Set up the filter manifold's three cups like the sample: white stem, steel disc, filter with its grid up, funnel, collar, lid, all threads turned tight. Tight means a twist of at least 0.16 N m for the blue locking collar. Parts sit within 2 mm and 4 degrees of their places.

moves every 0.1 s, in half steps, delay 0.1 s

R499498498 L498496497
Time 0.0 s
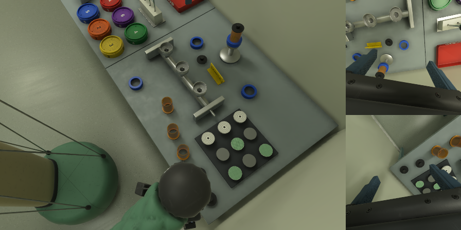C567 R499655258500600500483500599110e406645184 L503633417500600500483500599110e384595460

R525488546518500480500 L501504492
R567472619545500449500 L510518483
R562460652555498439500 L518538473
R501458624543494457500 L526562464
R435466578525490480500 L530578459
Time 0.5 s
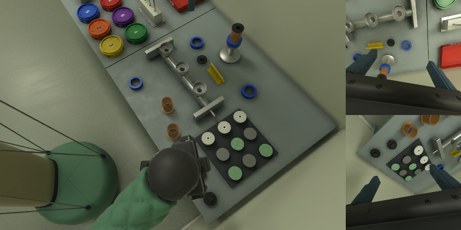C567 R509650280529592527479479595110e403650193 L506639414500600500483500599110e386597457

R404466558518488490500 L533586453
R396464551517488493500 L531586454502500499460
R399462544515488494500 L532584458502500499460
R405464539514488495500 L532586458500500497460
R418466533512490496500 L532590458499500498475
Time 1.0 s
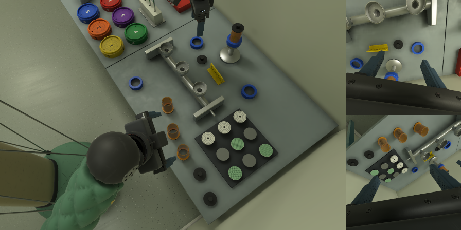C567 R485641295533584543467467589110e389657195 L514662403499600500483500599071e394607446

R438472524510494498500 L530586462e540528442
R458480513508496497500 L526578467e538522446
R475486506 L519564475502500499500
R488492501502498499500 L510544483
R494496499 L503526490
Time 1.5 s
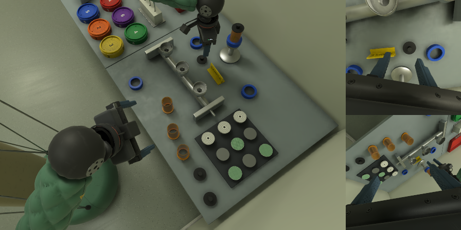C567 R473635300533580550463462585110e381659195 L521683395500600500483500599055e400614434

hold
hold
hold
hold
hold
hold
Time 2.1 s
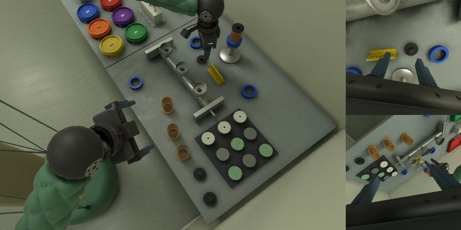C567 R472636300533580550462462585110e381659195 L522686395500600500483500599055e401615432

R498496497 L498494497
R497496495
hold
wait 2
B501500498
B503500487
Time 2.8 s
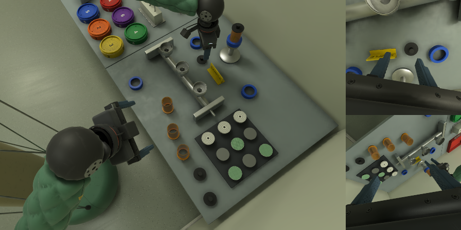C567 R472635299533580550462462585110e381659195 L522685394500600500483500599055e401615432

L498496497 B507500470
B511500453
B515499441
B516499436
B515499438
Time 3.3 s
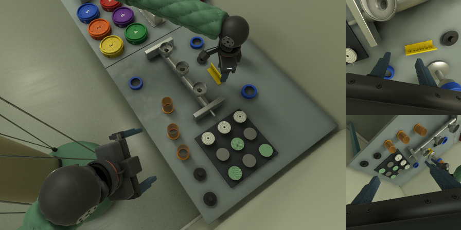C567 R477635277540580545475462589110e373659188 L540685364500600500498500600055e423615420

B513499445
B510499459
B505500479
hold
hold
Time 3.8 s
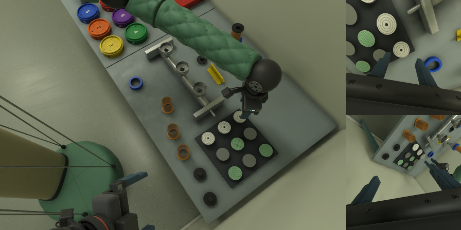C567 R478635254546580539488462592110e360659181 L553685331500600500512500599055e448615403

hold
hold
hold
hold
hold
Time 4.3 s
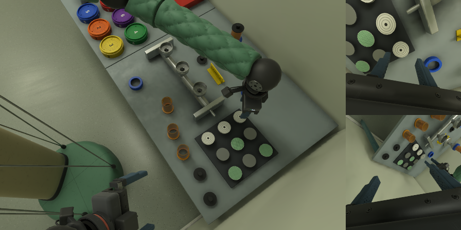C567 R478635255546580539488462592110e361659181 L553685331500600500512500599055e448615402

hold
hold
L497496500
hold
hold
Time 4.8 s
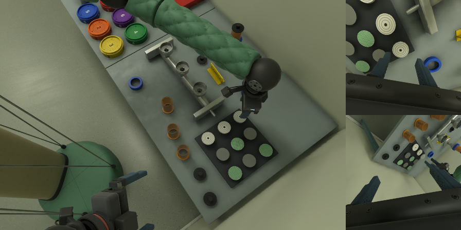C567 R478635255546580539488462592110e361659181 L553685332500600500512500599055e448615402

hold
hold
hold
L498510494
L499526491
L498538490
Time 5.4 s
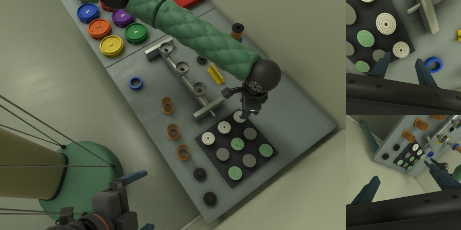C567 R478635255546580539488462592110e361659181 L553686331500600500512500599055e448615402

L500542490
L500540493
L498536497
L497526500
L497514500
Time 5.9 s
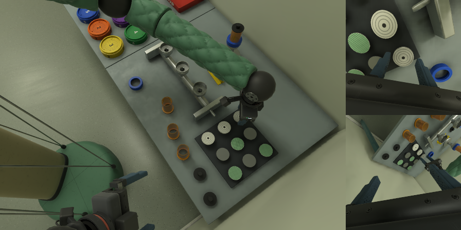C567 R478635255546580539488462592110e361659181 L553698330500600500512500599055e448619397

L497506500
hold
L499498498
L499498498500500500487
hold
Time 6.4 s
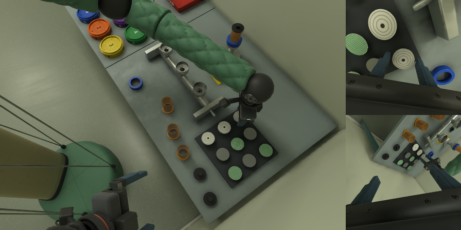C567 R478635255546580539488462592110e361659181 L553700330500600500512500599055e447620396

L497496500
hold
L497492500
L497470500
L497444500
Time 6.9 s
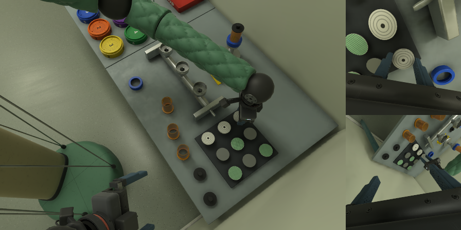C567 R478635255546580539488462592110e361659181 L553700330500600500512500599046e447620396

L497416502
L489402508e511470526
L467408530e497472551
L446430552
L431452568
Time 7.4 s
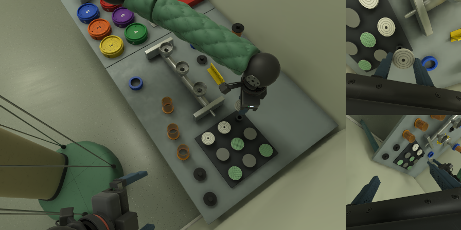C567 R478635255546580539488462592110e361659181 L549679334500600500512500599046e447614406

L428462575
L423474578
L423478578
L422482577
L422486574
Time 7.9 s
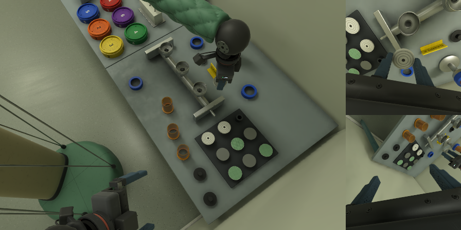C567 R478635255546580539488462592110e361660181 L530671353500600500512500599046e432610429

L420488578e440466574
L420490578
L422492577
L420494578
L424496576
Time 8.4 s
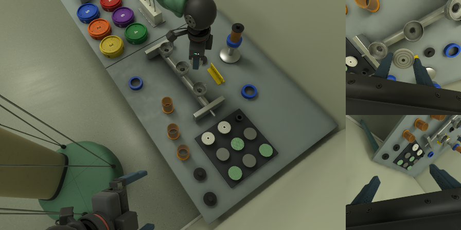C567 R478635255546580539488462592110e360659181 L510670374500600500512500599046e414601450

L424500576
L422504577
L424504576
L432512567
L439518560
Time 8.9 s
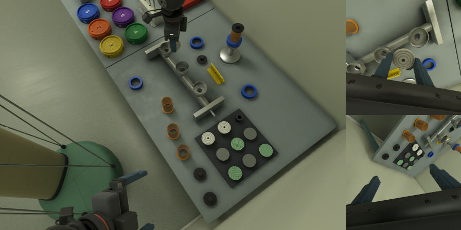C567 R478635255546580539488462592110e360659181 L491671394500600500512500599046e395585467

L459522539
L479522519
L492514503
hold
hold
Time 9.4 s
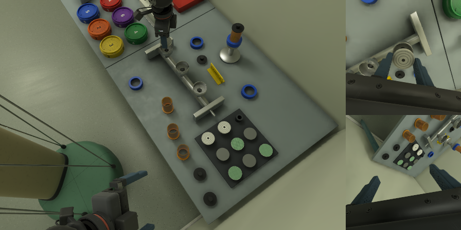C567 R478635255546580539488462592110e360659181 L484676401500600500512500599046e389578472

hold
hold
L497496500
L497502500
L498510497500500497500
L498516497
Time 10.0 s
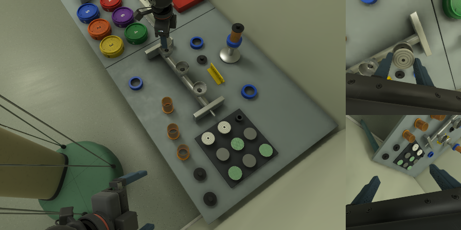C567 R478635255546580539488462592110e360659181 L484677401500600500512500599046e388578472

L498520497
L497522500
L497520500
L497512500
hold
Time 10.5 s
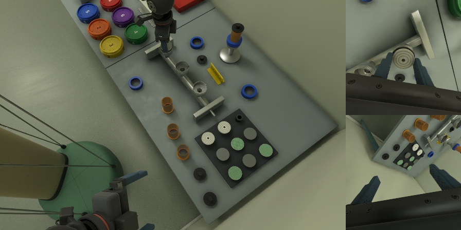C567 R478635255546580539488462592110e360659181 L484683401501600500512500599046e388581471

L499500498500500500510
L499498498500500500509
hold
hold
L500488490
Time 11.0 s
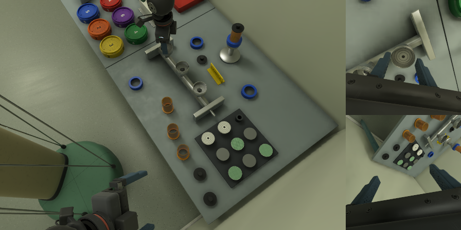C567 R478635255546580539488462592110e360659181 L484683401501600500512500599055e389582471

L506474474
L518464449501500502500
L529466423e546548465
L537474406
L541482398
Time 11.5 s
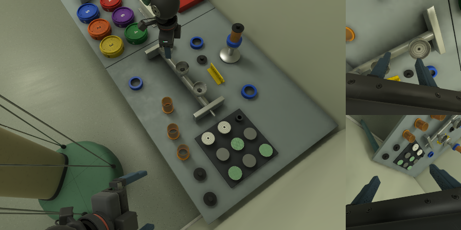C567 R478635255546580539488462592110e360659181 L489677389500600500512500599055e393587468

L539488399
L538490400
L538492400
L538496398
L539498399
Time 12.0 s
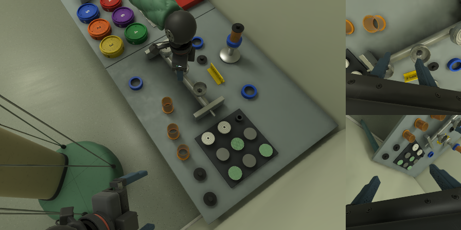C567 R478635255546580539488462592110e361659181 L500675363500600500512500599055e408603452

L540502396
L540506396
L540510396e563540412
L539512399e562534410
L538516400e556532409
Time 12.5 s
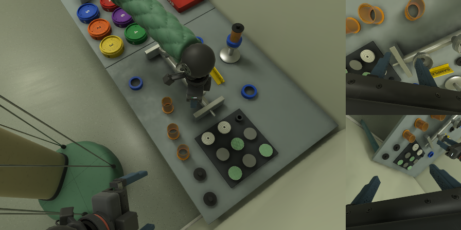C567 R478635255546580539488462592110e361659181 L511678336500600500512500599055e424616431

L535526404
L537534406
L530544418
L525554431499500498500
L515550458
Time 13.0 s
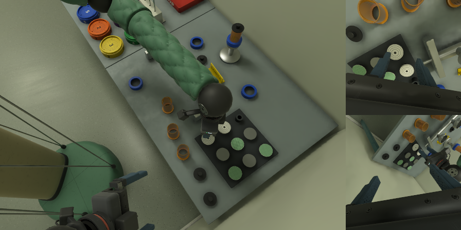C567 R478635255546580539488462592110e361659181 L520688313499600500512500599055e435624408

L505540479
L499524496
hold
L498500501
hold
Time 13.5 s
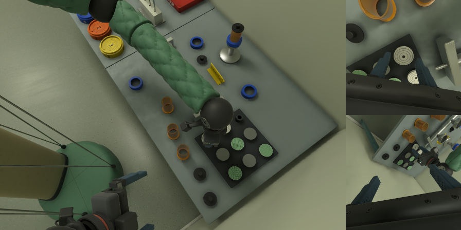C567 R478635255546580539488462592110e361659181 L522696309500600500512500599055e436628401

hold
L500506500
L500514500
L497518500
L497514500
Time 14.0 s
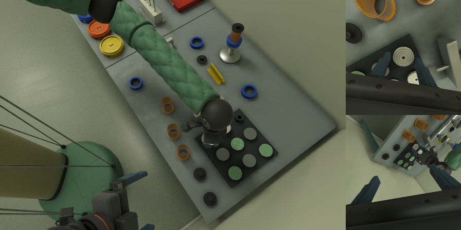C567 R478635255546580539488462592110e361659181 L522698309500600500512500599055e436628401

L498508501
L498502501
hold
L497498500500500500488
hold
hold
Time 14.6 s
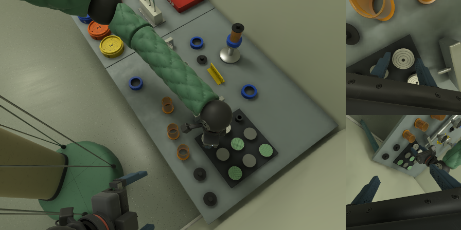C567 R478635255546580539488462592110e361659181 L522700309500600500512500599055e435629400

hold
L499494498
L497474500
L497448500500500500496
L500420503e520476511
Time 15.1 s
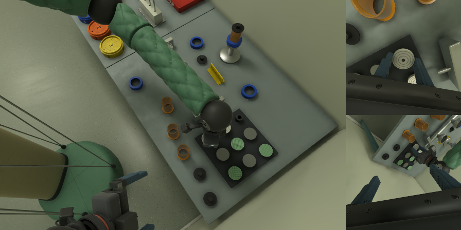C567 R478635255546580539488462592110e361659181 L522698309500600500512500599046e436629401

L496404508e521470517
L487406531e511468536
L478426559
L471444581
L468458591
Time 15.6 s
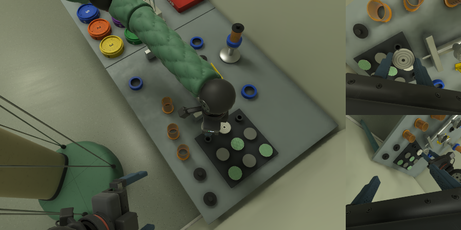C567 R478635255546580539488462592110e361659181 L520678315500600500512500599046e436621411

L466470597
L467474599
L465482596
L466486597
L465492600
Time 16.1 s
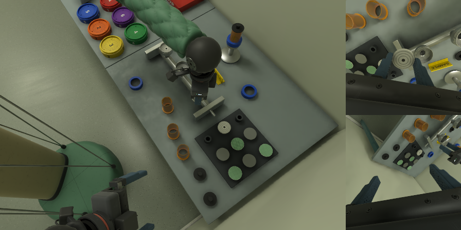C567 R478635255546580539488462592110e361659181 L512670340500600500512500599046e425614432

L466494597e454458567
L464500598e453454565
L467504596
L469514585
L474520572
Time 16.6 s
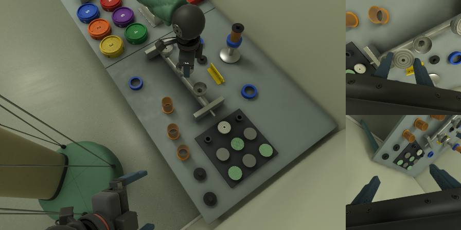C567 R478635255546580539488462592110e360659181 L503670366500600500512500599046e410602452

L484524543
L491522521
L497512502
hold
L496498498
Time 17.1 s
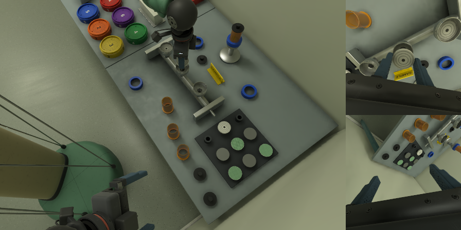C567 R478635255546580539488462592110e360659181 L500676377500600500512500599046e404598457

hold
hold
hold
L498496497
L499496496
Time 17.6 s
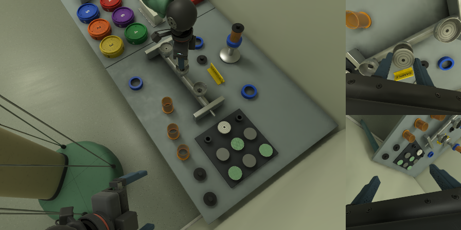C567 R478635255546580539488462592110e360659181 L499676377500600500512500599046e404598457

hold
hold
hold
L497504500500500497500
L497514500
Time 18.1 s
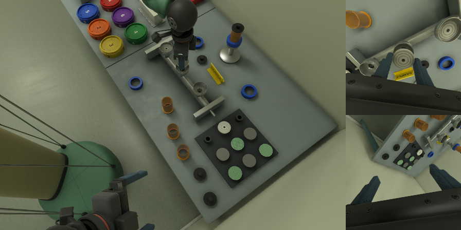C567 R478635255546580539488462592110e360659181 L500676377500600500512500599046e404599457

L496520498
L498522497
L499520498
L499516498
L497508500
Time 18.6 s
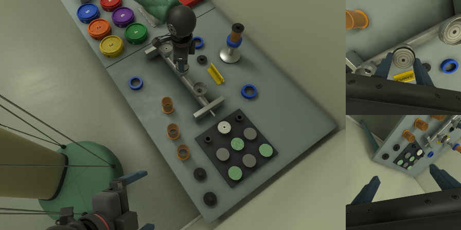C567 R478635255546580539488462592110e360659181 L500682377501600500512500599046e404601456

L497502500500500500510
L497498500500500500509
L499496498
hold
L499492496
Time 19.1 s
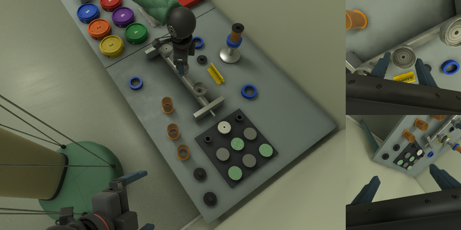C567 R478635255546580539488462592110e360659181 L499684377501600500512500599055e404601455

L507480485
L519466467
L537466438
L551478416501500502500
L558488405
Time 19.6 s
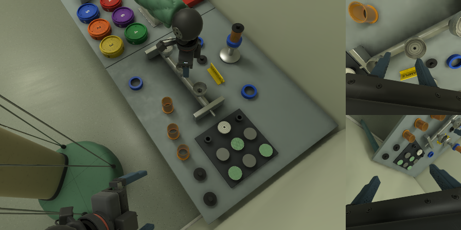C567 R478635255546580539488462592110e360659181 L505678368501600500512500599055e408604451

L562494403
L560502404
L557508407e570532412
L555512408
L557518407
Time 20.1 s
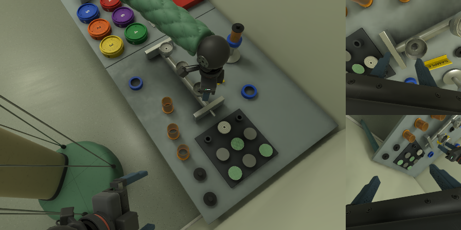C567 R478635255546580539488462592110e361659181 L521679344500600500512500599055e426615430

L557526407
L555534411
L546544426
L536550440
L519548467
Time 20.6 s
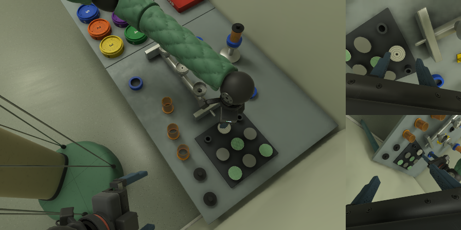C567 R478635255546580539488462592110e361659181 L536689322499600500512500599055e440621407

L505534487
L499516498
hold
L498498501
hold
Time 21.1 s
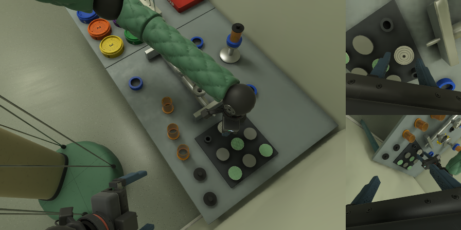C567 R478635255546580539488462592110e360659181 L537695319500600500512500599055e441624400

hold
hold
L498496501
hold
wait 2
L497508500
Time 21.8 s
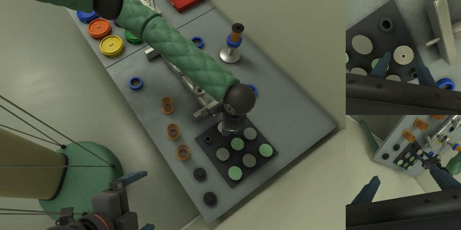C567 R478635255546580539488462592110e361659181 L538696319500600500512500599055e441624400

L497516500
L497518500
L498512501
L497508500
hold
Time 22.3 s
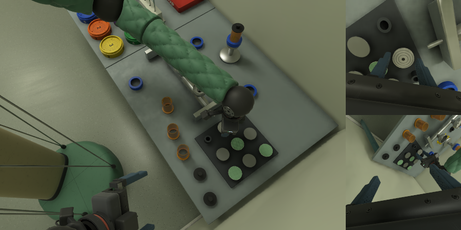C567 R478635255546580539488462592110e361659181 L537699319500600500512500599055e441625399

L499498498
L500496500499500498488
hold
L497496500500500500500
hold
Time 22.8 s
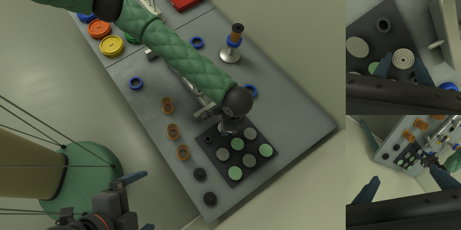C567 R478635255546580539488462592110e361659181 L538700319500600500512500599046e440625399

L497492500
L497474500500500500496
L497448500e515482504
L497418502e519474513
L492404510e515472521
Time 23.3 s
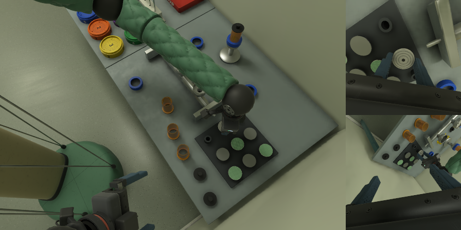C567 R478635255546580539488462592110e361659181 L537695319500600500512500599046e441624401

L476410532
L460426558
L448448576
L445458582
L440472589
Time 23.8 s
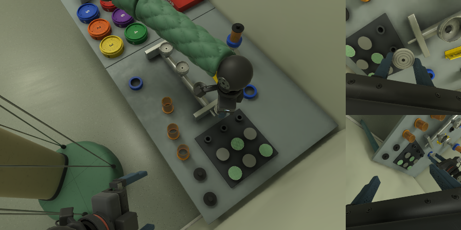C567 R478635255546580539488462592110e360659181 L531675330501600500512500599046e437617416

L442480587
L446498579
L456510563
L472520540
L486522515e495500506
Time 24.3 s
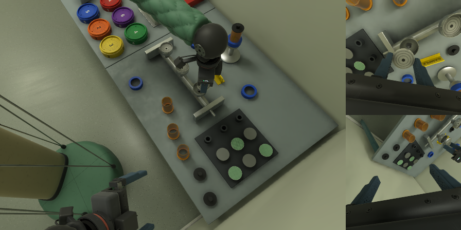C567 R478635255546580539488462592110e360659181 L517673351500600500512500599046e423612436

L495514503
hold
hold
hold
hold
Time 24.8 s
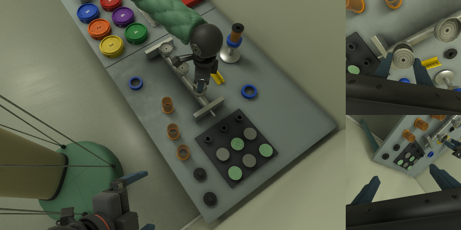C567 R478635255546580539488462592110e361660181 L516676353500600500512500599046e421611438

hold
L498496497
L499496496
hold
L498496497
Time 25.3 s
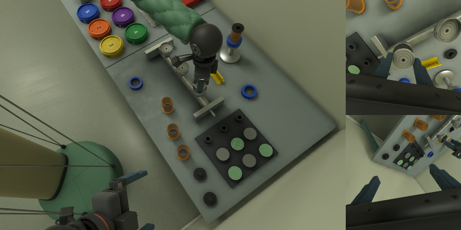C567 R478635255546580539488462592110e361660181 L515676353500600500512500599046e421611438

hold
hold
L497504500500500497500
L499514498
L499520498
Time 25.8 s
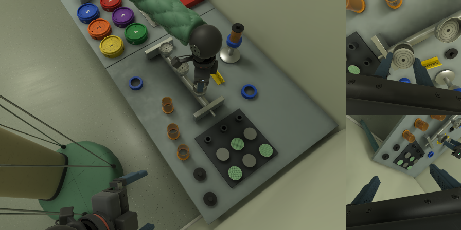C567 R478635255546580539488462592110e361660181 L516677353501600500512500599046e421611437

L498522497
L496520498
L497516500
L497508500
L497502500500500500510
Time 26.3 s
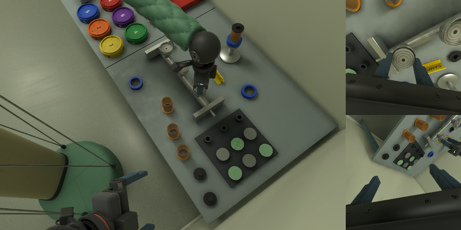C567 R478635255546580539488462592110e361660181 L516683353501600500512500599046e421614436

L498498497500500500509
hold
L499496498
L499494498
L508482490
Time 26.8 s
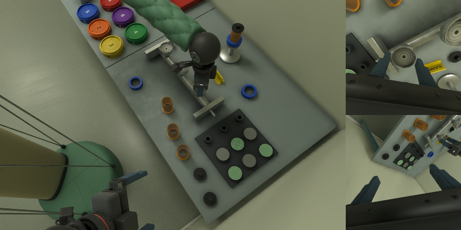C567 R478635255546580539488462592110e361660181 L516683353501600500512500599055e420614436

L521470478501500502500
L543470457
L564480441
L575492430
L578500430
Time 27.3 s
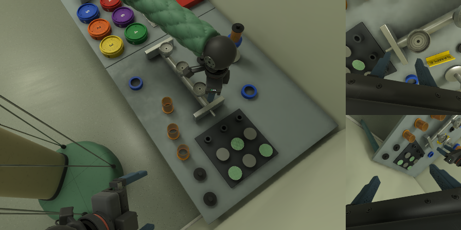C567 R478635255546580539488462592110e361660181 L527679344500600500512500599055e429615428

L573506434
L573512434
L572518435e563500402
L572524435e563496398
L570532436
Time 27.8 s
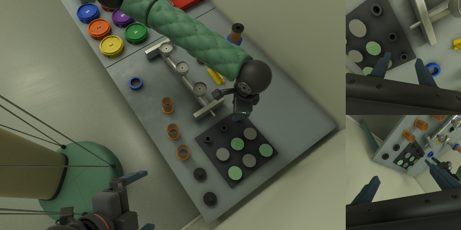C567 R478635255546580539488462592110e361660181 L547683327499600500512500599055e444617405

L565542440
L552550452
L536554465
L519544482
L504530495
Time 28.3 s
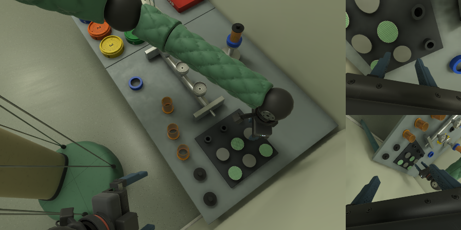C567 R478635255546580539488462592110e361660181 L561695314499600500512500599055e455617382

L498514501
hold
hold
hold
hold
hold
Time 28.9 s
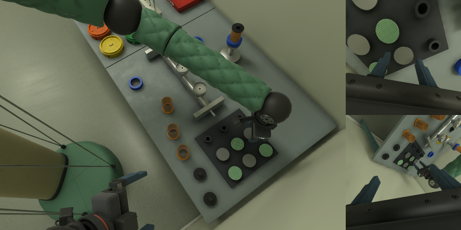C567 R478635255546580539488462592110e361660181 L561698314500600500512500599055e455618379

hold
L497498502
hold
hold
hold
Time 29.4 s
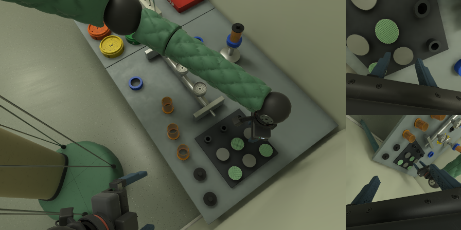C567 R478635255546580539488462592110e361660181 L561699314500600500512500599055e455618379

L500504500
L500512500
L497516500
L497514500
L498508501
hold
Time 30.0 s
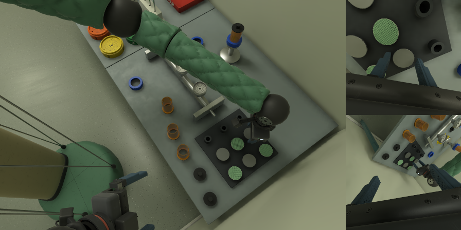C567 R478635255546580539488462592110e361660181 L561702314500600500512500599055e455619378

hold
L497496500500500500488
hold
hold
L498496501
L497492502
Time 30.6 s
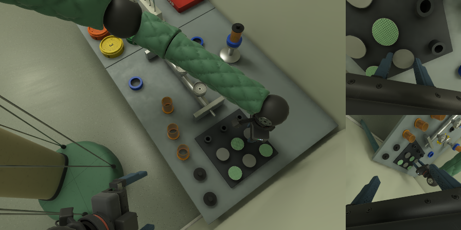C567 R478635255546580539488462592110e361660181 L561703314500600500512500599046e455619377

L493472507
L484448516499500498497
L466432536499500498497e490488558
L445430558500500500497
L434438573500500500497
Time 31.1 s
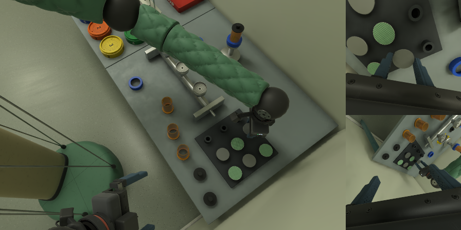C567 R478635255546580539488462592110e361659181 L558695317501600500512500599046e452618386

L427450578498500501497
L427460580
L425466582
L422472584501500502500
L422474584e446480587
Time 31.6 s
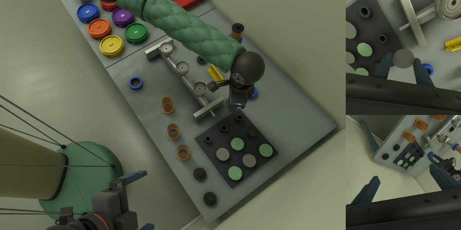C567 R478635255546580539488462592110e360659181 L541682337501600500512500599046e439617414

L422478584e445476585
L423480581e444474581
L421482582
L422482584
L422486584
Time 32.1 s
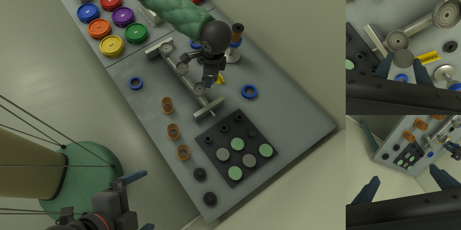C567 R478635255546580539488462592110e361660181 L521677360501600500512500599046e422610438

L422490584
L422492584
L422492584
L422496584
L425500582
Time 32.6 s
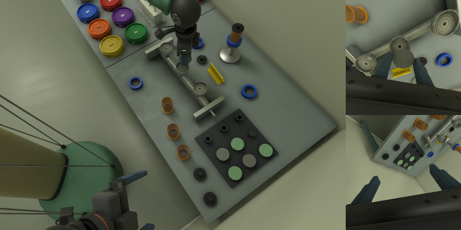C567 R478635255546580539488462592110e361659181 L501675382501600500512500599046e403597459

L429508577
L438512565
L458518544
L477520523
L492514506
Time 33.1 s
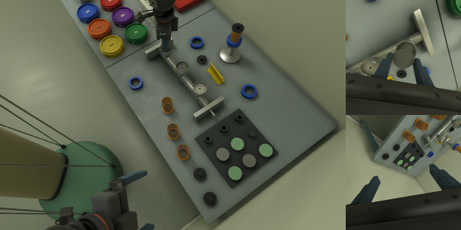C567 R478635255546580539488462592110e361659181 L485678400500600500512500599046e389581471

hold
hold
hold
hold
hold
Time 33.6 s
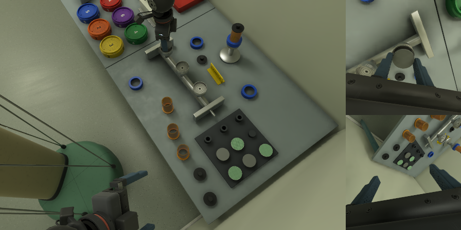C567 R478635255546580539488462592110e361659181 L484680401500600500512500599046e388581472

L496504498
L496510498
L498512497
L499508498
hold
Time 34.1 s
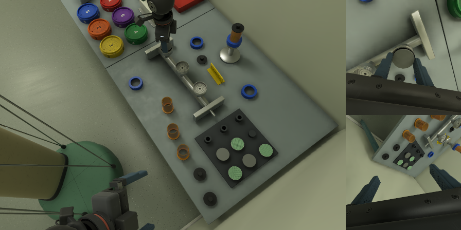C567 R478635255546580539488462592110e361659181 L484683401500600500512500599046e388582471

L496500498500500500510
L496498498500500500509
hold
hold
L501494494
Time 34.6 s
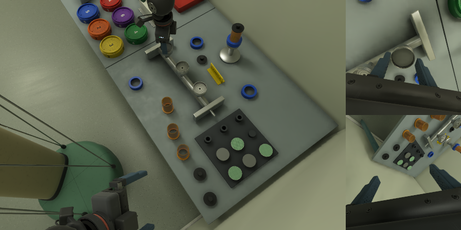C567 R478635255546580539488462592110e361659181 L483684401500600500512500599055e388583471

L508482480
L516468460
L529466431e541542469
L540474411e554562452
L547482396e562574439
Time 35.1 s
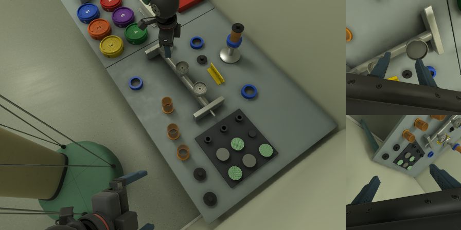C567 R478635255546580539488462592110e361659181 L488679391500600500512500599055e392587468

L549488395
L547492396
L546494395
L546494395
L547496393
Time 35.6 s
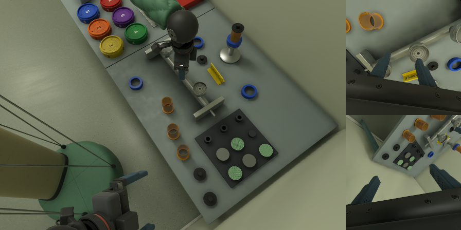C567 R478635255546580539488462592110e361659181 L501677364500600500512500599055e408604452

L547500396
L545504397
L547506396
L547506396e568532406
L545510397
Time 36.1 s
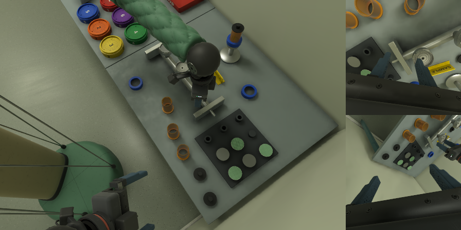C567 R478635255546580539488462592110e361659181 L514678337500600500512500599055e424617430

L547512396
L545518400
L545522397
L544530403
L541538405
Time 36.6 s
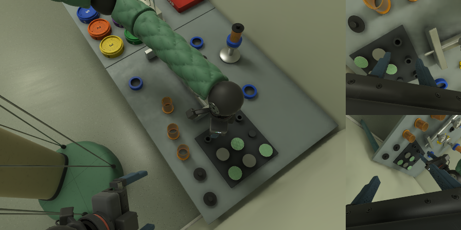C567 R478635255546580539488462592110e361659181 L527684311500600500512500599055e438623405

L535548421
L527554437
L513548466
L504536488e509502467
L499520498
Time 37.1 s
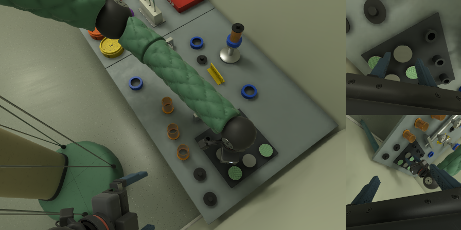C567 R478635254546580539488462592110e361659181 L534697295500600500512500599055e445628384

hold
R498498501
hold
hold
L498506501
L498514501
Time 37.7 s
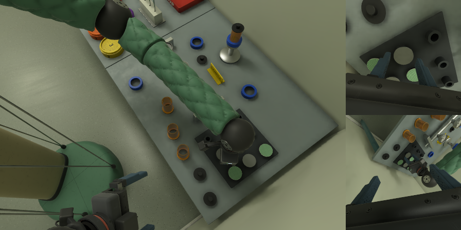C567 R478635255546580539488462592110e360659181 L535699295500600500512500599055e445627383

L498516501
L498512501
L498508501
hold
hold
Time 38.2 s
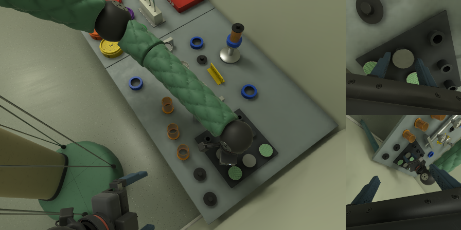C567 R478635255546580539488462592110e361659181 L535703295500600500512500599055e445628382

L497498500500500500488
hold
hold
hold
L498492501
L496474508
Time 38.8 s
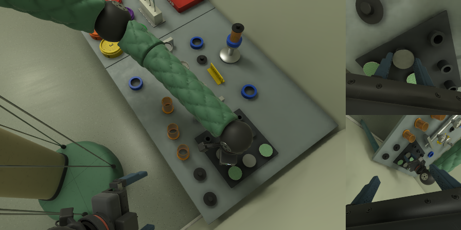C567 R478635255546580539488462592110e360659181 L534703295500600500512500599046e444629382

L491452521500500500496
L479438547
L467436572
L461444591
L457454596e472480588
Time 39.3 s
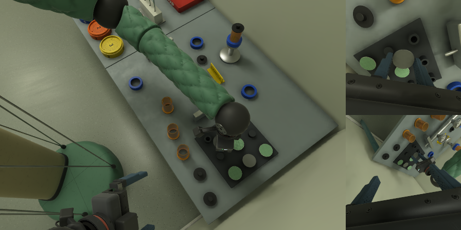C567 R478635255546580539488462592110e360659181 L530690306500600500512500599047e442626394

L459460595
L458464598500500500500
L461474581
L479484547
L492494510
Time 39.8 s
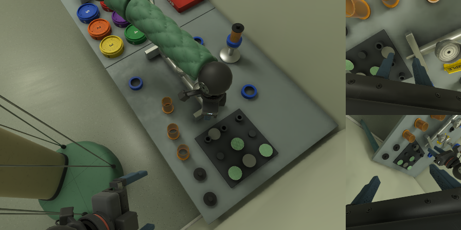C567 R478635255546580539488462592110e361659181 L520682329501600500512500599042e432621418

hold
L499498496500498500500
L503498490500490500500
L509502481500480500500
L518516466500464500500
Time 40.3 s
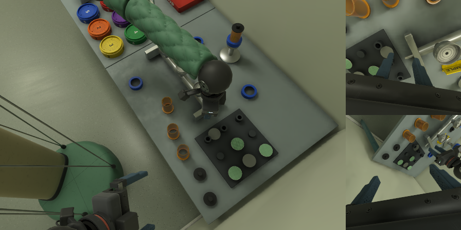C567 R478635255546580539488462592110e361659181 L521682328500600500508500600042e431621418

L526530453500450500517
L531542447500444500500
L529550448502446499500
L520556462502460499500
L509556479502476499500
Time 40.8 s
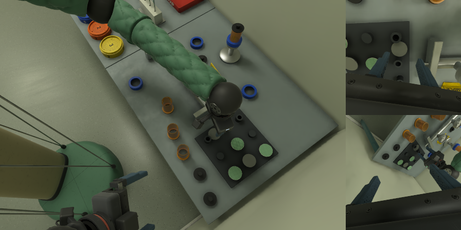C567 R478635255546580539488462592110e361659181 L528693316500600500465500594059e433630402

L503546493
L497532500
L498512504
L497502500
hold
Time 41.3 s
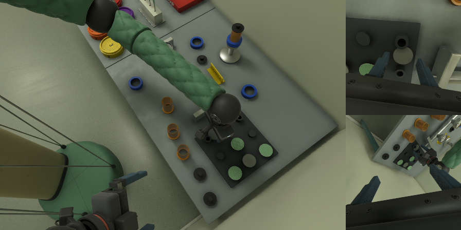C567 R478635255546580539488462592110e361659181 L529702315500600500459500591059e432634396

L499496498
hold
hold
L499496498
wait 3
L497504500
L497514500
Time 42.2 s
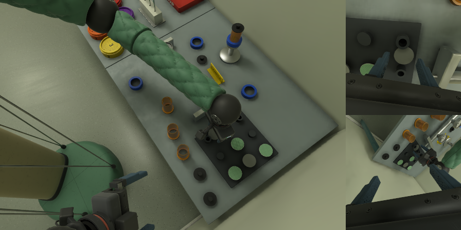C567 R478635255546580539488462592110e361659181 L529702315500600500459500591059e433634396

L497518500
L498514501e509498489
L498508501
L498504501
L496502498498500501500
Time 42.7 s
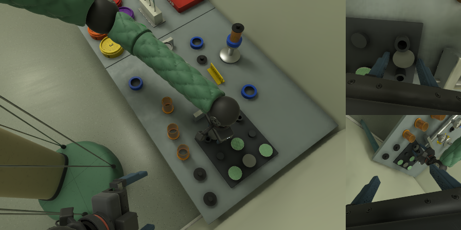C567 R478635255546580539488462592110e361659181 L529706315500600500459500591059e433634395

hold
hold
L497498500500500500484
hold
hold
hold
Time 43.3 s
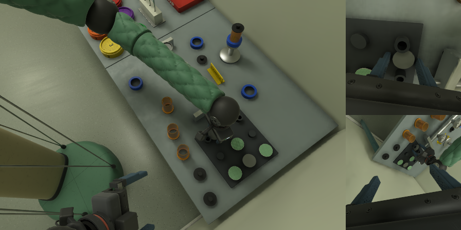C567 R478635255546580539488462592110e361659181 L529707315500600500459500591046e432634395

hold
L499498498500500500496
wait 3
L498496501
L498490501
L498478501
L498464501
L495438511
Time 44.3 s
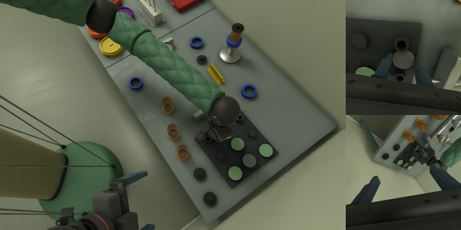C567 R478635255546580539488462592110e361659181 L529705315499600500459500591046e433634396

L490418524
L481414550
L472426568
L469436585e480470575
L467442589
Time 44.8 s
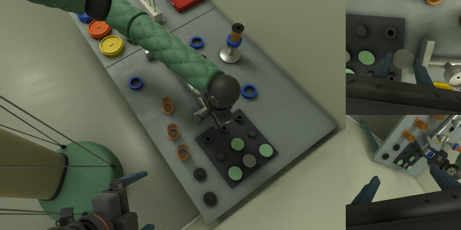C567 R478635255546580539488462592110e361659181 L526687324500600500459500591046e430629408

L466452595
L464462591
L467478582
L472496568
L483512541
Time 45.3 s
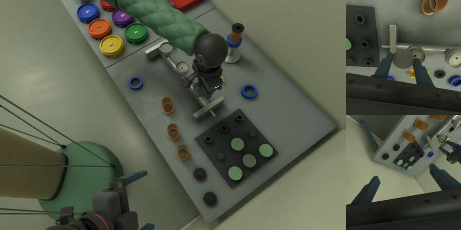C567 R478635255546580539488462592110e361659181 L518677347500600500459500591046e420621428

L491518516
L498512501
hold
hold
hold
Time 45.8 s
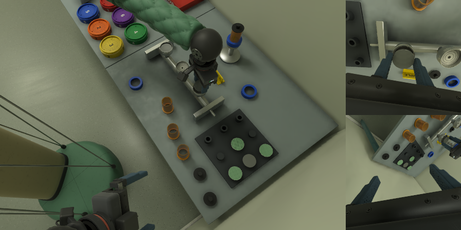C567 R479635255546580539488462592110e361659181 L516680353499600500459500591046e417621432

hold
hold
hold
L498498497
hold
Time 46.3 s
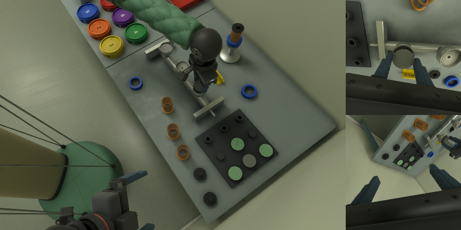C567 R478635255546580539488462592110e361659181 L516680353499600500459500591046e417621432

hold
hold
L497504500
L497510500
L497512500
L497508500
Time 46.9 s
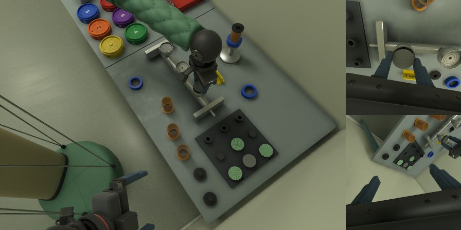C567 R478635255546580539488462592110e361659181 L515682353499600500459500591046e417621432

L496504498
L498500497500500497510
L499498498502500499509
hold
L499496498500500500500
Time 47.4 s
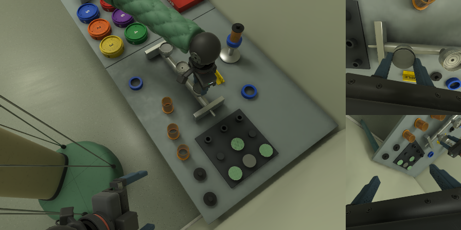C567 R478635255546580539488462592110e361659181 L515684353500600500459500591052e416622431

L499494496
L506482484
L517470469
L533470443
L549480420e565510425
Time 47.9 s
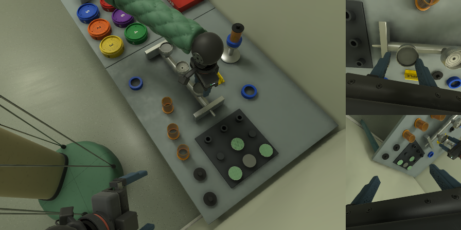C567 R478635255546580539488462592110e361659181 L517681350500600500459500591055e419622429

L555490408
L557496407
L555502408
L555506411
R496496501 L556508409
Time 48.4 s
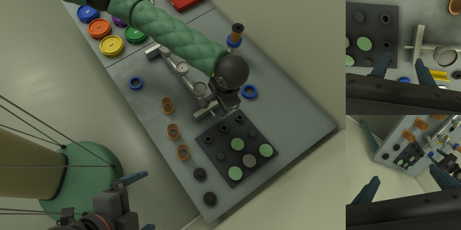C567 R479635255546580539488462592110e361659181 L532679328499600500459500591055e434625409

L556514409
L555518411
L554522413e553490394
L552530414e552484393
L549536420
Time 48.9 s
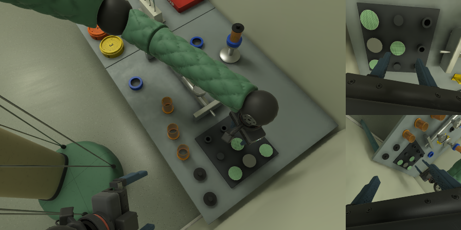C567 R478635255546580539488462592110e361659181 L547684305499600500459500591055e448625383

L541544432
L530550449
L518546470
L506532491
L500514503
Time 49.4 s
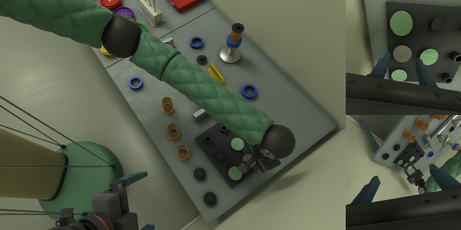C567 R478635254546580539488462592110e361659181 L557696288499600500459499591055e455623362

hold
hold
hold
hold
hold
hold
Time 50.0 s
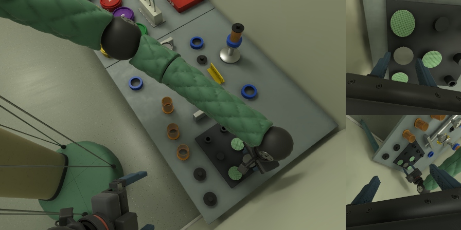C567 R478635254546580539488462592110e361659181 L557699288500600500459500591055e454623361

L498498504
hold
hold
hold
L498506501
L498514501
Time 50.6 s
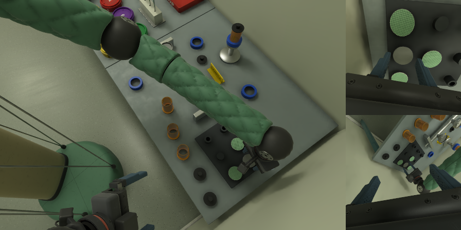C567 R478635255546580539488462592110e361659181 L557699289500600500459500591055e454623361

L497516500
L497512500
L497506500
L498502501
hold
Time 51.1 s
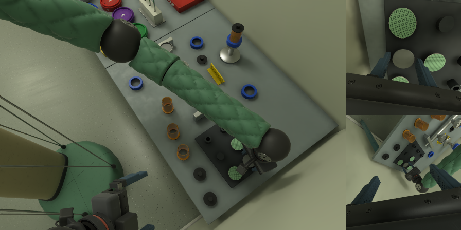C567 R478635254546580539488462592110e361659181 L557703289500600500459500591055e454624359

hold
L497496502500500500488
hold
hold
hold
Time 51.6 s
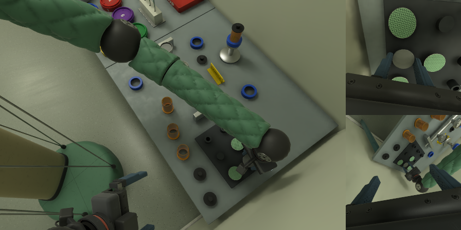C567 R478635255546580539488462592110e361659181 L557703289500600500459500591046e454624359

L497494502
L492474510499500498496
L484452523
L468440549
L453440572e481502584
L443448586e473502594
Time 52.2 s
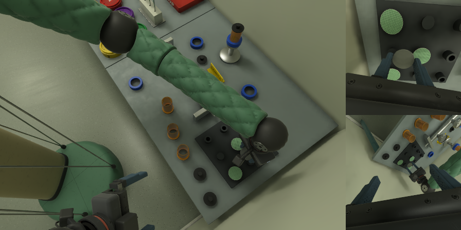C567 R478635254546580539488462592110e361659181 L554695293501600500459500591046e451625369

L439456591e466504595
L438464592e461504591
L439468591e460500586
L437470595e455496590
L436472594e454494588
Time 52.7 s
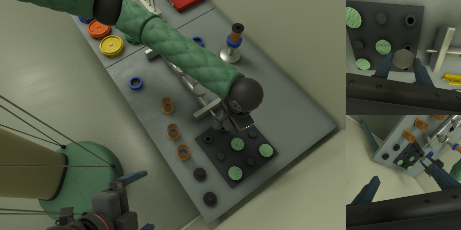C567 R478635255546580539488462592110e360659181 L538684319501600500459501591046e440626397

L436476594
L438478592
L436478594
L436480594
L436484594
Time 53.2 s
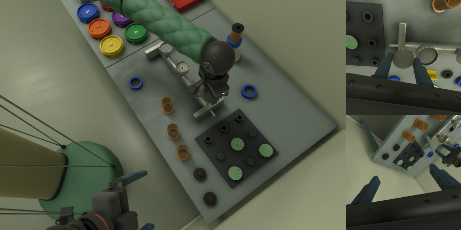C567 R478635255546580539488462592110e361659181 L522678343501600500459501591046e425623422

L436488594
L435490595e443460579
L435494592
L442498587
L448506576
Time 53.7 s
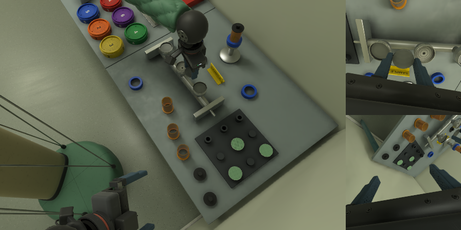C567 R478635255546580539488462592110e361659181 L506676368501600500459501591046e408614444

L466514549
L482520523
L492514506501500502500
hold
L499496498
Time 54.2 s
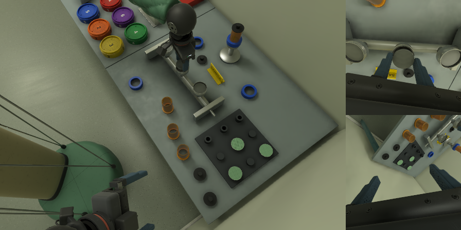C567 R478635255546580539488462592110e361659181 L499680377500600500459500591046e399609453

hold
hold
hold
L498496497
hold
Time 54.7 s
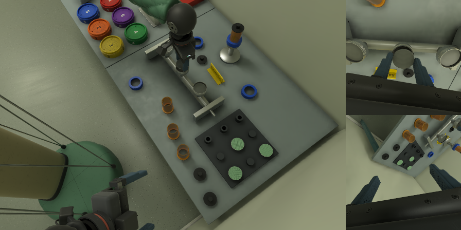C567 R478635255546580539488462592110e361659181 L499680377500600500459500591046e399609453

hold
hold
hold
L498502497
L498510497
L496512498
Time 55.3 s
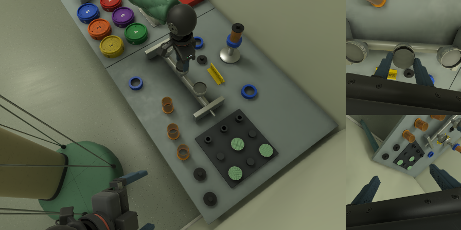C567 R478635255546580539488462592110e361659181 L499681377500600500459500591046e399609452

L497508500
hold
L499500498500500500510
L499498498500500500509
hold
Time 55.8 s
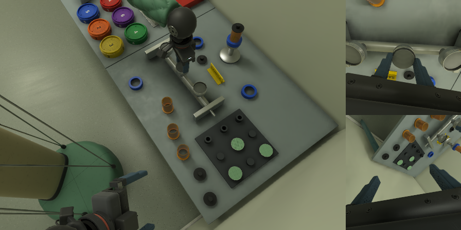C567 R478635255546580539488462592110e361659181 L499684377500600500459500591049e399610452

hold
L498494497
L507480485
L519468467
L536466440
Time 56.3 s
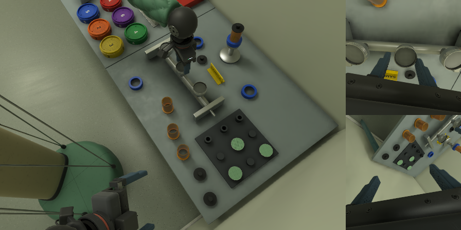C567 R478635255546580539488462592110e361659181 L501681375500600500459500591055e400610451

L549474420
L559482410
L561488406
L559494410
L558496408
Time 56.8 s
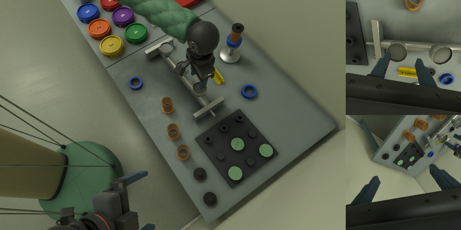C567 R479635255546580539488462592110e361659181 L515677354499600500459500591055e415619436

L558500408e572522411
L557504411e569516410
L558510408e567514404
L558514408
L558520408
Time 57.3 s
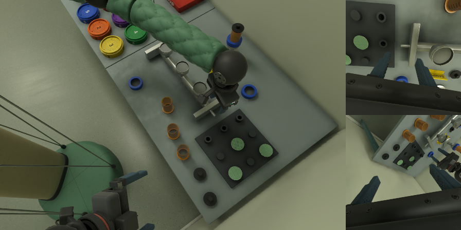C567 R478635255546580539488462592110e361659181 L529679333499600500459500591055e432624414

L557524414
L554534413
L550544418
L540554435
L528560453
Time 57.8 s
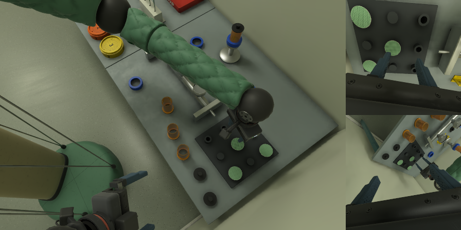C567 R478635255546580539488462592110e361659181 L546689309499600500459500591055e445626388

L516550477
L504534492
L498516501
L497504502
hold
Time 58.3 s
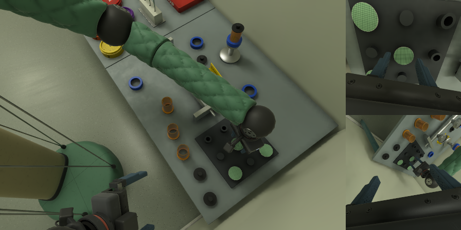C567 R478635255546580539488462592110e361659181 L549699304499600500459500591055e447628378

L498498501
hold
hold
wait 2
L497498502
hold
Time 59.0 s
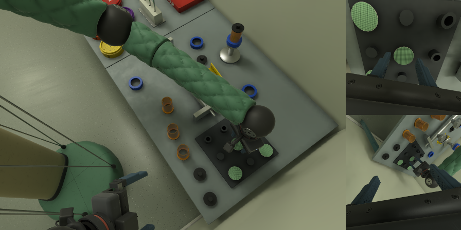C567 R478635255546580539488462592110e361659181 L549699304500600500459500591055e447628378

hold
hold
L500504500
L500512500
L497516500
L497514500
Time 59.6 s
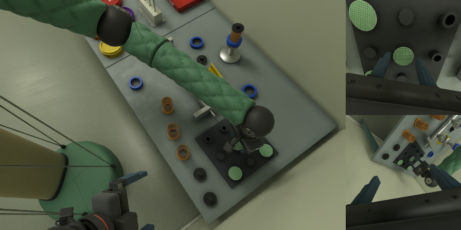C567 R478635255546580539488462592110e361659181 L549700304500600500459500591055e446628377

hold
L498502501
hold
L497498500499500498489
Le510492490
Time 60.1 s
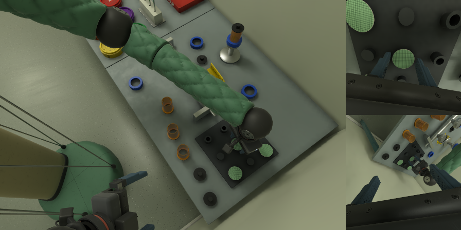C567 R478635255546580539488462592110e361659181 L549704304500600500459500591055e446629376

L498496501
hold
L493486507
L486462515
L474442536
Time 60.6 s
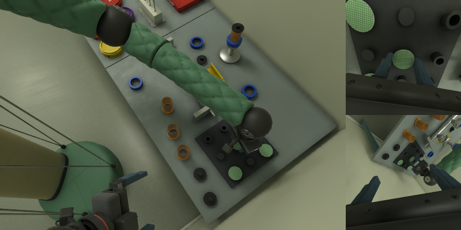C567 R478635255546580539488462592110e361659181 L549703304500600499459501591046e446628378

L458434561
L446438579
L438442590
L437448588501500502500e463486590
L437452591
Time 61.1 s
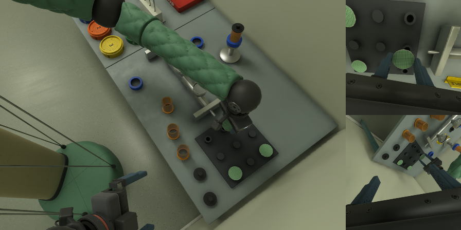C567 R478635255546580539488462592110e360659181 L540689318501600499459501591046e438628399

L437458588
L435464592
L435472589
L439482584
L453496565
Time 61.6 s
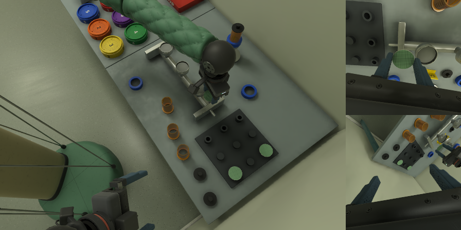C567 R478635255546580539488462592110e361659181 L522678344501600500459500591046e424623424

L472514540
L489518512
hold
L499500498
hold
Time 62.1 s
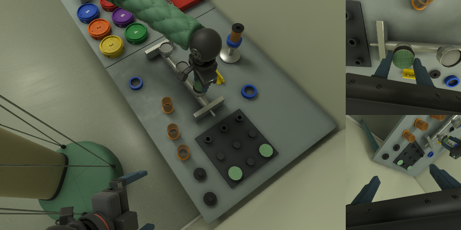C567 R478635255546580539488462592110e361659181 L516680353500600500459500591046e417621432

L496496501
hold
hold
L498496497
L498496497
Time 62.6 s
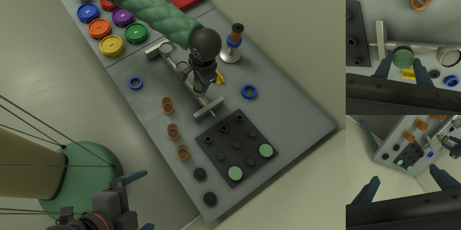C567 R478635255546580539488462592110e361659181 L515680354500600500459500591046e416621432

hold
hold
hold
L496504498
L496510498
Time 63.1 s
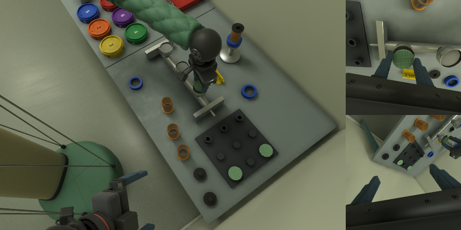C567 R478635255546580539488462592110e361659181 L515680353500600500459500591046e416621432

L496512498
L497508500
L499504498
L499500498500500500509
hold
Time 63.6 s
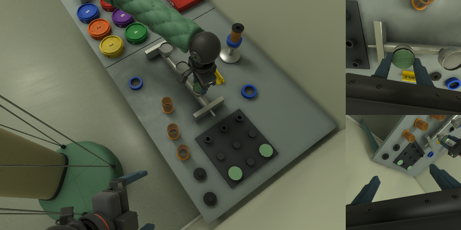C567 R478635255546580539488462592110e361659181 L515683353500600500459500591046e416622432

hold
hold
L499494496
L503482481
L511470460e532502473
L523472432e548508450
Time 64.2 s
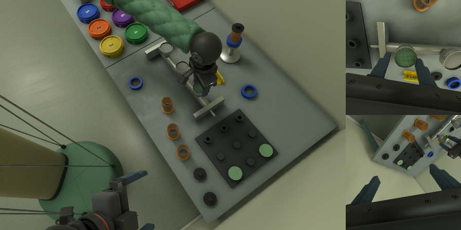C567 R478635255546580539488462592110e361659181 L516681351500600500459500591055e417622431

L533480408
L537492393
L537498396
L536502394
L536506394
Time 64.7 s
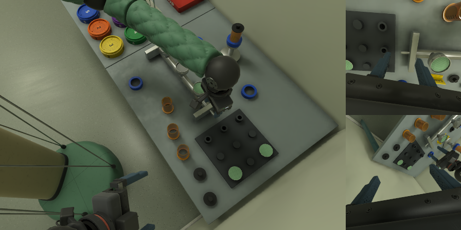C567 R479635255546580539488462592110e361659181 L525679327500600500459500591055e430626413

L537510396
L538514398e552504400
L536518394e551500396
L536522399
L535530400
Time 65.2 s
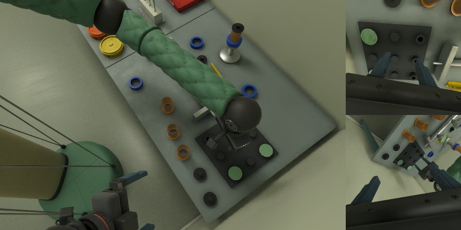C567 R478635255546580539488462592110e361659181 L535684300499600500459500591055e442628389

L534536405
L529546419
L523550435
L512546465
L504532488
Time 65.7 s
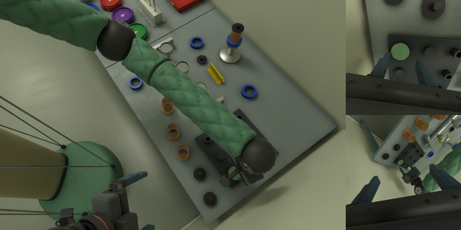C567 R478635254546580539488462592110e361659181 L544695279499600500459499591055e449629364

L498516501
hold
hold
hold
L498498501
hold
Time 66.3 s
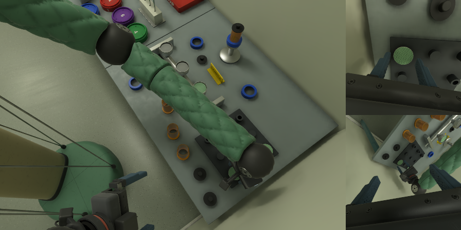C567 R478635255546580539488462592110e360659181 L544699278500600500459500591055e449629361

L500498503
hold
L500498503
hold
hold
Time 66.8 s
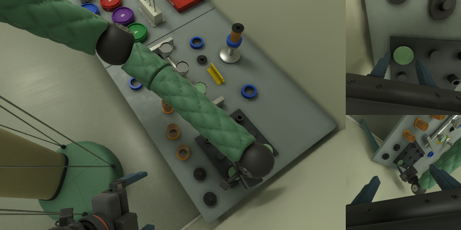C567 R478635254546580539488462592110e361659181 L544699278500600500459500591055e449629361

hold
L498504501
L497514502
L497516502
L498514501
hold
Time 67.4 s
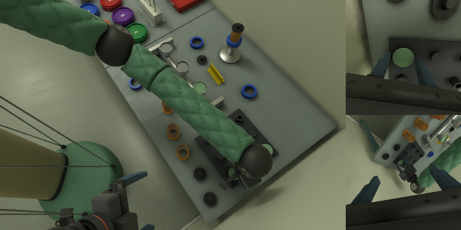C567 R478635254546580539488462592110e361659181 L544702278500600500459500591055e448630360

L497502502
L497498502
L497498502499500498489
hold
hold
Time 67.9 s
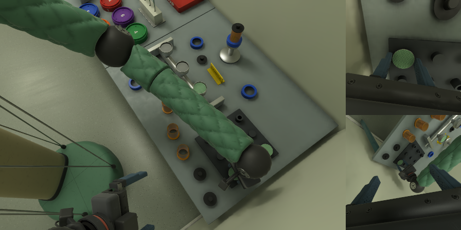C567 R478635254546580539488462592110e361659181 L544703278500600500459500591046e448630360

hold
L496484505e510490498
L491462516e510488515
L483442541
L467438572
L457446591
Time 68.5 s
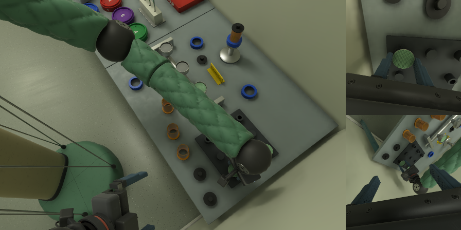C567 R478635254546580539488462592110e361659181 L543699280501600500459500591046e448629367

L454452601
L455460600
L453466604e469492595
L452470602
L451470608
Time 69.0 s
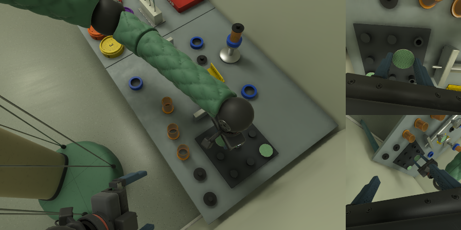C567 R478635255546580539488462592110e361659181 L531686306501600499459501591046e438630393

L450474606
L453476604
L451478605
L452480602e455470583
L452482602
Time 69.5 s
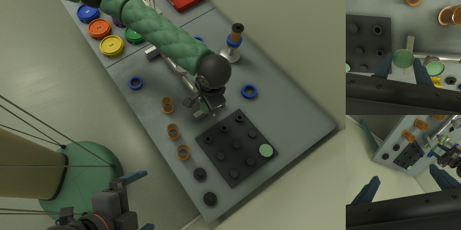C567 R478635255546580539488462592110e361659181 L519679334501600499459501591046e424626419

L451484605
L450488603
L450490603
L452496599
L455502593
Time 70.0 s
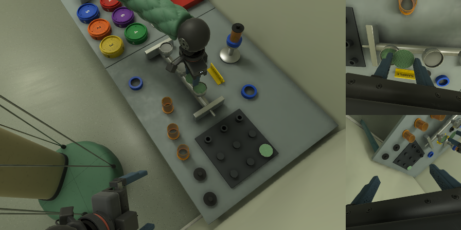C567 R478635255546580539488462592110e361659181 L507676361501600499459501591046e409616442

L464510571
L478518545
L489518515
L497508502
L499500498
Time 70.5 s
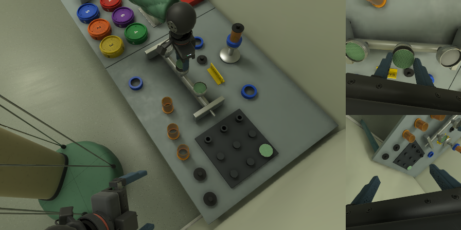C567 R478635255546580539488462592110e361659181 L499680377501600499459501591046e399609453

hold
hold
hold
hold
L497496495
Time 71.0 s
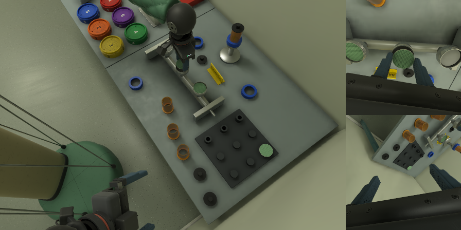C567 R478635255546580539488462592110e361659181 L499680378500600499459501591046e399609453

L498496494
hold
hold
hold
L497502500
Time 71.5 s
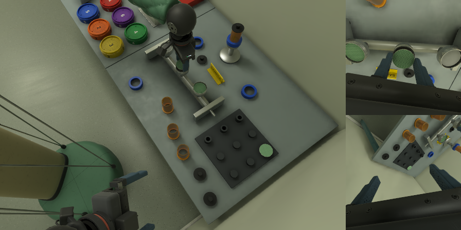C567 R478635255546580539488462592110e361659181 L499680377500600499459501591046e399609453

L497510500
L497512500
L499508498
L499504498
L496500498503500500509
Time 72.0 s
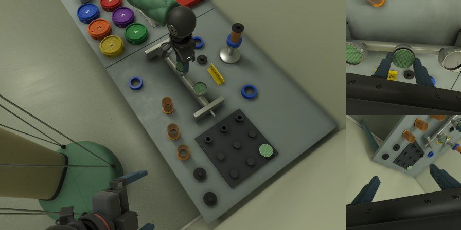C567 R478635255546580539488462592110e361659181 L500683377500600499459501591046e399610452

hold
L499496498500500500500
hold
L500494497
L511482485
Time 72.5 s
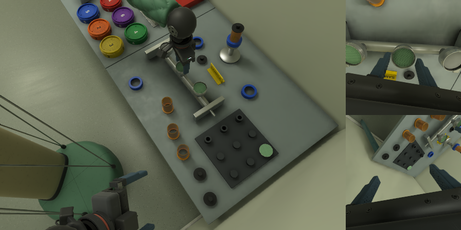C567 R478635255546580539488462592110e361659181 L499683377500600500459500591055e399610452

L528472466
L550472443e562526449
L566480424e577534429
L575488416
L576494413
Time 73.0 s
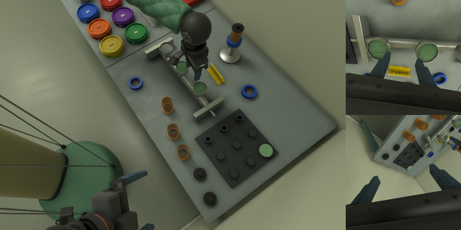C567 R478635255546580539488462592110e361659181 L511679364500600500459500591055e409615443

L574498414
L577498414
L576502417
L574504417
L576508413
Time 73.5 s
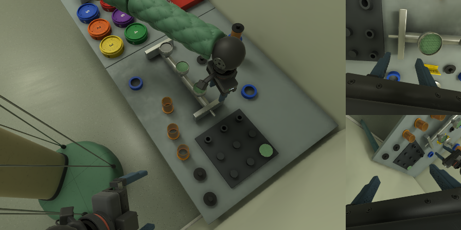C567 R478635255546580539488462592110e361659181 L532680343499600500459500591055e428622420

L574508417
L575512416e574494392
L576514417e572486391
L576516417
L574520417
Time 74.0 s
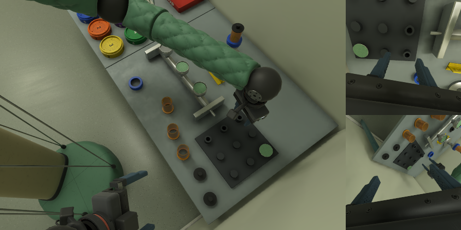C567 R478635255546580539488462592110e361659181 L552684321499600500459500591055e446622395

L571524421
L570532419
L563540429
L550546443
L529542468
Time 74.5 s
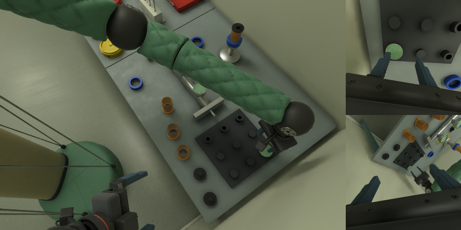C567 R478635255546580539488462592110e361659181 L571693301499600500459500591055e460616364

L512534486
L500520503
hold
hold
hold
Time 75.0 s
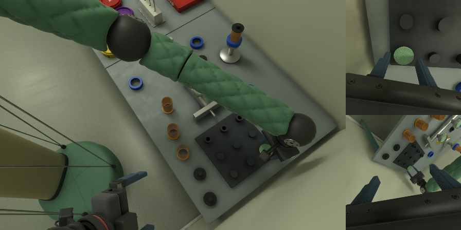C567 R478635255546580539488462592110e360659181 L574699298500600500459500591055e462614353

L498506501
L498514501
L497516502
L497512502
L497506502
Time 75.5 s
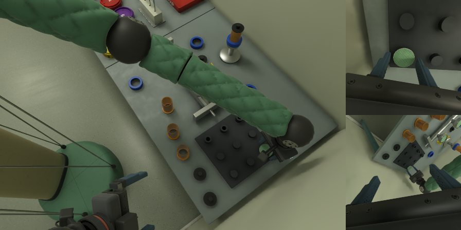C567 R478635254546580539488462592110e361659181 L574702298500600500459500591055e462614351

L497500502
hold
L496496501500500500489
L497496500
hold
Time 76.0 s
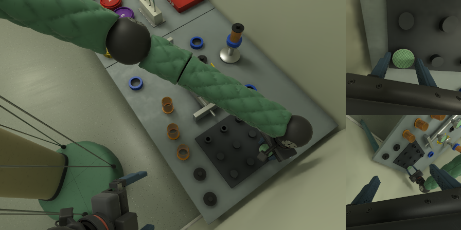C567 R478635255546580539488462592110e361659181 L574703298500600500459500591046e462614351

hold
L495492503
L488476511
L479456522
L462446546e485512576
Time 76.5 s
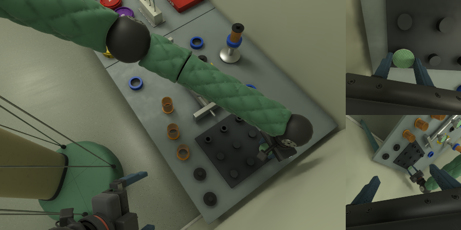C567 R478635254546580539488462592110e361659181 L573701299500600500459500591046e462615353

L443446565e472520600
L431454580e463522607
L429462579e458520598
L430468581e455516593
L429472579e454512588
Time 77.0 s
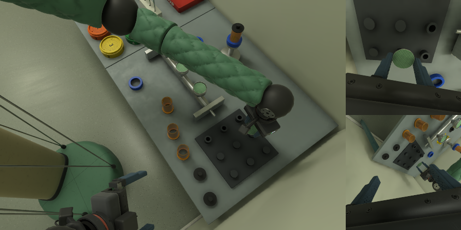C567 R478635255546580539488462592110e361659181 L558689316501600500459500591046e452621382

L427474580e451506590
L427476580
L427478580
L425480584
L425480582
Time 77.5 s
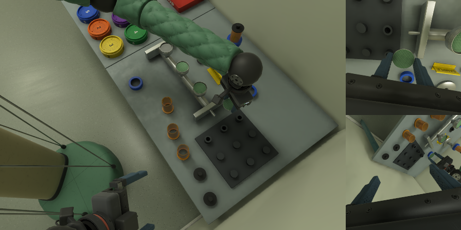C567 R478635255546580539488462592110e361659181 L539683337501600500459500591046e437623408

L427480580
L427482578
L429482579e445476578
L427484580e442470577
L425484582e439466577
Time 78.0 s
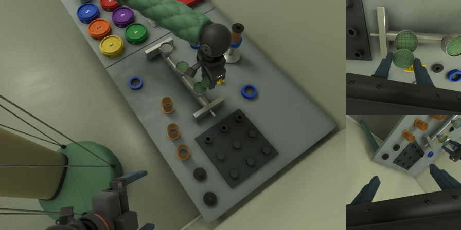C567 R478635255546580539488462592110e361659181 L520679359500600500459500591046e420619431

L424488580
L424490583
L425490582
L426492579
L427494580
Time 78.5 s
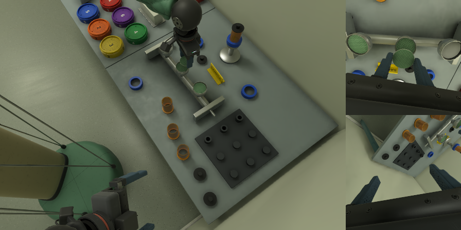C567 R478635255546580539488462592110e361659181 L501677380500600500459500591046e401608452

L429496579
L432502574
L440508564
L459514543
L478518520
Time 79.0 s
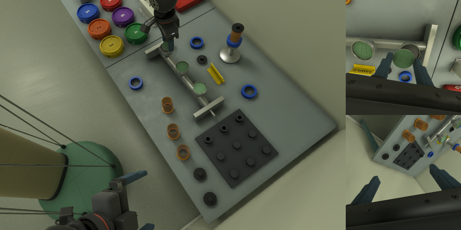C567 R478635255546580539488462592110e361659181 L485678399500600500459500591046e386591468

L491512504
L497502500
hold
L497496500
hold
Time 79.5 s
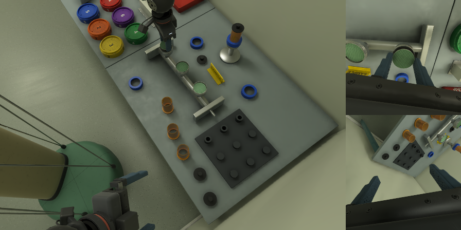C567 R479635255546580539488462592110e361659181 L483680401500600500459500591046e384589469

hold
L497504500
L499512498
L499514498
L499508498
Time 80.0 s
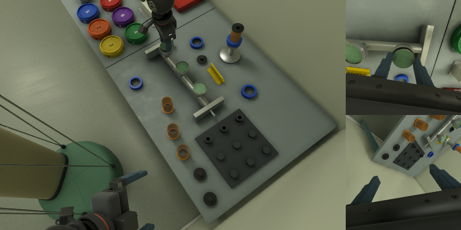C567 R478635255546580539488462592110e361659181 L483682401500600500459500591046e383590469

L497502500
L496500498499500498509
hold
hold
L499496498
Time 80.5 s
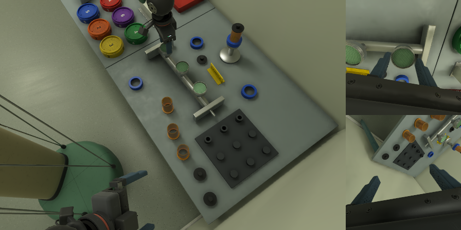C567 R478635255546580539488462592110e361659181 L483684401500600499459501591055e383591469

L499494496
L499480481
L500468458
L503466427
L504476402500502500496
L506484386e548568447
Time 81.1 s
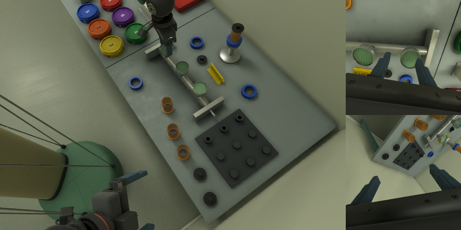C567 R478635255546580539488462592110e361659181 L484679393500600499459501591055e385594467

L507488385
L507494385500502500500
L507498388
L507500388502502499500
L505502384500504500500
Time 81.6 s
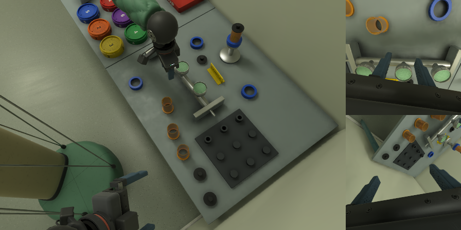C567 R478635255546580539488462592110e361659181 L486677364500600500460501592051e396611453

L506504386
L505508389500502500500
L507512388
L506516391502502499500
L506520401e541540420
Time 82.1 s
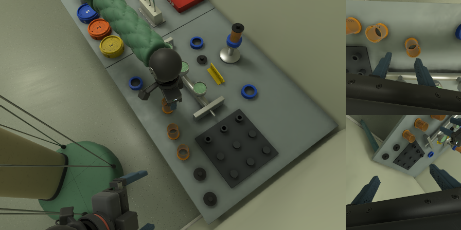C567 R478635255546580539488462592110e361659181 L488679337500600500462500593051e408627432

L505526413
L501528446
L498526472
L497514492
hold
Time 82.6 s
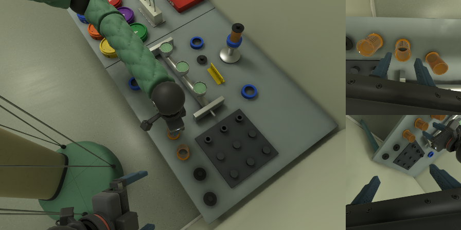C567 R478635255546580539488462592110e361659181 L490687316500600501463499593051e414635417

hold
hold
hold
hold
L499512498
L499526498
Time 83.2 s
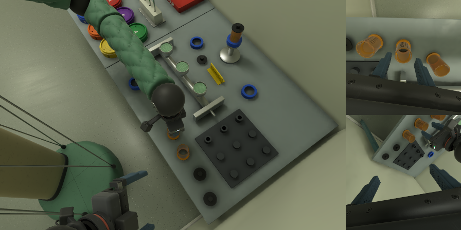C567 R478635255546580539488462592110e361659181 L490688316500600500463500593051e414635417

L497534500
L499530498
L497522500
L497512500
hold
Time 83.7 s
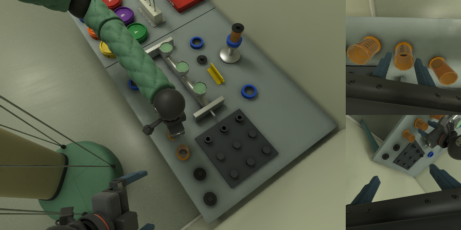C567 R478635255546580539488462592110e361659181 L490695316500600500463500593051e412637415

hold
L499496498498500501486
hold
hold
L497498500
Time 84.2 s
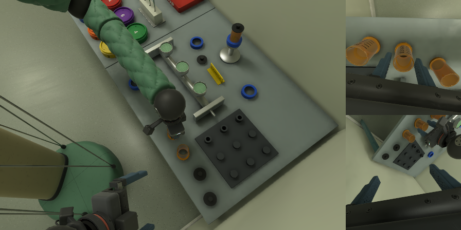C567 R478635255546580539488462592110e361659181 L490696316500600500463500593051e412637415

L497494500
L500476503
L506452508
L517432525
L526420540e527464528
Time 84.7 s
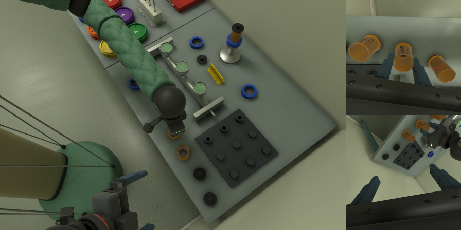C567 R478635255546580539488462592110e361659181 L491692317500600500463500593040e413636417

L537420557
L543428565
L548438572
L549442573
L552450578
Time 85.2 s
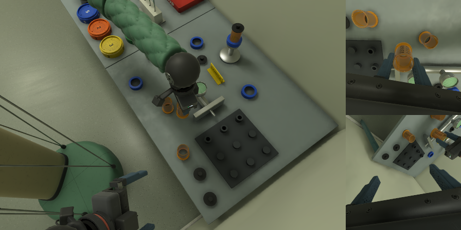C567 R478635255546580539488462592110e361659181 L501673332500600499463501593040e417626426

L552460578
L547476570
L542492563502500499500
L524508537
L511516516
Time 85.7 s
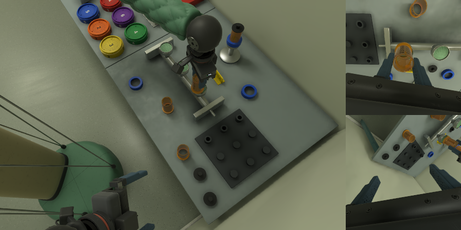C567 R478635255546580539488462592110e361659181 L514666351500600500463500593040e419617434

L502512503
hold
L496498498
hold
hold
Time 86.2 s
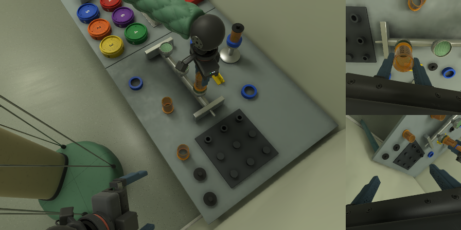C567 R478635255546580539488462592110e361659181 L516669353500600500463500593040e418617434

hold
L499502498
L498506497
L498510497
L496510498
L497508500
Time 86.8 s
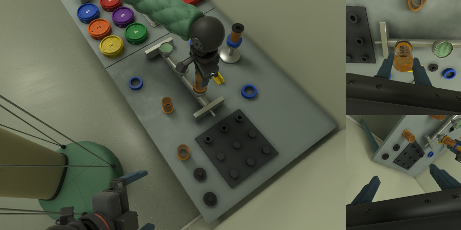C567 R478635255546580539488462592110e361659181 L516671353500600500463500593040e418618434

hold
L499500498
L499498498500500500511
hold
hold
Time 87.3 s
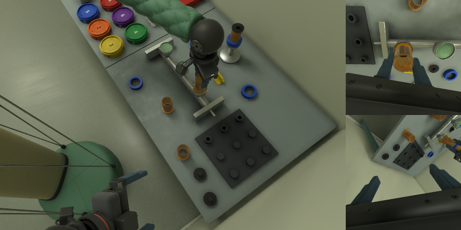C567 R478635255546580539488462592110e361659181 L516672353500600500463500593046e418619433

L496498498
L496494498
L497474500
L499448498
L496422491e524478503
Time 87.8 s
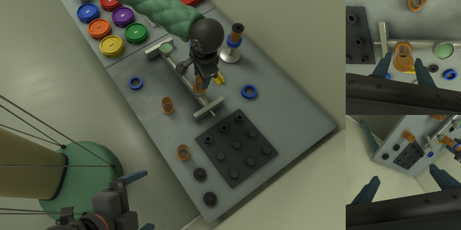C567 R478635255546580539488462592110e361659181 L515672353500600500463500593051e418618434

L492416479500502500500
L483444448
L473492416
L469520400500502500500
L469532397
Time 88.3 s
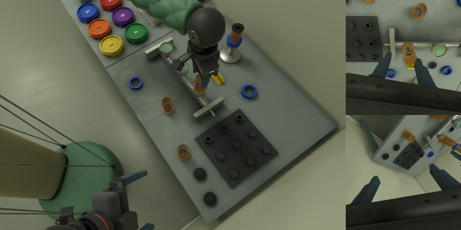C567 R478635255546580539488462592110e361659181 L513657346500600500464500593051e423617431

L469538404
L469542407500502500500
L469546407
L471548410
L472552412502502499500e512532433
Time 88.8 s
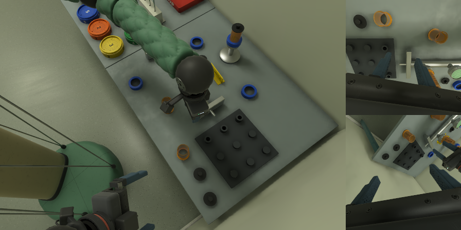C567 R478635255546580539488462592110e361659181 L505668319500600500466500594051e425628415

L472556412e510530434
L477554426e506530442
L480554441e502528450
L486544463
L493530483
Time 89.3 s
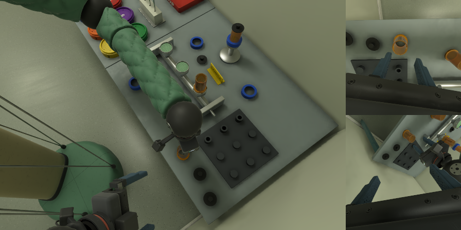C567 R478635255546580539488462592110e361659181 L500682300500600501466500594051e426636401

L496514498
hold
hold
hold
hold
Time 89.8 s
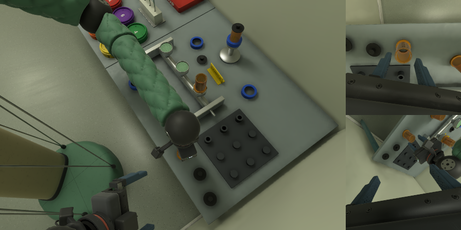C567 R478635255546580539488462592110e361659181 L499688296500600500466500594051e425638399

hold
hold
L498498501
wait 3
L498512501
L498526501
L497534500498502501500
L499530498
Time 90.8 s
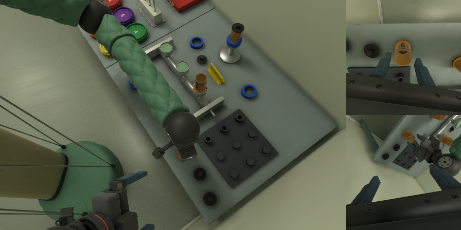C567 R478635255546580539488462592110e361659181 L499691297500600500467500594051e425638399

L497524500500500500500
L497512500
L498502501
hold
L498498501500500500486
hold
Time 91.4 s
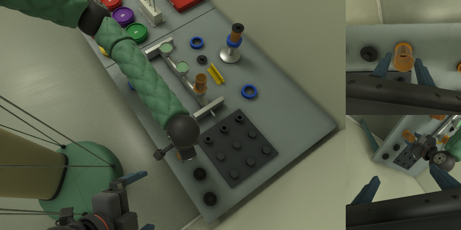C567 R478635255546580539488462592110e361659181 L499696297500600500467500594051e424639398

hold
hold
L497494502
L498476514
L499456530499500498496
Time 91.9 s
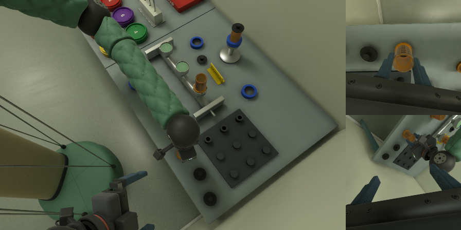C567 R478635255546580539488462592110e361659181 L499696297500600500467500594040e424639398

L500444559
L498442584500500500500
L500444600e491460577
L498448602
L500452605
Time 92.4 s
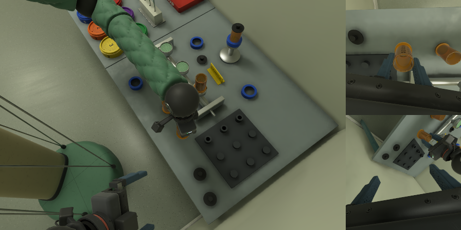C567 R478635255546580539488462592110e361659181 L499682316500600499467501594040e421633413

L499456603
L499460603
L499462603
L500462608
L499466606
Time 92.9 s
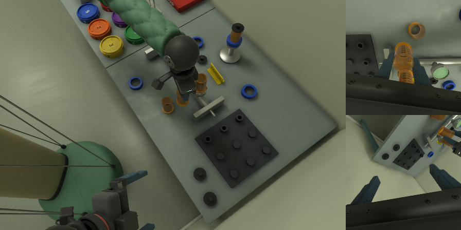C567 R478635255546580539488462592110e361659181 L500672344500600499467501594040e413621434

L499470606e473444566
L499474606
L500482600
L498494587
L498506560
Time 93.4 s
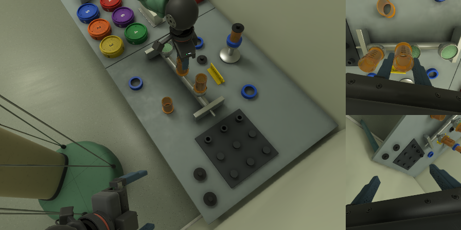C567 R478635255546580539488462592110e361659181 L500666371500600499467501594040e404607452

L499514530
L497512507
L499502498
hold
hold
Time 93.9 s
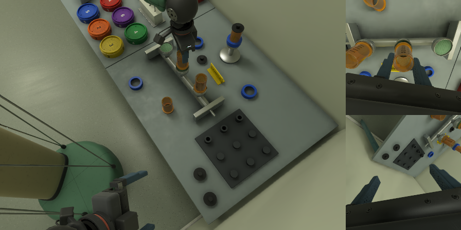C567 R478635255546580539488462592110e361659181 L500669377500600500467500594040e401603456

hold
hold
hold
L498496497
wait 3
L496502498
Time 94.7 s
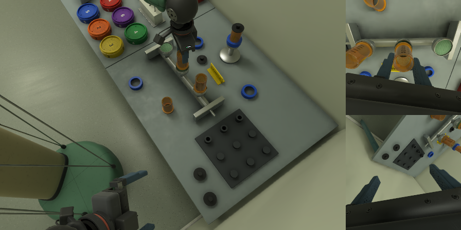C567 R478635255546580539488462592110e361659181 L500669377500600500467500594040e401604456

L497508500
L497510500
L499508498
L499506498
L499504498
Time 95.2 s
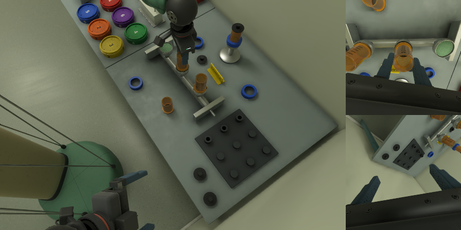C567 R478635255546580539488462592110e361659181 L500671377500600500467500594040e401604455

hold
L497500500500500500511
hold
hold
hold
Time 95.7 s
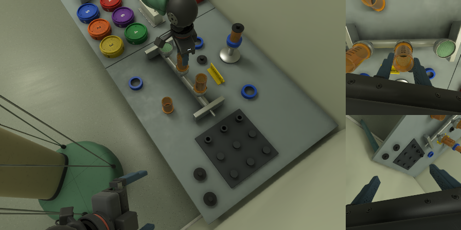C567 R478635255546580539488462592110e361659181 L500672377500600499467500594050e401605455

L499492498
L498468497
L497442495
L492416486
L483414468
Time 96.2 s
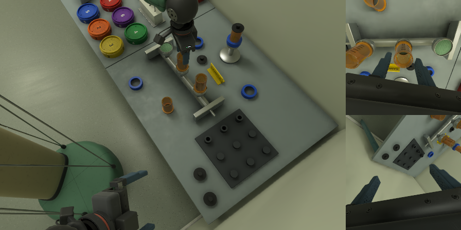C567 R478635255546580539488462592110e361659181 L500667377500600500467500594051e401603456

L470452440
L459504417
L457546411
L461564417
L464578420
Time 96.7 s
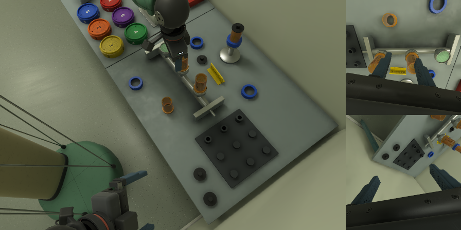C567 R478635255546580539488462592110e361659181 L493661362500600500467500594051e404607452

L465582429e504556453
L469582439e502550457
L478574454
L485558471
L491538487
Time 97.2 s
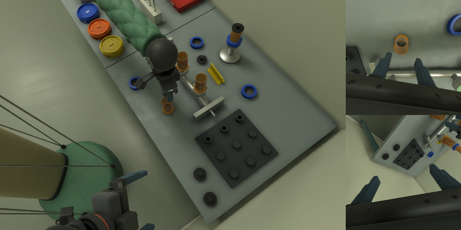C567 R478635255546580539488462592110e361659181 L485682345500600500467500594051e403621441

L497518495
hold
hold
hold
L496510498
L496526498502500499500
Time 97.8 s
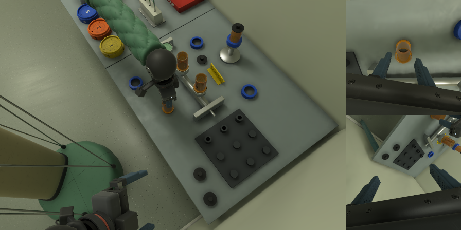C567 R478635255546580539488462592110e361659181 L484688343500600499467500594051e402623439

L499534498
L499530498
L498520497
L496512498
hold
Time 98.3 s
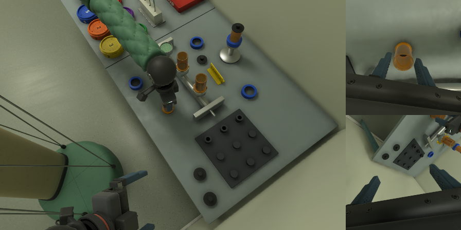C567 R478635255546580539488462592110e361659181 L484695343500600500467500594051e401626437

hold
L499496498500500500486
hold
hold
hold
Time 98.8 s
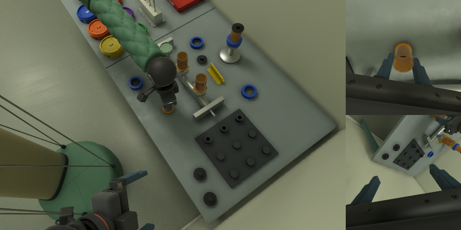C567 R478635255546580539488462592110e361659181 L484696343500600500467500594040e401626437

L497494500
L498476504500500500497
L498452511
L497434534
L497424558
L497428576
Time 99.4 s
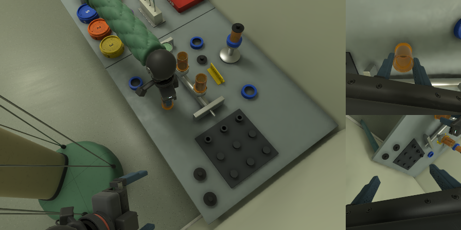C567 R478635255546580539488462592110e361659181 L484688347500600500467500594040e401622441

L498434584e486432561
L496446588
L498450592
L495456594
L497456597
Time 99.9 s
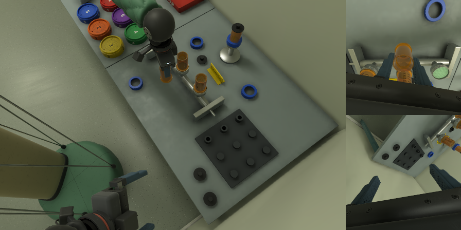C567 R478635255546580539488462592110e361659181 L484673369500600500467500594040e395604458

L497464600
L497472597
L497484593
L495498577
L497510548
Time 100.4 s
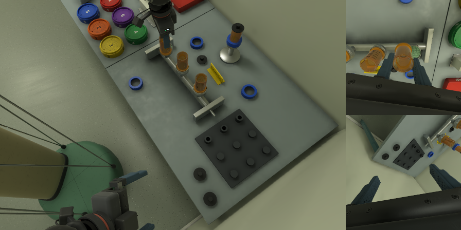C567 R478635255546580539488462592110e361659181 L484665394500600500467500594040e387584471

L498516521
L498512504
L497504500
hold
hold
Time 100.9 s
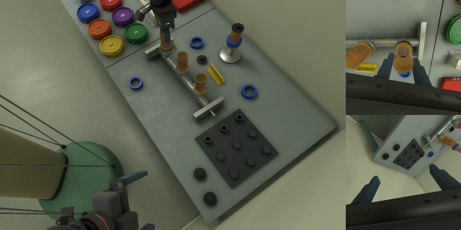C567 R478635255546580539488462592110e361659181 L484669401500600500467500594040e385581473

L497502500
L497508500500500497500
L497510500
L497510500
L499506498
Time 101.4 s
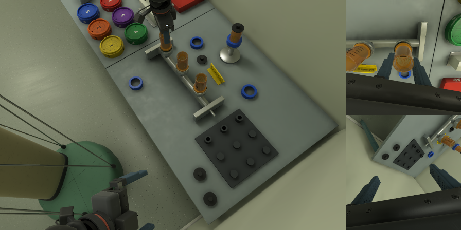C567 R478635255546580539488462592110e361659181 L483671401501600500467500594040e384581473

L498504497
hold
L498498497500500500511
hold
hold
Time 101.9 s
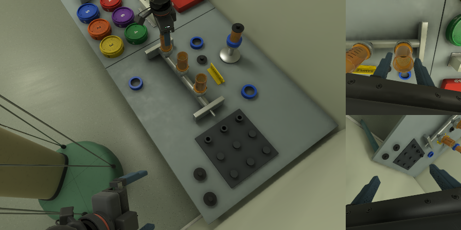C567 R478635255546580539488462592110e361659181 L483672401501600500467500594051e384582472

hold
L497492500
L497474500
L501450502500496500500
L518434512500482500500
L536436526501466502500
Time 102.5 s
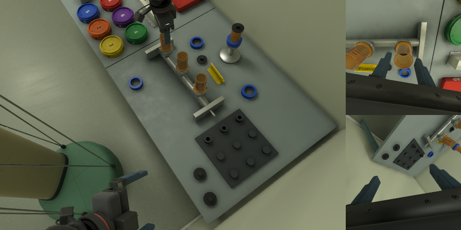C567 R478635255546580539488462592110e361659181 L484668401501600500466500594051e384580473

L558474540500454500500
L569520549500446500518
L570554548500442500500
L567564546500440500500
L559572542500440500500
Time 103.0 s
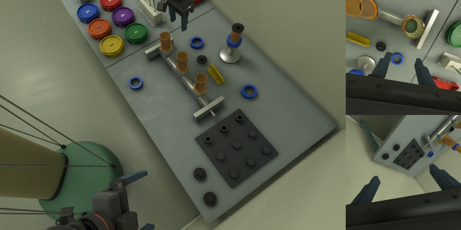C567 R478635255546580539488462592110e361659181 L499666412500600500431500573063e389586469

L555578540502438499500
L547582533502442499500e532568451
L543586531502448499500
L534582525502458499500
L524578517502468499500
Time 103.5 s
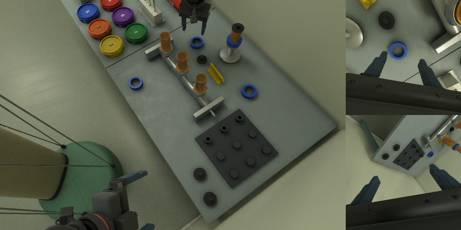C567 R478635255546580539488462592110e361659181 L513687422499600499404500529069e395602459

L513556508500482497500
L502536503
L498514501
L496504498502500499500
hold
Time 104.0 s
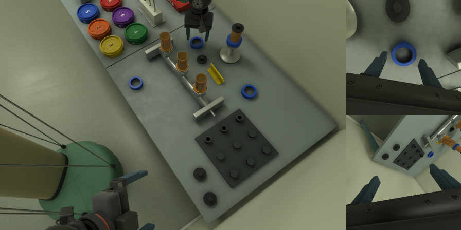C567 R478635255546580539488462592110e361659181 L517700424500600499401500514069e397610452

hold
L497508500
L496520498
L496526498
L499522498
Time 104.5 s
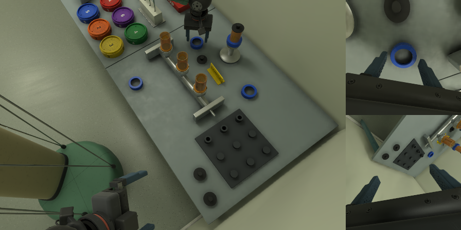C567 R478635255546580539488462592110e361659181 L516703424500600500401500514069e397612451

L499514498
L497508500
L497500500
hold
L497496500500500500486
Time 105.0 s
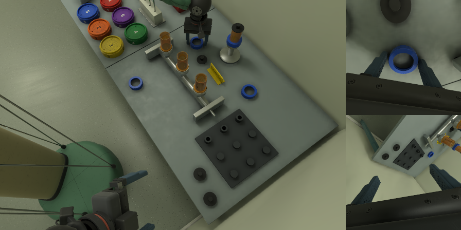C567 R478635255546580539488462592110e361659181 L516707424500600500401500514069e398614450

L497496500
hold
hold
L499492498
L497472500500496500495
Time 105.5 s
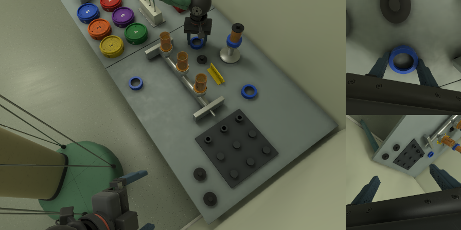C567 R478635255546580539488462592110e361659181 L516707424500600500401500514059e398614450

L496448498500490500500
L491420494500484500500
L485402489500476500500e496468525
L477390484500470500500e490462531
L468396479500468500500
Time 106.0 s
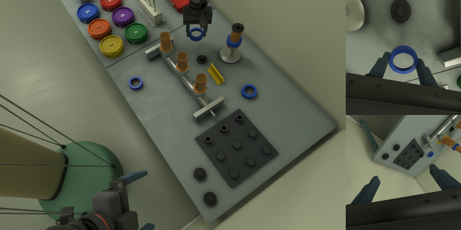C567 R478635255546580539488462592110e361659181 L515690423501600500400501500059e395608455

L459402470500466500500
L451408466500464500500
L441416458498462501500
L433426454500464503500
L423440446500466503500
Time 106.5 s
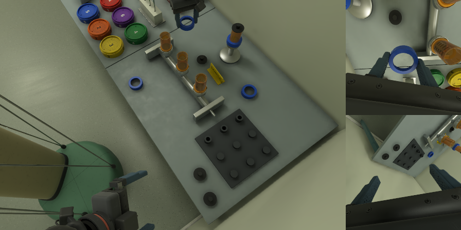C567 R478635255546580539488462592110e361659181 L503667414501600500405501468059e388598464

L419456444500470500500
L423480446500476500500e472488512
L433500454498482501500
L458518471498490501500
L481522487
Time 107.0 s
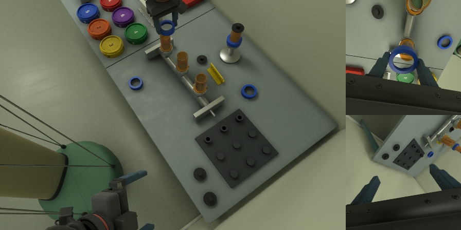C567 R478635255546580539488462592110e361659181 L485661402500600500415500448059e379593469

L494516495
hold
hold
hold
L496508498
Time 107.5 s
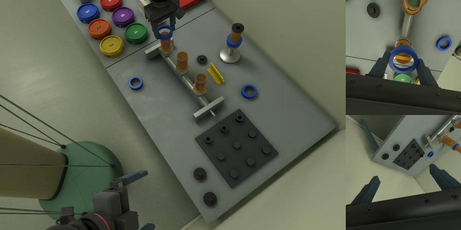C567 R478635255546580539488462592110e361659181 L484664401500600500415500447059e378594468

L497520500
L497528500
L497530500
L497540500
L497548500
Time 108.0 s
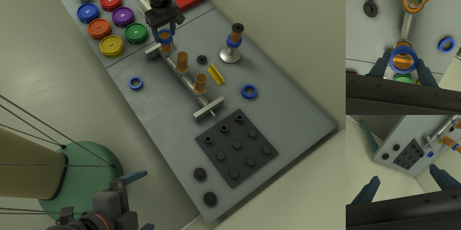C567 R478635255546580539488462592110e361659181 L483671401500600500415500447059e377597467

L496548498
L496542498
L499530498
L499516498
L499506498
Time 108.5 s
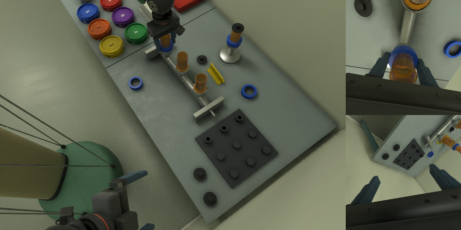C567 R478635255546580539488462592110e361659181 L484682401500600500415500448059e376603464

L496502498
hold
hold
L497498500500528500500
L497498500502558499500
L497498500502584499500
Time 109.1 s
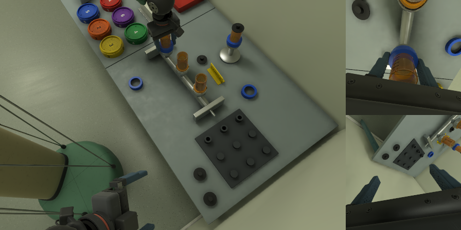C567 R478635255546580539488462592110e361659181 L484683401500600500409500459059e376603464

L497498500500598500500
L497498500500610500500e528466512
L497498500502610499500
L497498500502608499500
L497498500502608499500
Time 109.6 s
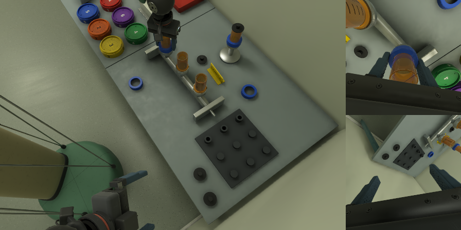C567 R478635255546580539488462592110e361659181 L484683401500600500411500545059e381594468

L497498500502610499500
L497498500502610499500
L497498500500610500500
L497498500501610502500
L497498500501610502500
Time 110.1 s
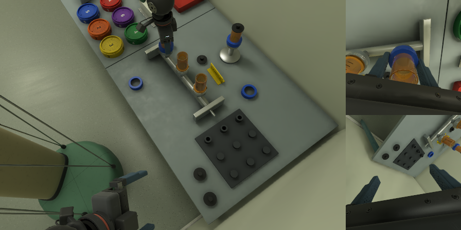C567 R478635255546580539488462592110e361659181 L484683401500600500488500599059e385587470

L497498500500608500500
L496498501502608499500
L496498501502608499500
L496498501502606499500
L497498500503606500500
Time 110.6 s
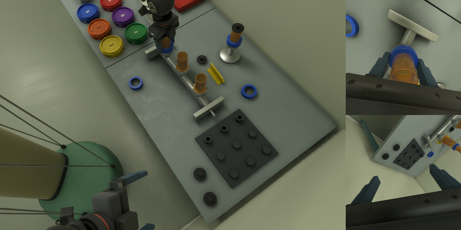C567 R478635255546580539488462592110e361659181 L484683401500600500575500566058e388583471

L497498500503610500500
L497498500502608499500
L497498500500608500500
L497498500502610499500
L497498500502608499500
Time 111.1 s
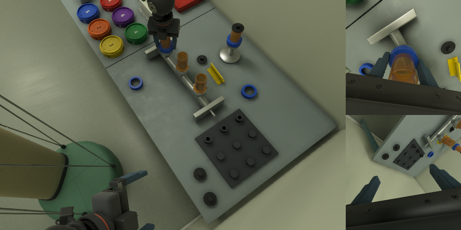C567 R478635255546580539488462592110e361659181 L484683401500600500597500475058e390579471

L497498500500610500500
L497498500500608500500
L497498500500606500500
L497498500502610499500
L497498500502606499500
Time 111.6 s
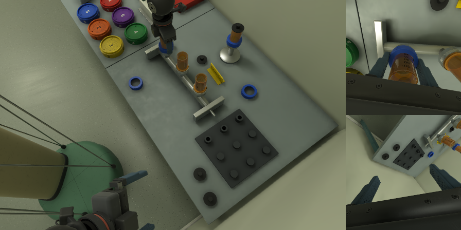C567 R478635255546580539488462592110e361659181 L484683401500600500533500406058e392577472

L497498500500598500500
L497498500500582500500
L497498500500560500500
L497498500500536500511
L497498500500518500500
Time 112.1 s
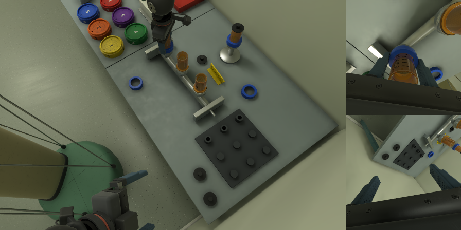C567 R478635255546580539488462592110e361659181 L484683401500600500463500407058e393575472

hold
hold
L498496497500496500500
L498496497500472500500
L498496497500444500500
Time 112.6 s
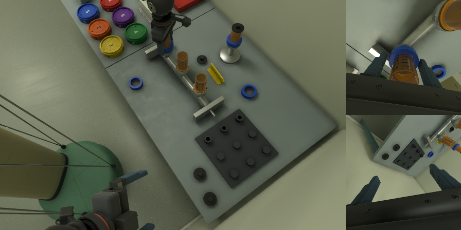C567 R478635255546580539488462592110e361659181 L483684401500600500461500408069e393575472

L499496498500418500500
L497496500500400500500
L497498500500392500500e504512495
L499496498502390499500
L499496498500390500500
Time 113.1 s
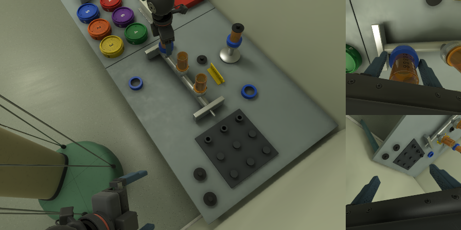C567 R478635255546580539488462592110e361659181 L483684401500600500540500408069e392576472

L496496498500392500500
L496496498500390500500
L498496497500390500500
L499498498500390500500
L499498498500390500500
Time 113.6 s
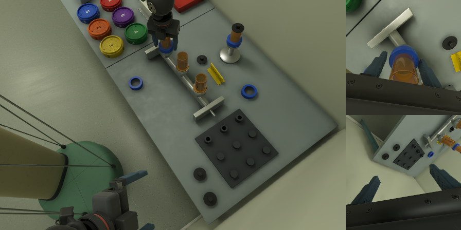C567 R478635255546580539488462592110e361659181 L483683401500600500598500482069e391579472

L497498500500390500500
L497496500500390500500
L497496500500388500500
L499496498500392500500
L498496497500392500500
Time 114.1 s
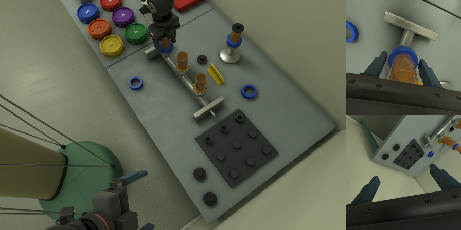C567 R478635255546580539488462592110e361659181 L483683401500600500568500573069e388582471

L498496497500392500500
L497498500500392500500
L497496500500392500500
L497496500500390500500
L498496497502390499500
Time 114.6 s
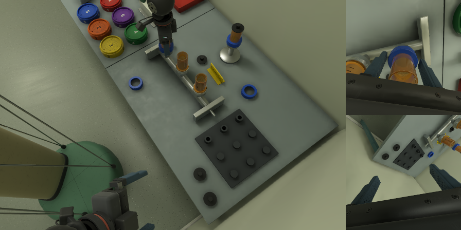C567 R478635255546580539488462592110e361659181 L483683401500600500477500597069e385587470

L498498497502394499500e494530487
L497498500500392500500
L500496500500390500500
L496498498500390500500
L496496498500392500500
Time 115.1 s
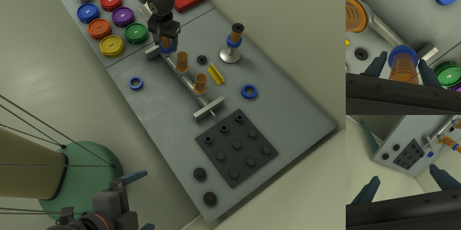C567 R478635255546580539488462592110e361659181 L484684401500600500406500535069e382594468

L496496498499394498500
L499496498502404499500e489538481
L499496498502418499500
L499498498500440500500
L497498500500464500500
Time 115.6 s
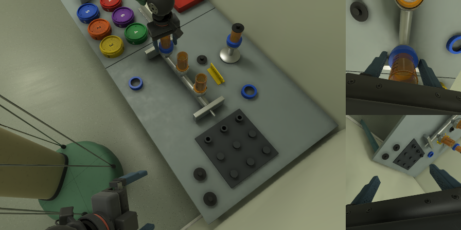C567 R478635255546580539488462592110e361659181 L483683401500600500412500452069e377602464

L499496498502484499500
hold
L496496498500500500500
L497496500500500500485
hold
hold
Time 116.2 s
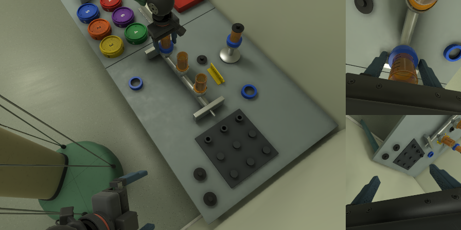C567 R478635255546580539488462592110e361659181 L483683401500600500418500442069e376604463

hold
hold
L497498500500500500495
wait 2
L499498498500528500500
L498498497500558500500
L498498497500584500500
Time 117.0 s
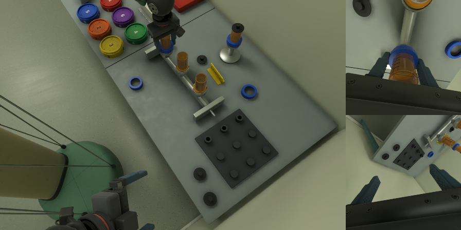C567 R478635255546580539488462592110e361659181 L483683401500600500412500453059e376604464

L496498498500600500500
L496498498500606500500
L496498498500612500500
L496498498500608500500
L496498498501608502500
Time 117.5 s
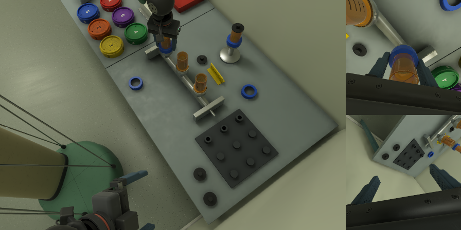C567 R478635255546580539488462592110e361659181 L484684401500600500409500542059e381595467

L496498498500608500500
L496498498500608500500
L496498498503608500500
L494498499502610499500
L494498499501612502500
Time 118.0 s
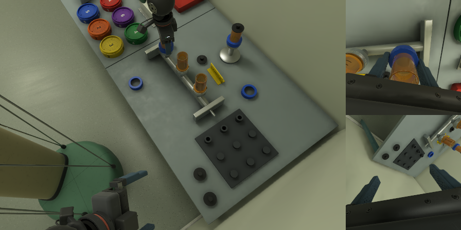C567 R478635255546580539488462592110e361659181 L484684401501600500484500599059e385588469

L494498499501610502500
L494498499501610502500
L496498501502608499500
L496498501502608499500
L496498501503612500500
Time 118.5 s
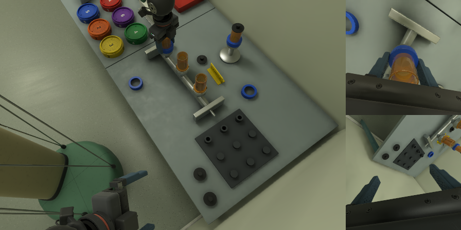C567 R478635255546580539488462592110e361659181 L484684401500600499573500568059e388583471

L496498501503610500500
L496498501502608499500
L496498501502610499500
L496498501502610499500
L497498500502610499500
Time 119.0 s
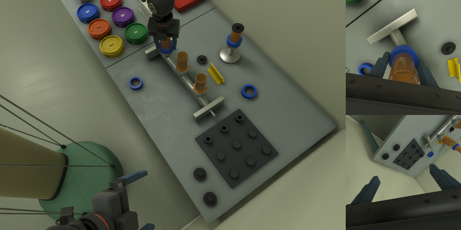C567 R478635255546580539488462592110e361659181 L483684401500600500597500475059e390580471

L497498500502608499500
L498498501500610500500
L498498501500610500500
L498498501500608500500
L497498500500608500500
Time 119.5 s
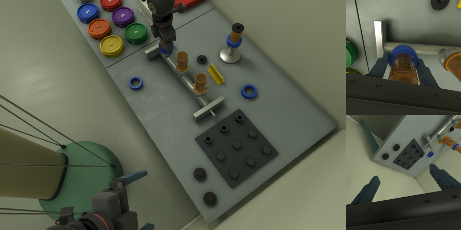C567 R478635255546580539488462592110e361659181 L483684401500600500533500406059e392577472

L497498500502598499500
L497498500500584500500
L497498500500558500500
L497498500500536500510
L497498500500518500500
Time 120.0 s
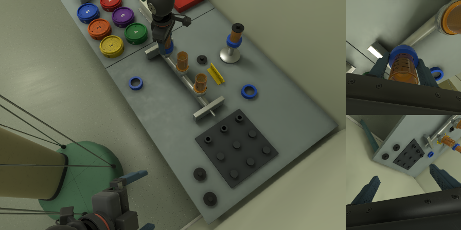C567 R478635255546580539488462592110e361659181 L483684401500600500462500407059e393575472

hold
L499496498
L499494498500496500500
L499496498500472500500
L498496497500444500500e507508495
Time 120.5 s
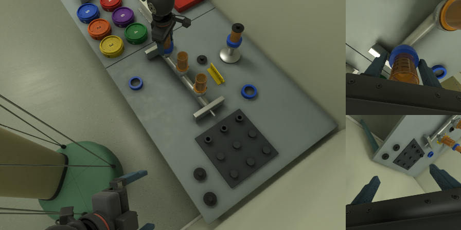C567 R478635255546580539488462592110e361659181 L483684401500600500460500408069e394575472

L498496497502418499500
L499496498502400499500
L497498500500390500500
L499496498499390498500
L498496497500390500500
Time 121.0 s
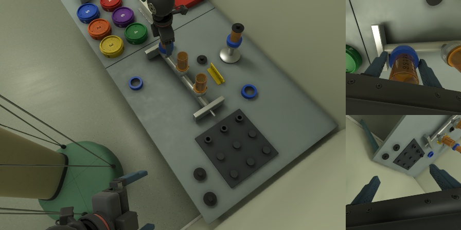C567 R478635255546580539488462592110e361659181 L483684401500600500540500408069e393576472

L498496497500392500500
L499498498500390500500
L497498500500392500500
L497496500500390500500
L499496498502390499500
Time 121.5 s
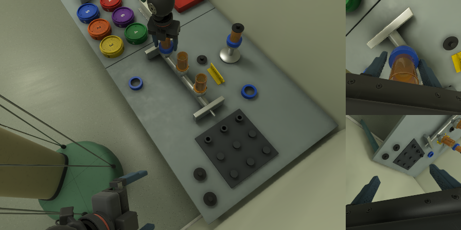C567 R478635255546580539488462592110e361659181 L483684401500600500599500483069e391579471

L497496500502392499500
L497496500500392500500
L496496498500390500500
L498498497500392500500e500520493
L498498497500392500500
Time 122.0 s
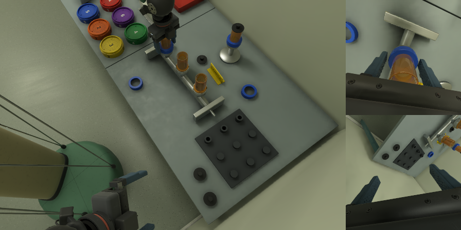C567 R478635255546580539488462592110e361659181 L483684401500600500568500573069e388583471

L499496498500392500500
L499496498500392500500
L497496500500390500500
L497496500502392499500
L497496500502390499500
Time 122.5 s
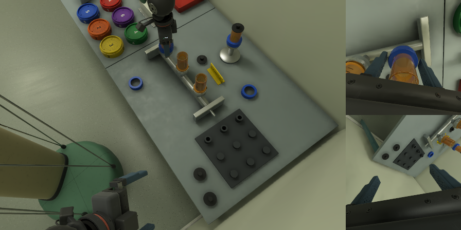C567 R478635255546580539488462592110e361659181 L483684401500600500477500597069e386587470

L498498497499392498500
L499498498499392498500
L497498500500390500500
L497496500500392500500
L498496497500392500500
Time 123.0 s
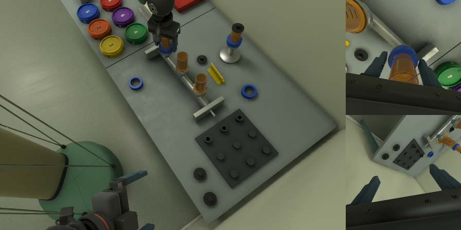C567 R478635255546580539488462592110e361659181 L483684401500600500406500535069e382594468

L498498497500394500500e489538481
L496498498502402499500
L497496500502418499500
L498496497500438500500
L499496498500464500500
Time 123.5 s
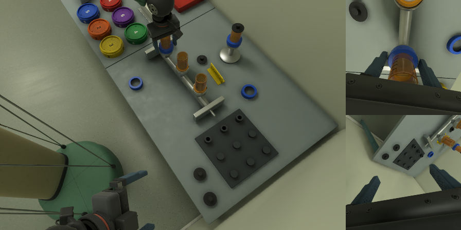C567 R478635255546580539488462592110e361659181 L483684401500600500412500452069e377602464

L499496498500482500500
hold
hold
L497498500502500499486
hold
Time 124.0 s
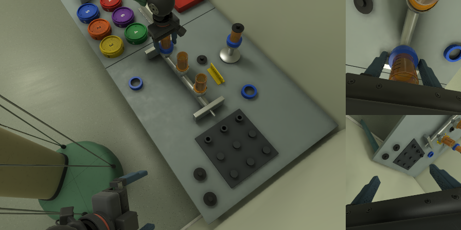C567 R478635255546580539488462592110e361659181 L483684401500600500418500442069e376604463

hold
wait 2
L497496500500502500495
hold
L497496500500500500500
hold
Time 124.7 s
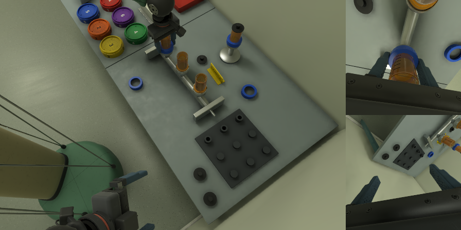C567 R478635255546580539488462592110e361659181 L483684401500600500418500443059e376604463

L499496498500504500500
L498496497500528500500
L498496497500556500500
L496496498500582500500
L496496498500600500500
L496496498500608500500
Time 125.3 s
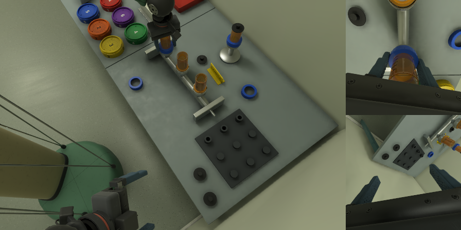C567 R478635255546580539488462592110e361659181 L483684401500600500403500474059e378600465

L496496498500610500500
L496496498500612500500
L496496498501610502500
L496496498501610502500
L496496498500608500500
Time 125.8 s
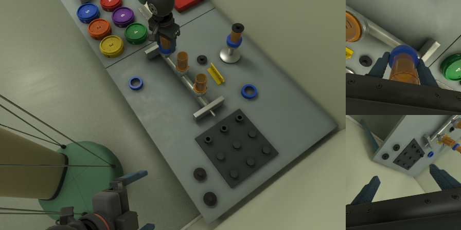C567 R478635255546580539488462592110e361659181 L484684401500600500426500567059e383592468

L496496498500608500500
L494496499501608502500
L494496499503608500500
L494496499502608499500
L494496499500608500500
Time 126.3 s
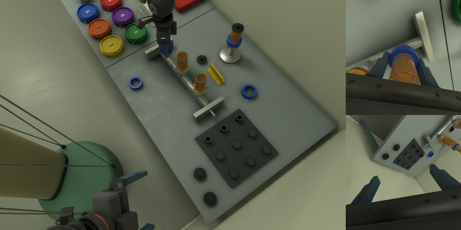C567 R478635255546580539488462592110e361659181 L484684401500600500514500599059e386586470

L496496501503612500500
L496496501503610500500
L496496501503610500500
L496496501503608500500
L496496501502608499500
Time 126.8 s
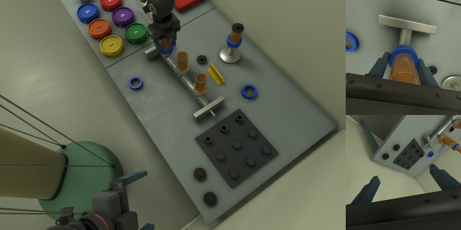C567 R478635255546580539488462592110e361659181 L484685401500600500590500543059e389582471

L496496501502612499500
L496496501502608499500
L496496501502610499500
L497496500502608499500
L498496501502610499500
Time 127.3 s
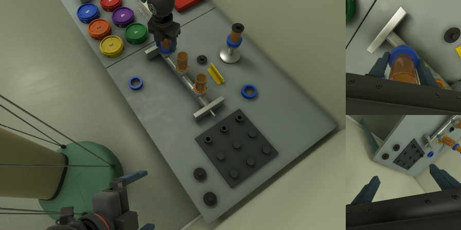C567 R478635255546580539488462592110e361659181 L483685401500600500586500449059e391579471

L497496500500608500500
L497496500500610500500
L497496500500610500500
L497496500500596500500
L497496500500582500500
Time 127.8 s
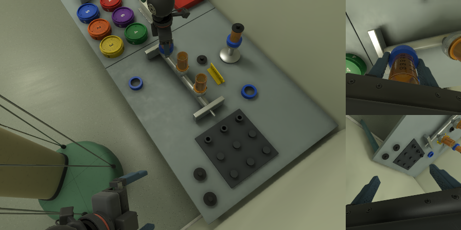C567 R478635255546580539488462592110e361659181 L483685401500600500504500400059e393576472

L497496500500560500500
L497496500500538500510
L497496500500518500500
hold
hold
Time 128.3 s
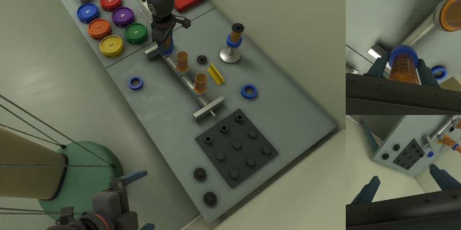C567 R478635255546580539488462592110e361659181 L483685401500600500458500409063e394575472

L499496498500494500500
L499496498500474500500e509504496
L498496497502450499500
L499496498502426499500
L499496498500412500500
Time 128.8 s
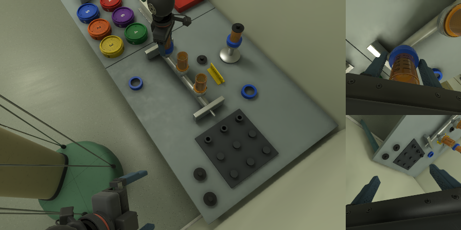C567 R478635255546580539488462592110e361659181 L483685401500600500474500403069e394575472

L497496500500404500500
L496496498500402500500
L498496497500402500500
L498498497500404500500
L499498498502400499500
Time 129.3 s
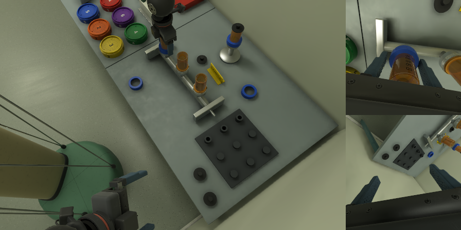C567 R478635255546580539488462592110e361659181 L483685401500600500554500416069e393577472

L497498500502404499500
L499496498499414498500
L499496498499426498500
L497496500500448500500
L496496498500466500500
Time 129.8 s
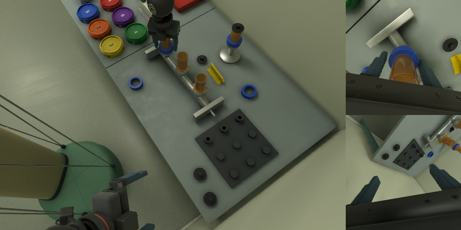C567 R478635255546580539488462592110e361659181 L483685401500600500598500481069e391579471

L497496500500484500500
hold
L499496498
L498496497500500500484
hold
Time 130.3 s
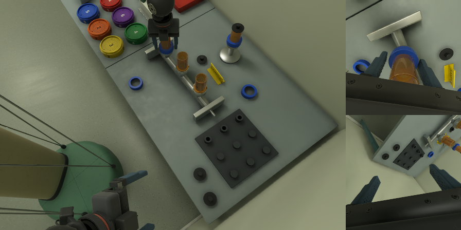C567 R478635255546580539488462592110e361659181 L483685401500600500600500497069e390580471

hold
hold
L497498500500506500500
L497498500500528500493
L497498500502554499500
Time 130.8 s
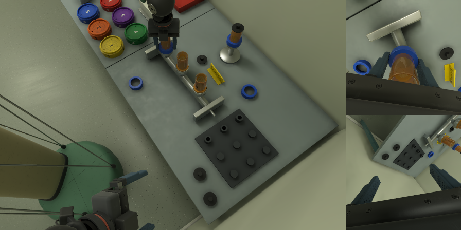C567 R478635255546580539488462592110e361659181 L484685401500600500600500494059e390580471

L497498500502580499500
L497498500500598500500
L497498500500606500500
L497498500500608500500
L497498500502608499500
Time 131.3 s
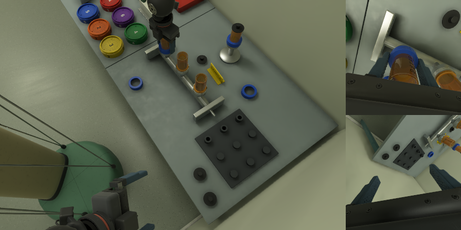C567 R478635255546580539488462592110e361659181 L484685401500600500566500425059e392578472

L497498500502604499504
L497498500500588500500
L497498500500572500500
L497498500500550500500
L497498500500536500500
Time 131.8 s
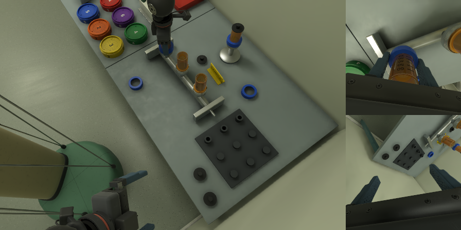C567 R478635255546580539488462592110e361659181 L484685401500600500495500400059e393576472

L497498500500524500500
L497496500502514499500
L497496500502508499500
hold
hold
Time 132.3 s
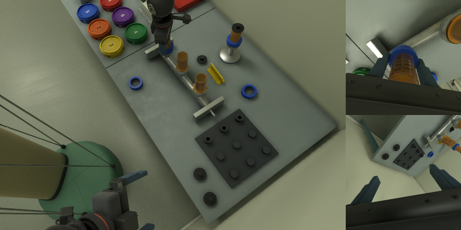C567 R478635255546580539488462592110e361659181 L483685401500600500481500402059e393575472

L497496500500504500510
hold
hold
hold
L499484498500490500500
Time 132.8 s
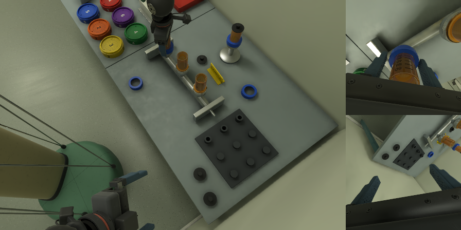C567 R478635255546580539488462592110e361659181 L483685401500600500479500402069e393575472

L499462498500470500500
L499432498500448500500
L498406497500426500500
L493400493500414500500
L485408489500404500500
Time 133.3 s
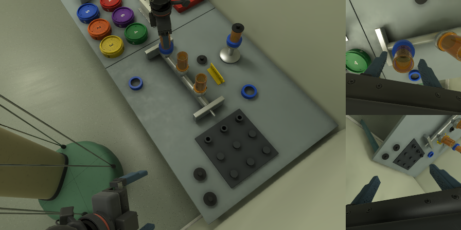C567 R478635255546580539488462592110e361659181 L483670401500600500522500402069e392570474

L472438478500400500500
L460480467500398500500e497496502
L452514460500400500500
L452530460498398501500
L454538462498398501500
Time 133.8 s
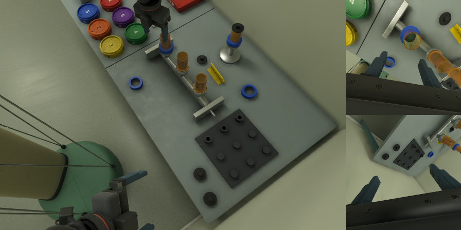C567 R478635255546580539488462592110e361659181 L475662394501600500590499456069e389564476

L455540463500398500500
L455542463500396500500
L458544464500394500500
L458548464500394500500
L456550465500394500500
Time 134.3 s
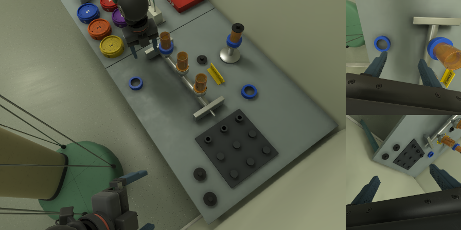C567 R478635255546580539488462592110e361659181 L464674385500600500589500546069e387573475

L456556465500394500500
L456560465500394500500
L456566462500398500500
L459568465500408500500
L469562473500432500500
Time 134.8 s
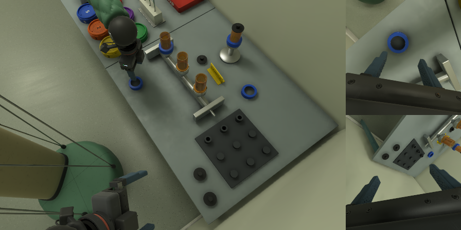C567 R478635255546580539488462592110e361659181 L453691376500600500516500599069e383588470

L480548485500462500500
L490530492
L496512498
hold
hold
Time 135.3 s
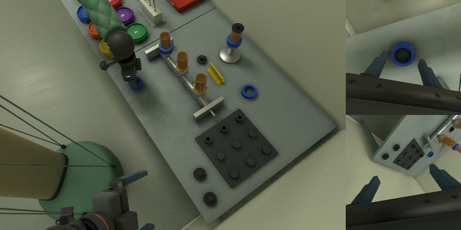C567 R478635255546580539488462592110e361659181 L450700373500600500491500600069e379598466

L499508498
L499522498e506514491
L498528497e505518489
L499524498500500497500e503516490
L499516498
L497510500500500500486
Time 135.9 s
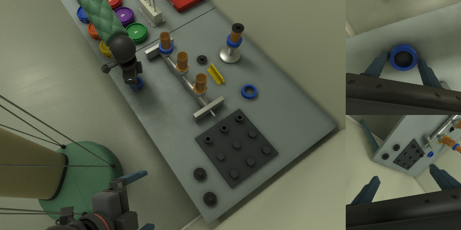C567 R478635255546580539488462592110e361659181 L450706373500600500492500600069e380600465

hold
hold
hold
L499492498500498500500
L502470499500488500496
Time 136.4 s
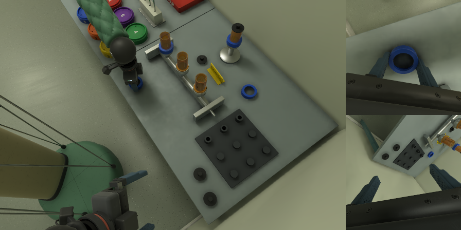C567 R478635255546580539488462592110e361659181 L450707373500600500492500600058e380601464

L506444498500474500500
L520418501500450500500
L536402502502428499500
L551402503500414500500
L563404502500404500500
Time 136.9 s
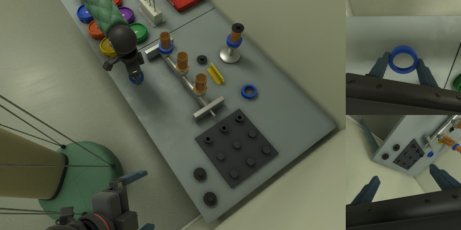C567 R478635255546580539488462592110e361659181 L454692373500600500459500591058e379597467

L573410503500398500500
L577414505500394500500e526528477
L581422507502396499500
L585426506502398499500
L589434506500402500500
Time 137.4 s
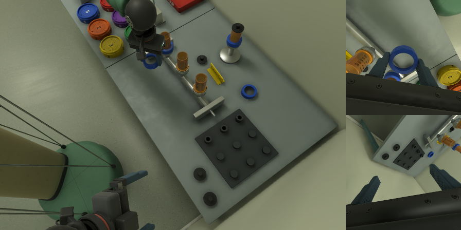C567 R478635255546580539488462592110e361659181 L473670375500600500403500523058e384602463

L592444506500410497500
L589472506502426499500
L579496505502442499500
L550516502502466499500e532530463
L517524500
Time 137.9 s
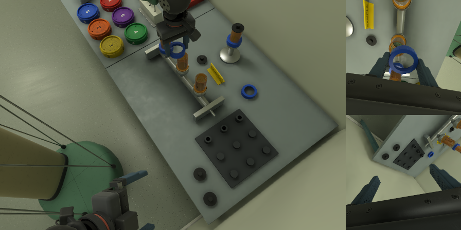C567 R478635255546580539488462592110e361659181 L497660377499600500413499452058e394615450

L500516500
hold
hold
hold
L499512498
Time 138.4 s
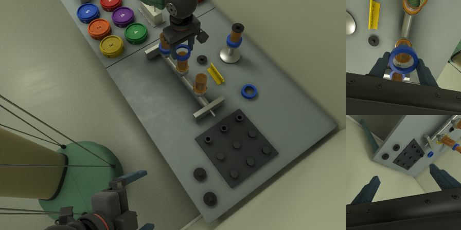C567 R478635255546580539488462592110e361659181 L499664377500600500415500447058e396617448

L499524498
L496532498
L496530498
L496538498
L497544500
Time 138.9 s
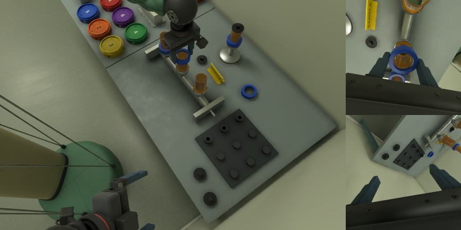C567 R478635255546580539488462592110e361659181 L499670377500600500415500447058e394619447

L497548500
L499542498
L499530498
L496518498
L496506498
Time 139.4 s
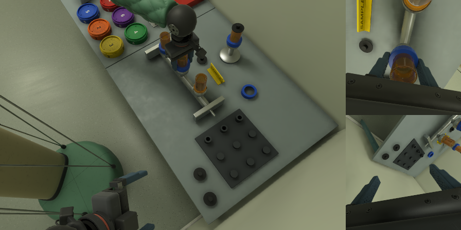C567 R478635255546580539488462592110e361659181 L500682377500600500415500447058e393623444

hold
hold
L496500498500528500500
L496500498500558500500e522474514
L496500498500584500500
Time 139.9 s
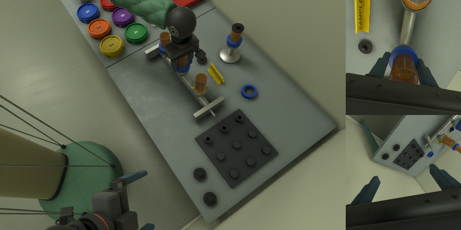C567 R478635255546580539488462592110e361659181 L499683377500600500412500453058e393622445

L496500498500602500500
L496500498500610500500
L496500498500612500500
L496500498500610500500
L496500498500612500500e529464514
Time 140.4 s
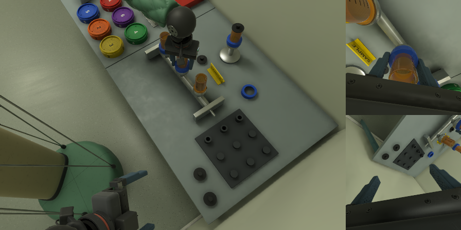C567 R478635255546580539488462592110e361659181 L500683377501600500407501537058e398612451

L496500498500610500500
L496500498500612500500
L496500498502612499500
L496500498502612499500
L496500498501612502500
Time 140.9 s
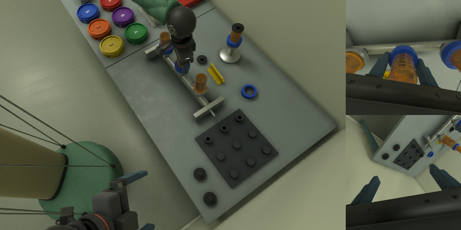C567 R478635255546580539488462592110e361659181 L500683377501600500481500598058e403602455

L496500498501610502500
L496500498502610499500
L496500498502614499500
L496500498502612499500e523478501
L496500498502612499500
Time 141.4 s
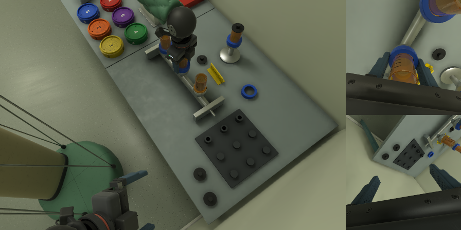C567 R478635255546580539488462592110e361659181 L500683377500600500565500576058e407596457

L496498498502610499500
L496498498502610499500
L496498498502612499500
L496498498500612500500
L496498498500610500500
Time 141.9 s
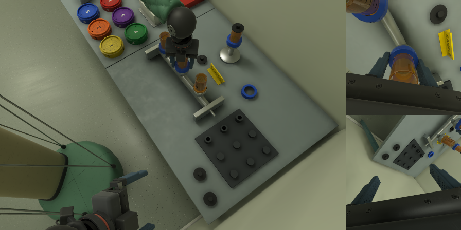C567 R478635255546580539488462592110e361659181 L499683377500600500597500477058e410590459

L496498498500610500500
L496498498500608500500
L496498498502612499500
L496498498502610499500e518488495
L496498498500610500500
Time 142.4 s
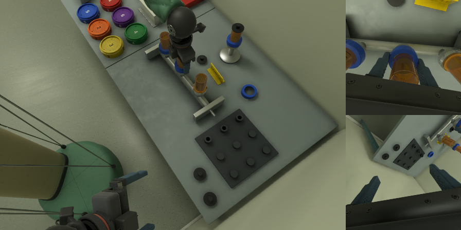C567 R478635255546580539488462592110e361659181 L499683377500600500535500406058e413586459

L496498498500598500500
L496498498502582499500
L496498498500560500500
L496498498501536502511
L496498498501518502500
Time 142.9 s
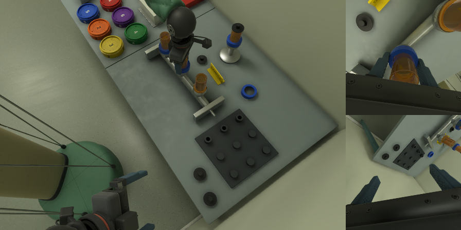C567 R478635255546580539488462592110e361659181 L499683377500600499456500410058e415582460

L498498497500506500500
hold
L499496498502494499500
L497496500502472499500
L497496500500444500500
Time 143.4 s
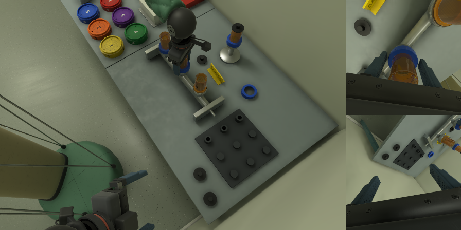C567 R478635255546580539488462592110e361659181 L499684377500600500450500413069e415582460

L499496498500416500500
L499496498500398500500e500516493
L497498500500392500500
L497498500500388500500
L498496497500388500500
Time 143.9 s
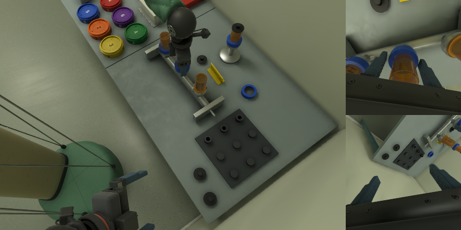C567 R478635255546580539488462592110e361659181 L499684377500600500521500402069e414585459

L498496497500390500500
L499496498502390499500
L497498500502390499500
L497498500500388500500e497520492
L497496500500388500500
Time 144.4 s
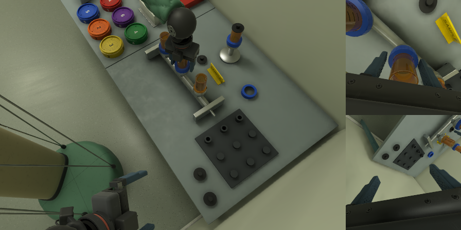C567 R478635255546580539488462592110e361659181 L499684377500600500594500465069e411590458

L499496498500390500500
L498496497500388500500
L498498497500392500500
L496498498500388500500
L497498500500388500500
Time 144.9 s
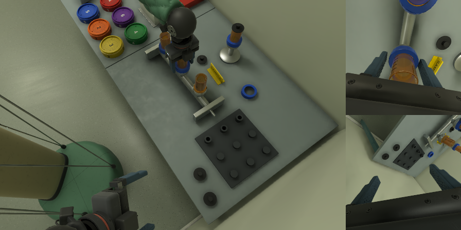C567 R478635255546580539488462592110e361659181 L499684377500600500581500559069e408595457

L499496498502388499500
L499496498502392499500e494526487
L498496497500392500500
L499496498499390498500
L497498500500388500500
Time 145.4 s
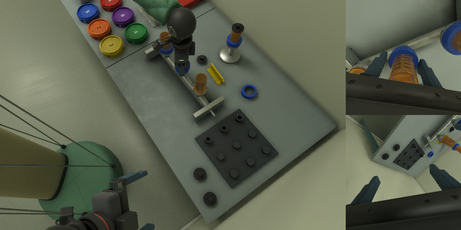C567 R478635255546580539488462592110e361659181 L499684377500600500494500600069e404601456

L497496500500390500500
L498496497500390500500
L497498500500390500500e488538479
L497498500500388500500
L499496498502390499500
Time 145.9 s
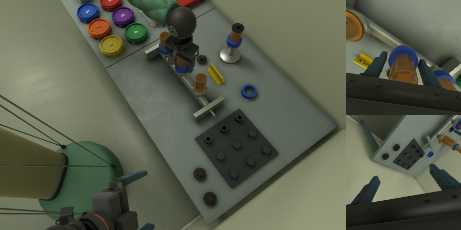C567 R478635255546580539488462592110e361659181 L499684377500600500413500549069e399610452

L498498497502390499500
L498496497500402500500
L497496500500418500500e489534474
L497496500500440500500
L499498498502462499500
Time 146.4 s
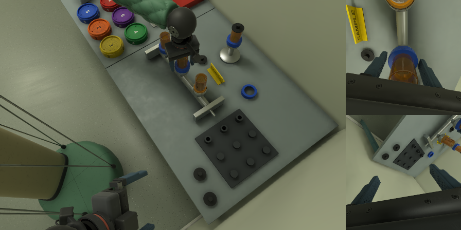C567 R478635255546580539488462592110e361659181 L499684377500600500408500461069e394620446

L497498500502482499500
hold
L499496498
L498496497500500500486
hold
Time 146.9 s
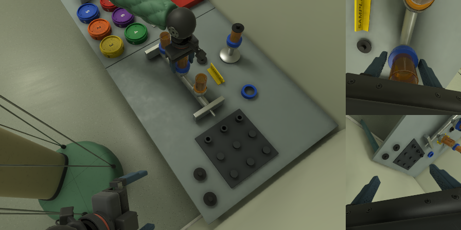C567 R478635255546580539488462592110e361659181 L499684377500600500416500445069e392622445

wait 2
L496498498
hold
L496498498500502500495
hold
L496498498500500500500
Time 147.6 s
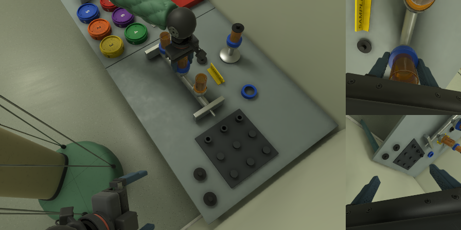C567 R478635255546580539488462592110e361659181 L499684377500600500416500446059e393622445

hold
L496498498500504500500
L496498498500528500500
L496498498500556500500
L496498498500584500500
L496498498500602500500e530458523
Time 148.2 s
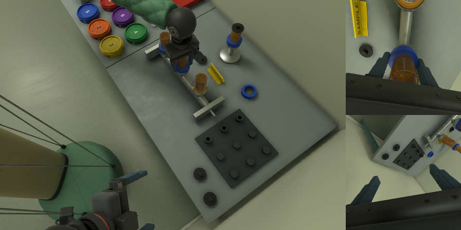C567 R478635255546580539488462592110e361659181 L499684377500600500407500462059e394620446

L496498498500610500500
L496498498500612500500
L496498498500612500500
L496498498500612500500
L496498498500608500500
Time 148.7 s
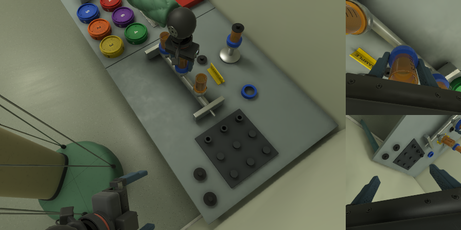C567 R478635255546580539488462592110e361659181 L500684377500600500417500555059e400609452

L496498498500610500500
L496498498500612500500e526470506
L496498498502612499500
L496498498502610499500
L496498498500612500500
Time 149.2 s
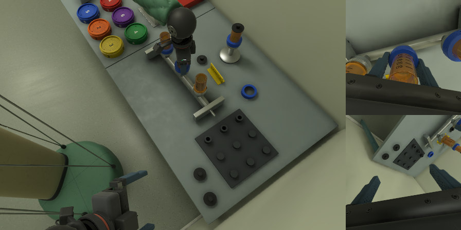C567 R478635255546580539488462592110e361659181 L500684377500600500500500600059e404600456

L496498498501610502500
L496498498502612499500
L496498498500612500500
L496498498500612500500
L496498498502612499500
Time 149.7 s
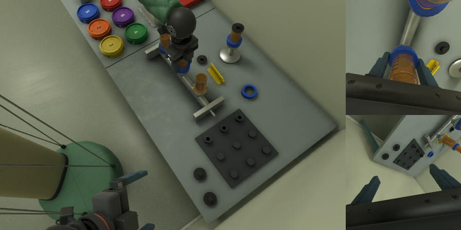C567 R478635255546580539488462592110e361659181 L499684377500600500584500554059e408594458

L496498498502612499500
L496498498502610499500e522480499
L496498498502610499500
L496498498500610500500
L496498498500612500500
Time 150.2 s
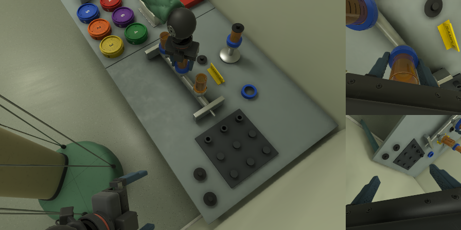C567 R478635255546580539488462592110e361659181 L499684377500600500591500459059e411589459

L496498498500610500500
L496498498500612500500
L496498498500608500500
L496498498500606500500
L496498498500600500500
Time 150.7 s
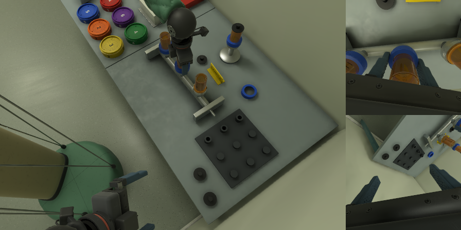C567 R478635255546580539488462592110e361659181 L499684377500600500515500401059e414585459

L496498498500584500500
L496498498500562500500
L496498498500538500510
L496498498500518500500
hold
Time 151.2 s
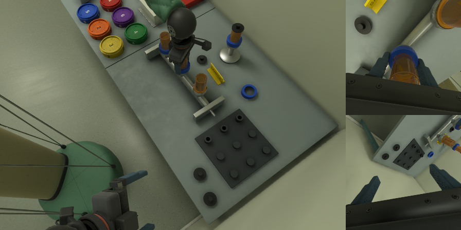C567 R478635255546580539488462592110e361659181 L499684377500600500451500413059e415582460

hold
L499496498502494499500
L499496498502472499500
L499496498500444500500
L499496498500416500500e503512493
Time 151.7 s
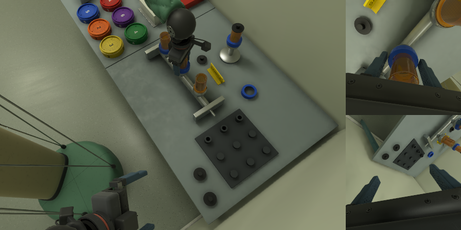C567 R478635255546580539488462592110e361659181 L499684377500600500456500410069e415583459

L499496498500400500500
L498496497500390500500
L496496498500390500500
L499496498500388500500
L499498498500390500500
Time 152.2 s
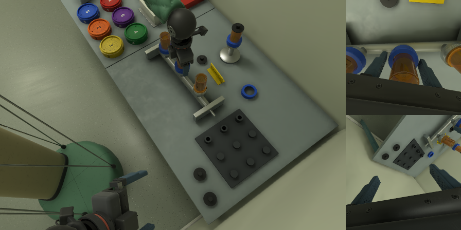C567 R478635255546580539488462592110e361659181 L499684377500600500540500409069e413586459

L499496498502390499500
L497496500502388499500
L497496500500388500500
L497498500500392500500e497520492
L497498500500388500500
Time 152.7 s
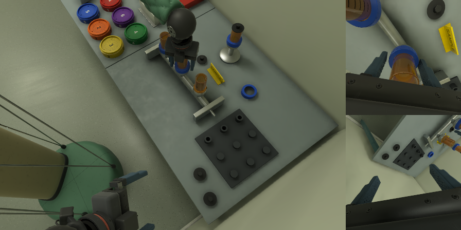C567 R478635255546580539488462592110e361659181 L499684377500600500599500484069e410591458

L499496498500390500500
L498496497500388500500
L498496497500390500500
L498498497500390500500
L499496498502390499500
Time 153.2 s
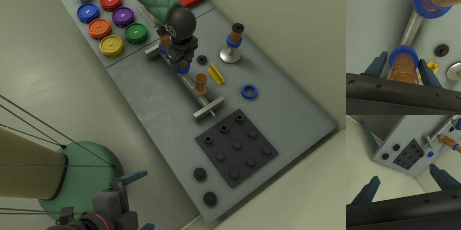C567 R478635255546580539488462592110e361659181 L499684377500600500567500574069e407596457

L497496500502390499500
L497498500500390500500e492526486
L499498498499388498500
L499496498500392500500
L496496498500390500500
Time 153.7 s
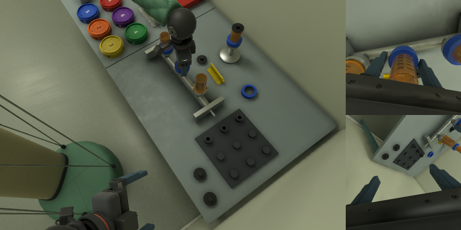C567 R478635255546580539488462592110e361659181 L499684377500600500474500597069e403602455

L496496498500390500500
L497498500500388500500
L499498498500390500500e488540476
L499498498502390499500
L499496498502392499500
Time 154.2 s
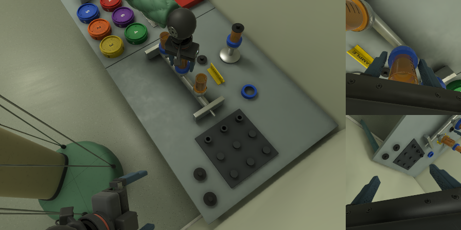C567 R478635255546580539488462592110e361659181 L499684377500600500405500530069e398612451

L498496497500402500500
L497496500500416500500
L497498500502442499500e493526480
L499498498502464499500
L499496498500482500500
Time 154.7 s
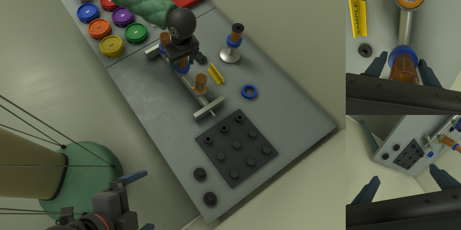C567 R478635255546580539488462592110e361659181 L499684377500600500412500453069e393621445

L496496498500494500500
hold
L497498500500500500486
hold
hold
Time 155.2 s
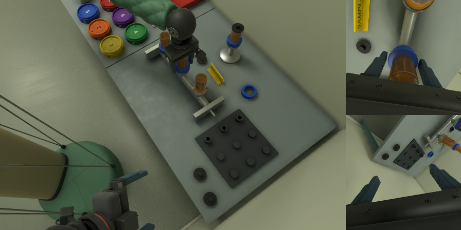C567 R478635255546580539488462592110e361659181 L499684377500600500416500446069e393622445

hold
hold
L498496497502500499495
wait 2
L498496497499528498500
L498496497499560498500
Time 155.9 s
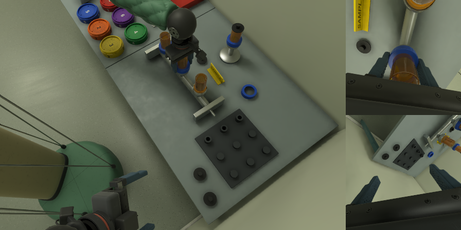C567 R478635255546580539488462592110e361659181 L499684377500600500416500446059e393622445

L498496497500586500500
L498496497502600499500e529460521
L498496497502608499500
L498496497500610500500
L496496498500612500500
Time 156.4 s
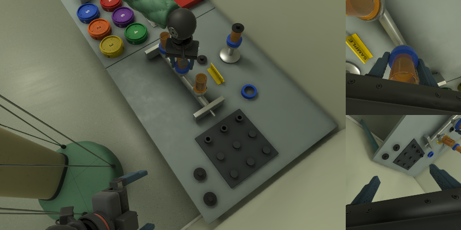C567 R478635255546580539488462592110e361659181 L500684377500600500404500528059e398613450

L496496498500610500500
L496496498500610500500
L496496498500608500500
L496496498500610500500e525470507
L496496498500612500500
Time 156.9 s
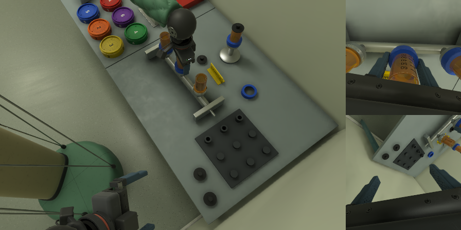C567 R478635255546580539488462592110e361659181 L500685377500600500470500595059e403604454

L496496498500612500500
L496496498500610500500
L496496498500610500500
L496496498500610500500
L496496498500610500500
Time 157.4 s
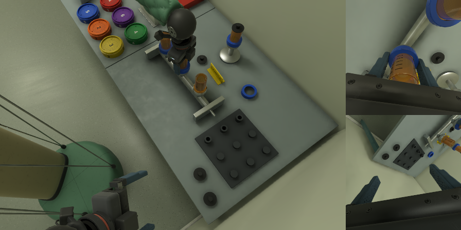C567 R478635255546580539488462592110e361659181 L500685377500600500565500576059e407597457

L496496498500608500500
L497496500502612499500
L497496500502612499500e522480499
L497496500502612499500
L497496500502610499500
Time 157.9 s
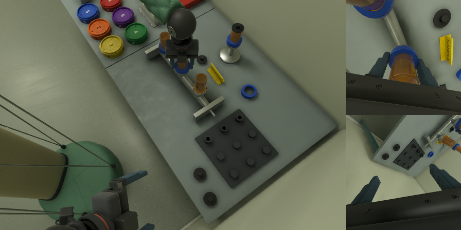C567 R478635255546580539488462592110e361659181 L499685377500600500599500487059e410591458

L497496500502610499500
L497496500502610499500
L497496500500612500500
L497496500500612500500
L497496500500610500500
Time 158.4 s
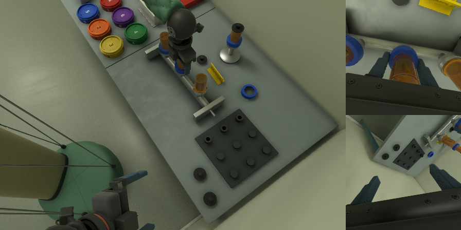C567 R478635255546580539488462592110e361659181 L499685377500600500543500409059e413586459

L499496498502608499500
L499496498502596499500
L499496498500582500500
L499496498500560500500e515492494
L499496498500538500510
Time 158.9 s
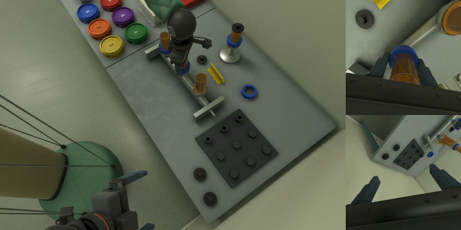C567 R478635255546580539488462592110e361659181 L499685377500600500460500408059e415583459

L498496497500518500500
hold
hold
L497496500502496499500
L497496500502474499500
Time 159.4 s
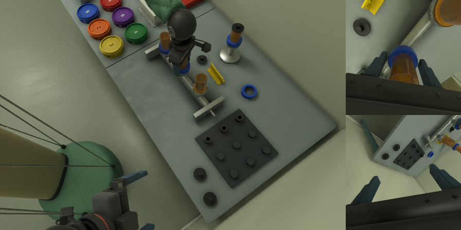C567 R478635255546580539488462592110e360659181 L499685377500600500449500414069e416582459

L497496500500446500500
L499496498500420500500
L497498500500404500500
L498496497499396498500
L496498498500396500500
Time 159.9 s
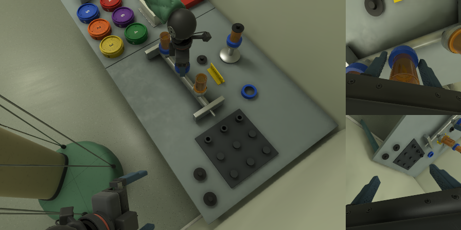C567 R478635255546580539488462592110e360659181 L499685377500600500508500400069e415584459

L499496498500394500500
L499496498500396500500
L499496498500406500500e500516493
L496498498500418500500
L497496500502442499500
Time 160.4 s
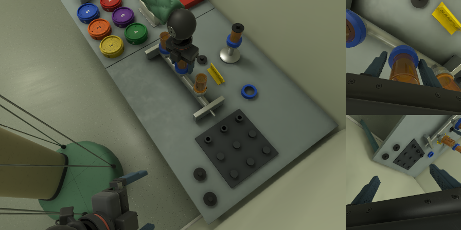C567 R478635255546580539488462592110e361659181 L499685377500600500579500439069e412588459

L497496500500464500500
L497496500500484500500
hold
hold
L499496498500500500484
hold
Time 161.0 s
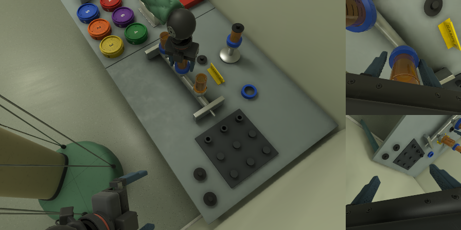C567 R478635255546580539488462592110e361659181 L499685377500600500594500466069e411589459

hold
hold
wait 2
L496498498500504500494
L496498498500524500500
L496498498500546500500
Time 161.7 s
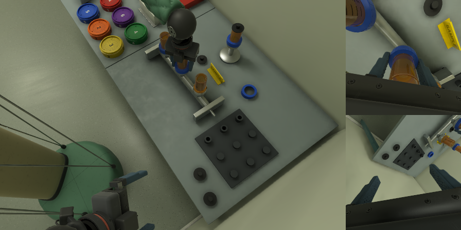C567 R478635255546580539488462592110e361659181 L499685377500600500594500465058e411589459

L496498498502568499500
L496498498502580499500
L496498498500586500500
L496498498500590500500
L496498498500590500500
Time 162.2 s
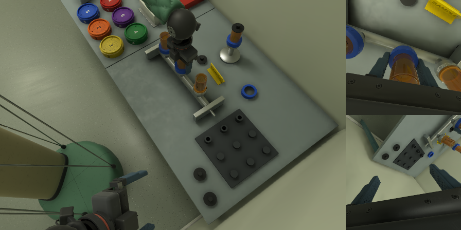C567 R478635255546580539488462592110e361659181 L499685377500600500558500419058e413587459

L496498498500588500500
L496498498500580500500
L496498498500568500500
L496498498500550500500e515494494
L496498498500534500500
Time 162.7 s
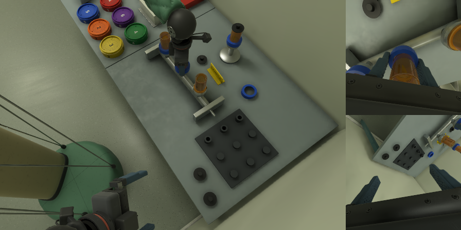C567 R478635255546580539488462592110e361659181 L499685377500600500489500401058e414584459

L496498498500522500500
L499498498500516500500
L499498498
hold
hold
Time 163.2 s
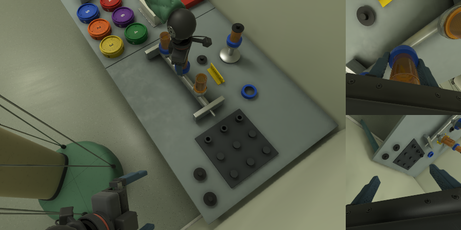C567 R478635255546580539488462592110e361659181 L499685377500600500472500404059e415583459

L499498498500506500510
hold
hold
hold
L496480498
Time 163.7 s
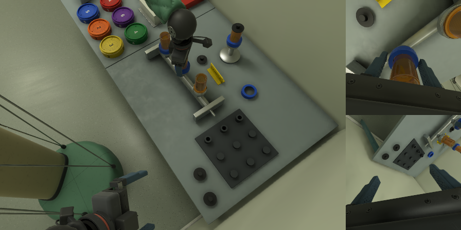C567 R478635255546580539488462592110e361659181 L500685377500600500470500405069e416583459

L496456498
L503428498
L515406494
L540410487
L568432479
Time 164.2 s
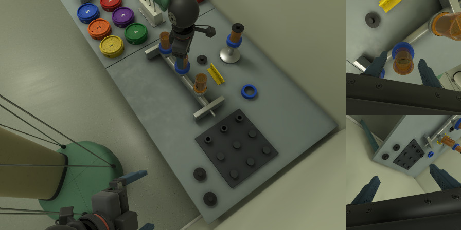C567 R478635255546580539488462592110e361659181 L502670376500600500470500405069e415578461

L589464474500480500500
L596490474502446499500
L588510475502416499500
L579516477500398500500e554544438
L565520481500390500500e547540442
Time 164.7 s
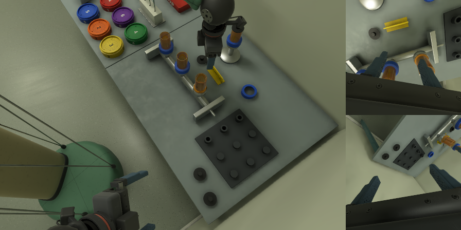C567 R479635255546580539488462592110e361659181 L525666371500600500512500401069e428583451

L559520483502388499500
L555522484502390499500
L553524482500388497500
L551526486500390497500
L548528486500388500500
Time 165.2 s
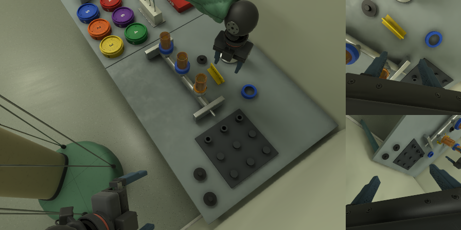C567 R478635255546580539488462592110e361659181 L540672367500600500590500457069e437593438

L547528487500390500500
L546530485502390499500e532536434
L547532487502390499500
L548534486502388499500
L546540485502390499500
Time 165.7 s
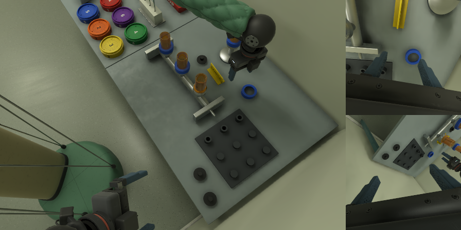C567 R478635255546580539488462592110e361659181 L552680364500600500590500543069e443603424

L547546484500390497500
L546552485500396497500
L542558487500402500500
L529552492500430500500e531516422
L515542494500462497500
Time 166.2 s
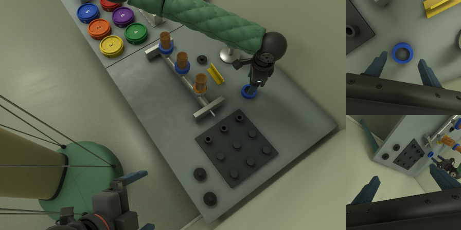C567 R478635255546580539488462592110e361659181 L566695360499600499510501600069e448612405

L504524499
hold
hold
hold
L498498497
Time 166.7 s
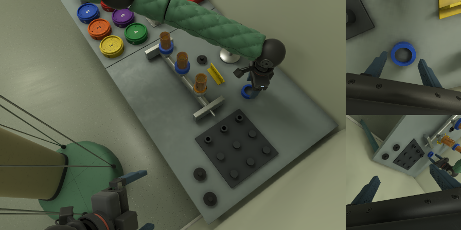C567 R478635255546580539488462592110e360659181 L567700360500600500500500600069e450614400

L498504497
L499514498
L497522500
L497524500
L497520500
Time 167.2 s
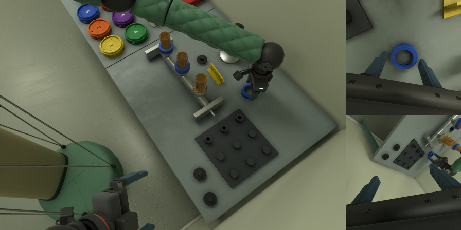C567 R478635255546580539488462592110e361659181 L567704360500600500501500600069e450615398

L497512500
L496504498500500500486
hold
hold
hold
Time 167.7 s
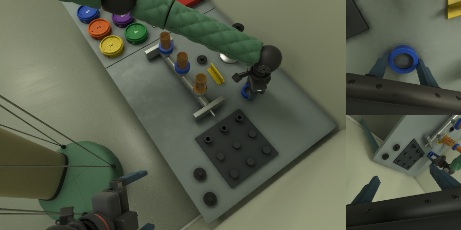C567 R478635255546580539488462592110e361659181 L567707360500600500501500600059e450616397

L496482498500492500500
L493456497500480500495
L482428498500460500500
L465406495500438500500
L448398492500418500500e472502544
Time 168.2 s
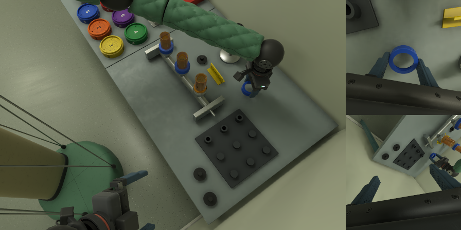C567 R478635255546580539488462592110e361659181 L565698360500600500480500598059e448616401

L437402490500408500500e467508540
L430412491500402503500e463518531
L426420488498400501500e460526523
L423426488498398501500e458530517
L416428485498396501500
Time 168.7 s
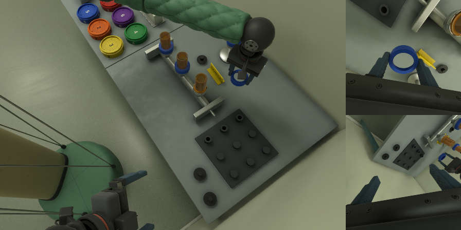C567 R478635255546580539488462592110e360659181 L548674357501600500413501550059e436619414

L410432487501398502500
L403438487501402502500
L399448485501406502500
L399474485498420501500e439548494
L415500486498440501500e447540493
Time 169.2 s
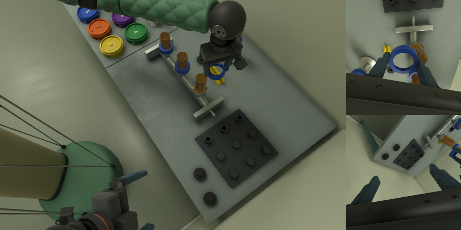C567 R478635255546580539488462592110e361659181 L525659354501600500406501465059e420630418

L447520491501466502500
L479526495
L495518496
hold
hold
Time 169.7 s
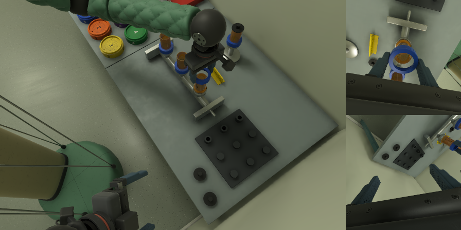C567 R479635255546580539488462592110e361659181 L516664353500600501416500446059e411636418

hold
hold
L497498500
L497508500
L497520500
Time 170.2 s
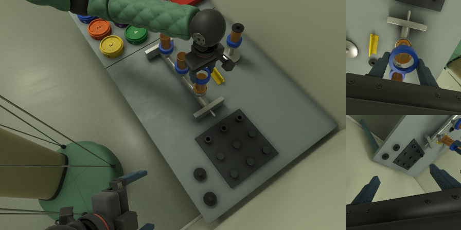C567 R478635255546580539488462592110e361659181 L515664353500600500415500447059e411636418

L497528500
L497532500
L497538500499500498500
L497546500
L497548500
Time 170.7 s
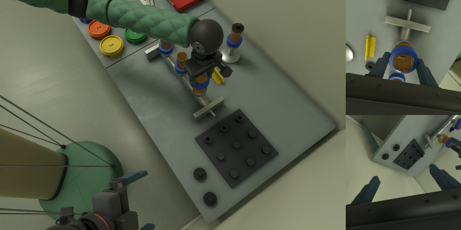C567 R478635255546580539488462592110e361659181 L515672353500600500415500447059e408638417

L498542497
L498530497e504504492
L498518497
L497508500
hold
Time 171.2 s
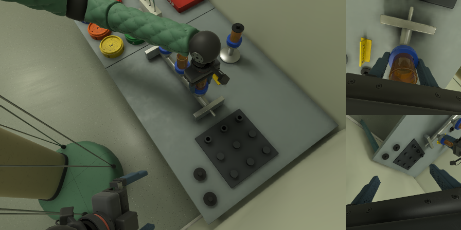C567 R478635255546580539488462592110e361660181 L515683353500600500415500447059e406640416

hold
L496498498500528500500
L496498498500558500500
L496498498500586500500
L496498498500604500500e535450539
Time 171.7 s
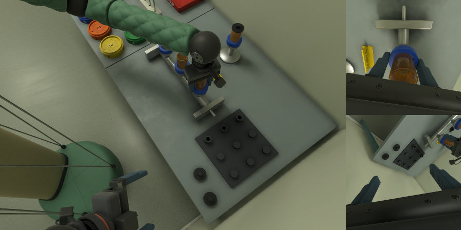C567 R478635255546580539488462592110e361659181 L515683353500600500404500471059e407638419

L496498498500610500500
L496498498500614500500
L496498498502612499500
L496498498502612499500
L496498498502614499500e534454525
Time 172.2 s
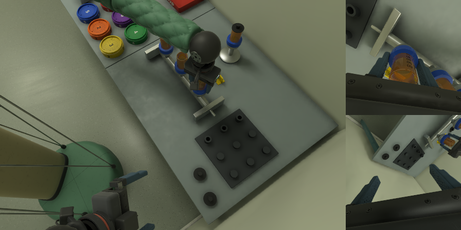C567 R478635255546580539488462592110e361659181 L516683353501600500423501564059e414625429

L496498498501614502500
L496498498501612502500
L496498498500612500500
L496498498500612500500
L494498499502610499500
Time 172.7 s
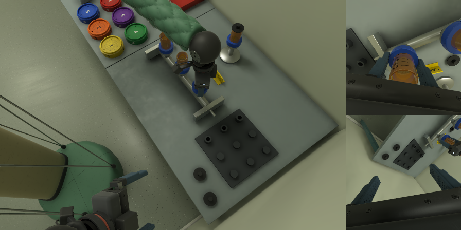C567 R478635255546580539488462592110e361659181 L516683353500600499513501599059e420614436

L494498499502612499500
L496498498503612500500e528466505
L496498498503610500500
L496498498502610499500
L496498498500612500500
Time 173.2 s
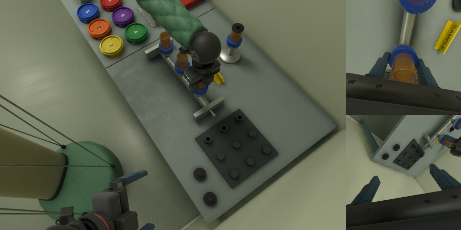C567 R478635255546580539488462592110e361659181 L515683353500600500591500542059e426605439

L496498501500610500500
L497498500502614499500
L497498500502612499500
L497498500500614500500
L497498500500610500500
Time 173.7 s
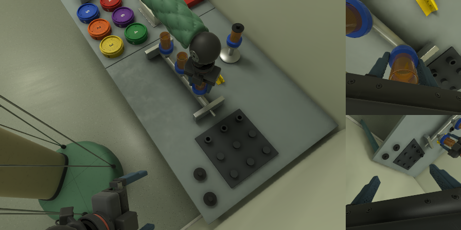C567 R478635255546580539488462592110e361659181 L515683353500600500584500445059e429598441

L497498500500610500500e522476497
L497498500500610500500
L497498500500612500500
L497498500500610500500
L497498500500600500500
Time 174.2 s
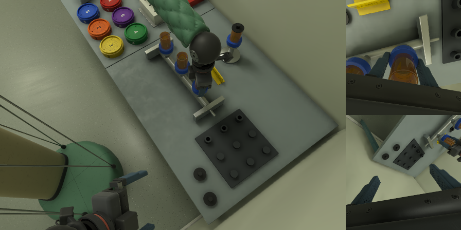C567 R478635255546580539488462592110e361659181 L515683353500600500499500400059e433591442

L497498500500586500500
L496498498499560498500
L496498498500538500510
L496498498500518500500
hold
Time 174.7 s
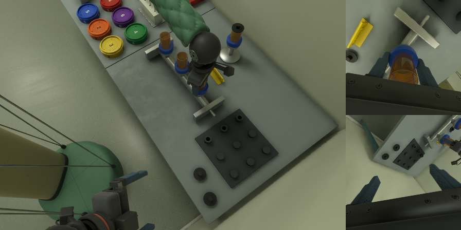C567 R478635255546580539488462592110e361659181 L515683353500600500444500417059e435588443

hold
L499494498500496500500
L499496498500472500500
L499496498500442500500e503510490
L499496498500416500500
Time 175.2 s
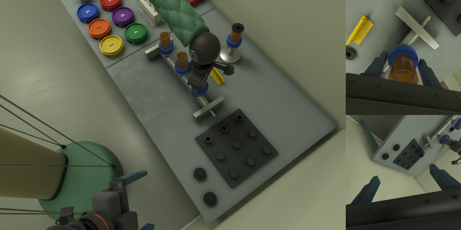C567 R478635255546580539488462592110e361659181 L515684353500600500455500410069e435588443

L499496498500398500500
L496498498500390500500
L499496498502386499500
L497498500500388500500
L499498498500388500500
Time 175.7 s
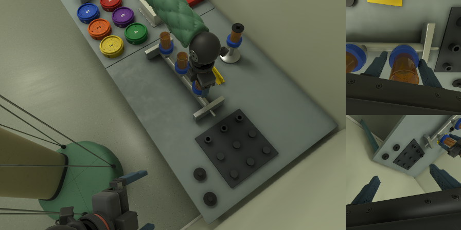C567 R478635255546580539488462592110e360659181 L515683353500600500545500411069e432593442

L498496497500388500500e495528486
L498496497500388500500
L497496500500388500500
L497498500500386500500
L499496498500388500500
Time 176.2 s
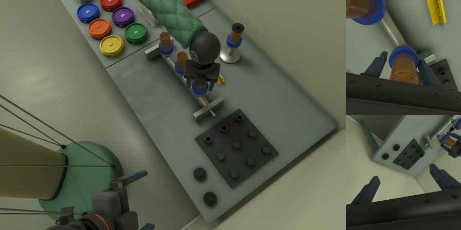C567 R478635255546580539488462592110e361659181 L515683353500600500600500491069e428600441

L499496498500388500500e493530483
L496498498500390500500
L498496497500388500500
L496498498501386502500
L499496498500388500500
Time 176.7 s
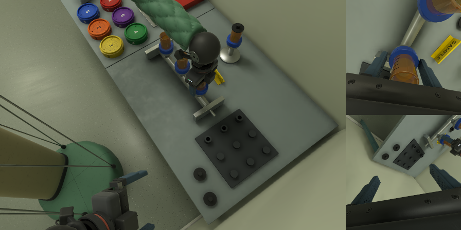C567 R478635255546580539488462592110e361659181 L515683353500600500560500580069e424608439

L499498498500386500500e488536476
L497498500500386500500
L497496500500386500500
L498498497500388500500
L498496497500386500500
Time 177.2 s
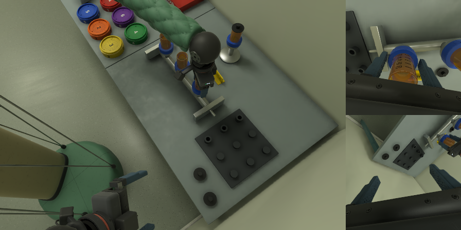C567 R478635255546580539488462592110e361659181 L515683353500600499464501593069e419617434

L497498500502390499500e486542466
L497498500502390499500
L499496498500390500500
L496498498500388500500
L499496498500390500500e484548453
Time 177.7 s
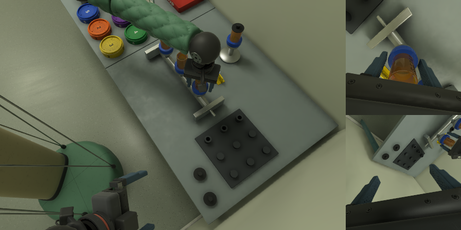C567 R478635255546580539488462592110e361659181 L515683353500600499402500519069e412628427

L498496497500400500500
L499496498502416499500
L496498498502438499500
L497498500500460500500
L497496500500482500500
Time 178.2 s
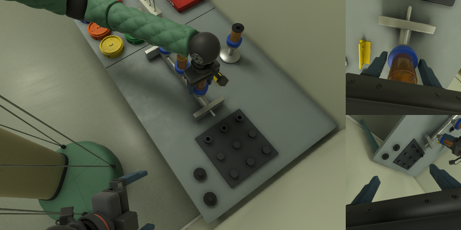C567 R478635255546580539488462592110e361659181 L515684353500600500415500447069e406639417

hold
hold
L499496498500500500486
hold
hold
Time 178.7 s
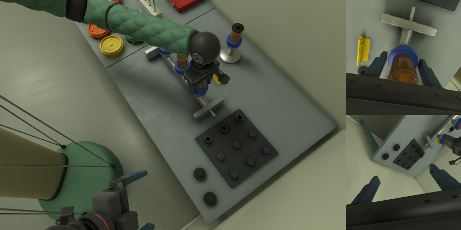C567 R478635255546580539488462592110e361659181 L515684353500600499418500443059e405641415

hold
hold
L496498498502502499496
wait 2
L498498497500528500500e518482512
L498498497500560500500
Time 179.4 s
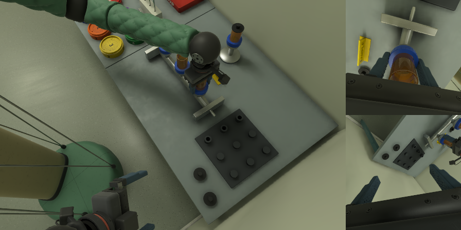C567 R478635255546580539488462592110e361659181 L515684353500600500417500444058e406640416

L499498498500588500500
L497498500500600500500
L496498498500610500500e536450538
L496496498500610500500
L496496498500614500500
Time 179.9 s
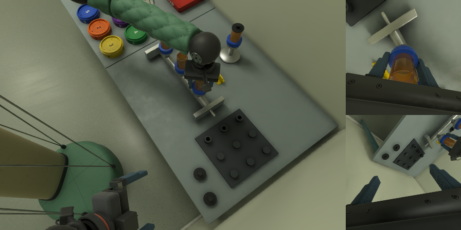C567 R478635255546580539488462592110e361659181 L515684353500600500403500525058e411630426

L496496498500614500500
L496496498502610499500
L496496498502612499500
L496496498500612500500e533458516
L496496498501612502500
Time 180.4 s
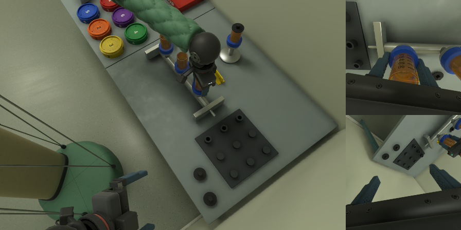C567 R478635255546580539488462592110e361659181 L516684353501600500472501596058e418618434

L496496498501610502500
L496496498500614500500
L497496500502614499500
L497496500502612499500
L497496500502614499500
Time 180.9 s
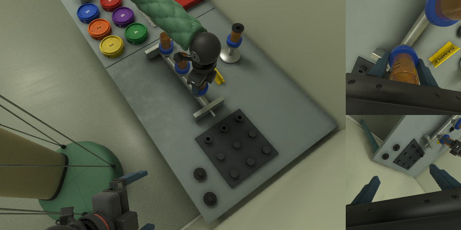C567 R478635255546580539488462592110e361659181 L516684353500600499566500575058e423608438

L497496500502612499500
L497496500502610499500e526470502
L497496500502612499500
L497496500502612499500
L497496500502614499500
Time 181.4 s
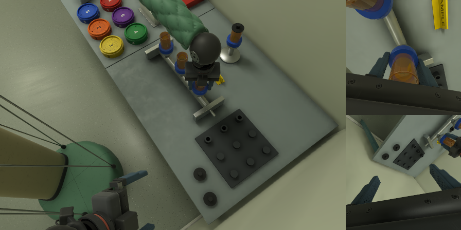C567 R478635255546580539488462592110e361659181 L515684353500600500599500484058e428600441

L497496500502612499500
L497496500500614500500
L497496500500614500500
L497496500500612500500
L497496500500612500500e521478495
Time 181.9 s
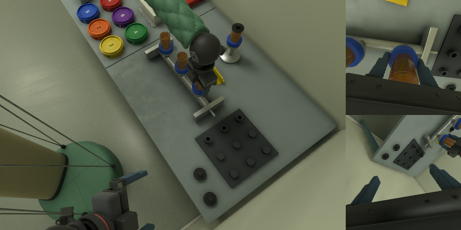C567 R478635255546580539488462592110e361659181 L515684353500600500539500408058e432594442

L497496500499612498500
L497496500499600498500
L497496500500586500500
L497496500500562500500
L497496500500538500511
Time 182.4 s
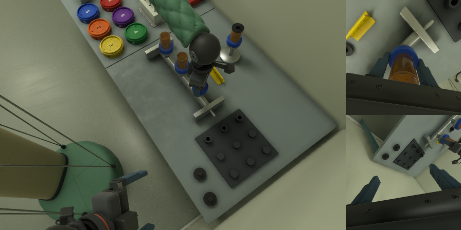C567 R478635255546580539488462592110e361659181 L515684353500600500454500411058e435588443

L497496500500518500500
hold
hold
L499496498500496500500
L499496496500472500500
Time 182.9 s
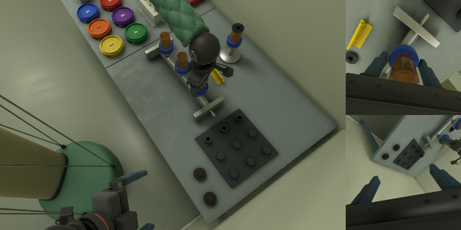C567 R478635255546580539488462592110e361659181 L515684353500600500444500417069e435588443

L498496497500442500500
L499496498500416500500
L497496500500398500500e498522490
L499498498500390500500
L499496498500388500500
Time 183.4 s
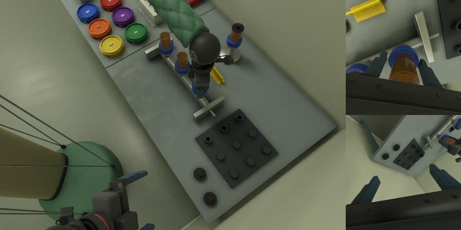C567 R478635255546580539488462592110e361659181 L515684353500600500505500400069e433591442

L496498498500386500500
L498496497500386500500
L498498497500386500500e495526486
L497496500501388502500
L499496498500388500500
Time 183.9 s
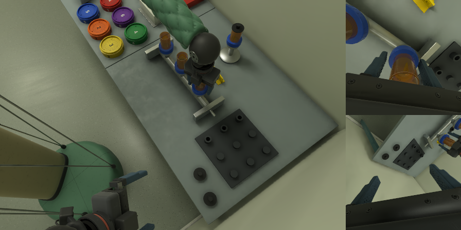C567 R478635255546580539488462592110e361659181 L515684353500600500588500453069e430597441

L497498500500388500500
L497498500500388500500
L497496500500390500500
L498496497500388500500
L498496497500388500500e493532480
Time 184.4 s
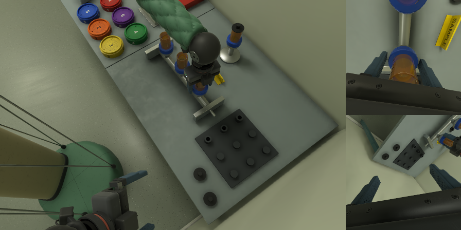C567 R478635255546580539488462592110e361659181 L515684353500600500587500549069e426604440

L496498498501386502500
L497498500500388500500
L498498497500388500500
L499496498500388500500
L499496498500386500500
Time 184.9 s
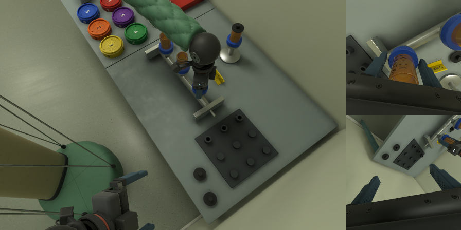C567 R478635255546580539488462592110e361659181 L515684353500600499505501600069e421613436

L497498500502386499500e488540472
L497498500500386500500
L499496498500388500500
L498498497500388500500
L499498498502390499500e484544460
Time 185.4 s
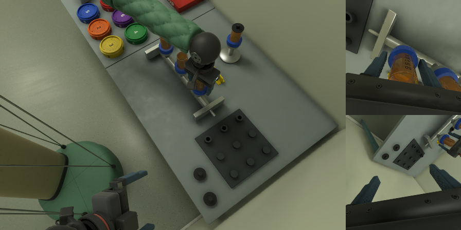C567 R478635255546580539488462592110e361659181 L515684353500600499417500556069e415623431

L497498500500388500500
L496496498500390500500
L496498498500400500500
L499496498502414499500e489538456
L499496498502440499500
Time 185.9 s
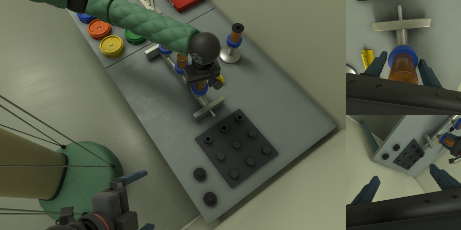C567 R478635255546580539488462592110e361659181 L515684353500600499406500465069e408636421

L497496500500462500500
L497496500500482500500
hold
hold
L499496498500500500486
hold
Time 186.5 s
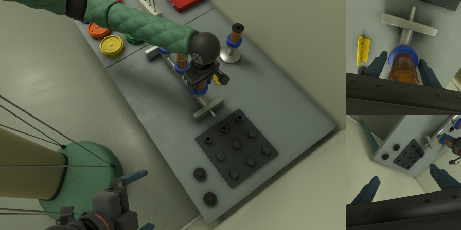C567 R478635255546580539488462592110e361659181 L515684353500600500418500443069e406640417

hold
hold
hold
L498496497502502499496
hold
hold
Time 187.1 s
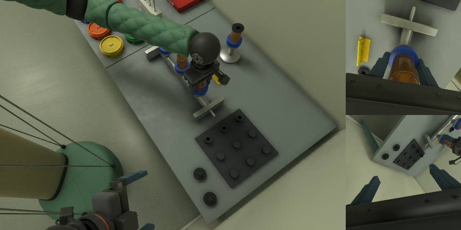C567 R478635255546580539488462592110e361659181 L515684353500600500417500443058e406640417

L498498497500528500500
L498498497500558500500
L499498498502586499500e532458536
L498498497500602500500
L496498498500610500500
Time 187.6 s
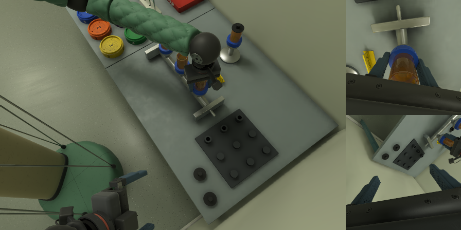C567 R478635255546580539488462592110e361659181 L515684353500600500401500485058e409635422

L496498498500614500500
L496498498500614500500e533452530
L496498498500614500500
L496498498500612500500
L496498498500612500500
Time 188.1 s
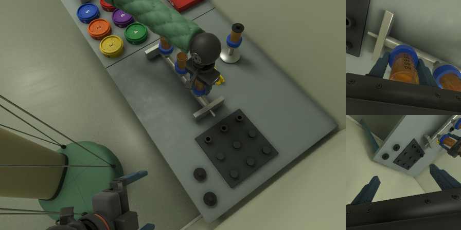C567 R478635255546580539488462592110e361659181 L516684353500600500435500576058e416622431

L496498498500614500500
L496498498500612500500e529460514
L494498499500612500500
L494498499500612500500
L494498499500612500500
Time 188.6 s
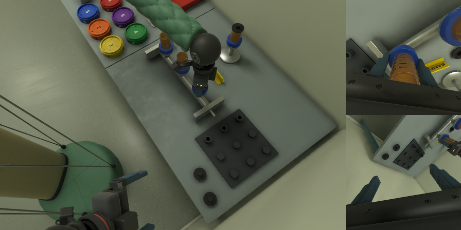C567 R478635255546580539488462592110e361659181 L516684353500600500531500595058e422611437

L494498499500610500500
L496498501500614500500
L496498501500614500500
L496498501500610500500
L496498501502612499500e524472500
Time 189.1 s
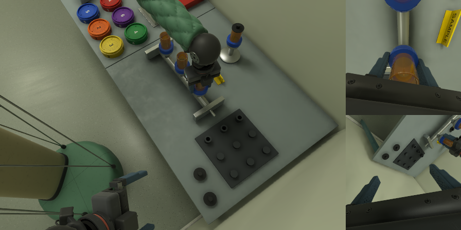C567 R478635255546580539488462592110e361659181 L515685353500600499597500524058e426604440

L496498501502612499500
L497498500502612499500
L497498500502612499500
L498498501502614499500
L498496501500612500500
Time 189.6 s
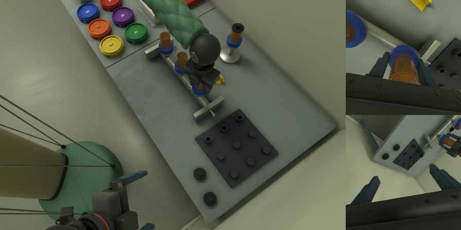C567 R478635255546580539488462592110e361659181 L515685353500600500572500431058e431596441

L498496501500612500500
L497496500502614499500
L497496500502610499500e521478495
L499496498500600500500
L499496498500586500500
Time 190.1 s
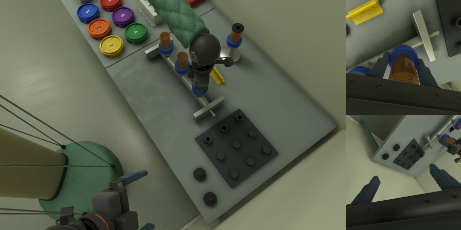C567 R478635255546580539488462592110e361659181 L515685353500600500480500402058e434590442

L499496498500562500500
L499496498500538500511
L499496498500518500500
hold
hold
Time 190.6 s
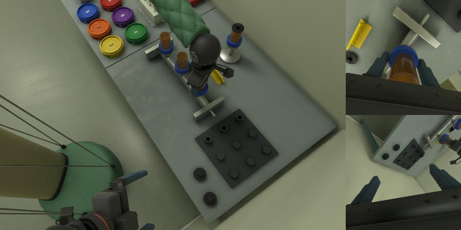C567 R478635255546580539488462592110e361659181 L515685353500600500444500417069e436587442

L497498500500496500500
L497498500500478500500
L497496500502454499500
L498496497502432499500
L498496497500418500500
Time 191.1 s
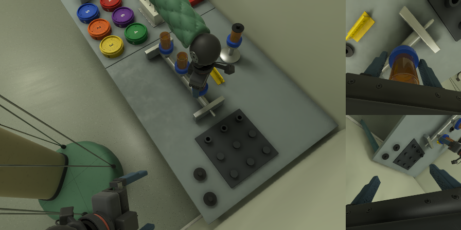C567 R478635255546580539488462592110e361659181 L515685353500600500463500407069e435588442

L499496498499412498500
L497498500500410500500e497518492
L496498498500410500500
L498496497500412500500
L498496497500420500500
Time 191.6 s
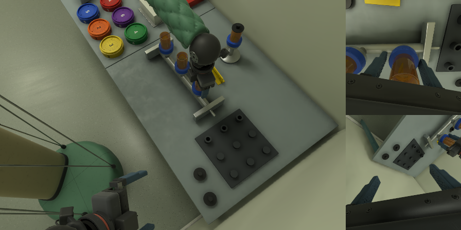C567 R478635255546580539488462592110e361660181 L515685353500600500540500408069e433592442

L499496498500432500500
L497498500502452499500
L499496498502470499500
L496498498500486500500
hold
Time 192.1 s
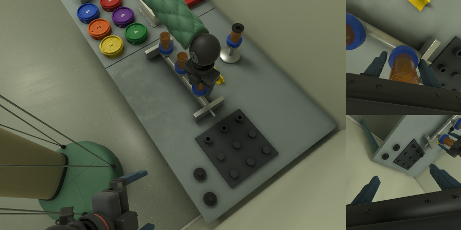C567 R478635255546580539488462592110e361660181 L515685353500600500577500437069e431596441

hold
L499496498500500500484
hold
hold
hold
L497496500500504500500
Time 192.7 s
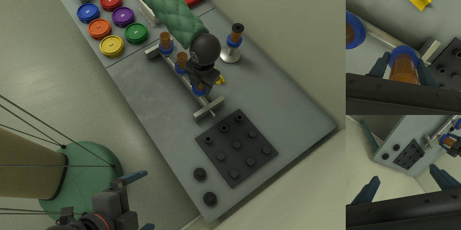C567 R478635255546580539488462592110e361660181 L515685353500600500578500437059e431596441

L497496500500526500500
L497496500502548499493
L497496500502560499504
L496496498500562500500
L496496498500562500500
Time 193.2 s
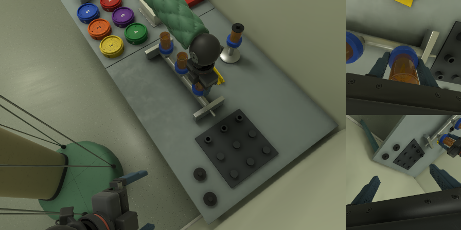C567 R478635255546580539488462592110e361660181 L515685353500600500552500415059e432595442

L497496500500562500500e517486493
L497496500500562500500
L497496500500564500500
L497496500500564500500
L497496500500562500500
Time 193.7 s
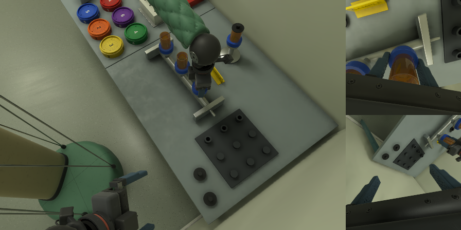C567 R478635255546580539488462592110e361659181 L515685353500600500499500400059e434591442

L497496500500550500500
L497496500500536500500
L497496500500524500500
L497496500502516499500
L499496498502510499500
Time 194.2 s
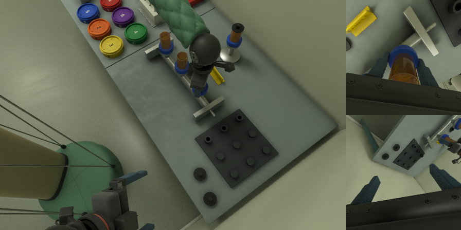C567 R478635255546580539488462592110e361659181 L515685353500600500467500406059e435589442

hold
hold
L499496498500504500510
hold
hold
hold
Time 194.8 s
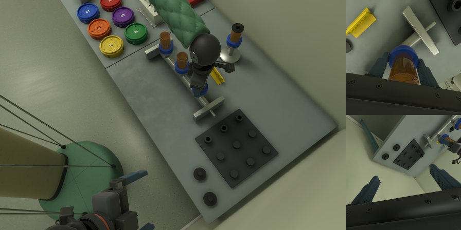C567 R478635255546580539488462592110e361659181 L515685353500600500465500406069e435589442

L497492500500500500500
L496470498500492500500
L496442498499484498500
L499410498499474498500
L497394500500468500500
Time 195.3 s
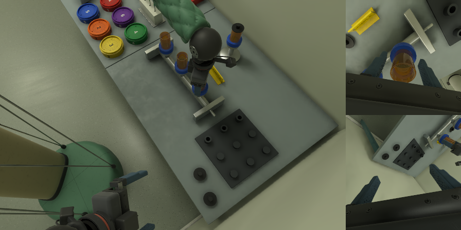C567 R478635255546580539488462592110e361659181 L515677353500600499472500404069e435587444

L498388494501466502500e511464509
L497396485501464502500
L502438447500458500500
L503486410500450500500
L504518387501446502500
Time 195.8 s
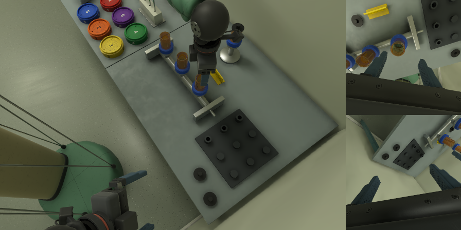C567 R478635255546580539488462592110e361659181 L516655347500600500506499400069e436580446

L505528389500444500461
L505534392500442500500
L501534394500440500500
L501536394500440500500
L501538394500440497500
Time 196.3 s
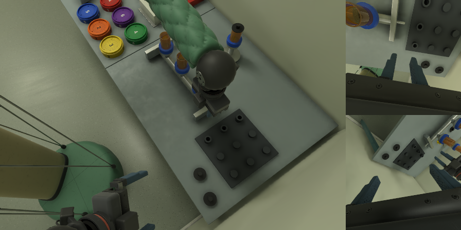C567 R478635255546580539488462592110e361660181 L518664318499600500556500417030e448594426

L505540396500440497500
L503544393500440500500
L504544397500442500500e523548396
L503546396500444500500
L504546397499446498500
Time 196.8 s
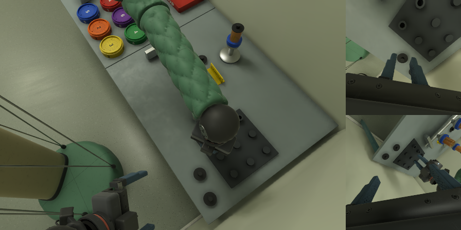C567 R478635255546580539488462592110e361659181 L519676291499600500590501457030e454608402

L504548397499448498500
L504550402500452497500
L504554404502456499500
L504554414500462500500
L503550427499470498500
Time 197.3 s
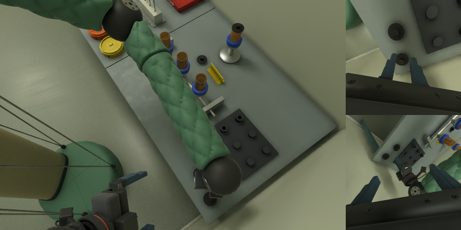C567 R478635255546580539488462592110e361659181 L521690265500600500600500499030e455620375

L499544454499482498500
L499532478
L500514497
L498502501
hold
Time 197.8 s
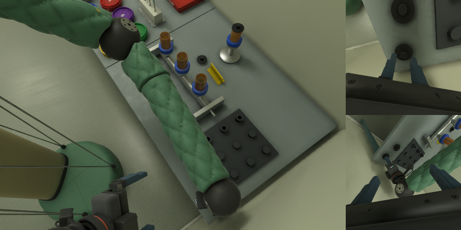C567 R478635254546580539488462592110e361659181 L521699256500600500599500510030e453625362

hold
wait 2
L500496503
L499496506
hold
hold
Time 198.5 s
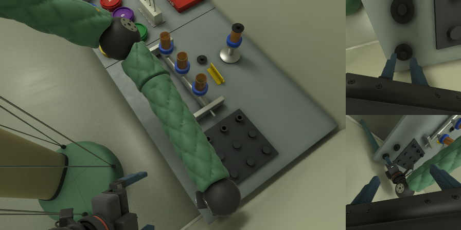C567 R478635254546580539488462592110e361659181 L521699257500600500599500510030e453625362

hold
L497508500
L497520500
L497526502
L498522504
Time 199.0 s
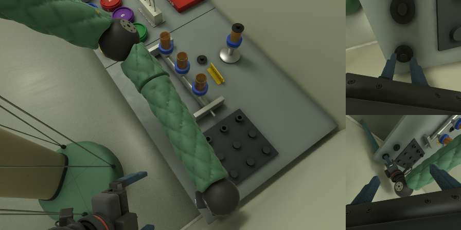C567 R478635254546580539488462592110e361659181 L521702257500600500599500510030e453625361

L498516504
L498508501
hold
hold
L498496504500500500482
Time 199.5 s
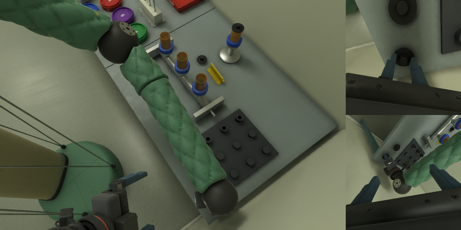C567 R478635254546580539488462592110e361659181 L521705257500600500599500510030e452626360

hold
hold
L498498501
L500494503
L498474511
L497450524
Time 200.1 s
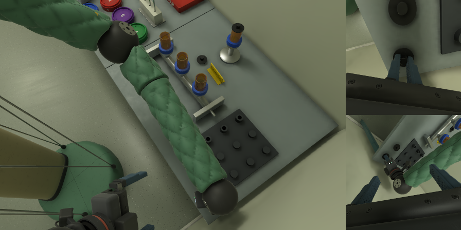C567 R478635254546580539488462592110e361659181 L521705257500600500599500510015e452626360

L496432547e513478550
L493426571
L493430588
L493436595
L493442598
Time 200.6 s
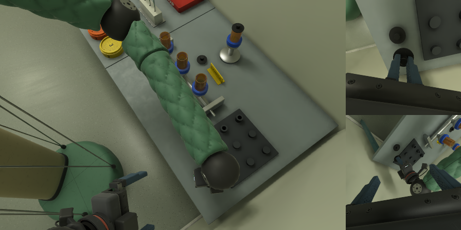C567 R478635255546580539488462592110e361660181 L520690270500600500599500510015e453622377

L493444598
L491448599
L492450601
L492452603
L492454603
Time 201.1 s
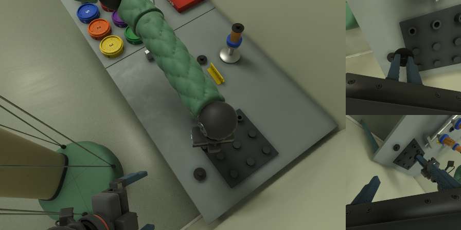C567 R478635255546580539488462592110e361659181 L519675299500600500599500510015e448616401

L493456605e479462578
L492458603
L492460603
L492462603
L492466603
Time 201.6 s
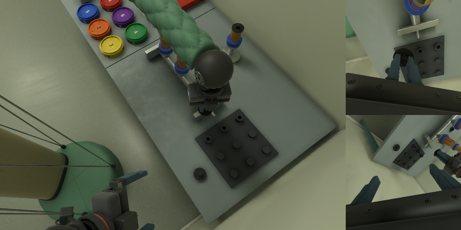C567 R478635255546580539488462592110e361659181 L517664326500600500599500510015e440606424

L492468603
L493478598
L493486588
L493502556
L496512529
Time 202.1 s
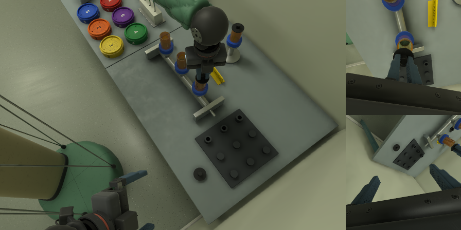C567 R478635255546580539488462592110e361659181 L516659351500600500599500510015e430597442

L497512507
L498502501502500499500
hold
hold
hold
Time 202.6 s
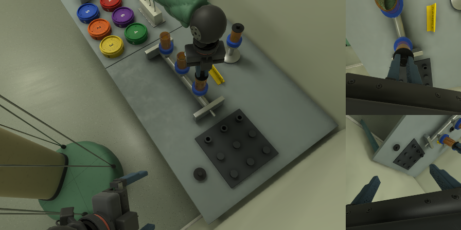C567 R478635255546580539488462592110e361659181 L516662353500600500599500510015e428596444

hold
hold
L499498496
hold
L498496497
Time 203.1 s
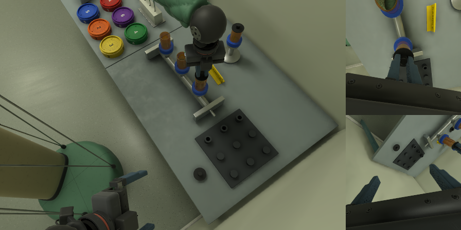C567 R478635255546580539488462592110e361659181 L516662353500600500599500510015e428596444

hold
hold
L498502497
L497510495
L497512495
L498512497
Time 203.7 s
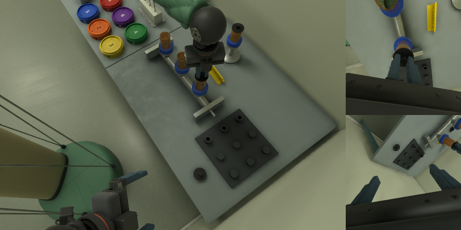C567 R478635255546580539488462592110e361659181 L516663353500600500599500510015e428597443

L498508497
L496506498
hold
L497498500500500500515
hold
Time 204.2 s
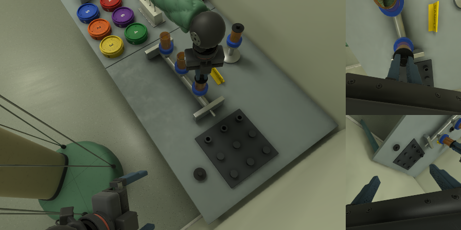C567 R478635255546580539488462592110e361659181 L515666353500600500599500510015e427598443

hold
hold
L498494497
L498474497
L497454492
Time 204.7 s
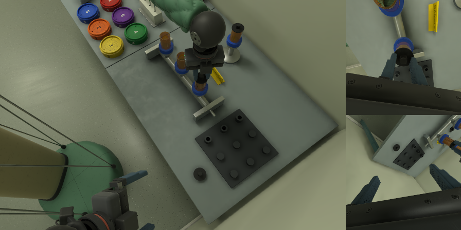C567 R478635255546580539488462592110e361659181 L515665353500600500599500510030e427598443

L496456463
L495474430e539514458
L495502406e547530438
L496524400e543540429
L495538399e539546424
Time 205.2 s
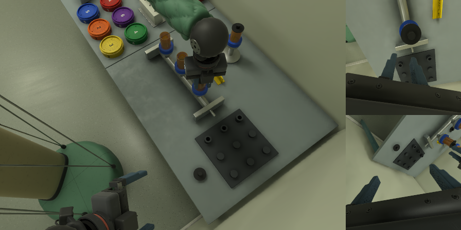C567 R478635255546580539488462592110e361659181 L515660338500600500599500510030e433599437

L496540400e535544421
L494542404e533542421
L494544404
L495546406
L495548406
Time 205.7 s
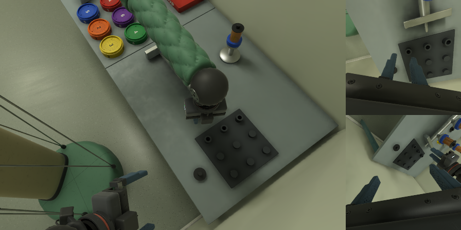C567 R478635255546580539488462592110e361659181 L514671315500600500599500510030e441610418

L494552404
L495552406
L496554410
L496556415
L495558423
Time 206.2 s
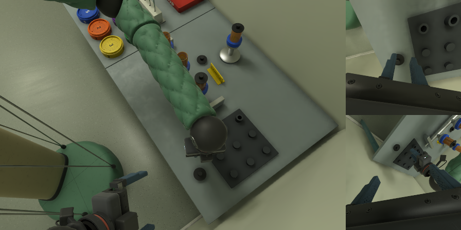C567 R478635255546580539488462592110e361659181 L514685291500600500599500510030e446620398

L495552440
L496542463499498498500
L497530482
L499516498
hold
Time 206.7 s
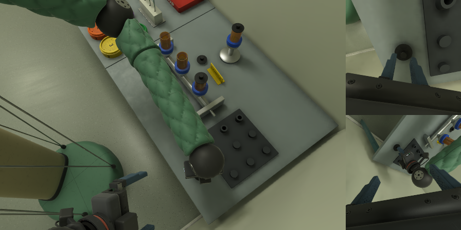C567 R478635254546580539488462592110e361659181 L513699278500600500599500511030e446626384

L498496501500500500500
hold
L497498500
L498508501
L498520501
L498524501
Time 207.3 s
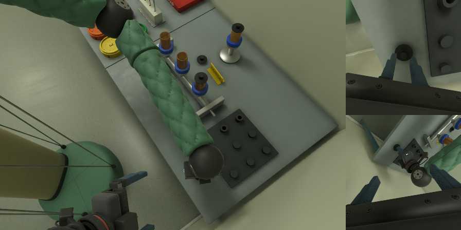C567 R478635255546580539488462592110e360659181 L513700277500600500599500511030e446626383

L498522501
L498516501
L498510501
hold
hold
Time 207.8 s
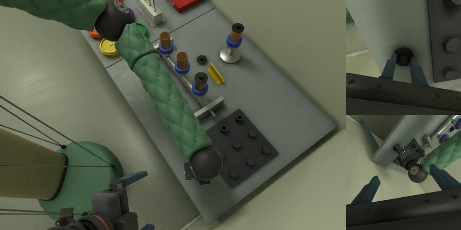C567 R478635255546580539488462592110e361659181 L513705277500600500599500511030e445628382

L497498502500500500482
hold
hold
hold
L498492501
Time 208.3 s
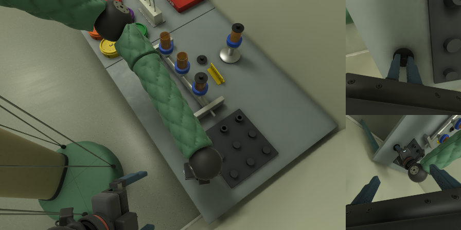C567 R478635255546580539488462592110e361659181 L513705278500600500599500511015e445628382

L497470510
L494446523e513480525
L491428550
L488422574
L487422592
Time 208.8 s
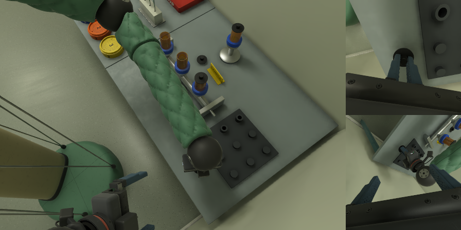C567 R478635254546580539488462592110e361659181 L512694284500600500599500511015e446624389

L484430596
L486436598
L486438602
L486442602
L483446605
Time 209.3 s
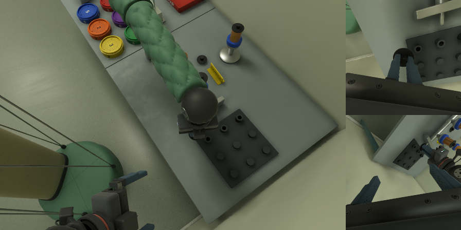C567 R478635255546580539488462592110e361659181 L509677310500600500599500511015e441616413

L484448602
L483450605
L483452607
L483456605e464446574
L483458605
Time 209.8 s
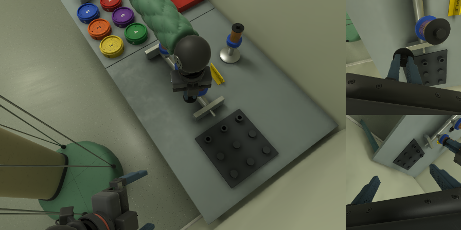C567 R478635255546580539488462592110e361659181 L505665338500600500599500511015e430604436

L484460606
L483468607
L483472607
L483486605
L484502592
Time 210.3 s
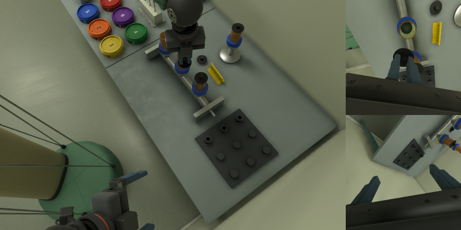C567 R478635255546580539488462592110e361659181 L501657366500600500599500511015e417588456

L490518558
L496524525
L498518504
L499504498
hold
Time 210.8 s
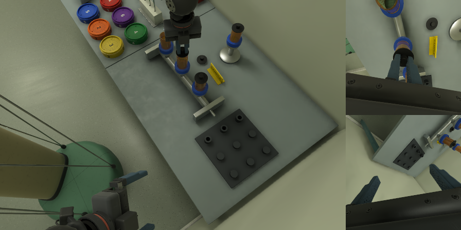C567 R478635255546580539488462592110e361659181 L500662377500600500599500511015e409583462

hold
L496502498
L495510496
L497514495
L498512497
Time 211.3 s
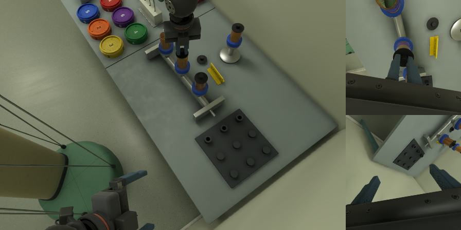C567 R478635255546580539488462592110e361659181 L499663377500600500599500511015e409584462

L498508497
L499506498
L497502500
L497498500500500500515
hold
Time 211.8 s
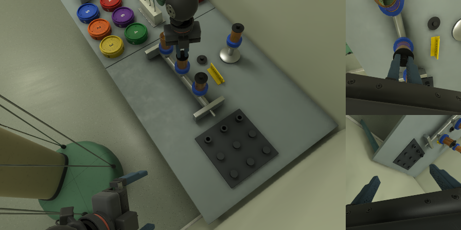C567 R478635255546580539488462592110e361659181 L500666377500600500599500511015e409585462

hold
hold
L497492500
L497470500
L502448503502496499500
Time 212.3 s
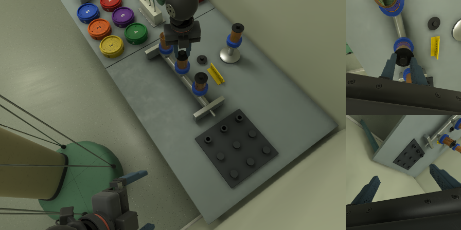C567 R478635255546580539488462592110e361659181 L499665377500600500599500511030e409585462

L523450526500490500500
L546474551500484500500
L559514566500480500500
L561548570500478500500
L554574563500476500500e518528477
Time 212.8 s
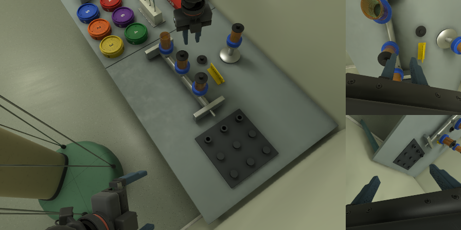C567 R478635255546580539488462592110e361659181 L509661388499600500597501523030e410582463

L547586553500476497500
L537594542500478497500
L526600530502480499500
L517598520502482499500
L510594510502486499500
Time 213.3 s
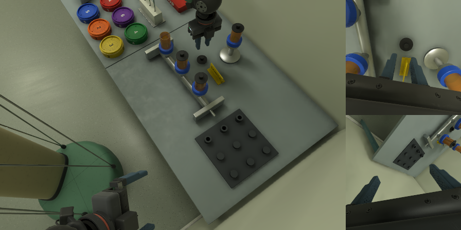C567 R478635255546580539488462592110e360659181 L520685400499600500591501542030e413590457

L503568505502492499500
L498544501
L497518500
hold
hold
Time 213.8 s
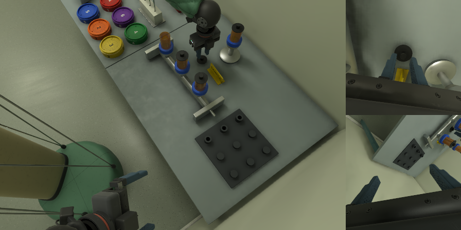C567 R478635255546580539488462592110e360659181 L521699401500600500589500546030e414598452

hold
L499506498
L500518497
L498524497
L498522497
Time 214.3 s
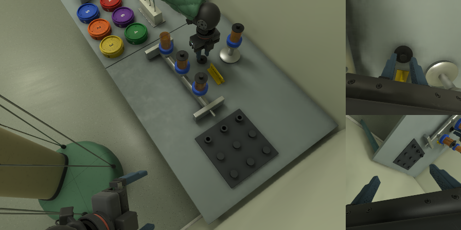C567 R478635255546580539488462592110e360659181 L522702401500600500589500546030e414599451

L499514498
L497508500
L497500500
hold
L499496498500500500482
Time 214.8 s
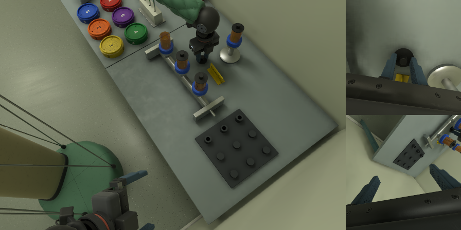C567 R478635255546580539488462592110e360659181 L521705401500600500589500546030e415601450

hold
hold
hold
L496492498
L496474498
L492450499
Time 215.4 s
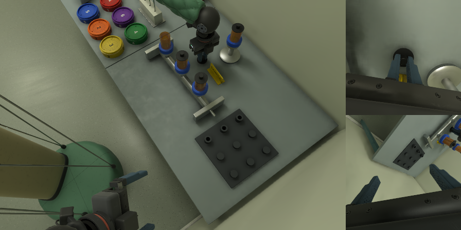C567 R478635255546580539488462592110e360659181 L521705401500600500589500546015e415601450

L484424499
L473408500e485456535
L460402499e482448540
L453404499
L444406497
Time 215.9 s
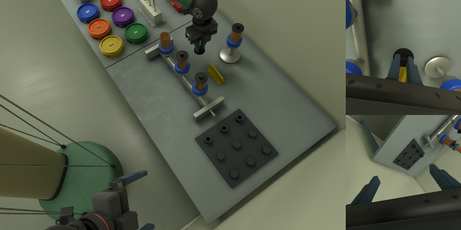C567 R478635255546580539488462592110e360659181 L516687401500600500589500546015e410591458

L440412498
L434416500
L428420499
L420428497
L417438497
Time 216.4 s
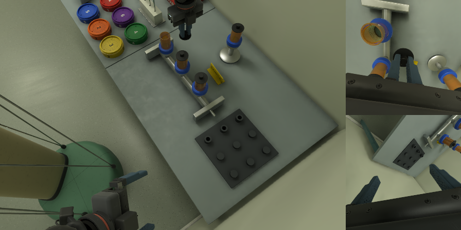C567 R478635255546580539488462592110e361659181 L501665401500600500589500546015e400575470

L423466498
L436500499
L460520499
L484522499
L496514498
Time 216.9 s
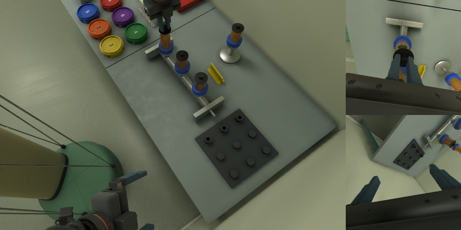C567 R478635255546580539488462592110e361659181 L484659401500600500589500546015e391564476

hold
hold
L496496498
L496498498
L498504497
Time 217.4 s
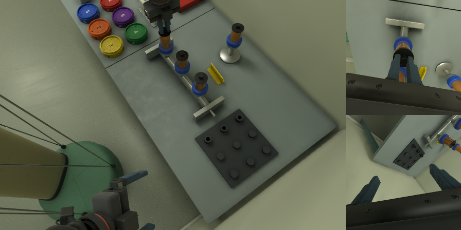C567 R478635255546580539488462592110e361659181 L484662401500600500589500546015e391565476

L498510497
L498512497
L498512497
L496508498
L497504500
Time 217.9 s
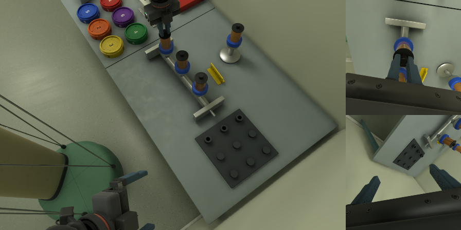C567 R478635255546580539488462592110e361659181 L484665401500600500589500546015e391566475

L497500500
L498498497499500498515
hold
hold
L497498500
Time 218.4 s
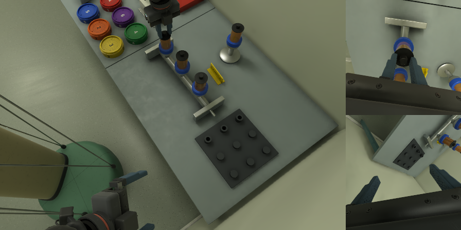C567 R478635255546580539488462592110e361659181 L484666401500600500589500546030e391567475

L497494500
L497482500
L498462497
L497434492
L500414486
L502406472
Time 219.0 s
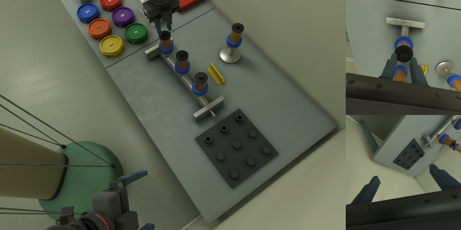C567 R478635255546580539488462592110e361659181 L483659400500600500589500546030e390564476

L504414461
L507434454
L508450455
L503468466
L499482478
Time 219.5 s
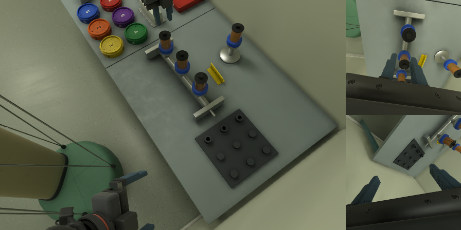C567 R478635255546580539488462592110e361659181 L485640391500600500589500546030e394563475

L498490490
hold
hold
hold
hold
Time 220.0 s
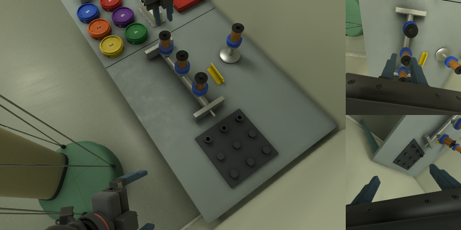C567 R478635255546580539488462592110e361659181 L485638389500600500589500546030e395564475

hold
hold
hold
hold
hold
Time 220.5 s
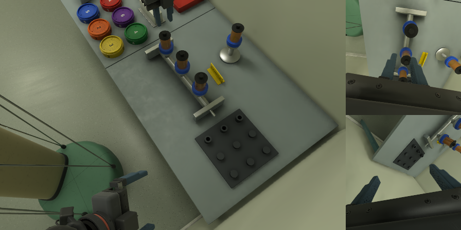C567 R478635255546580539488462592110e361659181 L486638389500600500589500546030e395564475

hold
hold
hold
hold
hold
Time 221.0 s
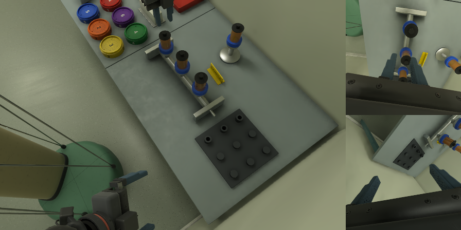C567 R478635255546580539488462592110e361659181 L486638389500600500589500546030e395564475

done
